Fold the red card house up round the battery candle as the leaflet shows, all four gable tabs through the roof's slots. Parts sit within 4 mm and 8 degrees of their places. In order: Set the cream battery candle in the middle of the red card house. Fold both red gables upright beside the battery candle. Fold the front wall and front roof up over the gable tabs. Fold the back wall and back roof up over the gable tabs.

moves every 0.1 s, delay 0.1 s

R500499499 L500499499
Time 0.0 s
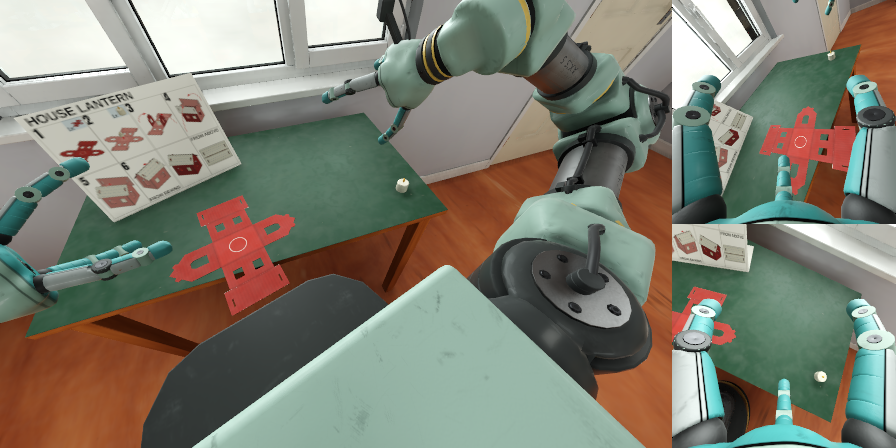C553 R513551363453562563588526540142t500418647i571541647m429541647e603546329 L425561296551523583585498448142t500582647i571459647m429459647e379608218 E467553

B502505494
B506517479
B511531462
B514538453
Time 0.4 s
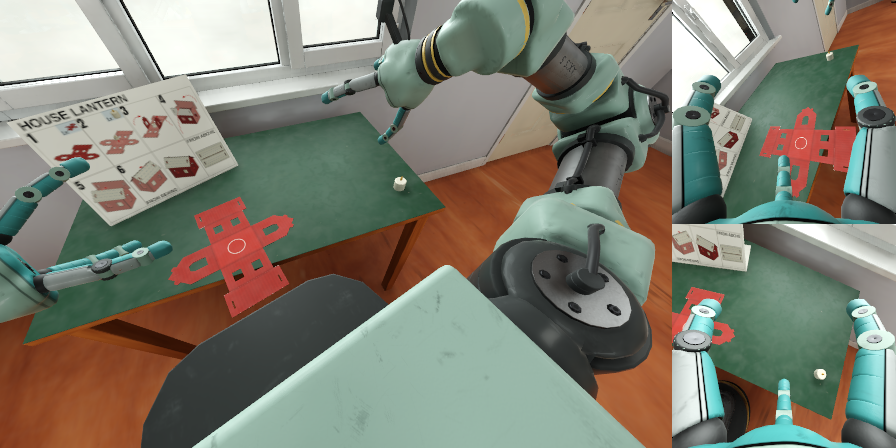C554 R512551363453562562588527540142t500418647i571541647m429541647e600546329 L424560296551524583585498448142t500582647i571459647m429459647e376608217 E467553

B512534459
B507521475
hold
hold
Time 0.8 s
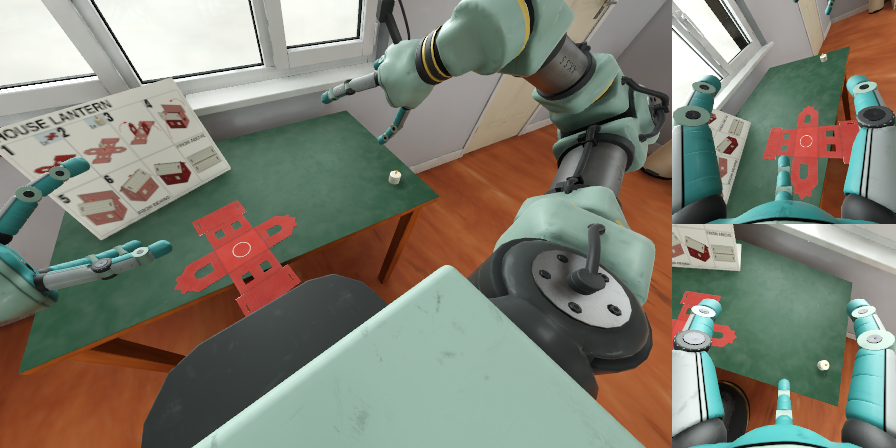C553 R514550363453562563588525540142t500418647i571541647m429541647e606546330 L426561297552523583585497448142t500582647i571459647m429459647e381608219 E467553

R509500501
hold
hold
hold
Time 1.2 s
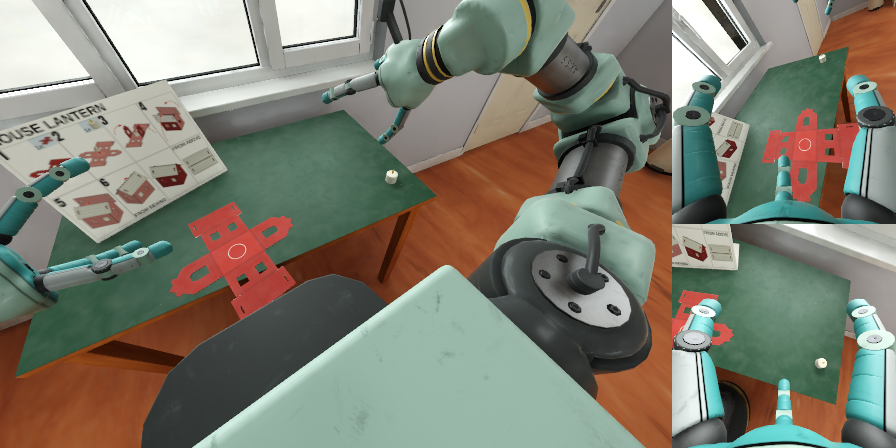C553 R513551363453562562588526540142t500418647i571541647m429541647e602546329 L425561296551524583585498448142t500582647i571459647m429459647e378608218 E467553

hold
hold
hold
hold
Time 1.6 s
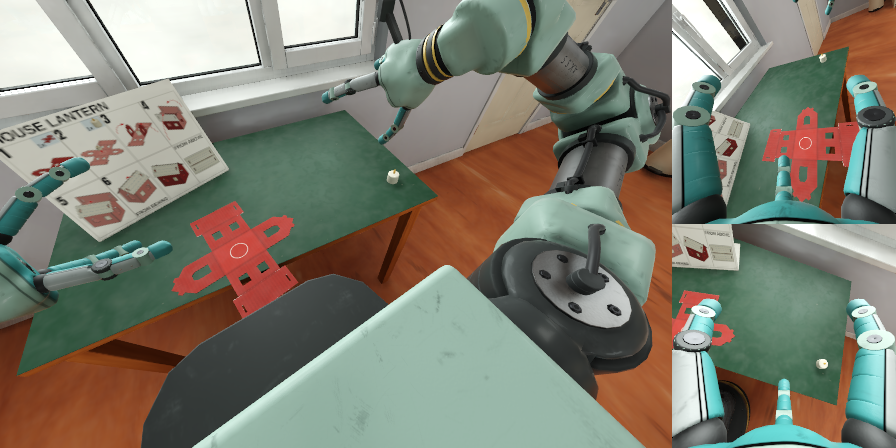C553 R513551363453562562588526540142t500418647i571541647m429541647e603546329 L425561296551523583585498448142t500582647i571459647m429459647e379608218 E467553

hold
hold
E504500
E524498
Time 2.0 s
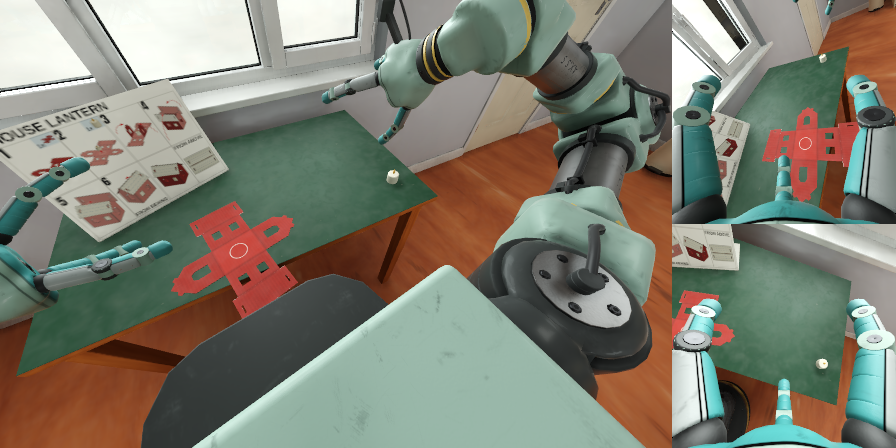C553 R513551363453562563588526540142t500418647i571541647m429541647e603546329 L425561296551523582585498448142t500582647i571459647m429459647e379608218 E467553

E555495
E590492
E615490
E622489
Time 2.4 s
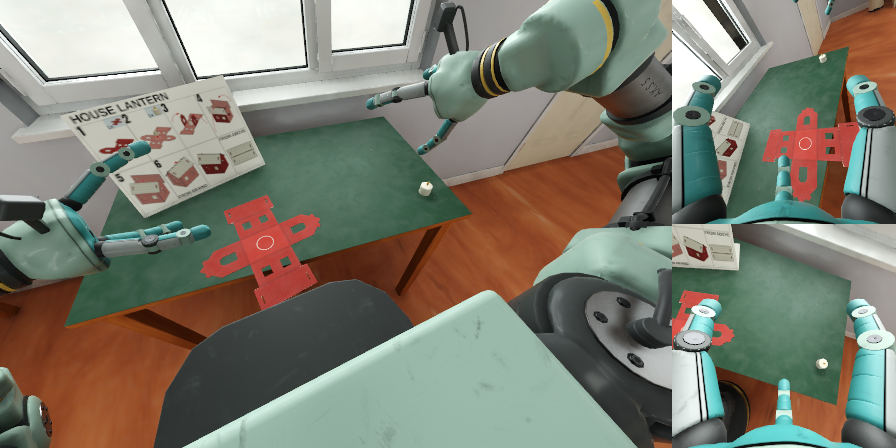C552 R549551353472562573595526514142t500418647i571541647m429541647e626546295 L446561313572523565567498426142t500582647i571459647m429459647e380608251 E483551

E608490
E576493
hold
hold
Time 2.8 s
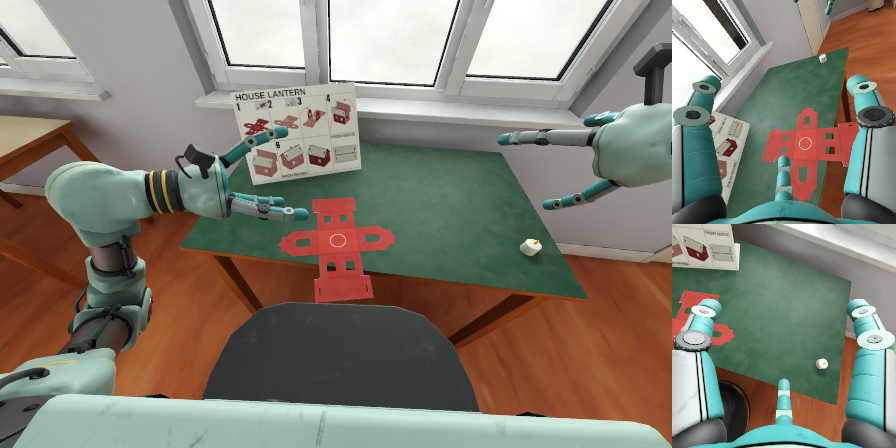C550 R590552325501562578594526478142t500418647i571541647m429541647e641547243 L480562326591523534536498407142t500582647i571459647m429459647e395609292 E505549

hold
hold
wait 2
R503504499499500499500t500502500i499499500m501499500 L504504502500500502500t500498500i498501500m502501500
R509511500498500497500t500510500i492495500m508495500 L510511507500499505500t500497501i496503502m504502502
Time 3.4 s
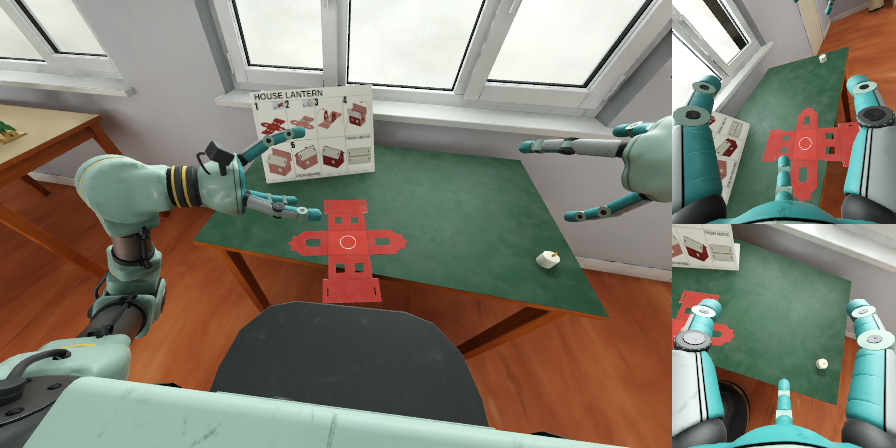C550 R592552323503562578593526476142t500419647i570541647m430541647e641547240 L482562326592524532534498406142t500582647i571459647m429459647e397609294 E506549

R518524501495499494500t500512500i490494500m510494500 L520523515500498510500t500486504i482510505m518510505
R526535502493498492500t500510500i491495500m509495500 L529533522499498514500t500497501i496502502m504502502
R533544502491498490500t500507499i491495499m509495499 L536542527499497517500t500487503i483510504m517510504
R536549502490498489500t500506500i491495500m509495500 L540546530499497519500t500505497i507496496m493496496e525492526
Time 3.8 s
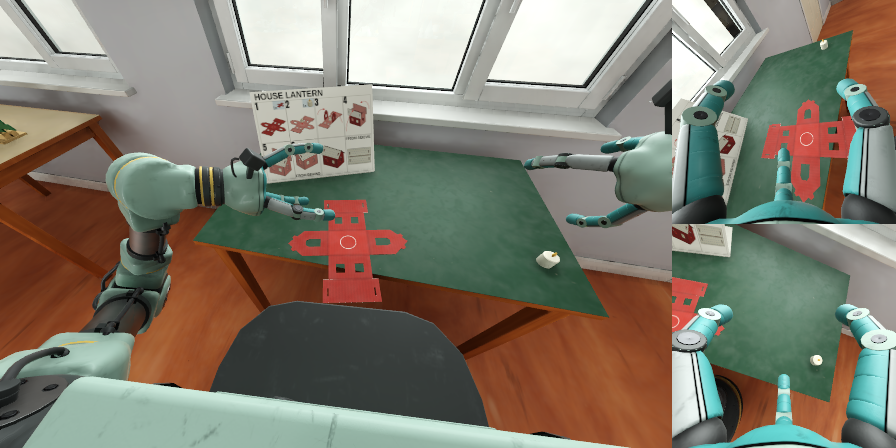C550 R598560323505566575595519476122t500431647i560534647m440534647e642548236 L488569331588533533535501406127t500574649i561465650m439465650e398608297 E506549

R538550502489498489500t500505500i491495500m509495500 L541549532499497520500t500497500i495503500m505503500e530491528
R538551502489497489500t500506500i490494500m510494500 L542550533499497522500t500507497i510494496m490494496e534489530
R539551502488497489500t500507500i490494500m510494500 L541551533498497522500t500504498i507496497m493496497e536486530
R539551501488497489500t500508500i490494500m510494500 L541550533498497523500
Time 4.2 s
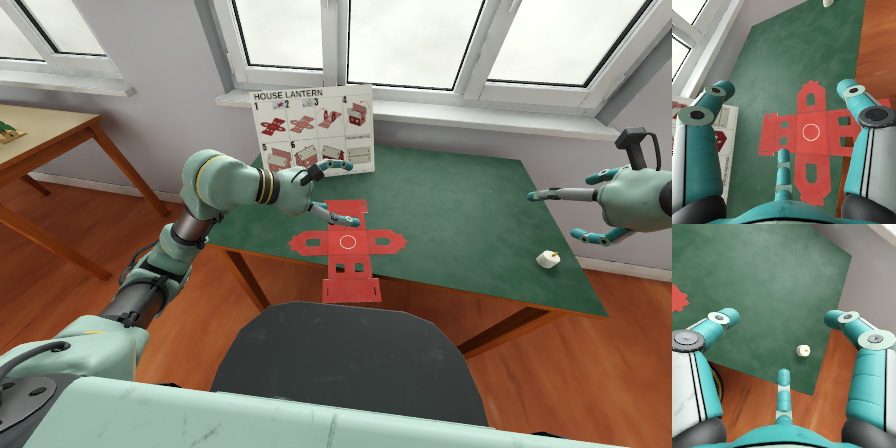C550 R612578324512575565597504477097t500439647i547527647m453527647e642550228 L503588342576554535537508407132t500575647i563463648m437463648e409604307 E506549

R539551501488497489500t500508500i490495500m510495500 L540551532498498523500e535474533
R538551500488496489500t500508500i496498500m504498500 L540551533498498524500t500501500e534463536
R539551500488496489500t500508500i496498500m504498500 L539551533498498525500e536454538
R539550500488496489500t500508500 L538550533497498525500e544449538
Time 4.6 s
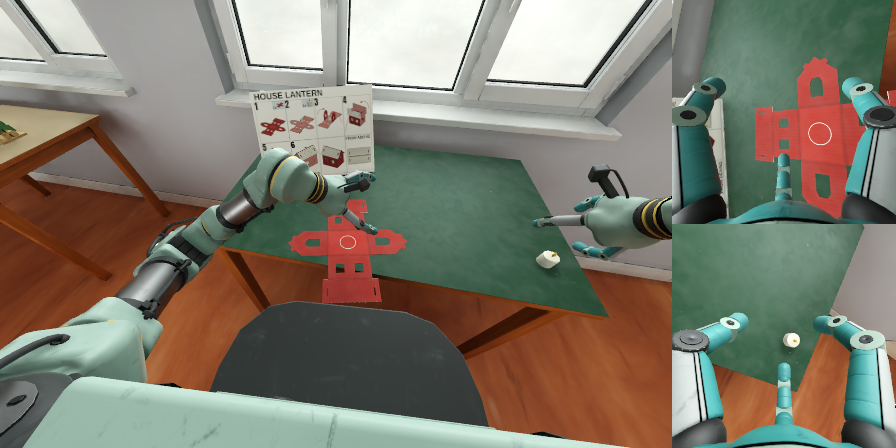C550 R624595324519581556598490482078t500449647i539523647m461523647e642552227 L516605353559572535536516408139t500578646i567461646m433461646e420595317 E506549

R538549500488496490500t500502500i495497499m505497499 L537548532497499525500e551449534
R535546500488496491500t500512498i482490495m518490495 L534544530497499523500e555449529
R529537499490497493500t500502500i497498500m503498500 L527535525497499519500e551456521
R521526499492498494500t500502500i504502501m496502501 L518524518498499514500e540468513
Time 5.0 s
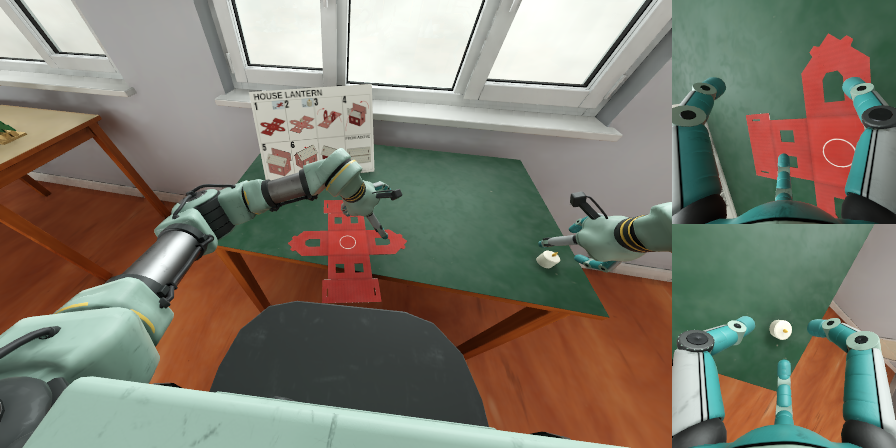C550 R636610324525586546597478488055t500459646i528516644m472516644e642554229 L527620362538586533532521408139t500578647i567461646m433461646e436579327 E506549

R512514498 L509513510e526481507
L503505504e514492503
L501501501500500501500
R499499499
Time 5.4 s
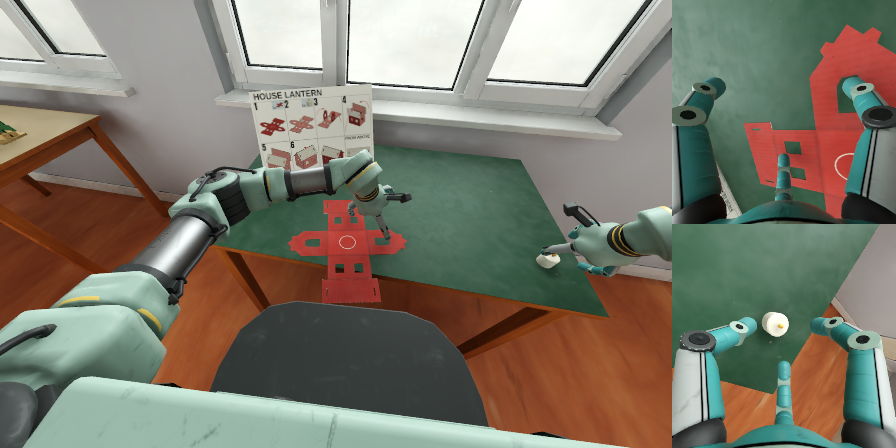C550 R639614323527587542596475490069t500457646i536521647m464521647e641555230 L529624365532589533531523408139t500578647i567461646m433461646e442574329 E506549

hold
hold
hold
hold
R498497498 L498497498
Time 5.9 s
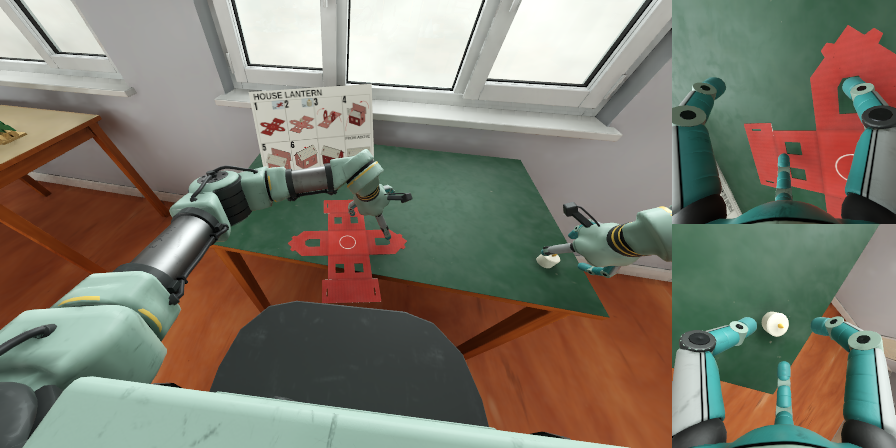C550 R639615323527587542596475490069t500457646i537521647m463521647e641555230 L529624365532589533531523408139t500578647i567461646m433461646e442574329 E506549

R498496498
L498497498
hold
hold
hold
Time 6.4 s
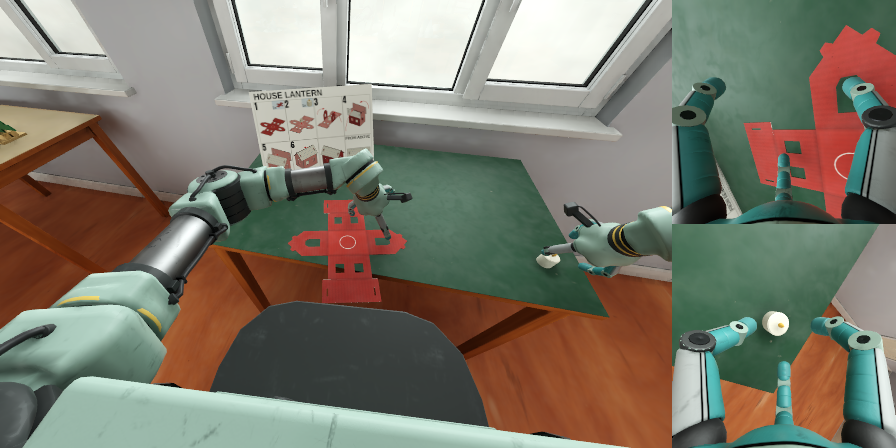C550 R639614323527587542596475490069t500457646i537521647m463521647e642555230 L529623365532589533531523408139t500578647i567461646m433461646e442573329 E506549

R500501501
R500504502
R502510505
R504515507
R505519510
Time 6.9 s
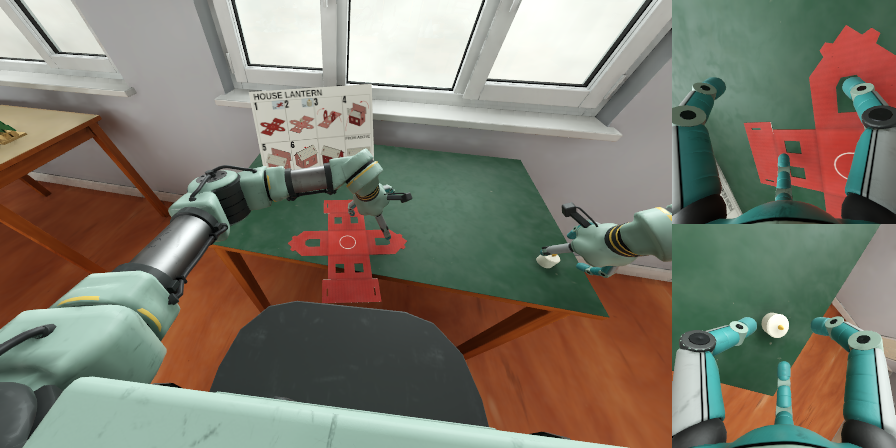C550 R640616324527587542596475490069t500457646i537521647m463521647e642556231 L529623365532589533531523408139t500578647i567461646m433461646e442573329 E506549

R506521511
R505521511
R506519510
R504515508500499500500
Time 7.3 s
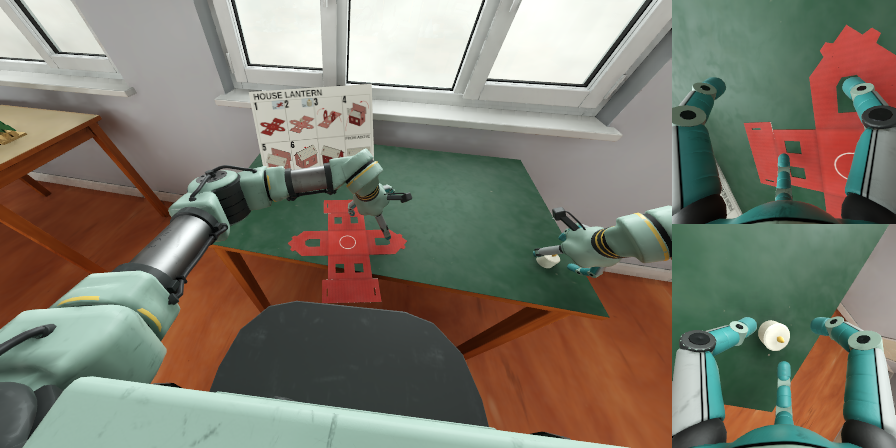C550 R642624328527587542596475490069t500457646i537521647m463521647e641559235 L529623365532589533531523408139t500578647i567461646m433461646e442573329 E506549

R503511506
hold
R500502501
hold
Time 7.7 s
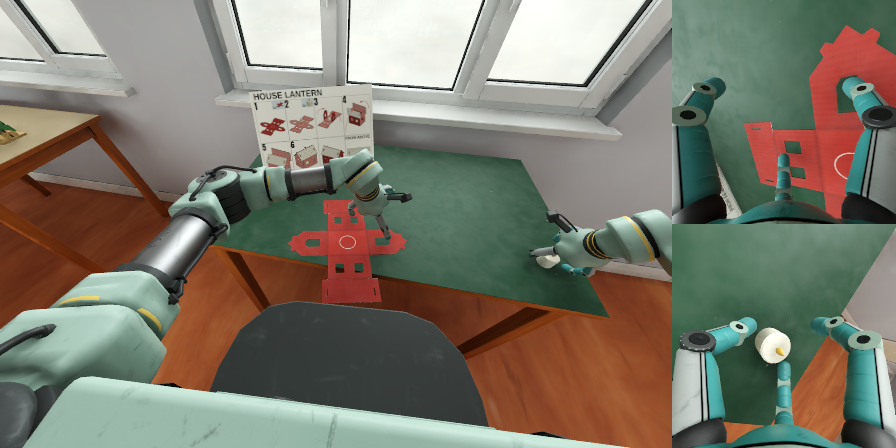C550 R643627330527587542596475491069t500457646i537521647m463521647e641561237 L529623365532589532531523408139t500578647i567461646m433461646e442573329 E506549

Rt500504500i496498500m504498500
Rt500512500i490494500m510494500
Rt500512500i490494500m510494500
Rt500512500i489494500m511494500
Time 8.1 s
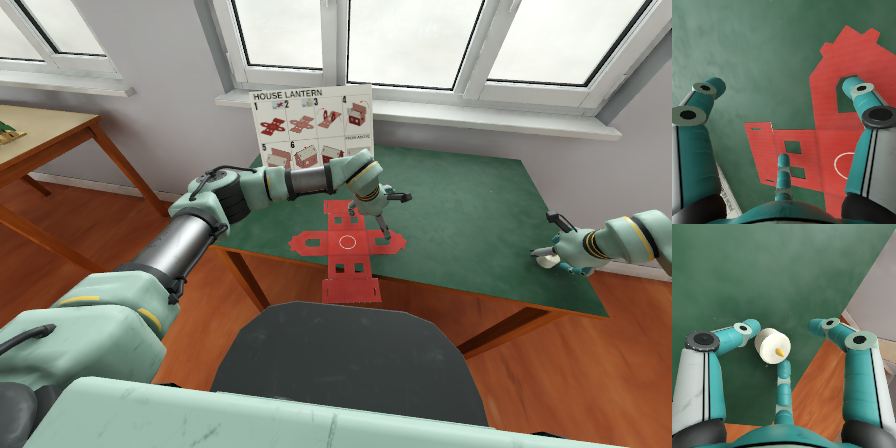C550 R643627330527587542596475491052t500466647i529517647m471517647e641561237 L529623365532589533531523408139t500578647i567461646m433461646e442573329 E506549

Rt500502499i497498499m503498499
Rt500503499i495497498m505497498
Rt500504499i496498498m505497498
Ri496498499m504497499
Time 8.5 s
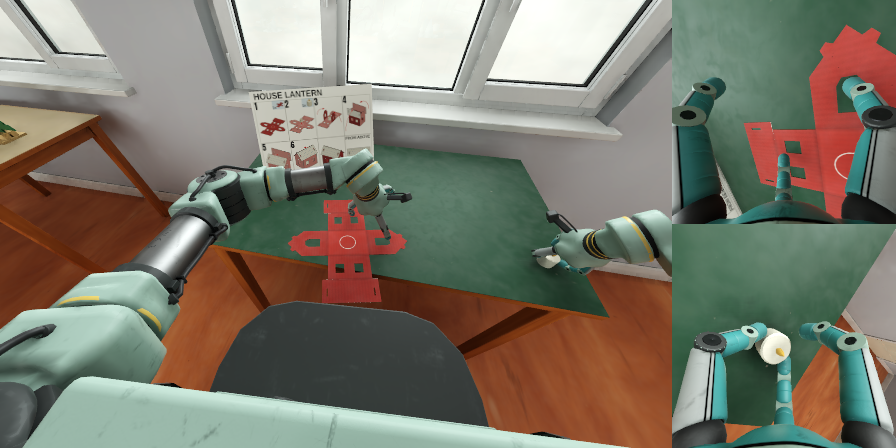C550 R643627330527587542596475491041t500470646i523513645m476515646e641561237 L529623365532589533531523408139t500578647i567461646m433461646e442573329 E506549

hold
hold
Rm503496499
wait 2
R499495499 L499502499
R499490499 L500505499t500502500i502499500m498499500
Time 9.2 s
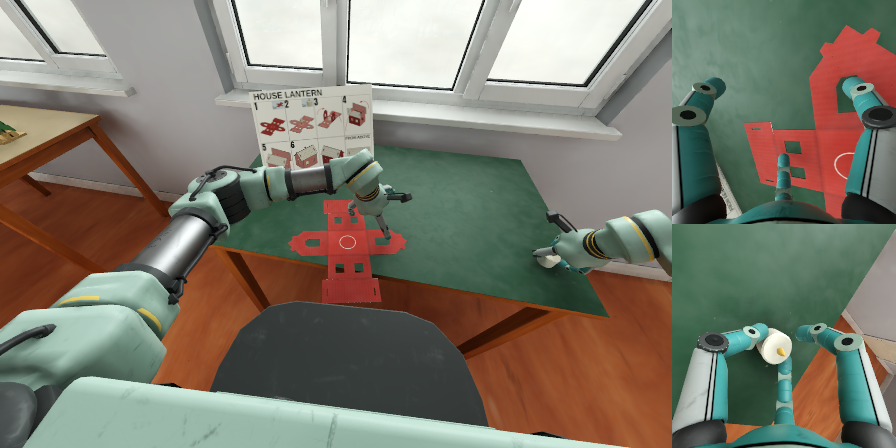C550 R643627330527587542596475491038t500471646i521512645m476515646e641561237 L529623365532589533531523408139t500578647i567461646m433461646e442573329 E506549

R497481500 L501509499
R492474501500498500500 L501511499t500503500i503498500m497499500
R480473503499495500500m502495499 L502510500500501500500t500503500i502499500m498499500
R466476506498491500500 L503508501500502500500t500502500
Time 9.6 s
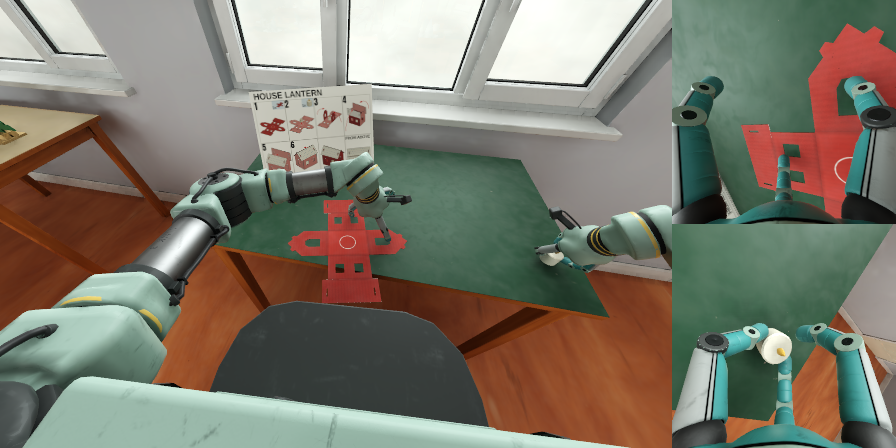C550 R642622330526587542596475491038t500471646i521512645m476515646e641559237 L529626365532589532531523408142t500581646i570460646m430460646e442575328 E506549

R450485509497487501500 L509504504500505500500
R440492512497484501500 L514502507500507500500
R433498513496482501500 L518501510501509500500m501500501
R431500513497481501500 L518500510501509499500
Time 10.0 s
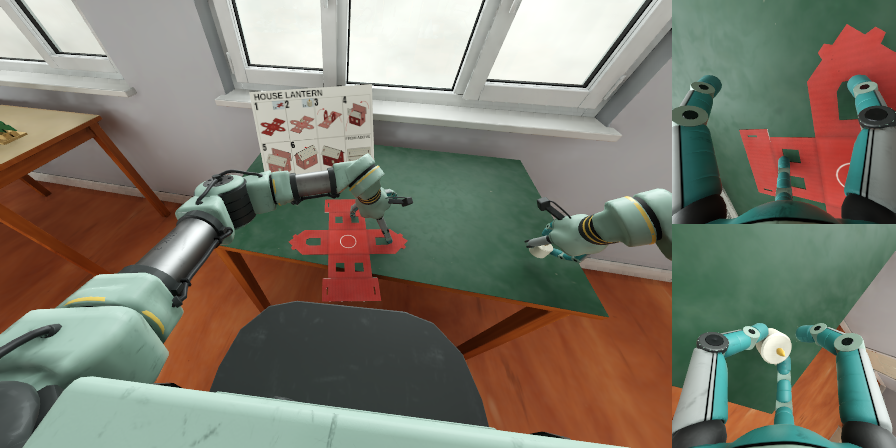C550 R628618333520588543597476505039t500471646i521512645m475514646e640561243 L533627367533589530526522406142t500583646i571459646m428458646e447575329 E506549

R429500513497480501500e490507537 L513495507501507499500
R429500512498480501500e488507538 L506489503t500494501i495503500m505503501
R429499512498480501500 L498479500
R429499512498480501500 L489470497501502500500t500495500i496502500m504503500
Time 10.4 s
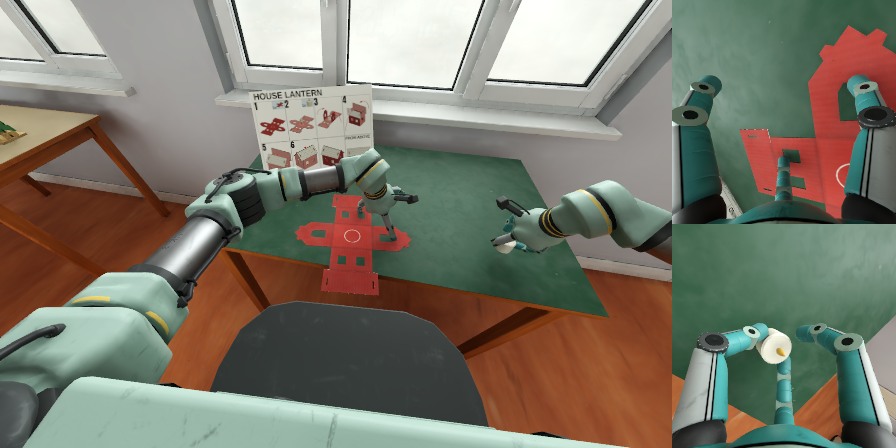C550 R605618338510590543594477526039t500471646i521512645m475514646e637563254 L537626368535589528520522404142t500579647i568461647m431460647e449573328 E506549

R429499511499480501500 L475469495500503500500m499500500
R429498512499480501500 L461474491500505501500t500489503i483510504m516509504e461489502
R429497512500481501500 L445482489499506501500t500499500i499500500m502501500
R429497512500481501500 L435489487499507501500t500493501i489506502m511506502
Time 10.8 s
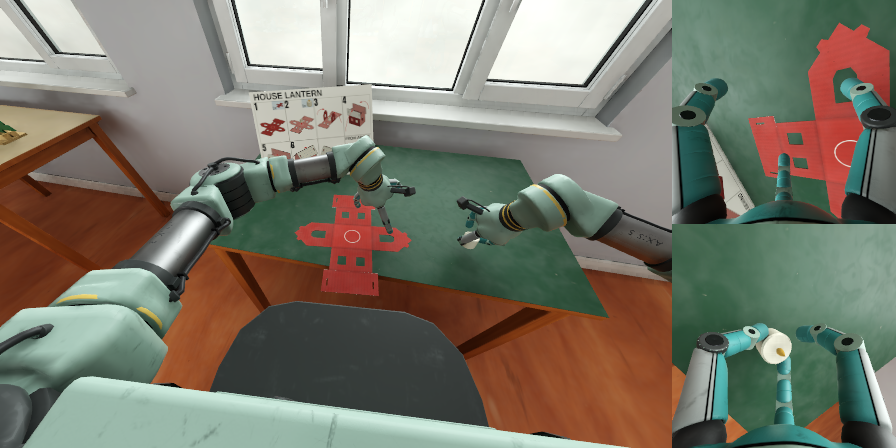C550 R583619342499590543586479546039t500471646i521512645m475514646e631566267 L529618367536589527516523404124t500571648i559466648m439465649e438569329 E506549

R429497511501481501500 L429492486499507501500t500504498i508496498m494497497
R429497511501480501500 L428494485499508501500m495497498
R429497511502480501500 L428494485499508501500
R429497511502480501500 L428494485499508501500i503498499
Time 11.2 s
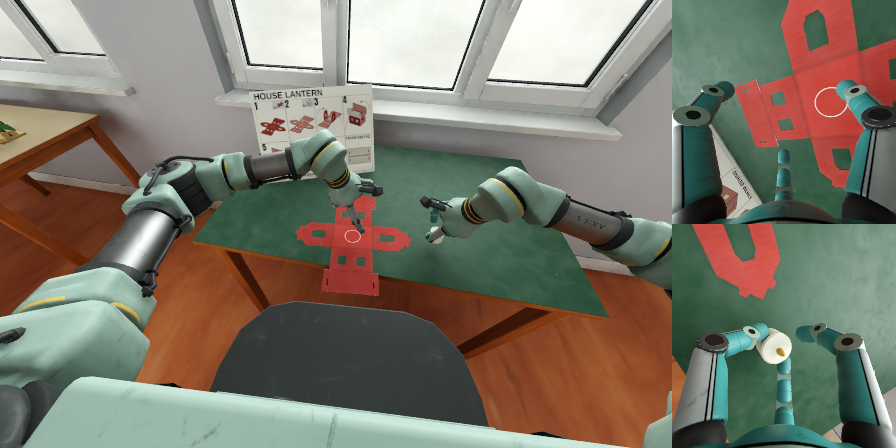C550 R561618346490590542575479563039t500471646i521512645m475514646e623568281 L508615363537590524508522403130t500574647i563464647m437464647e417567326 E506549

R429497511503480501500 L428494485499508501500e435497473
R429496511503480501500 L428494485499508501500
R429496510503481502500 L430495485499507501500
R431496510503481502500 L435495486499507501500
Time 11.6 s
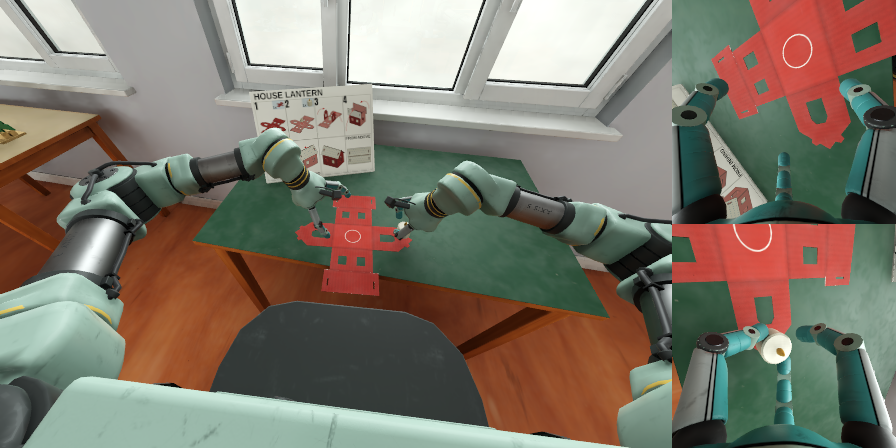C550 R539617350480589541559478577039t500471646i521512645m475514646e611570293 L486614359538590520500522402133t500575647i565463647m435463647e397566317 E506549

R435499509504483502500 L447496489500506500500
R441502508504485501500 L461496491500505500500
R452508506503489501500 L477497494
R464513504e471515513
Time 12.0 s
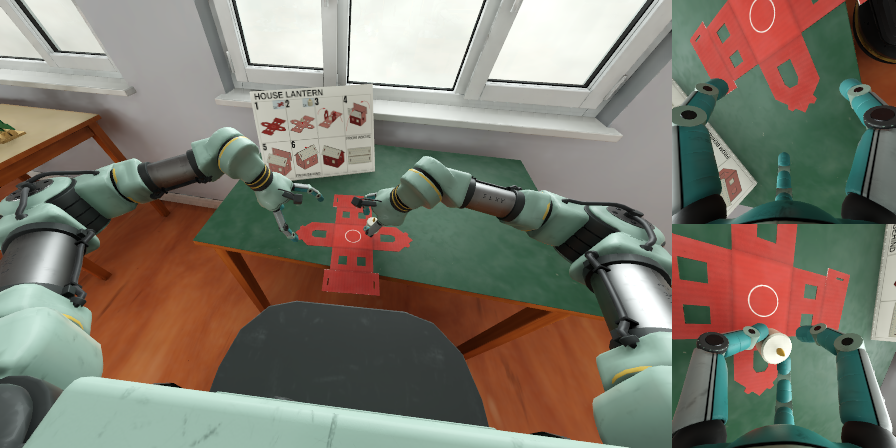C550 R519617354471587540545476586039t500471646i521512645m475514646e599572302 L469613356539590517493522403133t500575647i565463647m435463647e385564309 E506549

R477515502
R486513501
hold
R497503499
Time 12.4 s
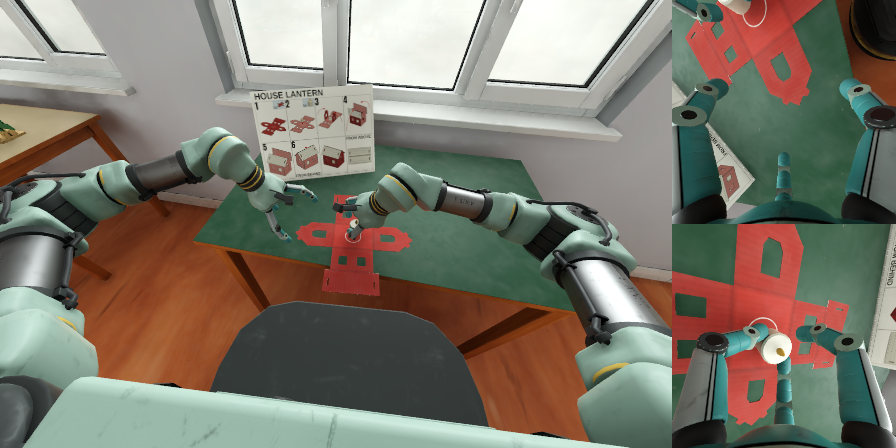C550 R511622355469587539541475588039t500471646i521512645m475514646e593576304 L467613355539590517493521403133t500575647i565463647m435463647e385564309 E506549

hold
hold
hold
hold
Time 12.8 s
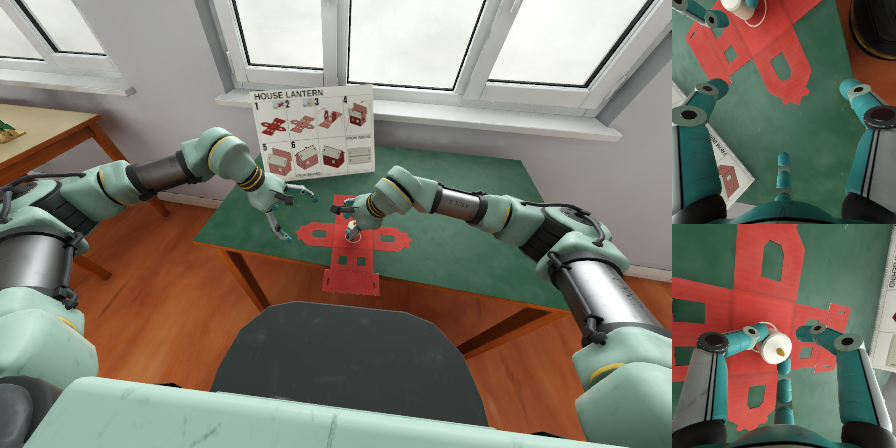C550 R510623355469586539541475587039t500471646i521512645m475514646e593576304 L467613355539590517493521403133t500575647i565463647m435463647e385564309 E506549

hold
R502498499 L501499499
R503499499 L502499499
hold
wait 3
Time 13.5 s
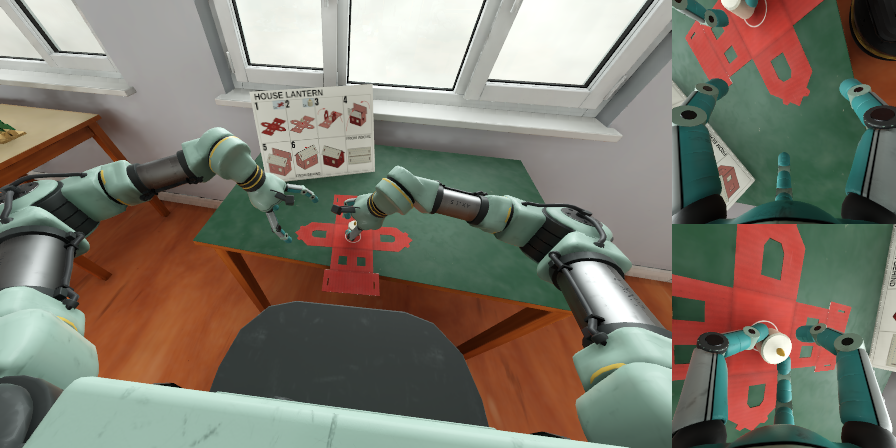C550 R511623355469586539541475587039t500471646i521512645m475514646e594576304 L468613355539590517493521403133t500575647i565463647m435463647e385564309 E506549

R500501498
R499504497
R498508496
R497510495
R498509496
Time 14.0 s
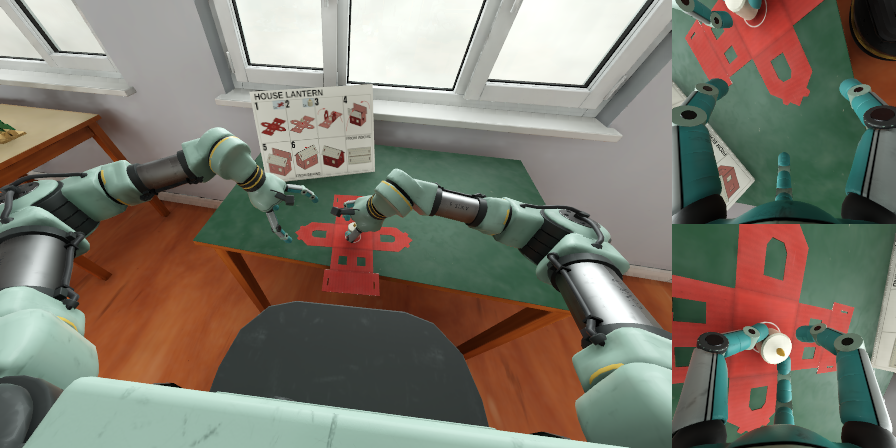C550 R510625354469587539542475587039t500471646i521512645m475514646e593577304 L468613355539590517493521403133t500575647i565463647m435463647e385564309 E506549

R499506497t500503499m502497499
Rt500501500m501499500
Rt500499500i501500500m499500500
Rt500497500i502501500m498501500
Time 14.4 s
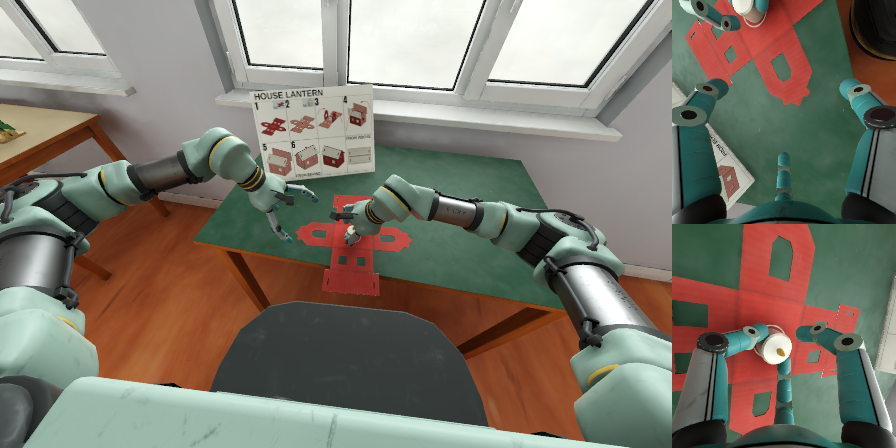C550 R510627354469586540541475587039t500471647i521512645m474515647e593579304 L468613355539590517493521403133t500575647i565463647m435463647e385564309 E506549

Rt500496500i504502500m497501500
Rt500495500i504503500m496502500
Rt500494500i508505501m494503500
Ri508505501
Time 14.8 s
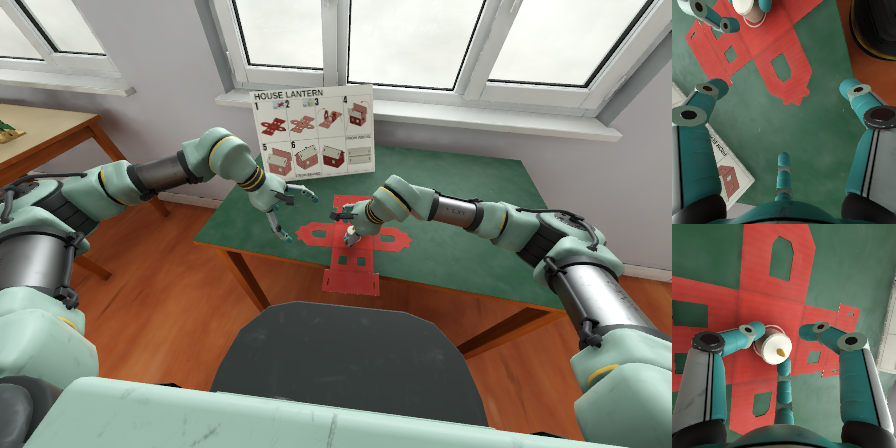C550 R510627354469587539541475587050t500465647i526515645m470517647e593579304 L468613355539590517493521403133t500575647i565463647m435463647e385564309 E506549

Ri507504501m497502500
Ri504502501
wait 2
R502495498
R503491495
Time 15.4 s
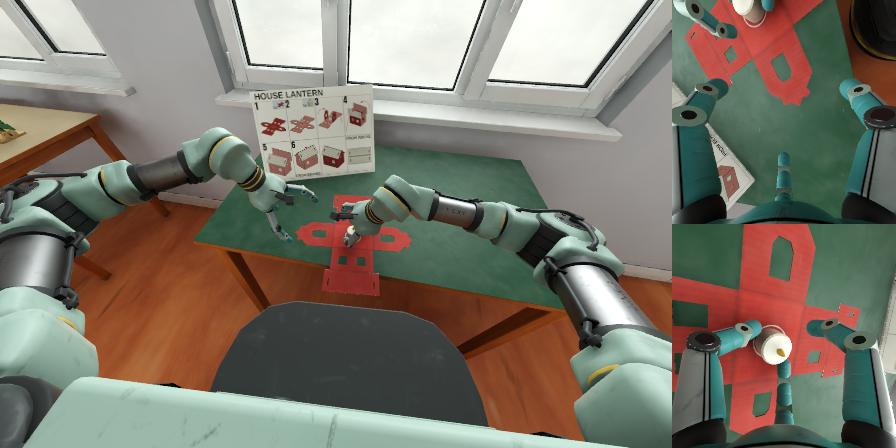C550 R510627354469587539541475587059t500462647i532519646m467519647e593579304 L468613355539590517493521403133t500575647i565463647m435463647e385564309 E506549

R506481492
R509472489
R513465491499501500500
R515464495497502501500 L502498499
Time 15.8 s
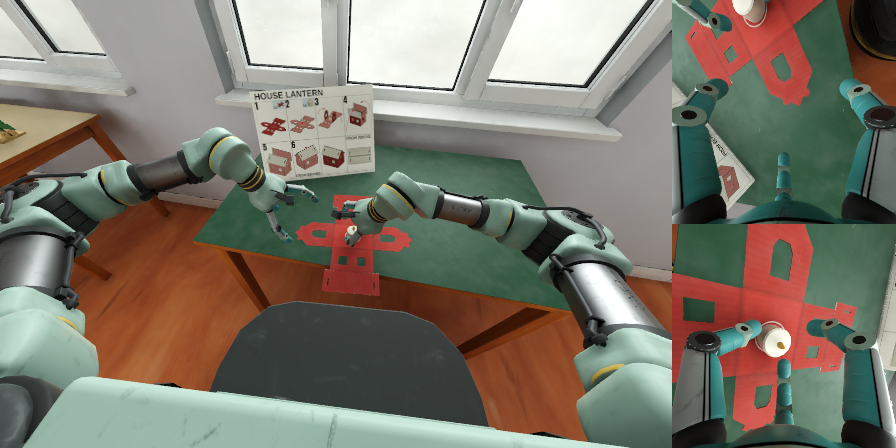C550 R511622351469586540542475587059t500462647i532519646m467519647e596574303 L468613355539590517493521403133t500575647i565463647m435463647e385564309 E506549

R519473506493505503500 L507500499499500502500
R522484518490508505500 L516502498498500504500
R525496531486512506500e503501498 L530506497496500508500
R527504538485514507500e496505501 L543509495495499511500
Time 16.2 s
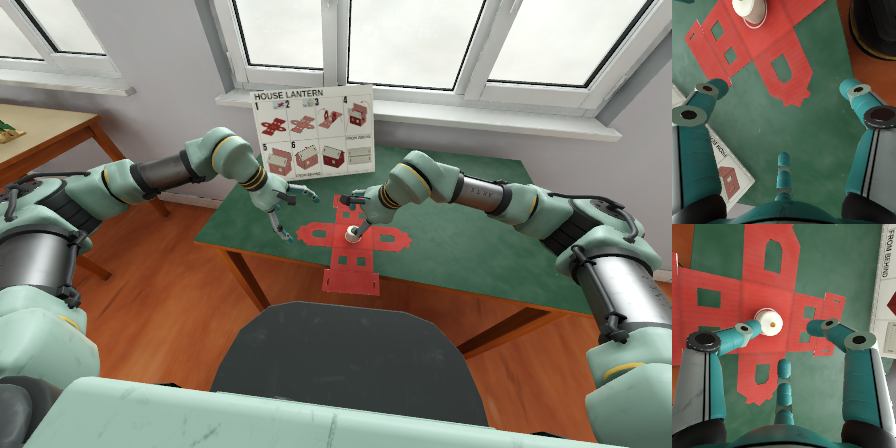C550 R517614354468588535547482586059t500462647i532519646m467519647e599570303 L470614355537591516492520402133t500575647i565463647m435463647e389563312 E506549

R528509542483515507500e491505504 L554511494494499514500
R529510542483515507500e487503507 L560511494494499515500
R529510542483515506500 L563510493493500516500
R528508542483515505500 L563509492493500516500
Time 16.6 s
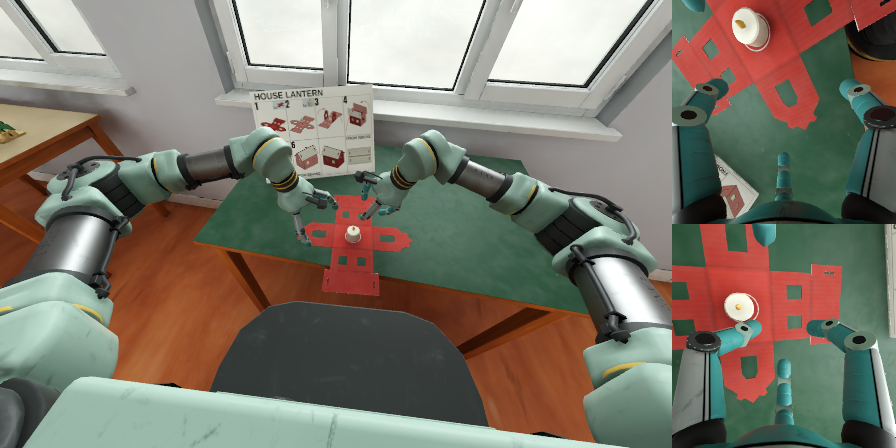C550 R526617366466591524561502579059t500462647i532519646m467519647e596571304 L486618353524597510491512401133t500575647i565463647m435463647e409561324 E506549

R528508541484515504500 L561508492493499516500
R526507539485515504500 L557507492494499515500
R521506531488512503500 L547505494495499512500
R516503523489513502500 L535503495496500509500
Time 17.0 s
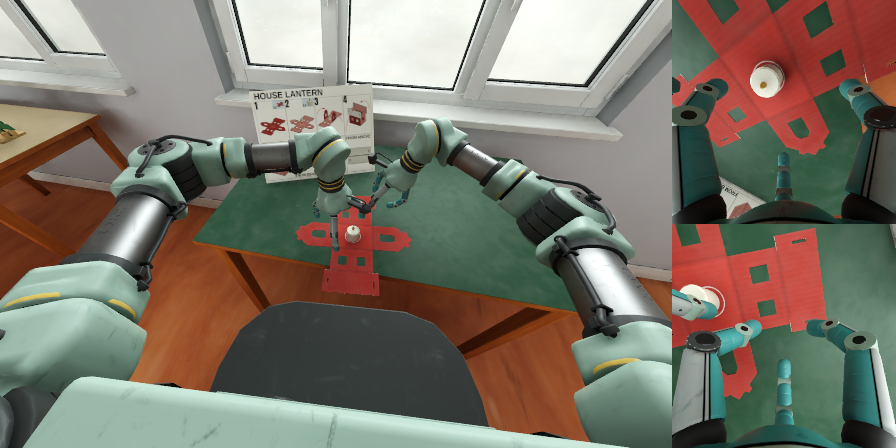C550 R533619377464592514571517568059t500462647i532519646m467519647e589569308 L502620351508600503490504401133t500575647i565463647m435463647e430558330 E506549

R509501512487526503500 L520501497
R504499505482544504500
R500499500477559505500 L502499498500500501500
R499499499474566505500
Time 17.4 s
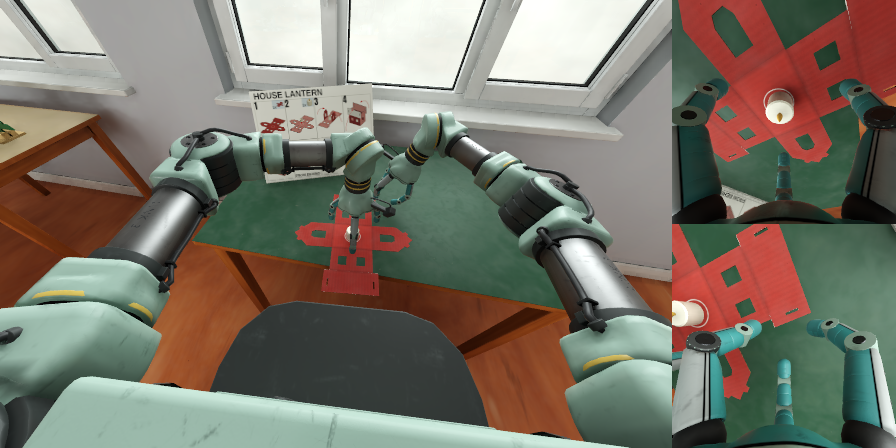C550 R537621383463593509584529546059t500462647i532519646m467519647e582567311 L511622350500600500490500401133t500575647i565463647m435463647e443556331 E506549

R499499499473568506500e490508502
R499499499473568506500 Le503505500
R500499498473569506500
R500499498473569506500
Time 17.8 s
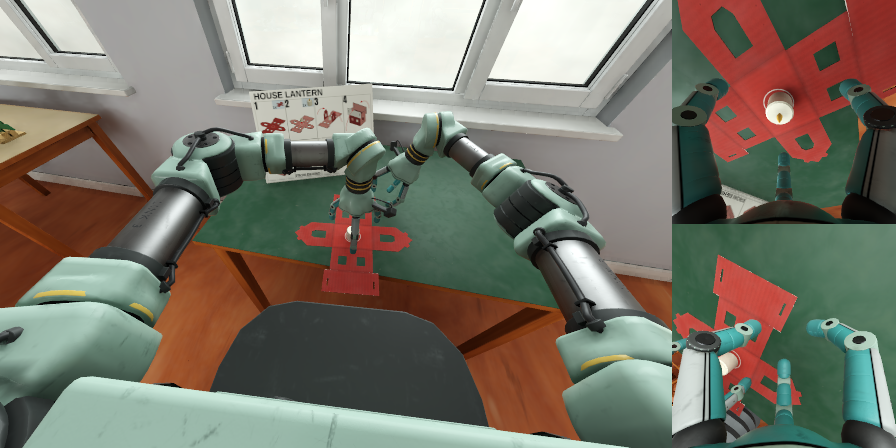C550 R537621384463593508585537462059t500462647i532519646m467519647e581569311 L511622350500600500490500400133t500575647i565463647m435463647e444557331 E506549

R500498498473569506500
R499499498474569506500
R499498498474569506500
R499498498473569506500
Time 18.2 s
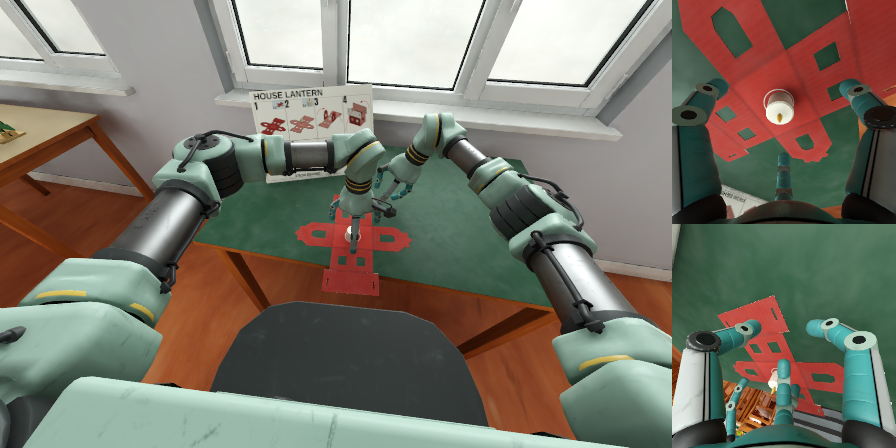C550 R538621384464593509540524411059t500462647i532519646m467519647e581571311 L511622350500600500490500401133t500575647i565463647m435463647e444557331 E506549

R500498499473569506500e490508501
R500499499473569506500
R499499498473569506500
R499498498473569506500
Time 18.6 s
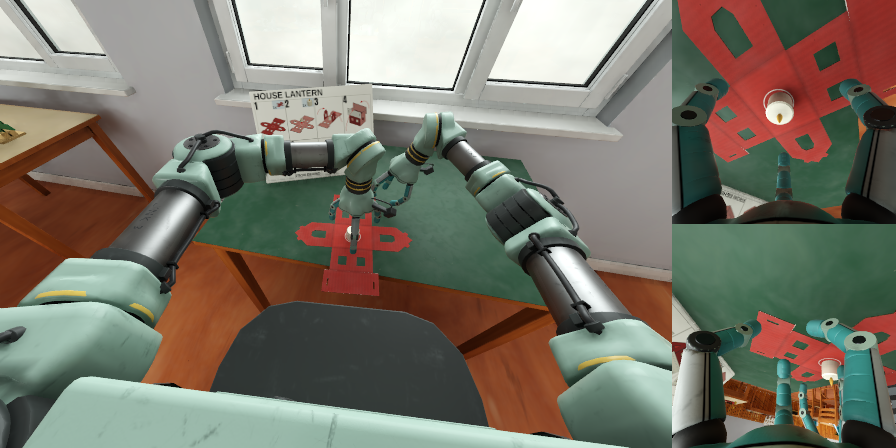C550 R538621384464593509467496406059t500462647i532519646m467519647e579573311 L511622350500600500490500400133t500575647i565463647m435463647e444557331 E506549

R499498498473569506500
R499499498473569506500
R500499498473569506500e494500501
R499498499475565506500
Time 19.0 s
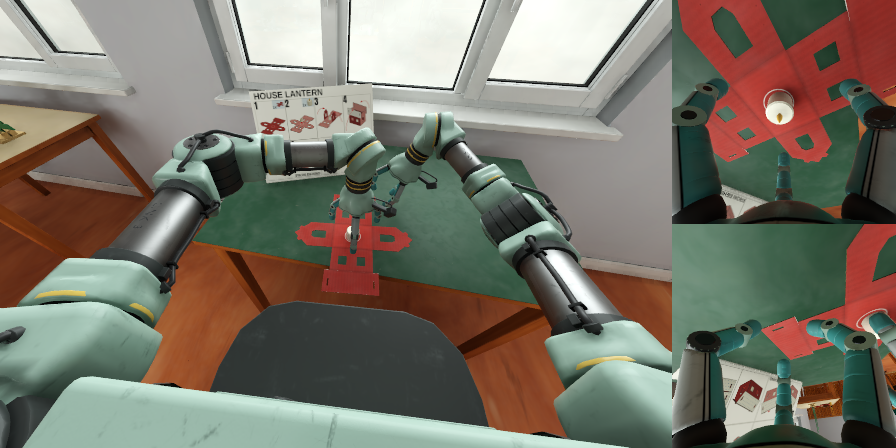C550 R538621384464593509414471458059t500462647i532519646m467519647e578575311 L511621350500600500490500400133t500575647i565463647m435463647e444557331 E506549

R500498499482548505500
R499498499489528503500 L500499499
R499499498
hold
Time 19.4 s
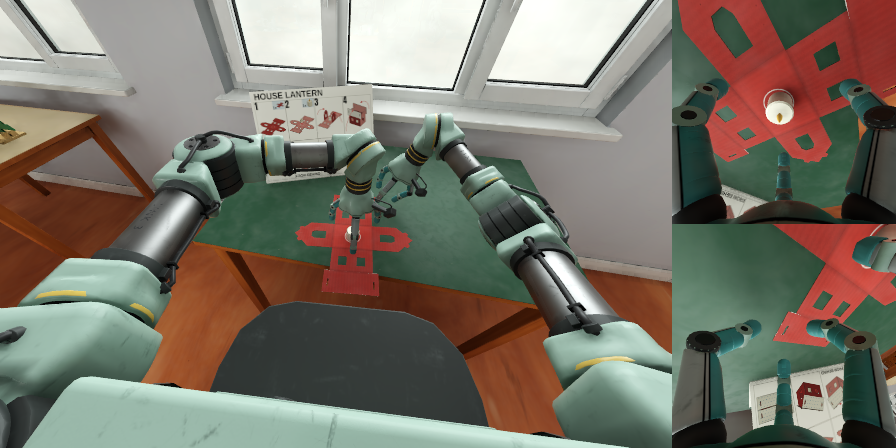C550 R538621384463593509410462521059t500462647i532519646m467519647e577576311 L511622350500600500490500400133t500575647i565463647m435463647e444557331 E506549

hold
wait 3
R499498498 L498499499
hold
hold
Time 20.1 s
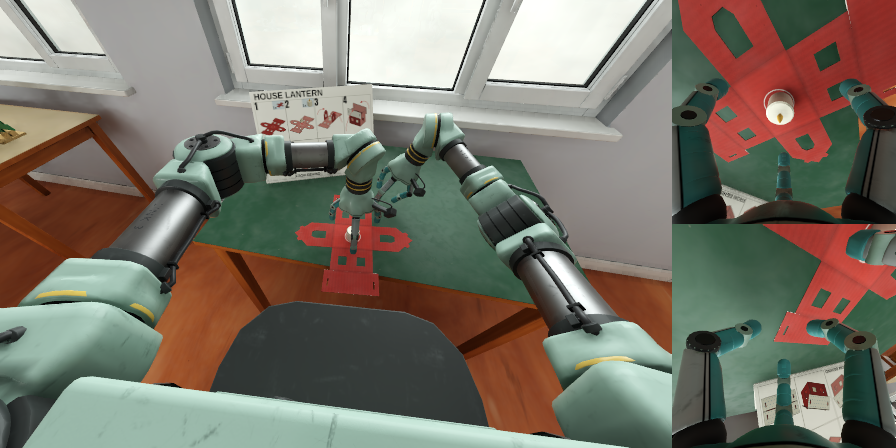C550 R537621384463593508410462522059t500462647i532519646m467519647e577576311 L511622350500600500490500401133t500575647i565463647m435463647e444557331 E506549

hold
hold
Rt500503501i499500501m501500501
Rt500520503i493497503m505497505
Rt500541500i487496508m510494507
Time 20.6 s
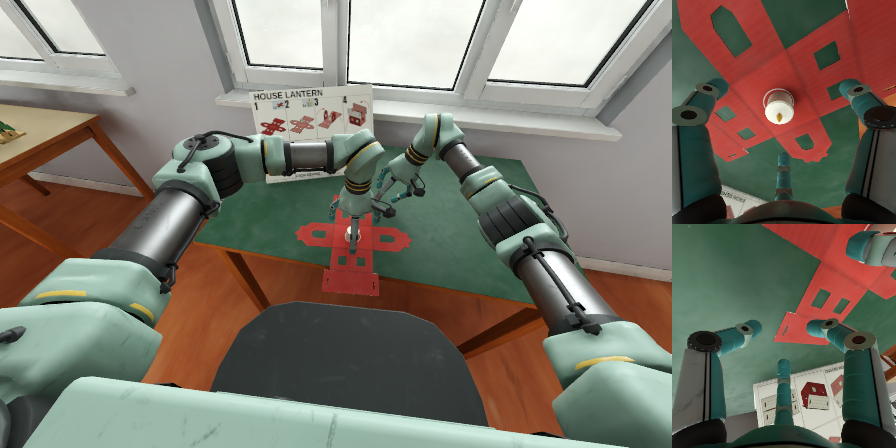C550 R537621383463593508410462522054t500468648i531518648m468519648e577576311 L511622350500600500490500401133t500575647i565463647m435463647e443557331 E506549

Rt500557489i483494508m514491507
Rt500550482i485495505m513491504
Rm509494501
Rt500517487
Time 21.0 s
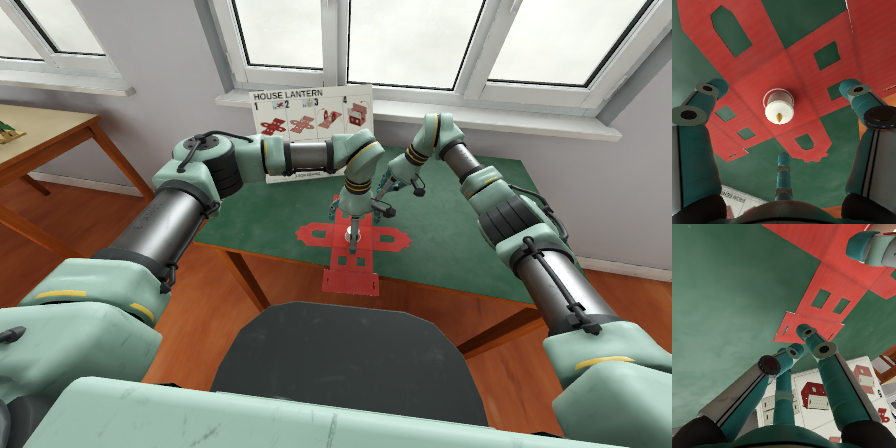C550 R537621383463593508410463522031t500527635i516514656m481510656e577576311 L511622350500600500490500400133t500575647i565463647m435463647e443557331 E506549

Rt500506495i497498499
Rt500496503i496496492m510495490
Rt500480513i497495477m506497477
Rt500469517i501497460m501500460
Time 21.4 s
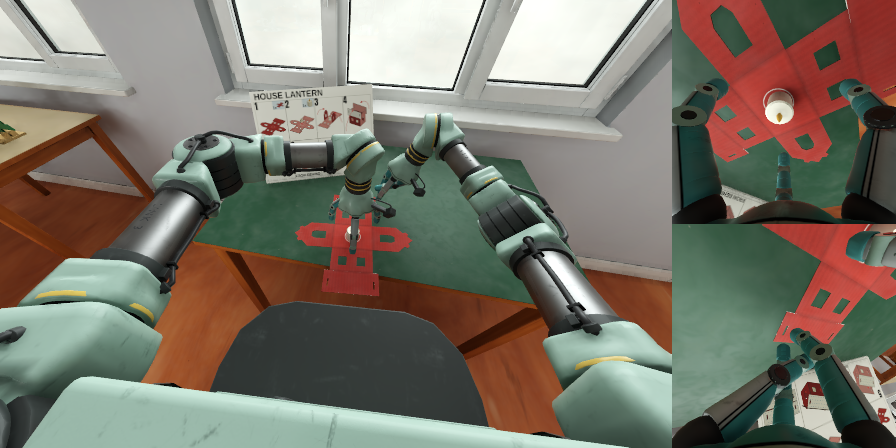C550 R537621383463593508410462522015t500526635i507507647m492504646e577576311 L511622350500600500490500400133t500575647i565463647m435463647e443557331 E506549

Rt500474512i508502461m495503462
Rt500479509i507505473m493506475
Rt500487505i501503486m498504490
Rt500496501i503502497m497503497
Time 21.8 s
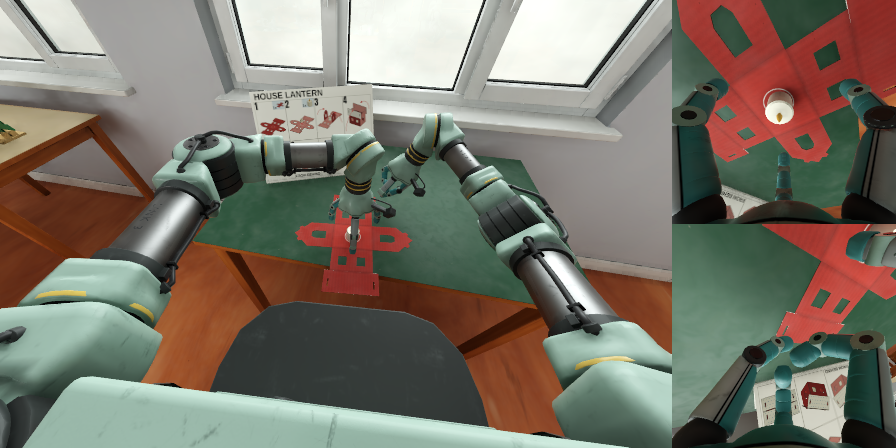C550 R537621383463593508410462522008t500502646i515509609m485508610e577576311 L511622350500600500490500400133t500575647i565463647m435463647e443557331 E506549

hold
R499501498 L500501499
R499506499 L500506499
R498515499 L500514499
R497524500 L499523499
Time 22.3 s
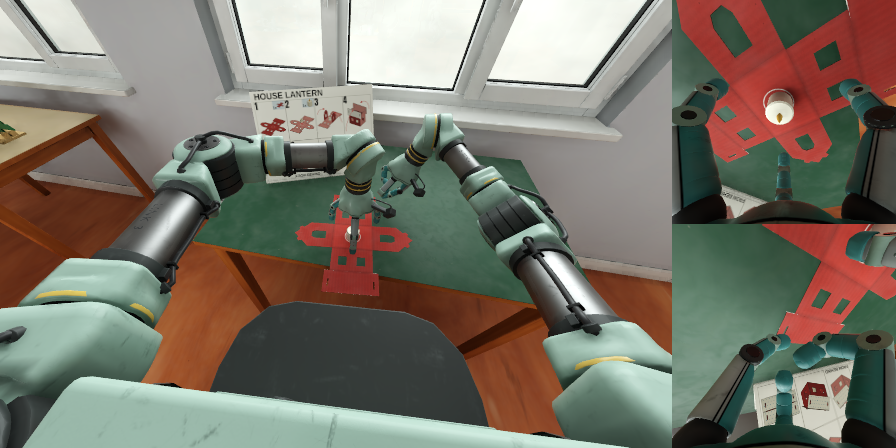C550 R537622384463593508410463522010t500500647i517510609m484510608e577577311 L511623350500600500490500400133t500575647i565463647m435463647e444558331 E506549

R497528499 L499528499
R497525499 L499528499
R497518499 L499523499
R496511499 L500515499
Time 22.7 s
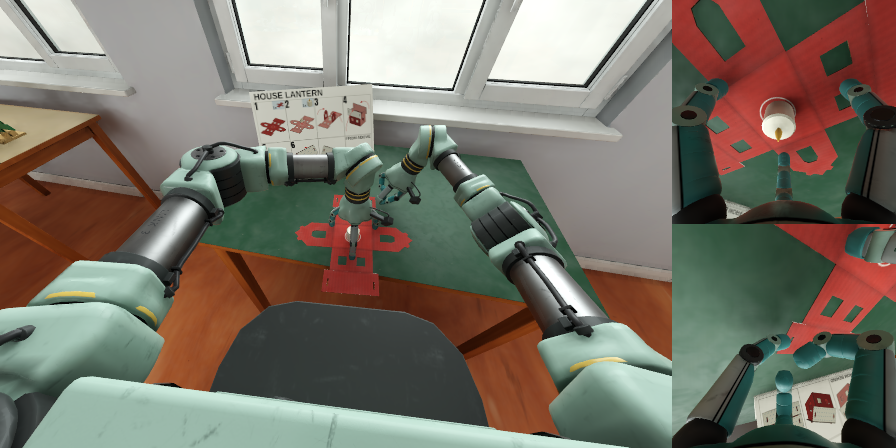C550 R536630384463593508410462522010t500500647i517510609m484510608e575581310 L511632350500600500490500400133t500575647i565463647m435463647e444563330 E506549

R494505499 L499511499
R492502500
R491500501501500500500
R491498501501500501500 Lm501500500
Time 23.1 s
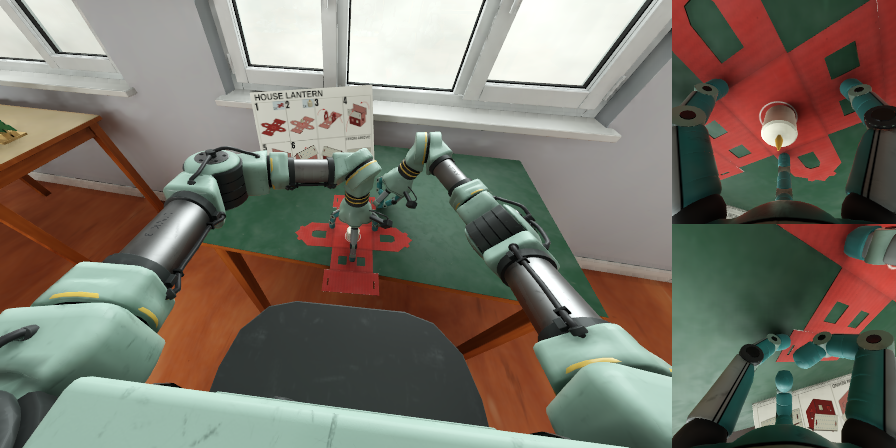C550 R535633385463593509410462522010t500501646i517510609m484510608e573581311 L511632351500600501490501401134t500575646i564463647m434463646e444564331 E506549

R493496500502500505500 Li501499500
R495495499502500510500
R498494499503500516500 Lm502499501
R500494498504500521500t500504498 Lt500499501
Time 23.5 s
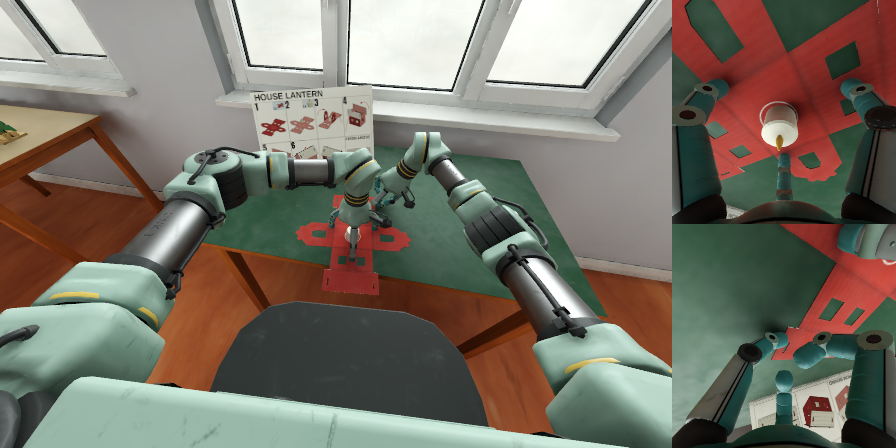C550 R533632385459591511412457521012t500496649i517510609m484510608e574583310 L511632351501600500490500401134t500576646i564463647m434463646e444564331 E506549

R501492497505500524500t500506497 Li502499500
R500492496506500526500t500507496
R500491496506500526500t500508496
R499490495506499526500t500509495 Li502498500m503498501
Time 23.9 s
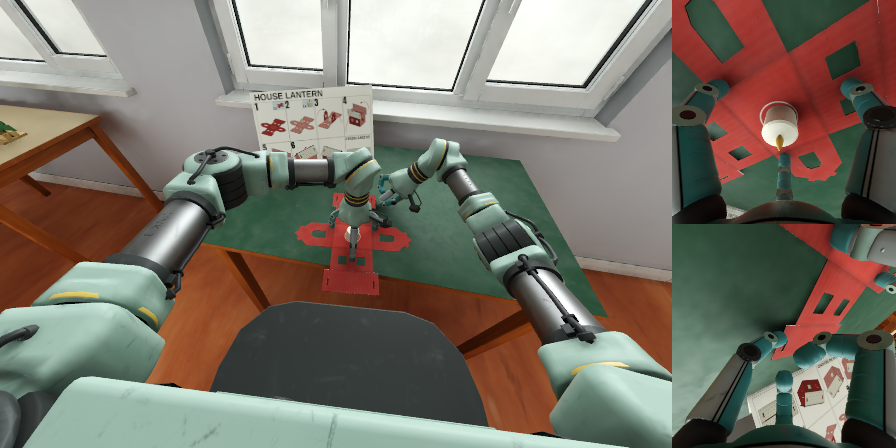C550 R534629385439577515425437518012t500496649i517510609m484510608e580590305 L511632351500600500490500400134t500576646i564463647m434463646e444564331 E506549

R498488494506499526500t500509495 Lt500498501
R496486492506499525500 Li503498500
R495482489505500521500t500507497 Lm504498501
R496479487504500516500t500504498
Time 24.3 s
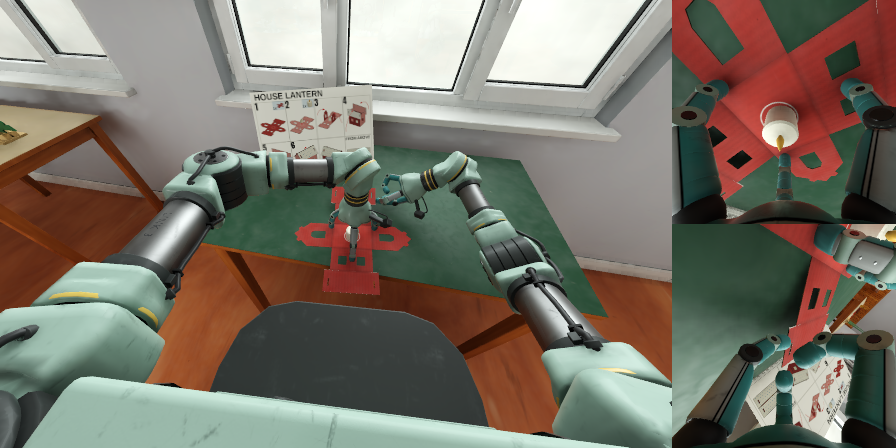C550 R534626383422560519442420514011t500502645i517510609m484510608e582595302 L511632351501600500491500400135t500576647i564462647m433463646e444564331 E506549

R496478486502500510500 Lt500499501i503499500m504497501
R496481487t500501499 L498510498i502500500
R497487492500500500500 L498509498t500503500i504499499m502495501
R501496499499500496500t500500501 L498508498
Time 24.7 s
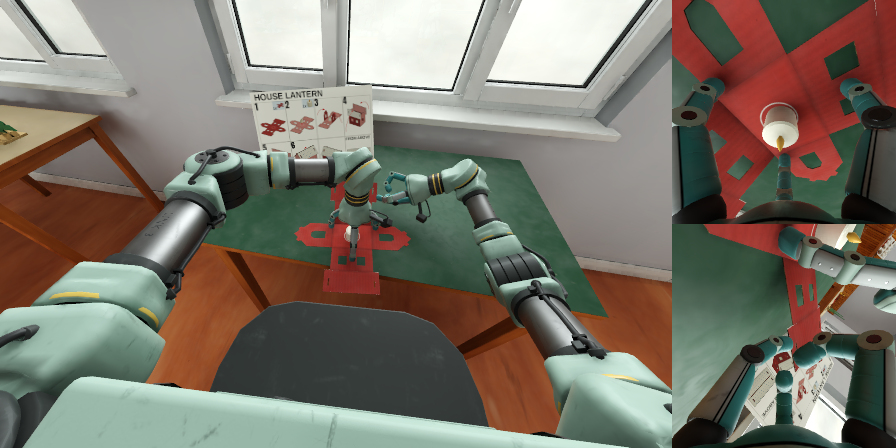C550 R533620379415548521453412511012t500503645i517510609m484510608e586600297 L511632351500600499491499400138t500575647i568460646m433462646e444564331 E506549

R508503504498500491500t500500501 L498507498t500505500i504500500m501496501
R516507506497499488500t500499501 L498504498i503500500
R523508502496499484500 L498499498501501499500t500504499
R527505496496498483500t500498501 L497492498502501497500
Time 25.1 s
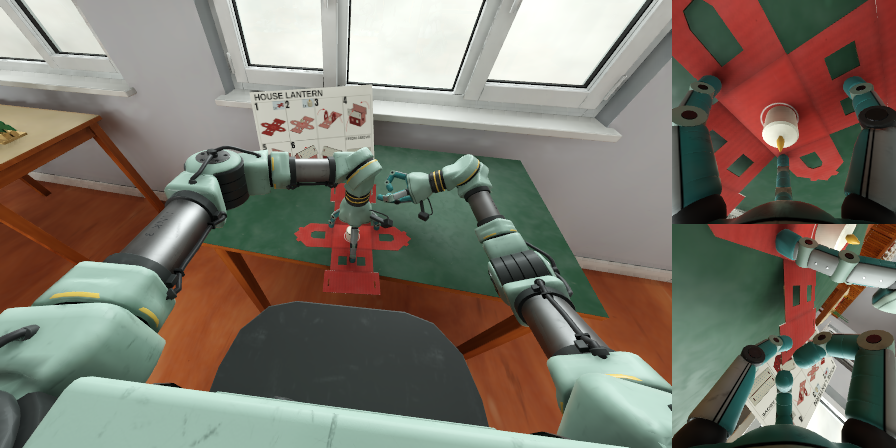C550 R536621380419556520446417513011t500503646i517510609m484510608e587596299 L511632351499600500491499400142t500579647i571459646m432459647e445563331 E506549

R528501489496497482500t500498501 L495482498503501494500i500501500m501499500
R527497483497497482500 L493471498504500490500e471497499
R524495479497496483500 L489464499503499486500t500499501i498501501m499502500
R520496478497496484500t500499500 L486465500501497483500t500498500i498500500m498502499
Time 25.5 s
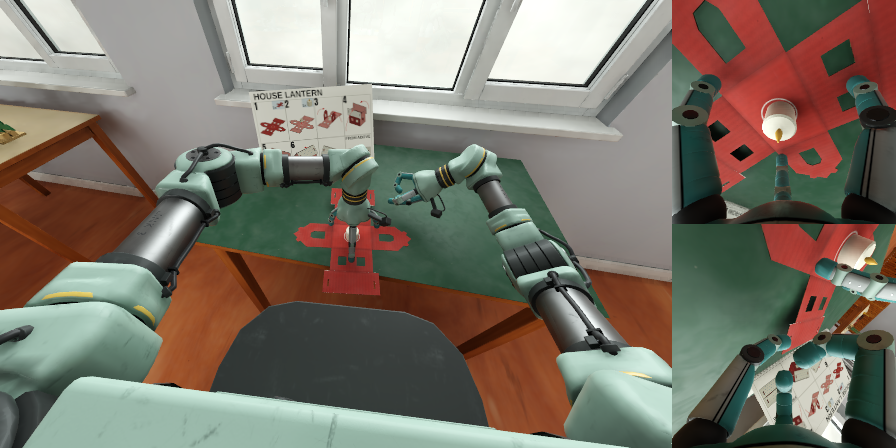C550 R545622376431571515431429514010t500501647i517510609m484510608e593590297 L510627350506600502490503401142t500582646i571460646m433458647e437562330 E506549

R515498478498497487500 L483471502498495480500
R511501480498497489500 L481477504494494479500t500499500i499500500
R508502480499497492500 L479482505492493478500m499501500
R508503480499497492500 L477485506490492478500
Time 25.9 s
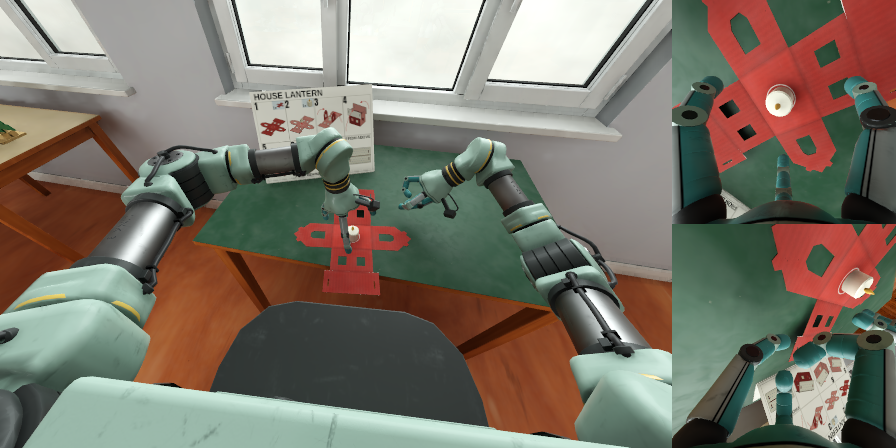C550 R551623370441580511421440513010t500500647i517510609m484510608e599588295 L506618351526596501496502400142t500580646i569460646m432460646e422565327 E506549

R507502480499497493500 L476487506490492478500
R507503480499498493500 L475488506490492478500
R506502480499498493500 L474489506490492478500
R507503480499498493500 L473489507489492478500
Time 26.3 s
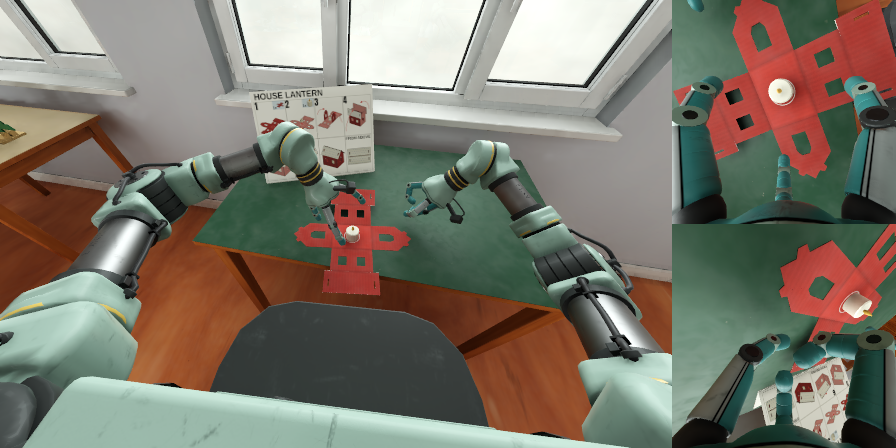C550 R553624364448585508416447512010t500500647i517510609m484510608e603589292 L499614353548587493504491401142t500580647i569460646m431460647e408573321 E506549

R507502480499497493500 L472490507489492478500
R507503481499497493500 L471491507489492478500
R507503481499498493500 L471492507490492478500
R506504482499498493500e505501496 L470493507490492478500
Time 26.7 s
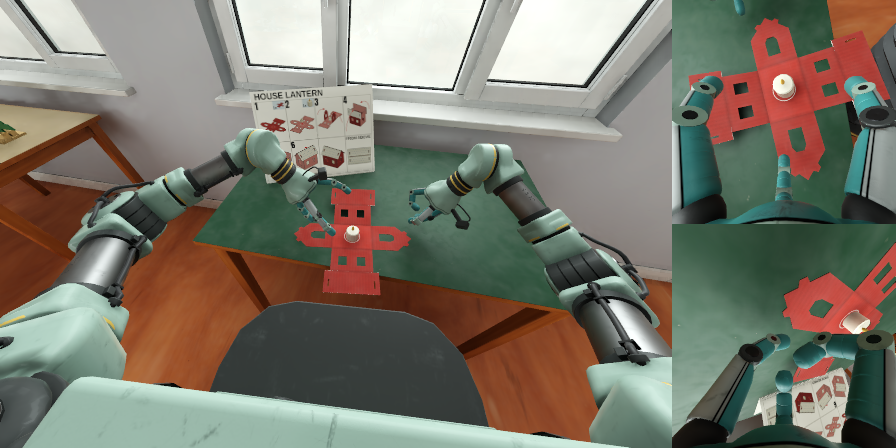C550 R556625358454589506412454510010t500500647i517510609m484510608e607588289 L491611356568572489508477403142t500580647i569460646m431461647e398580314 E506549

R505504484499498494500 L469494507490492478500
R503504488499499495500 L469496506489492478500
R502505491 L469498506490492479500
R502505494500500497500 L469500506491492480500
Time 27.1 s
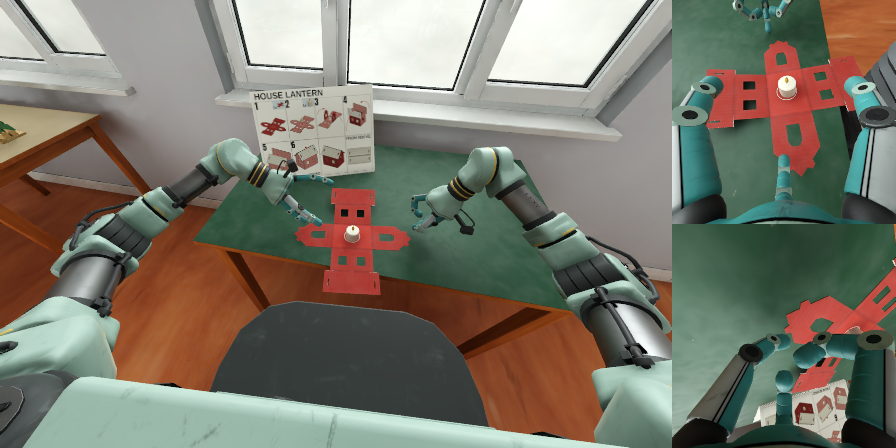C550 R557626354459591505409459509010t500500647i517510609m484510608e608588288 L483609358582555488510465407142t500580647i569460646m431461647e393585309 E506549

R501506495 L472503504492493483500
R501506496500499498500 L476508502494495488500
R500505496 L482510500496497493500
R500504496500500499500 L488510500
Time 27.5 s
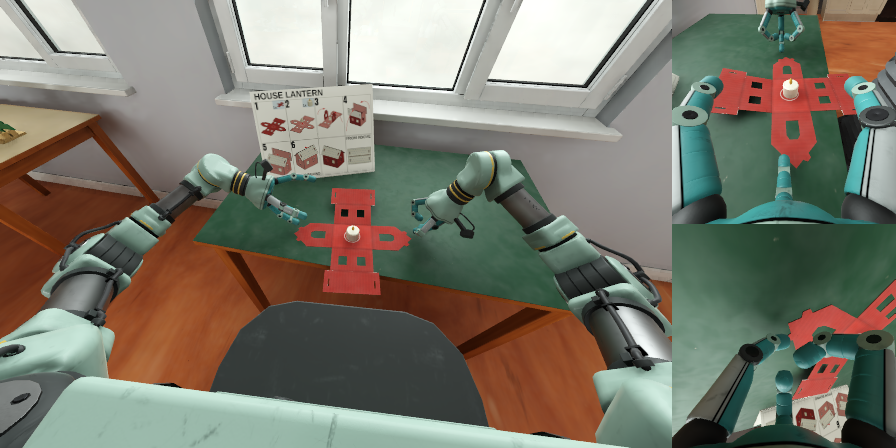C550 R558629352462592504408462509010t500500647i517510609m484510608e609589287 L474610360593536490509454412142t500580647i569460646m431461647e389591301 E506549

R500502497 L493507499
L497504499500500499500
hold
hold
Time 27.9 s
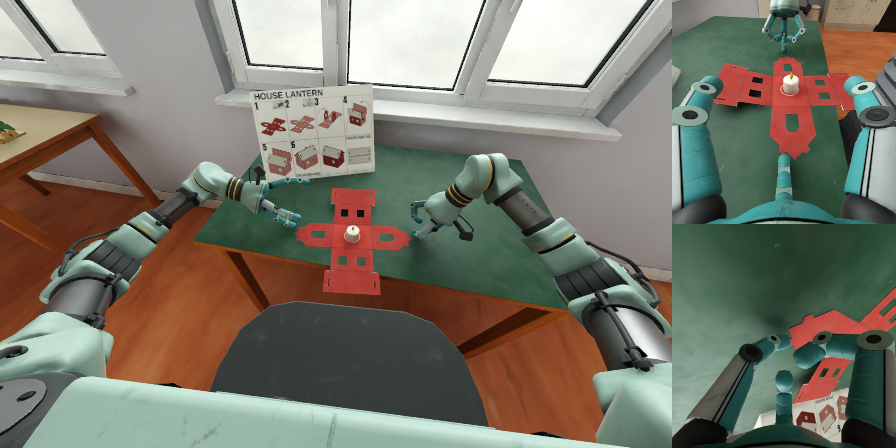C550 R558630352463593504408462509010t500500647i517510609m484510608e609590286 L471612360594534491509453412142t500580647i569460646m431461647e388592300 E506549

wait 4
R501499499
hold
hold
hold
R500499499
hold
hold
R499500500 L501500498
R497502501500499500500 L502502497
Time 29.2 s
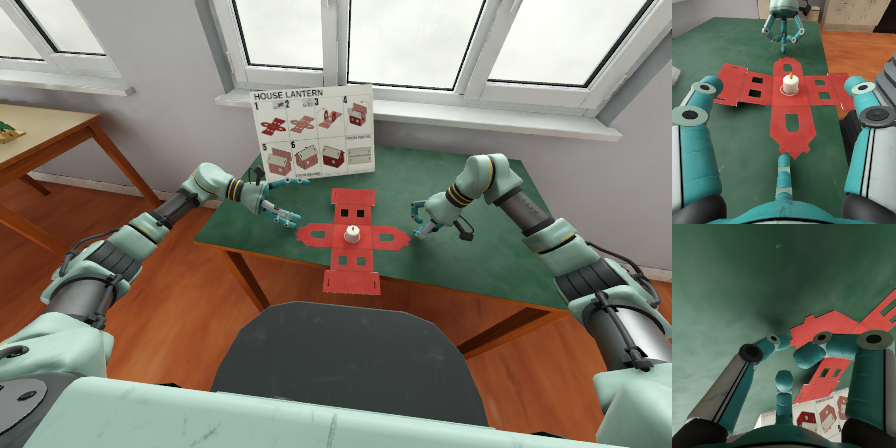C550 R558630352463593504408462509010t500500647i517510609m484510608e609590286 L471612360594534491508453412142t500580647i569460646m431461647e389592300 E506549

R495504503499498500500 L503504496500499501500
R492506504 L504506495500498501500
R490505504500498500500 L507505496
R489504503 L508503496501498500500
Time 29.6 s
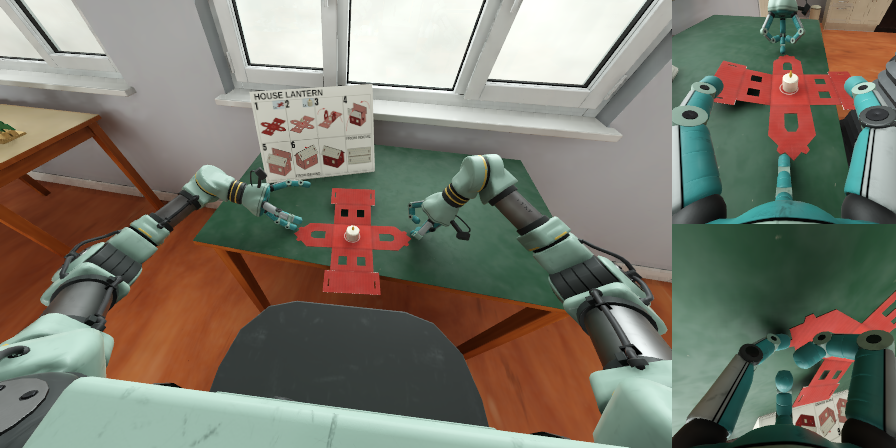C550 R556632353463593503408462508010t500500647i517510609m484510608e607590288 L472614359593535492510453412142t500580647i569460646m431461647e388593299 E506549

R490501501 L509501497
R492499500 L508499498
R494495500 L507496498m499499499
R495492500 L507492499m499499500
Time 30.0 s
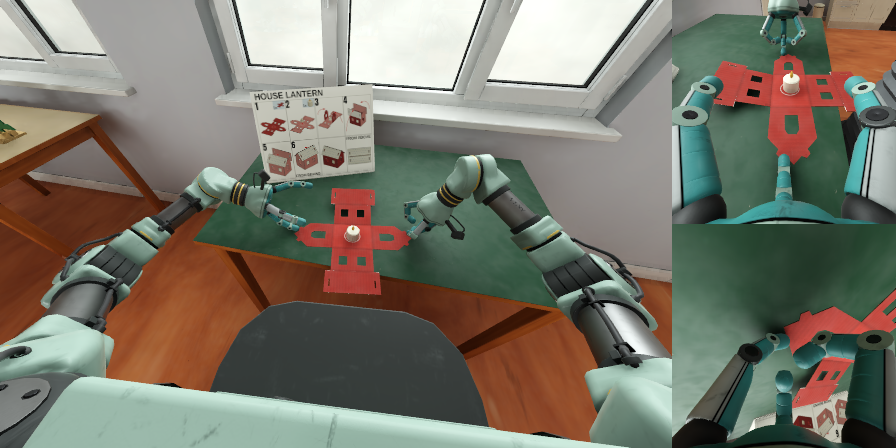C550 R554632354463593503407463507011t500498647i517510609m484510608e605590290 L474614359593535494512454412142t500580647i569460646m431460646e388594300 E506549

R495489500 L506489498
R495485499500499500500t500504498 L505485498
R496485498t500505498 L504485498m505502502
R497487498t500506497 L503487498m507504503
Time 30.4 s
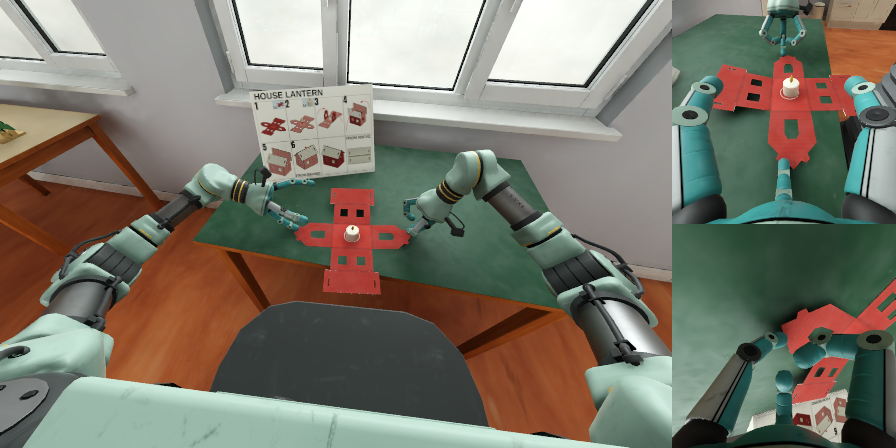C550 R553629354463593503407463507012t500496648i517510609m484510608e605588290 L475611359593536493512454412142t500580647i569460646m425456644e388593300 E506549

Rt500507497 Lm509505504
Lm510506504
Rt500508496 Lm511507504
L503497498m512507505
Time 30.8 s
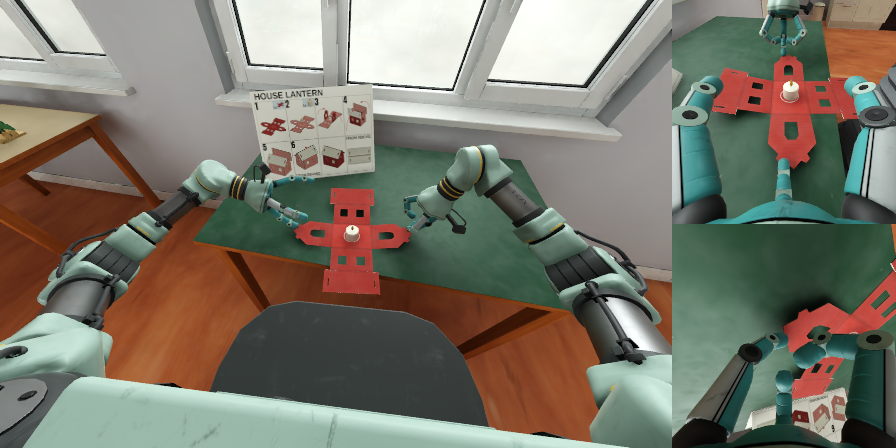C550 R553627354463593503407463507011t500498648i517510609m484510608e606587291 L475609359593536494512454412142t500580647i569460646m426457644e388592300 E506549

Rt500508496 Lm512507505
Lm512507505
Rt500508495 L504498498m513508505
Rt500508495 Lm513508505
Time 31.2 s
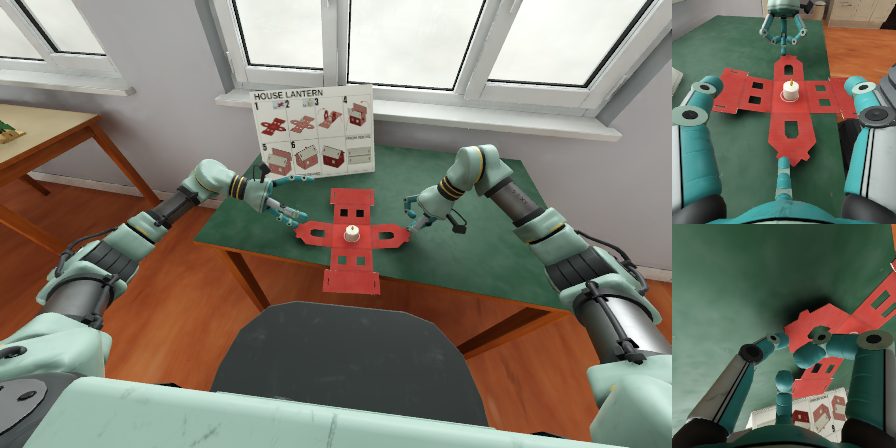C550 R553627354464593503407463507011t500499648i517510609m484510608e606587291 L475609359593537494512454412142t500580647i569460646m428458645e388592300 E506549

R496497499 L504496498m514508505
R495494499t500508495 L505494498
R492488500 L507488498m515508505
R490483500500499501500 L509483497500500497500
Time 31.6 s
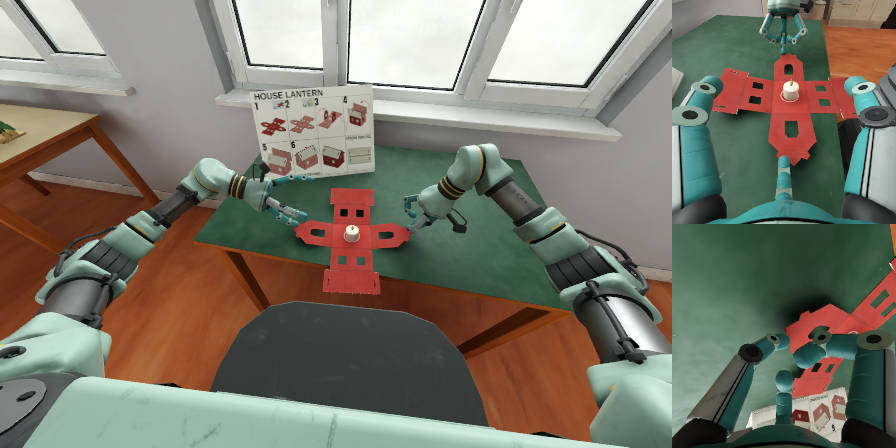C550 R553626354464593503407464507010t500500647i517510609m484510608e606587291 L475608359593537494512454412142t500580647i569460646m429459646e387591300 E506549

R487479500500499502500 L511478497m515508505
R485477500500499503500 L514476497
R483477500500500505500t500508496 L517476497
R482479500500501508500 L520477498
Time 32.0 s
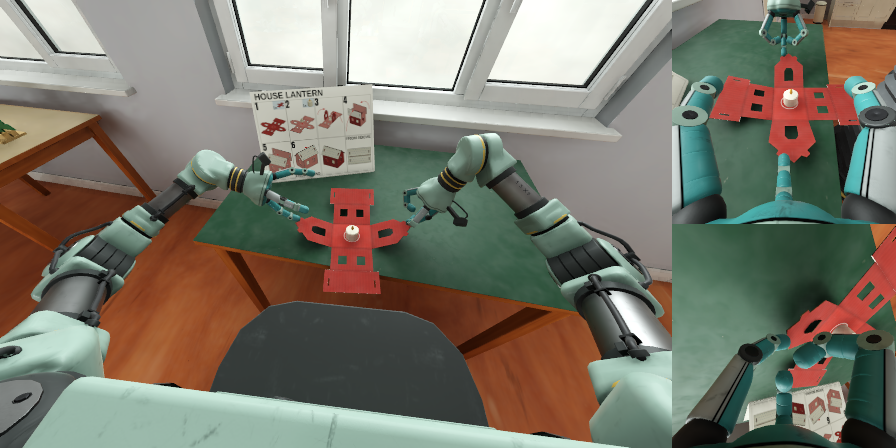C550 R550619355462592503408462507012t500503644i517510609m484510608e605584294 L477601359593537494513454412138t500579647i569460646m438464649e388589302 E506549

R482479500501503512500 L521478498
R482481499501504515500 L523478498m501500500
R479481499502506518500 L526478498m496497499
R476482499502506521500t500499501 L529478497m493495498
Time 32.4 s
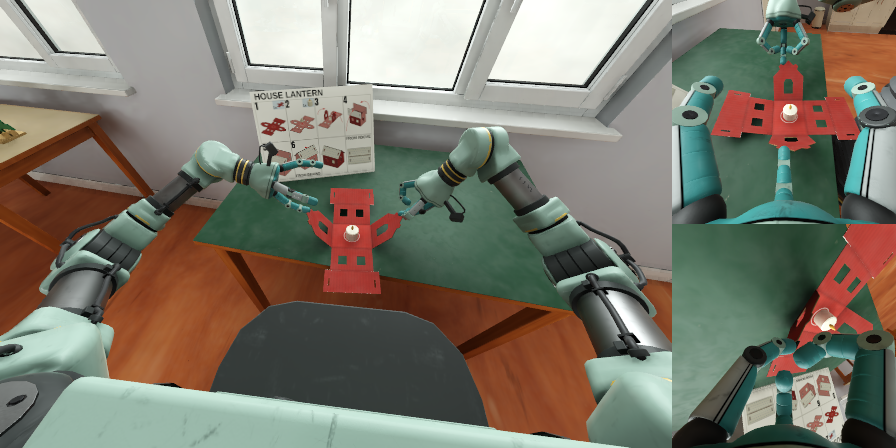C550 R544613355450586505414449509015t500507643i517510609m484510608e604586293 L484595358593535494512453412134t500579647i569460646m443467650e390588305 E506549

R472485499503507522500t500498501e486533491 L533480497m492495498
R470490498503506522500t500494503e482537489 L535484496m492496497
R473496499503506519500t500494503 L536489497m493497497
R478502500503504516500 L533494497i499500500m495497497
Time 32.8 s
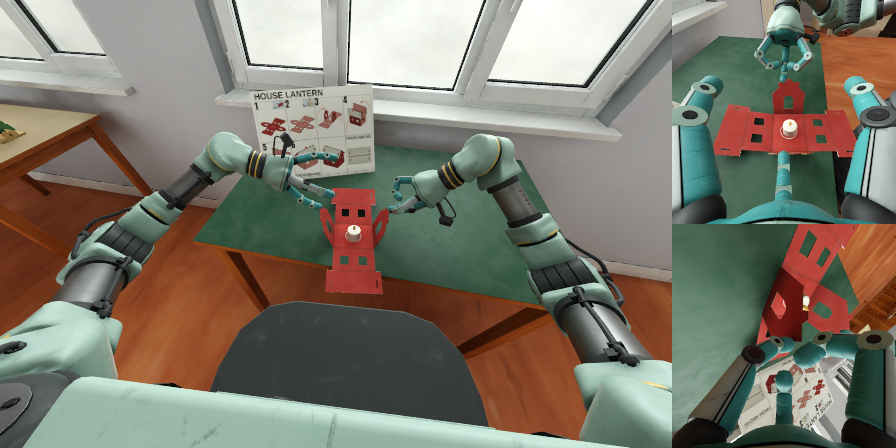C550 R534609355432572512429431513011t500503645i517510609m484510608e599597290 L494590358594535494511453412141t500580647i569460646m434462648e396587309 E506549

R484507500502503511500t500497502 L526501498499499500500m495498498
R489510500501501507500 L516506499499499501500t500499500m495497498
R494510499 L509508501499497505500m498499500
R497507499 L505508502498495509500m501500501
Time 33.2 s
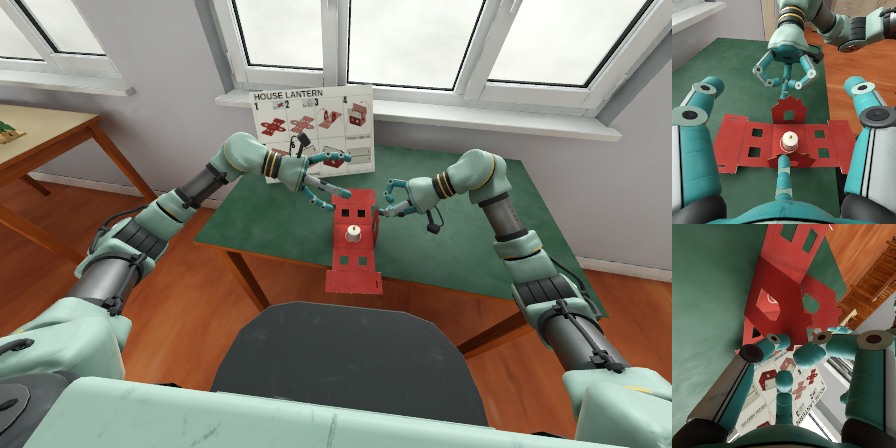C550 R530612356425565515436424513010t500500647i517510609m484510608e596603287 L501591357593536494513453413142t500579647i568460647m429459646e399588311 E506549

L507506503496493514500m502501501
L509505504495491518500
L511505505494490521500e514475519
L512505506494490522500
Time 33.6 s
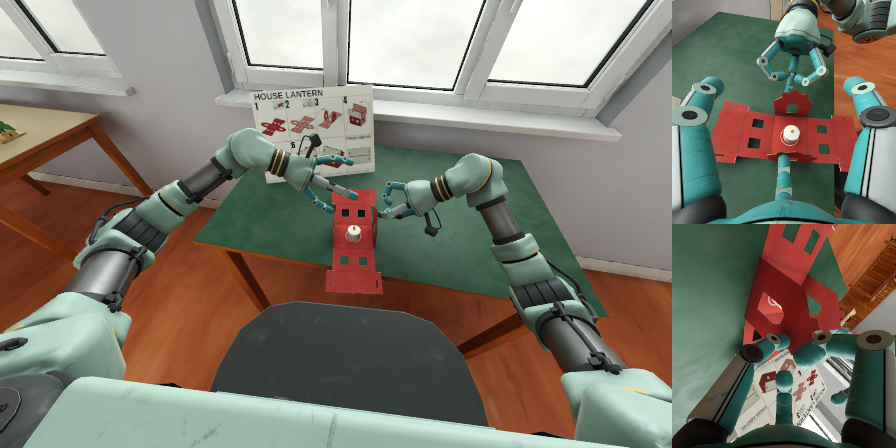C550 R529613355425565515437424513010t500500647i517510609m484510608e596604287 L503594359586551500528452417142t500579647i568460647m431460647e401582315 E506549

L512506506494489523500
L511506507494489523500
L510507507494489523500
R500499499 L509507507494489523500
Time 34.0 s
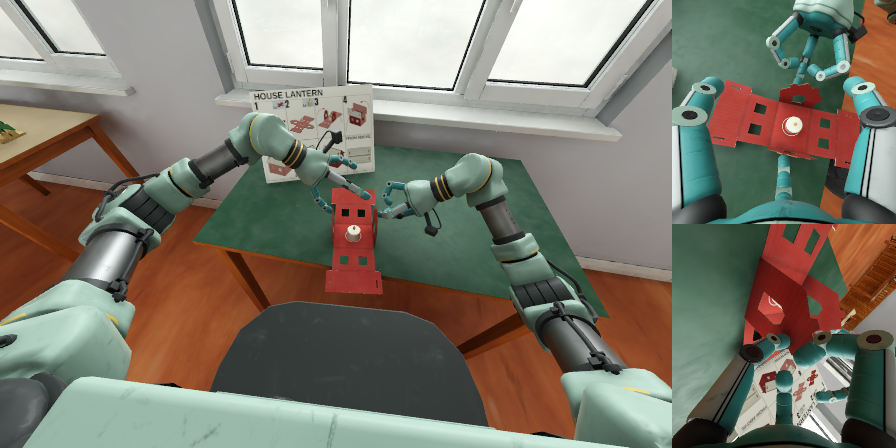C550 R529613355425565515437424513010t500499647i517510609m484510608e596604287 L507597361571571505549456424142t500579647i568460647m431460647e408573321 E506549

L508508507494489522500
L507509507494489522500
L506510507494489522500
L505511507494489523500i500501500m501501500
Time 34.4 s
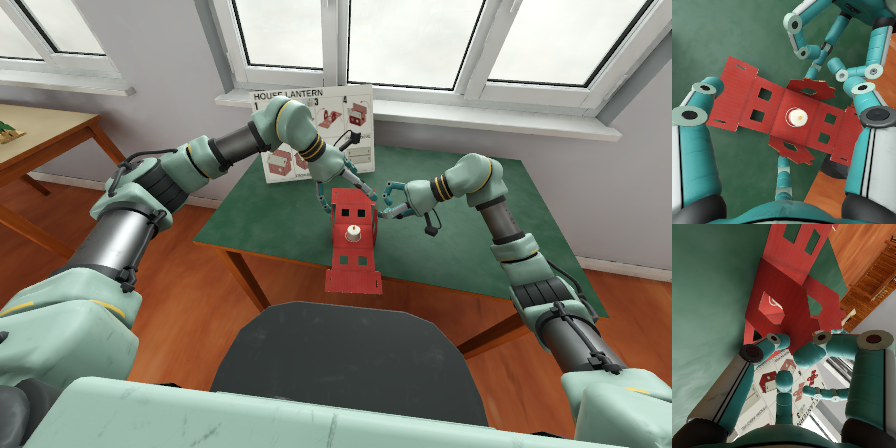C550 R529613355425565515437424513010t500500647i517510609m484510608e596604287 L508600364554584506564464432142t500579647i568460647m431460647e415565326 E506549

L505511507495490522500
L504511505496492521500
L503509504497495518500
L502507502498497514500
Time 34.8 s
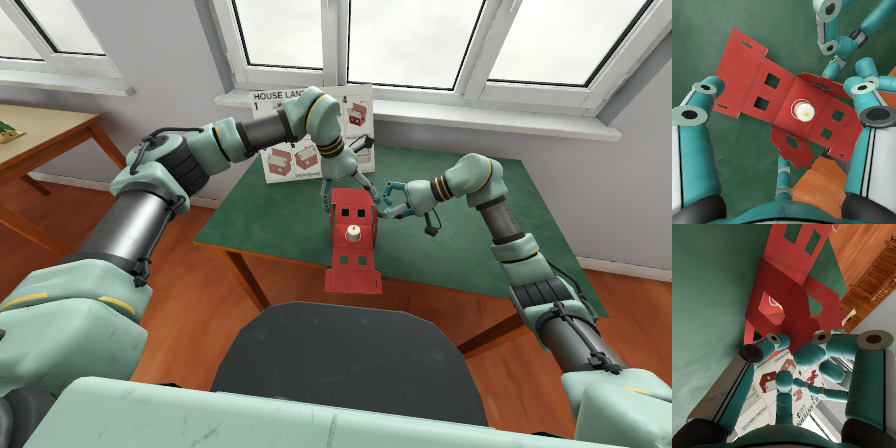C550 R529613355425565515437424513010t500500647i517510609m484510608e596604287 L509605366529595506579479442141t500579647i568461647m432461647e430555330 E506549

L501504500499499509500
hold
hold
L499499499
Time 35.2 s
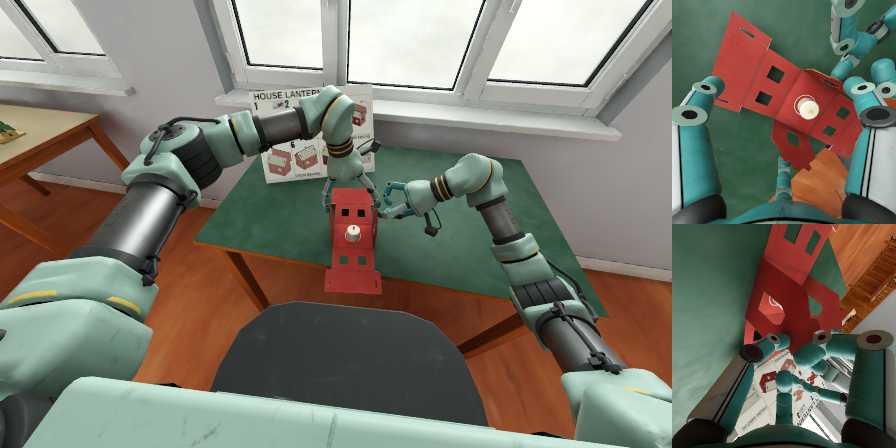C550 R529613355425565515437424513010t500499647i517510609m484510608e596604287 L509606366521598505581485443141t500579647i568461647m432461647e434553331 E506549

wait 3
L499500500
L499502501
L499504501
L499505501
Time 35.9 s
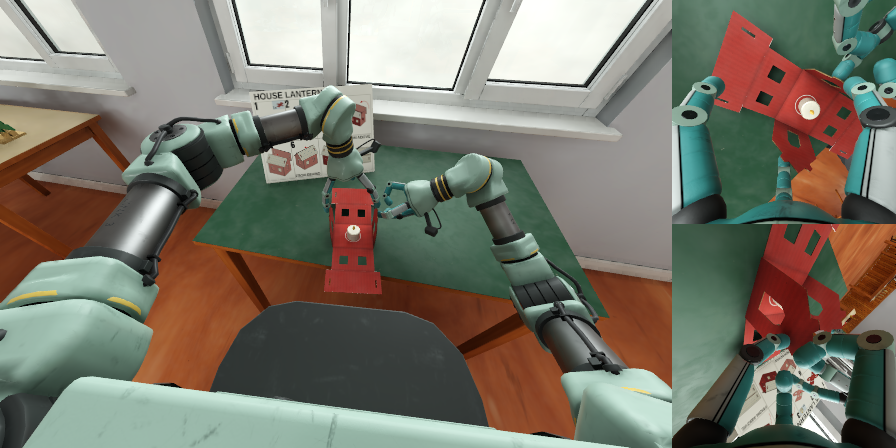C550 R529613355425565515437424513010t500499647i517510609m484510608e596604287 L509607367521598505581485443141t500579647i568461647m432461646e435553331 E506549

L499505500
L499504499
L499503499
hold
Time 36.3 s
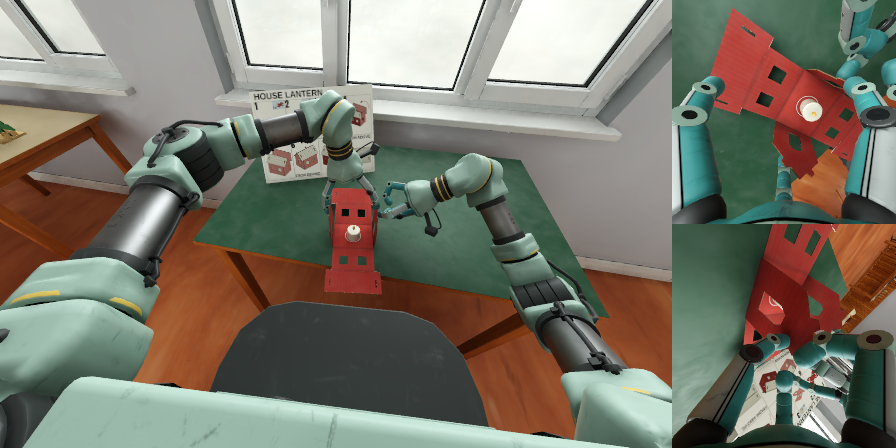C550 R529613355425565515437424513010t500499647i517510609m484510608e596604287 L509609367522598505581485443141t500579647i568461647m432461646e435554331 E506549

Rt500501499 Lt500499500
hold
hold
R504499497 L500500499
R509500493 Lt500498501
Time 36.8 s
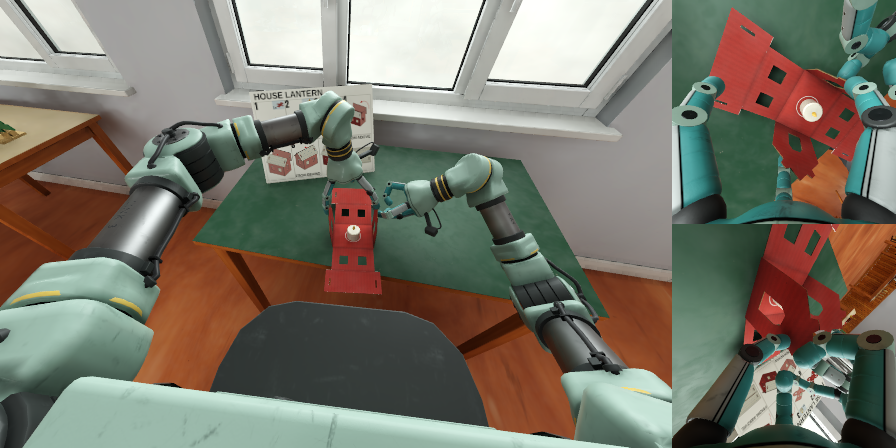C550 R529613355425565515437424513010t500500646i517510609m484510608e596604287 L509609367522597505581485443141t500579646i568461647m432461646e434554331 E506549

R517503485501501501500
R521507475 L501499498
R519512461 L501500498501500500500t500497501
R513516449 L502500498
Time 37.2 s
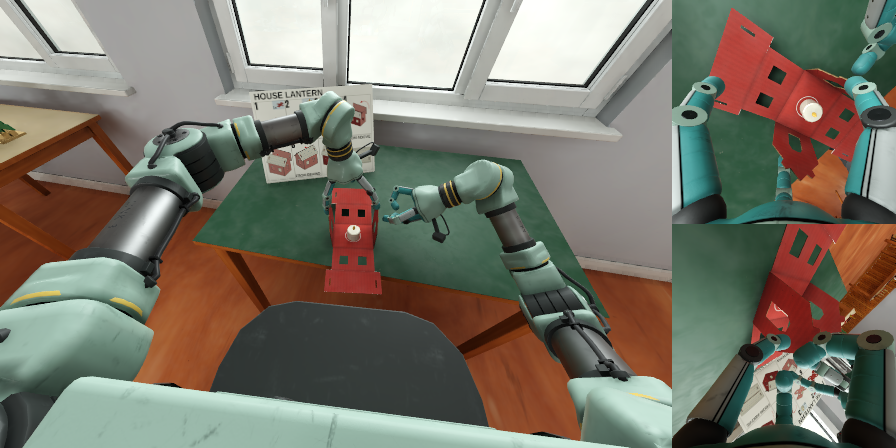C550 R535615349425564516437423513010t500500646i517510609m484510608e601607280 L510609367522597505581485443141t500579646i568461647m432461646e435554331 E506549

R506519439
R501521433 L501500498t500497501
R499522431e513525442
R498524431 L501500498
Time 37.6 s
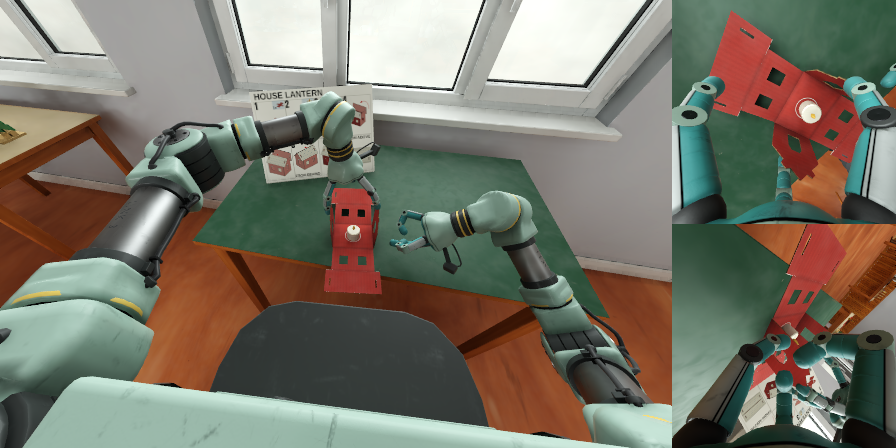C550 R536622330425564516437423513010t500500646i517510609m484510608e607614262 L510609367523597505581484443140t500578647i568461647m432461646e435555331 E506549

R497527437
R496531445
R491533460
R486532474 Lt500498500
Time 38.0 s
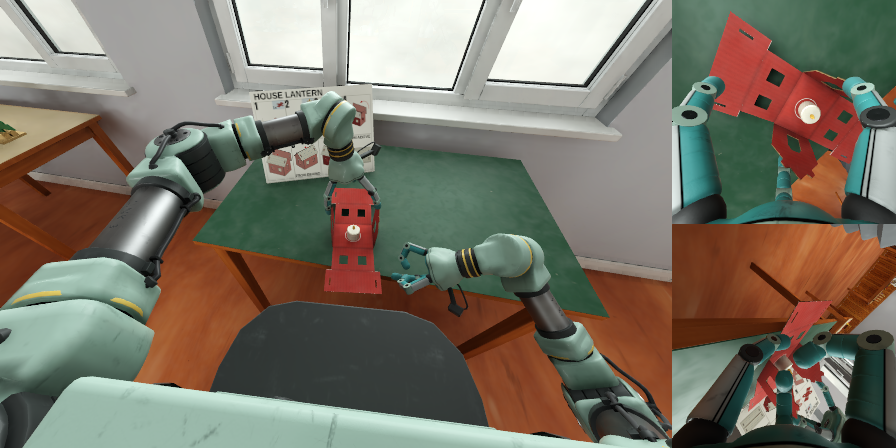C550 R535631312425564516437423513010t500500646i517510609m484510608e608620244 L510609367523597505581484443140t500578647i568461647m432461646e435555331 E506549

R479523487
R475512495
R475500499
R479489502
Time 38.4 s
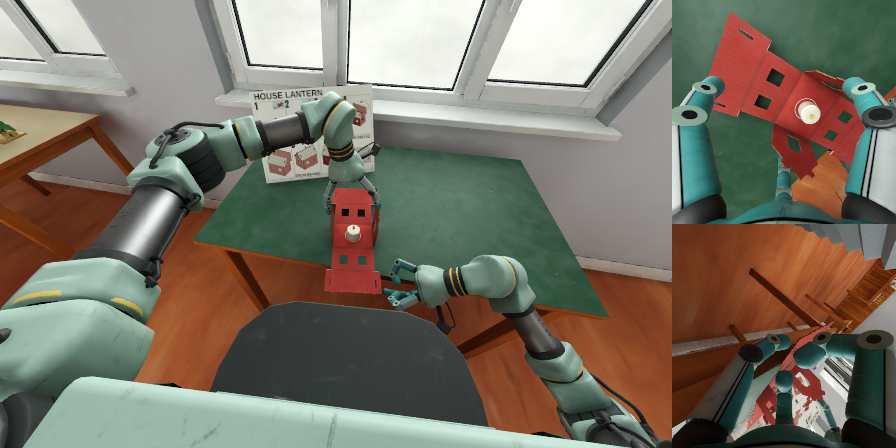C550 R529637309425564516438423513010t500500646i517510609m484510608e605623241 L510609367523597505581484443140t500578646i568461647m432461646e435555331 E506549

R486476503 Lt500499501
R493466504 L500500498
R498457508
R500453512
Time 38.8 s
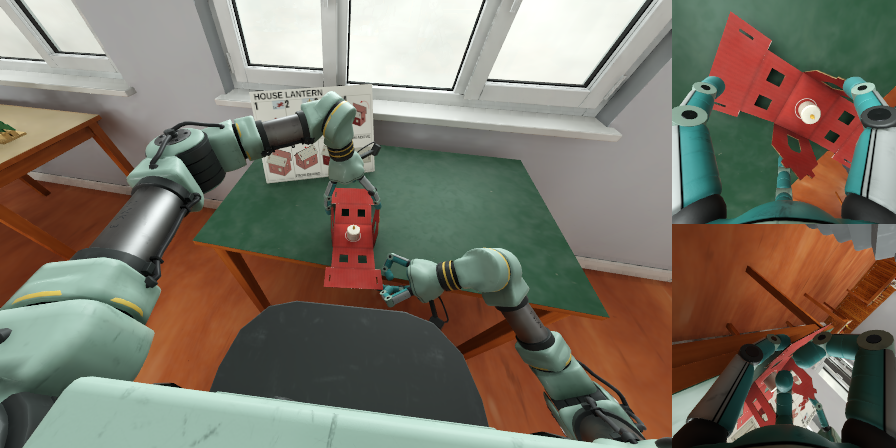C550 R525628311425564516437423513010t500500646i517510609m484510608e603623249 L510609367523597505581484443140t500578647i568461647m432461646e435555331 E506549

R500452518
R500454523
R501457529
R501461534
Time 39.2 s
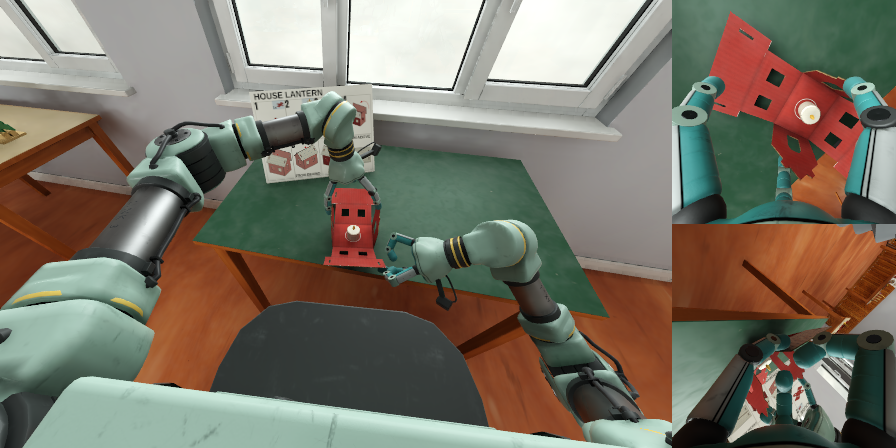C550 R526616316425564516437423513010t500500646i517510609m484510608e604619258 L511609367523597505581484443140t500578647i568461647m432461646e435555331 E506549

R501466539
R501472543
R502478544
R502483543t500500501
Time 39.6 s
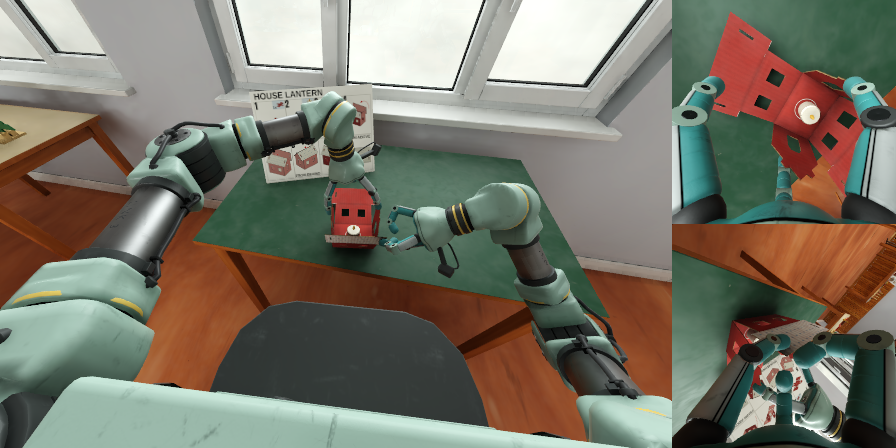C550 R527605330425564516437423513010t500500646i517510609m484510608e603610275 L511609367523597505581484443140t500578647i568461647m432461646e435555331 E506549

R502488538e488485527
R501492532 L499501499
R500496524 L499502499
R500498517t500500499 Lt500499500i497501500m503502500
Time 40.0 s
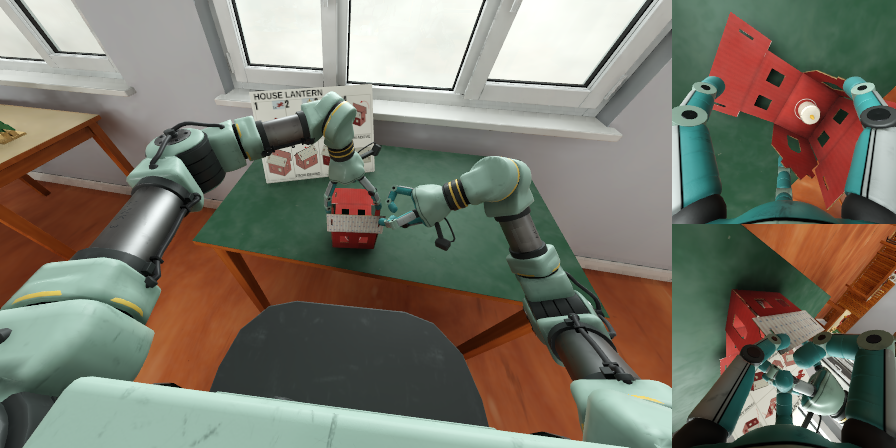C550 R527602341425564515437423513010t500500648i517510609m484510608e600605282 L511609367523597505581484443141t500579647i568461647m432461646e435555331 E506549

R500499511 L499503498t500495501i495502502m505503502
R500499506 Lt500491502i490505503m510506503
R500499503 L500504497500500500500t500488503i488507503m513507504
L500504497
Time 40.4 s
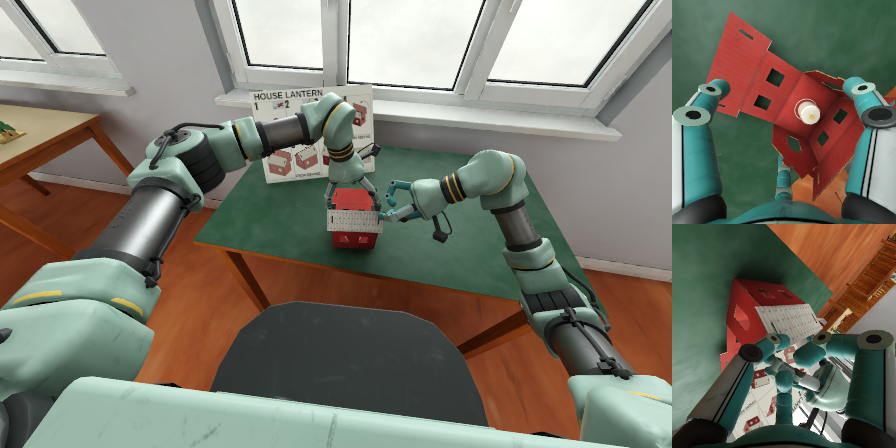C550 R528602344425564516437423513010t500500647i517510609m484510608e599604284 L511609367523597505581484443128t500576647i559466649m438464648e435555331 E506549

Rt500501500 L500505497501501499500t500490502i493504501m510506502
L500505497t500491501m509508501
L500506497t500491501i497502500m509509501
L500505496501500500500t500490501i496502499m510508501
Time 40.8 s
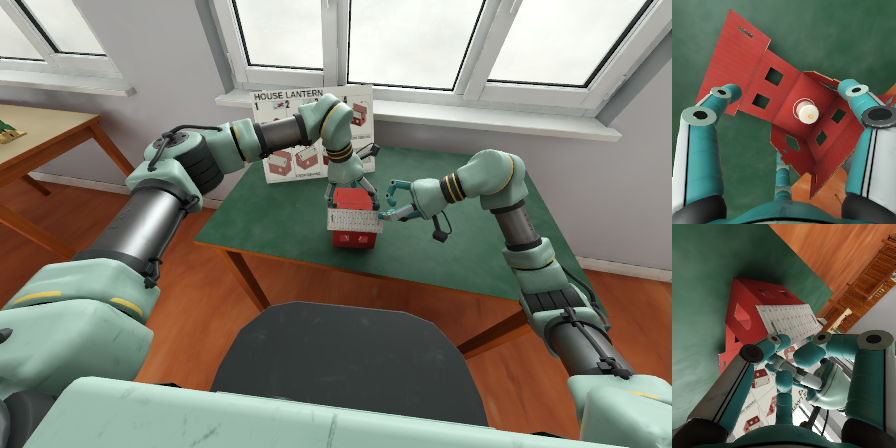C550 R528603345425564516437423513010t500500647i517510609m484510608e599604284 L511609367525597505580482443119t500573647i552470650m441463648e434556331 E506549

hold
hold
hold
Rt500499500 Lt500493501i504498499m505508501
Lt500495501i507496499m502506501
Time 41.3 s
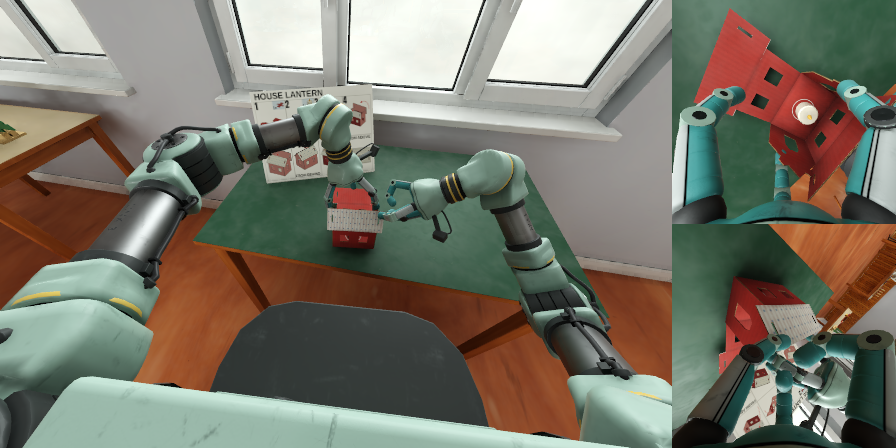C550 R528603344425564516437423513010t500501647i517510609m484510608e599604284 L511609366526597505580481444116t500572647i549471649m442462648e433556331 E506549

Lt500497501i508496499m500505501
Lt500498501i508496499m499504500
R500499500500501500500 Lt500499500i506497499m499503500
R500500501500502500500 Lt500497501i502498500m500504501
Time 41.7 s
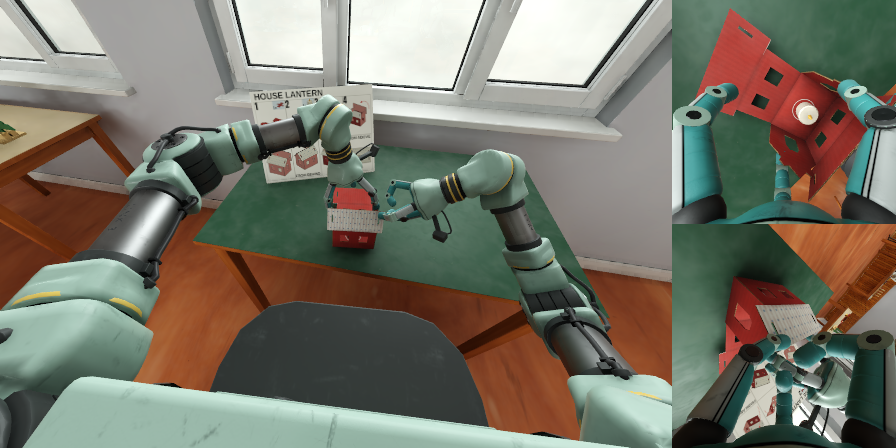C550 R528603344425564516437423513010t500500646i517510609m484510608e599605284 L511609366526596505580481443124t500573647i558467648m440462647e433556330 E506549

R500501502 Lt500494502i496502501m505506502
R500501503500502500500 Lt500490502i491505501m510508502
R500501504 Li491505501m511508502
R500501504t500499501 Lt500490502
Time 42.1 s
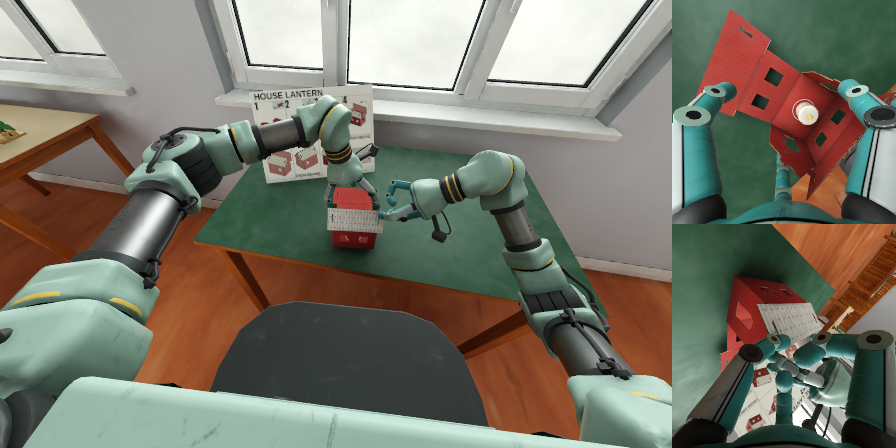C550 R528603345425564517438423514010t500500646i517510609m484510608e599605284 L511609366526596505580481443120t500573647i554469649m441463647e433557331 E506549

R500501505
R500501505 Lm509509502
R500502505 Lm508509502
R500502504 Lt500492501i503499500m506507501
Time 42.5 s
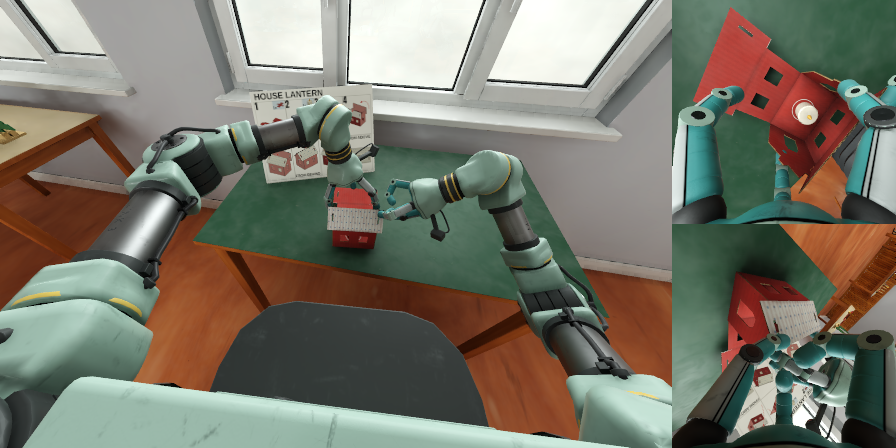C550 R528604347425564518438423515010t500500647i517510609m484510608e598605284 L511610366526596505580481444117t500573647i550471649m442462648e433557331 E506549

R500502504 Lt500495501i505497500m503506501
R500502504 Lt500496501i507496499m501505501
R500503505 Lt500497501i507496499m500504501
Lt500496501i503498499m501505501
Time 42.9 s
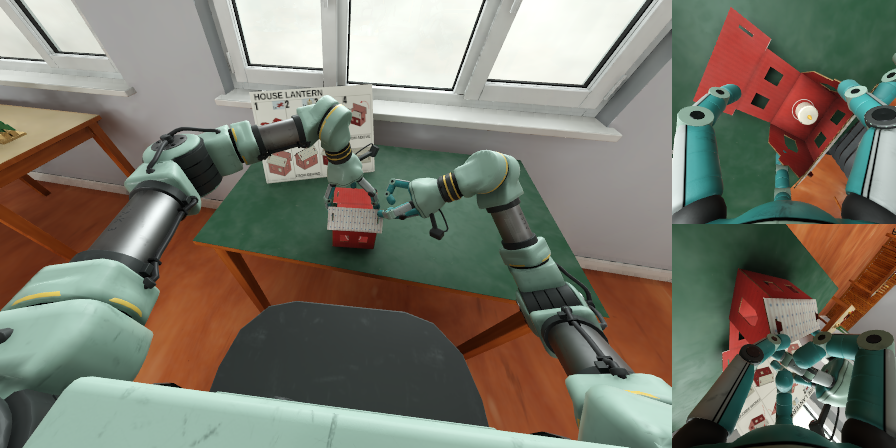C550 R528605348425564517438423515010t500500647i517510609m484510608e598605285 L511610366526596505580481444122t500573647i555468649m441462647e433557331 E506549

R500499499 L499499499500500500500t500493501i497502500m506507501
R499498499t500497501 Lt500490502i493504501m509509502
hold
Rt500497501
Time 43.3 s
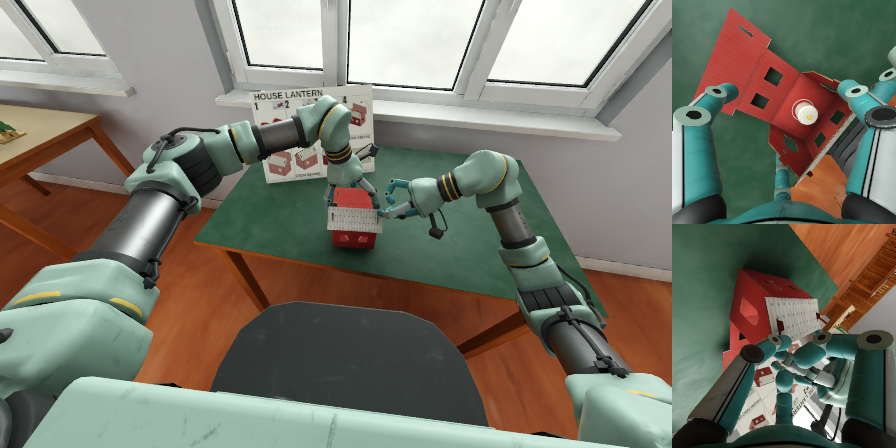C550 R528605349425564518438423515010t500501646i517510609m484510608e598605285 L511610366527596505580480444120t500573647i553469649m442462647e433557331 E506549

Rt500497502
Rt500497502
hold
R500499498 Lt500492502i501500500m506508502
R501498497 Lt500493501i502499499m505507501
R503496495500501499500 L500500500501501501500i503498499m504506501
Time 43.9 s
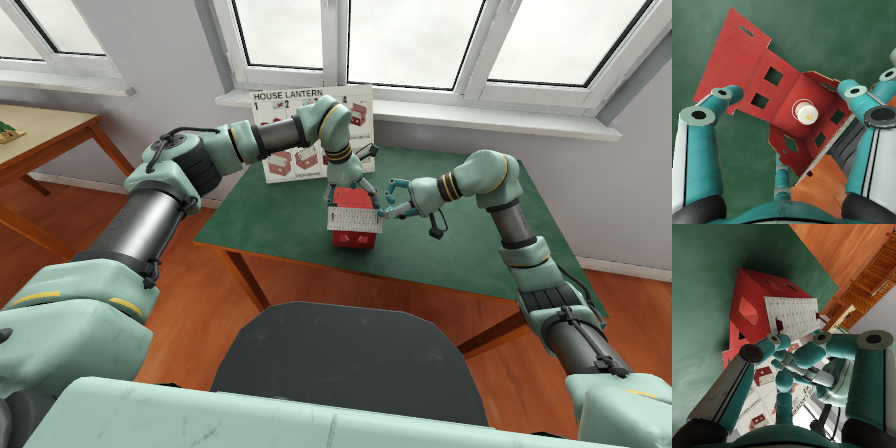C550 R528605348425564518438423515010t500500647i517510609m484510608e598605284 L510609366526596505581481444118t500573647i551470649m442462648e433557330 E506549

R506495494 L500500501501502502500t500495501i506497499m501505501
R510494494 L500500502501503503500t500502500i512493498m494501499
R513495495t500501499 L500500502501504503500i509495498m496501499
R515496496t500502499 L500499502t500503500i509495498m493499499
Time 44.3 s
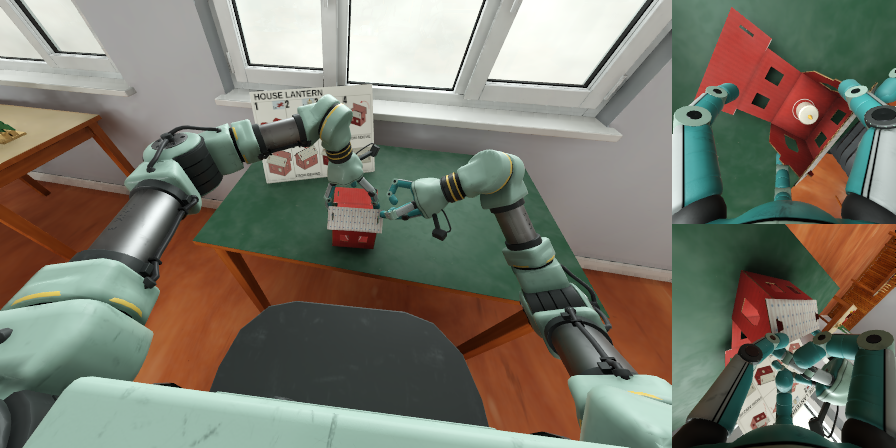C550 R530604347426565518437424515011t500498648i517510609m484510608e599604284 L511609367525597505580482443124t500574646i557467648m440463648e434556331 E506549

R515498497 L500497501500502502500i505497499
R515500502501500500500 L500492500501501503500m497498500
R515502511502500499500 L500486500502501505500t500498500i499500500m501500500
R516507526505499499500 L501479500504501508500t500497500i499501500
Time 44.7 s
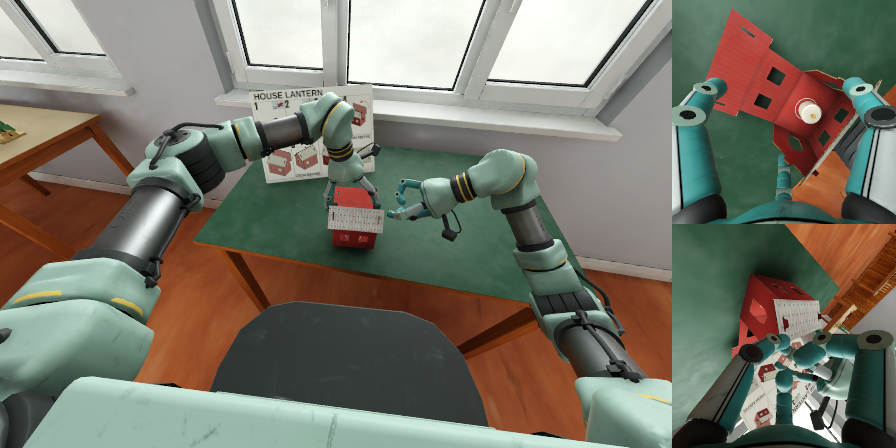C550 R535603346426564518437424515010t500500647i517510609m484510608e603603281 L511609367523597505579484440137t500577646i566462646m433462647e436553331 E506549

R517511542507498498500 L502474500506501511500t500497500m501500500
R516518554509498497500 L503473497508500513500t500497501i497502501m502501501
R514523561510498497500 L504475493510499513500t500494502i492504502m507504502
R510530563510499496500 L503480487512498511500t500493500i493504500m507504500
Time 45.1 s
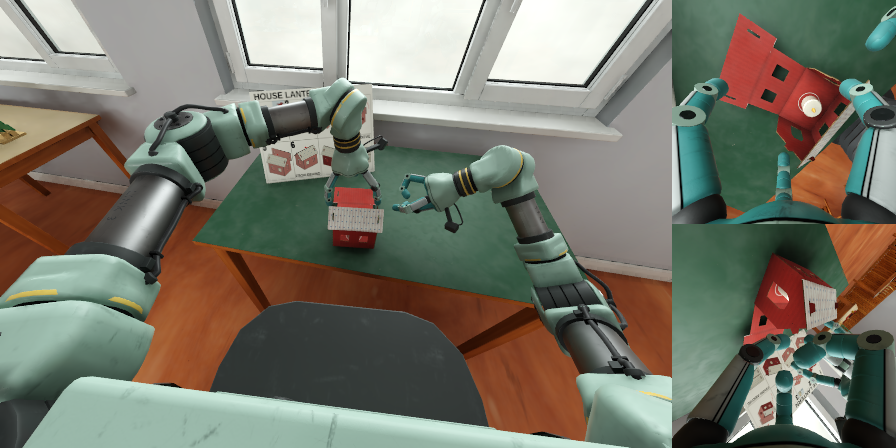C550 R541607359427564521436424508010t500500647i517510609m484510608e601599287 L511601368512599511579497439131t500573647i564464647m436463647e441544331 E506549

R506535562510499496500 L502485480515498507500t500498500i499500500m500501500
R502539560510499496500 L502490475516498503500t500498500i496502500m503502500
R499541559509499496500 L501495472517497500500t500499499i498501499m502501499
R496539552508499497500 L501500474516498499500i498501499m502501499
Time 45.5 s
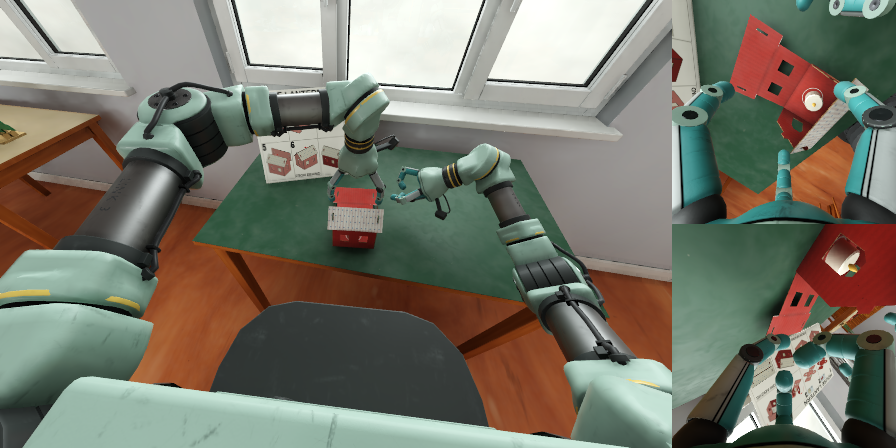C550 R543619379428564527433426499010t500500647i517510609m484510608e591595296 L512597362504596527580513442120t500569647i558466647m441466648e441539330 E506549

R493533543507499497500 L501504478513498499500t500497499i498501499m502501499
R491522529 L501506484510499500500t500496500i497502500m503502500
R490512517503500498500 L501506489507499500500m504502500
R492504507 L501504493t500500501i499501500m501500500
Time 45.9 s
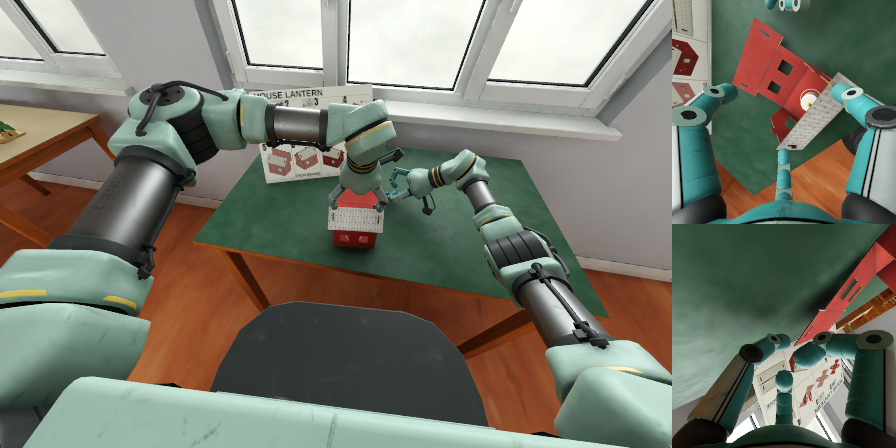C550 R542629393429564530432427493010t500500647i517510609m484510608e580589305 L512598356504591540582520446112t500564646i555468647m444468647e440539330 E506549

L500502496t500497501i494503501m505503501
Lt500498500i499500500m501501500
R498498498 Li496502500m504502500
Lt500494500i493504500m508505500
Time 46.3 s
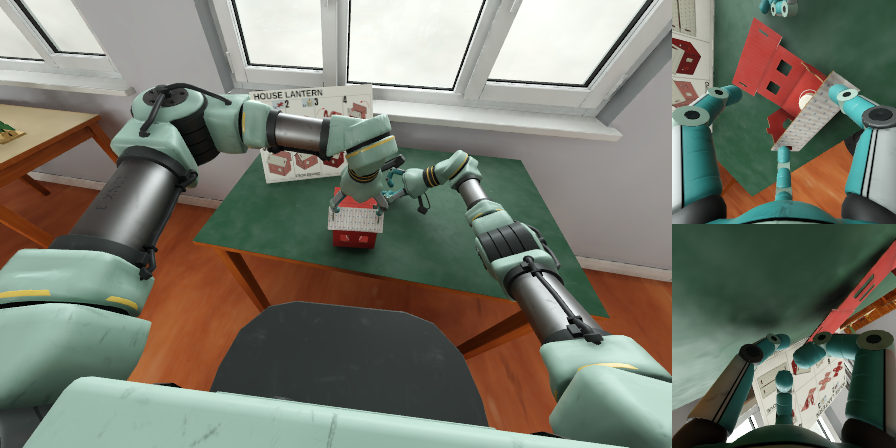C550 R541630395430564530431428493010t500500647i517510609m484510608e579588306 L513599355504590543582522447105t500562647i551470647m447470647e440539330 E506549

Lt500500499i502499500m499499500
Lt500501500
hold
R499498497 L499499499
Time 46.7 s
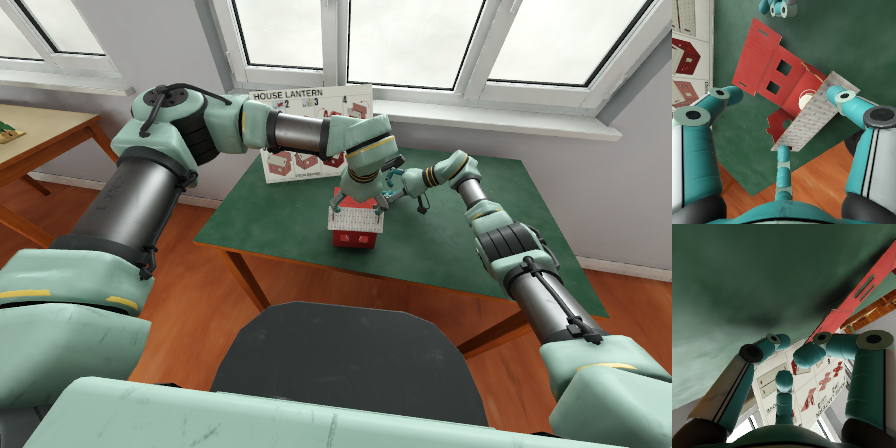C550 R540630395430564531431428493010t500500647i517510609m484510608e579588306 L513599355504590542582522447106t500561647i552470647m448469647e440539330 E506549

hold
L498499499
R499498497
hold
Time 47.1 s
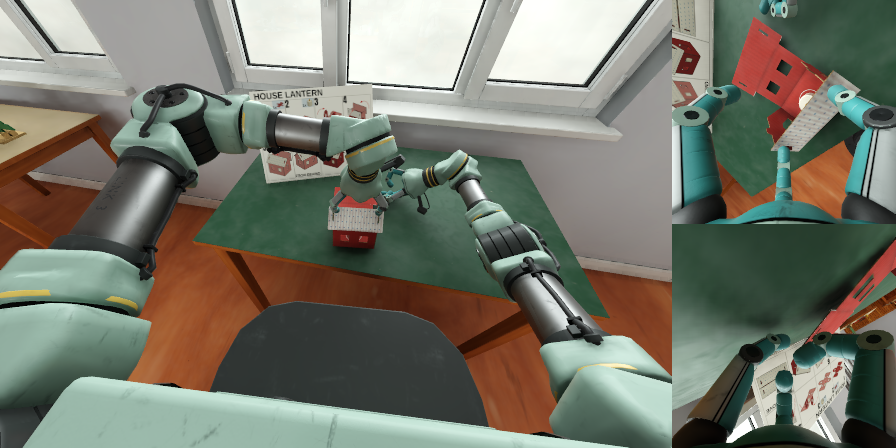C550 R540630394430564531431428493010t500500647i517510609m484510608e579589305 L512599355504590542582522447107t500562647i553469647m447469647e440539330 E506549

hold
hold
R496498498 L500500500
R492497499 L501501500
R485497499 L501502501
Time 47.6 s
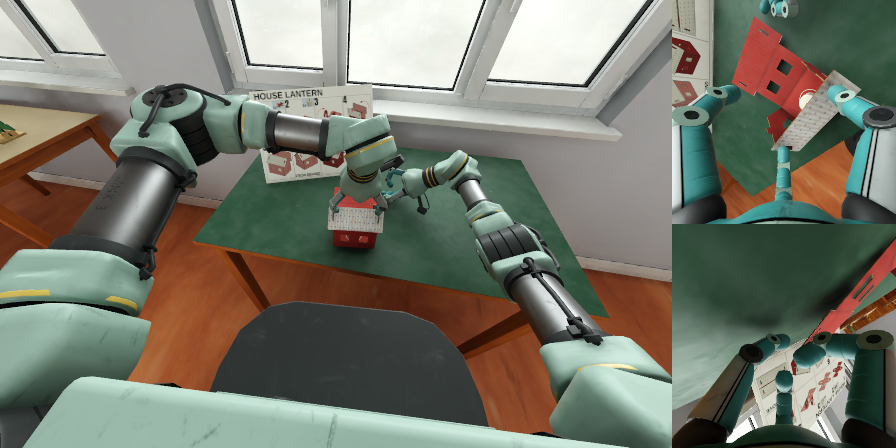C550 R540630394430564531431428493010t500500647i517510609m484510608e579589305 L512600356504590542582522447107t500562647i553469647m447469647e440539330 E506549

R480496499 L501503501
R479493498501500500500 L500503502
R481489497 L500502501
R487481493502498499500
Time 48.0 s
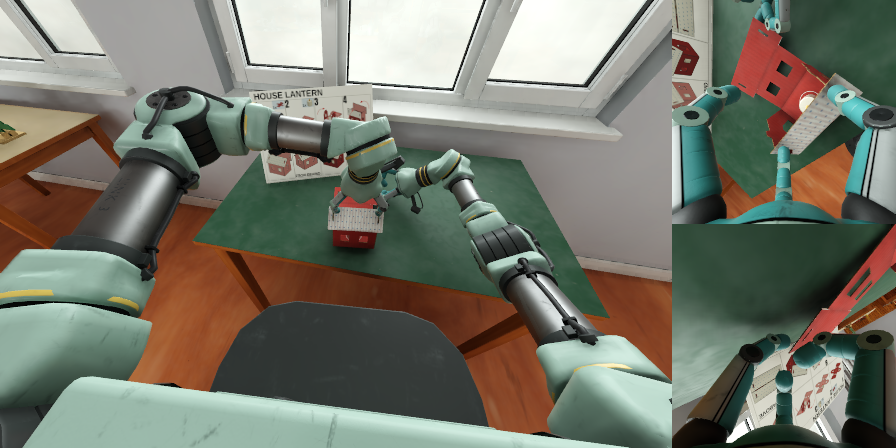C550 R534628394430564531431428493010t500500647i517510609m484510608e577590305 L513601356504590542582522447107t500562647i553469647m447469647e441540330 E506549

R492473489503495499500e504500499
R496467483505491498500
R497464479507488498500 Lm500500499
R497465474509484497500
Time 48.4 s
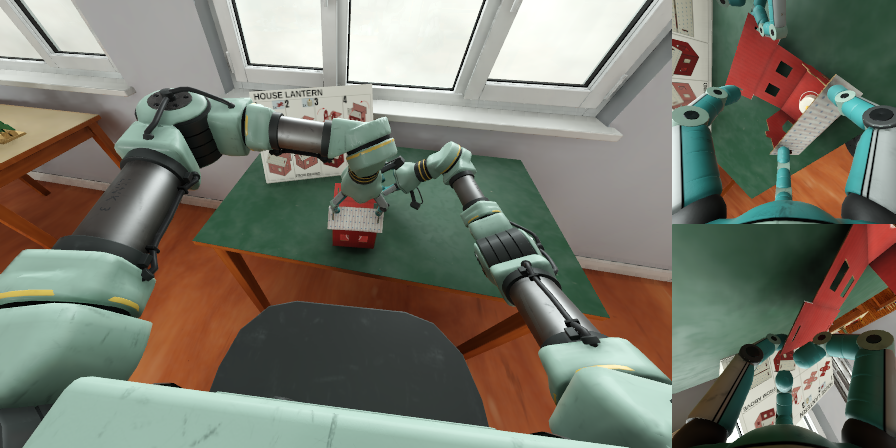C550 R532620391429564529430430485010t500500647i517510609m484510608e580591304 L513601356504591542582522447107t500562647i553469647m447469647e441540330 E506549

R497467470511482496500
R497470466512480496500
R497472464512479496500
R497475462512479497500
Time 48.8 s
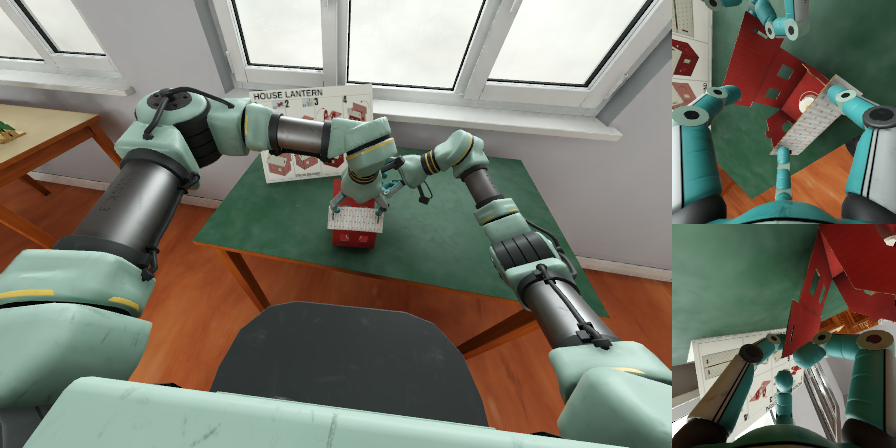C550 R531611383427564523432435466010t500500647i517510609m484510608e586590302 L513601356504591542582521447107t500562647i553469647m447469646e441540330 E506549

R496477461512480497500
R496481461510483498500
R496484462508486499500
R496489466506490499500
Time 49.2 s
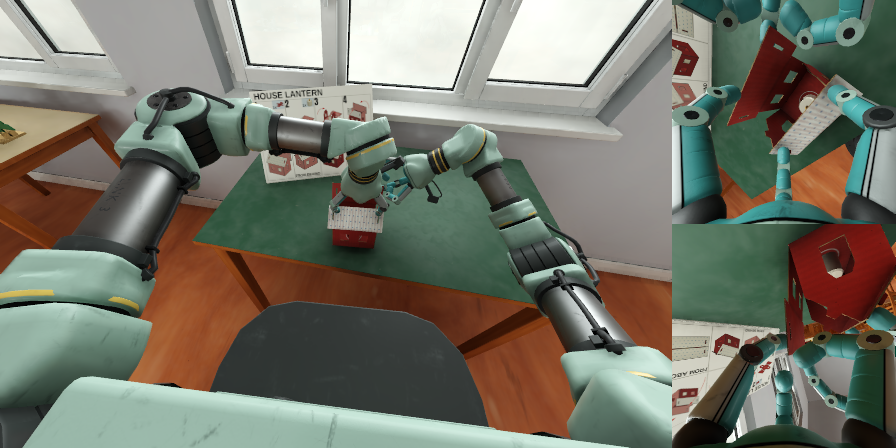C550 R530604369425565515440444443010t500500647i517510609m484510608e594590297 L513601357504591542582521447107t500562647i553469647m447469646e441540330 E506549

R496492470
R497496475502496500500 Lt500500499
R497498479e504509491
R498500484e501508494
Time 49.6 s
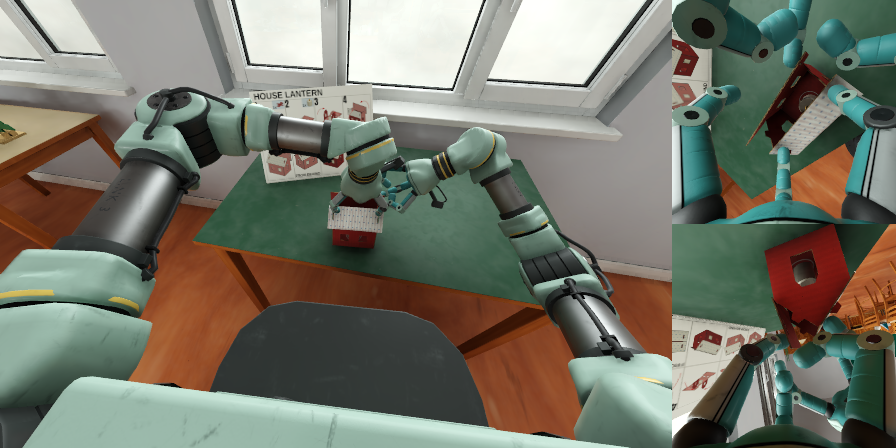C550 R529603361425564513443446438010t500499647i517510609m484510608e598593293 L513601357504591542582521447107t500562646i553469647m447469646e441540330 E506549

R498500488t500501499 Lt500499500
hold
R499499496t500502499
L499499500500500500500t500498501
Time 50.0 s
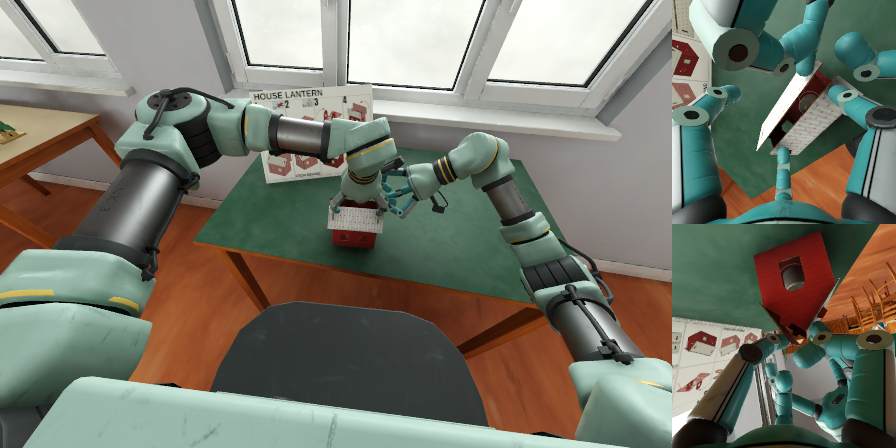C550 R528603358424564513444446437010t500499647i517510609m484510608e598595292 L513601357504591542582521446107t500563646i553469647m447469646e441540330 E506549

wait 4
R499499499
R499499500
hold
hold
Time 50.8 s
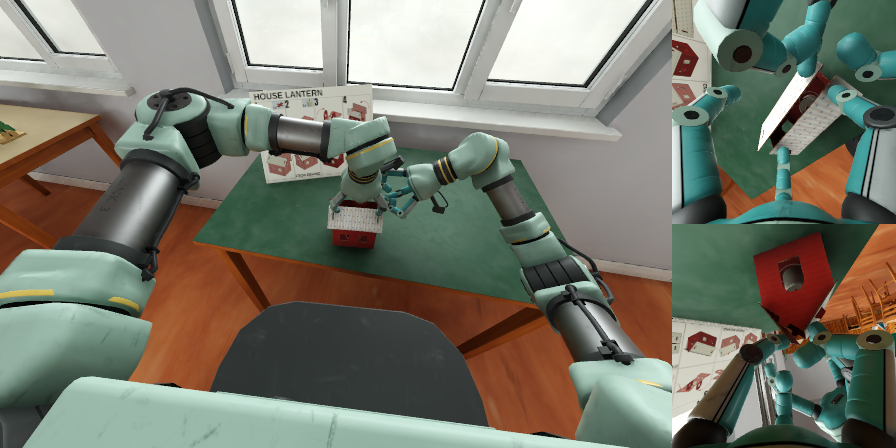C550 R528603358424564513444446438010t500500647i517510609m484510608e598595292 L513601357504591542582521446107t500562647i553469647m447469646e441540330 E506549

Rt500501499
R499499499
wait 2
R499499499500501500500
R500499498
R500499497500502500500
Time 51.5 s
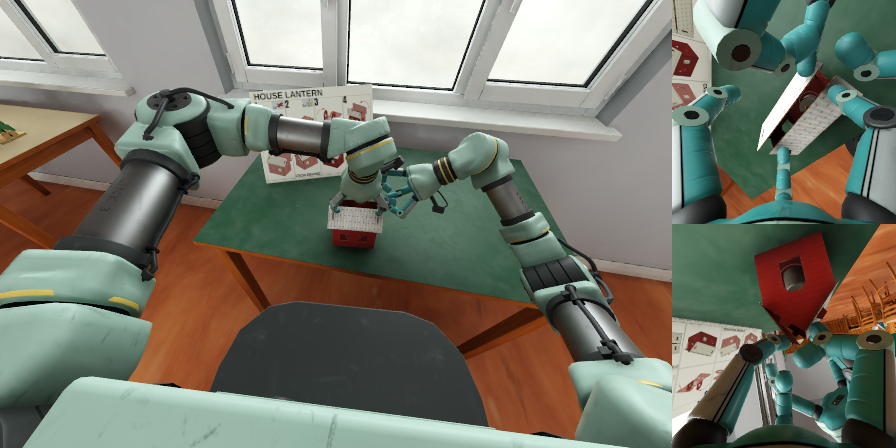C550 R528603359424564513443446438010t500501646i517510609m484510608e598595292 L513601357504591542582521446107t500562647i553469647m447469646e441540330 E506549

R500499496t500500501
R500500495500502500500
R499501494
R499502494 Lt500498500
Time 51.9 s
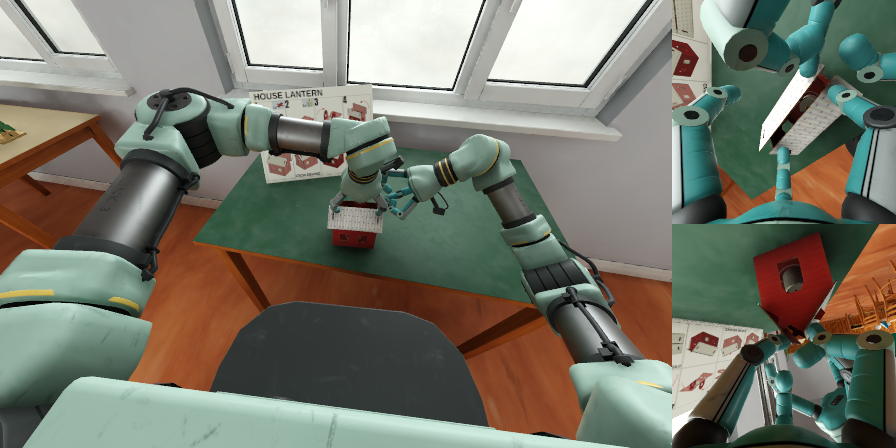C550 R529604358425564515442446439010t500501647i517510609m484510608e599596291 L513601357504591542582521446107t500562647i553469647m447469646e441540330 E506549

R499502493
R499502493t500499500
R499502494
R499502494
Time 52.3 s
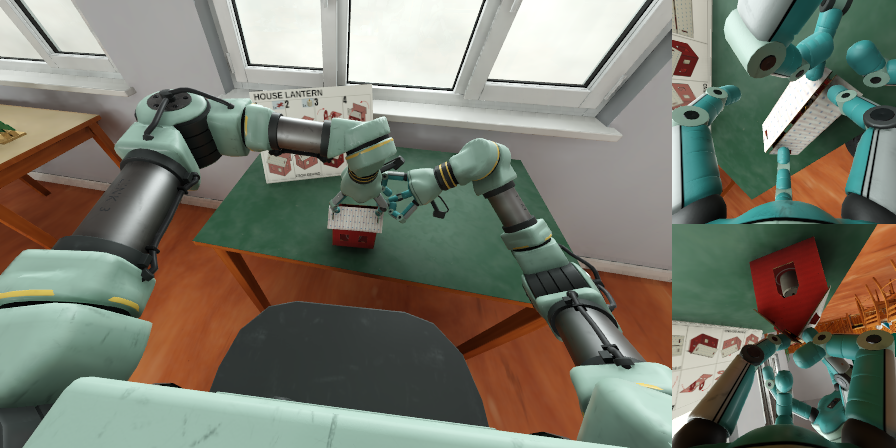C550 R529605356425564515442446439010t500500647i517510609m484510608e599597289 L513601357504591542582521446107t500561647i553469647m447469646e441540330 E506549

R498502495
R498502494
Lt500499501
R499501496
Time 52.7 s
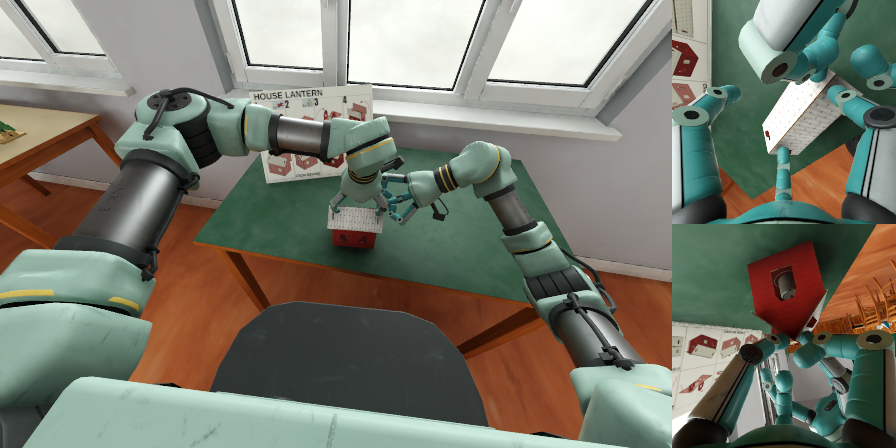C550 R528605355425564515442446439010t500499647i517510609m484510608e600598289 L513601357504591542581521446107t500562647i553469647m447469646e441540330 E506549

hold
R499499499t500501499 L499499499500500500500
Lt500498500
hold
hold
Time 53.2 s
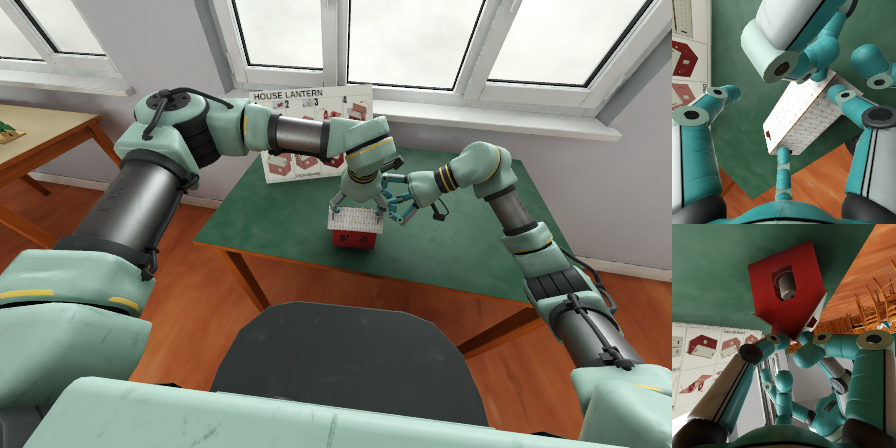C550 R529605355425564515442446439010t500500646i517510609m484510608e600598289 L513601357505591542581521446107t500562647i553469647m447469646e440540330 E506549

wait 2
R500497501 L499498499t500499499
R500496502500500499500 L499496497
R503492503 L497493494501501500500
R507489502 L494489490t500501500
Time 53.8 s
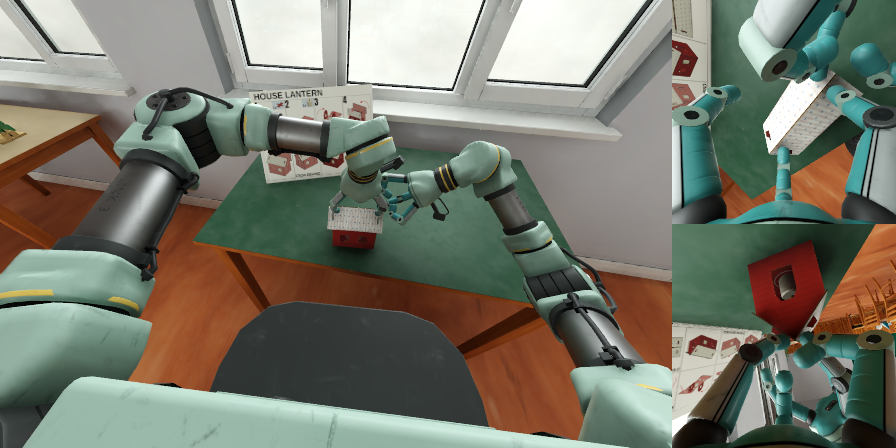C550 R529605355425564515442446439010t500500646i517510609m484510608e599597289 L513601356504591542581521446106t500560646i553469647m447469646e440540330 E506549

R517484497t500500501 L486483484
R526481490 L478476479500501500500
R536477483 L470470474
R541475478 L466467471
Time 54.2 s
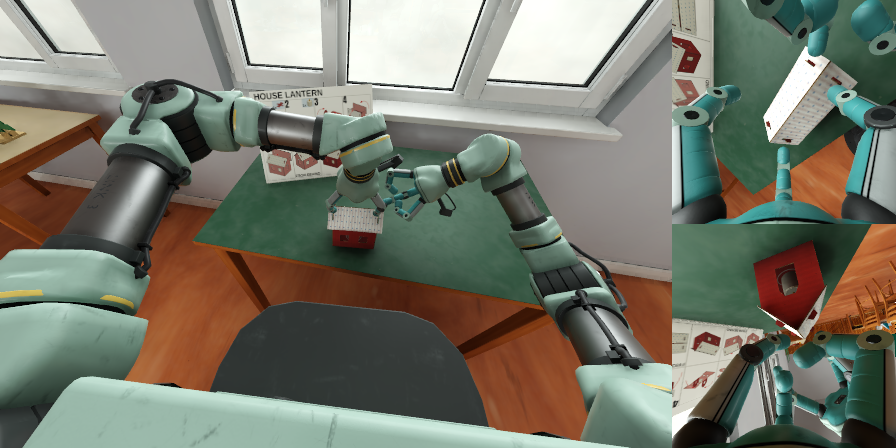C550 R534601354425565515442446439010t500500647i517510609m484510608e605594287 L509596352505590542581521445107t500561646i553469647m447469646e435535329 E506549

R544474476 L463466470
R542475476 L465467471
R535480480 L470473476
R525485485 L478479482
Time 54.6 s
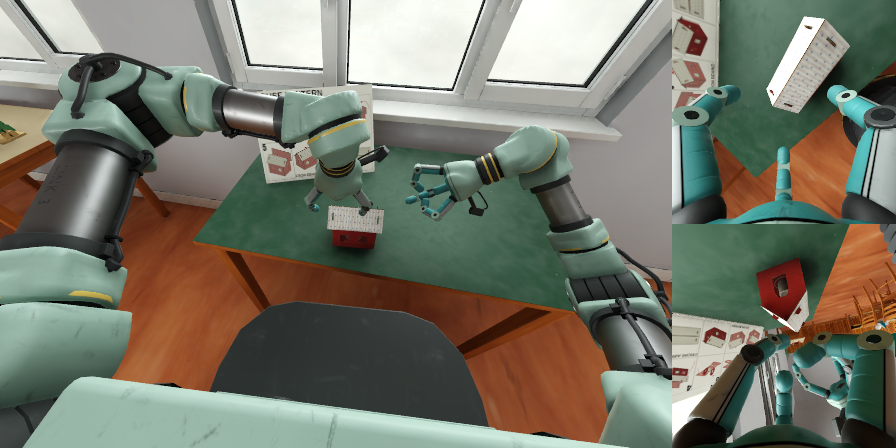C550 R548593348425565515441446439010t500500647i517510609m484510608e615589281 L498585343505590542580521445107t500561646i553469647m447469646e424527326 E506549

R514491491 L486488489
L493494494
R501497498
hold
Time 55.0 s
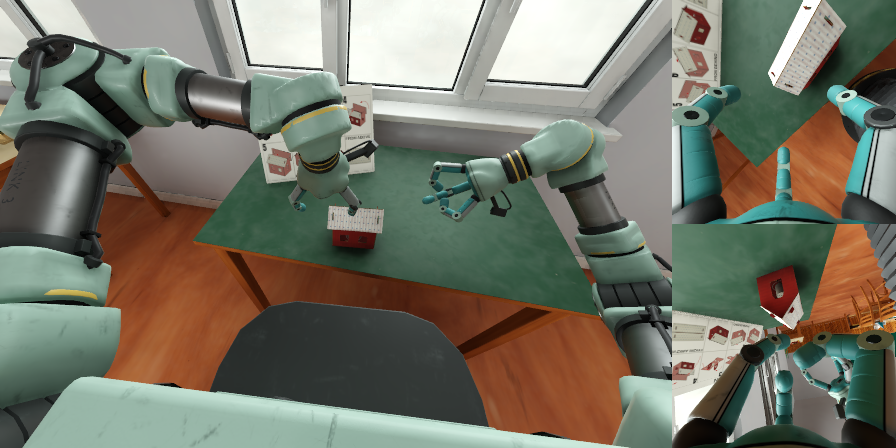C550 R553590345425565515442446439010t500500647i517510609m484510608e617587279 L493582340505591542580521445107t500561646i553469647m447469646e421525325 E506549

hold
hold
hold
hold
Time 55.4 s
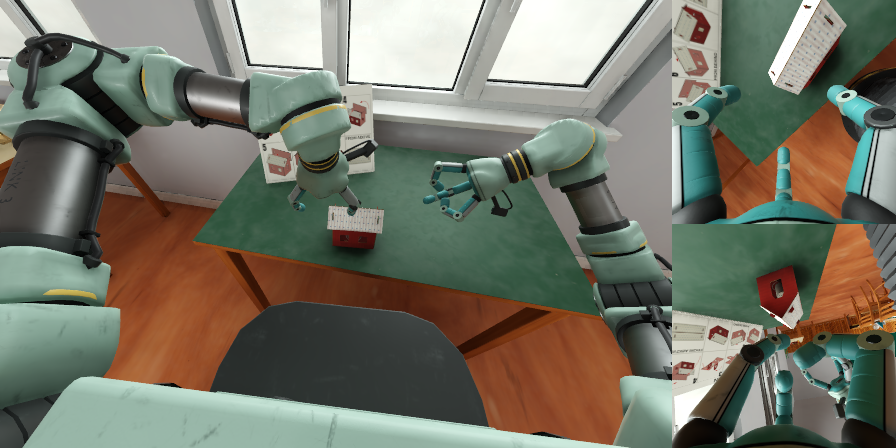C550 R553590345425565515442446439010t500500647i517510609m484510608e617587278 L493582340505591542580521445107t500561646i553469647m447469646e421525325 E506549

hold
hold
hold
hold
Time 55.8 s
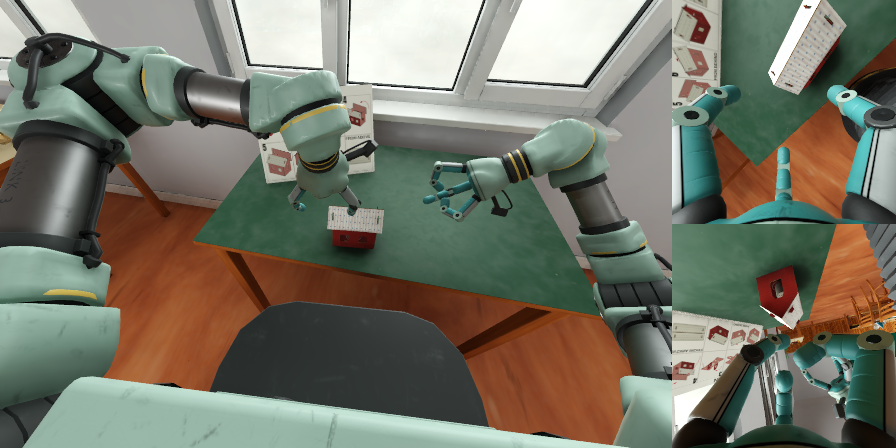C550 R553590345425565515442446439010t500500647i517510609m484510608e617587278 L493582340505591542580521445107t500561646i553469647m447469646e421525325 E506549

done
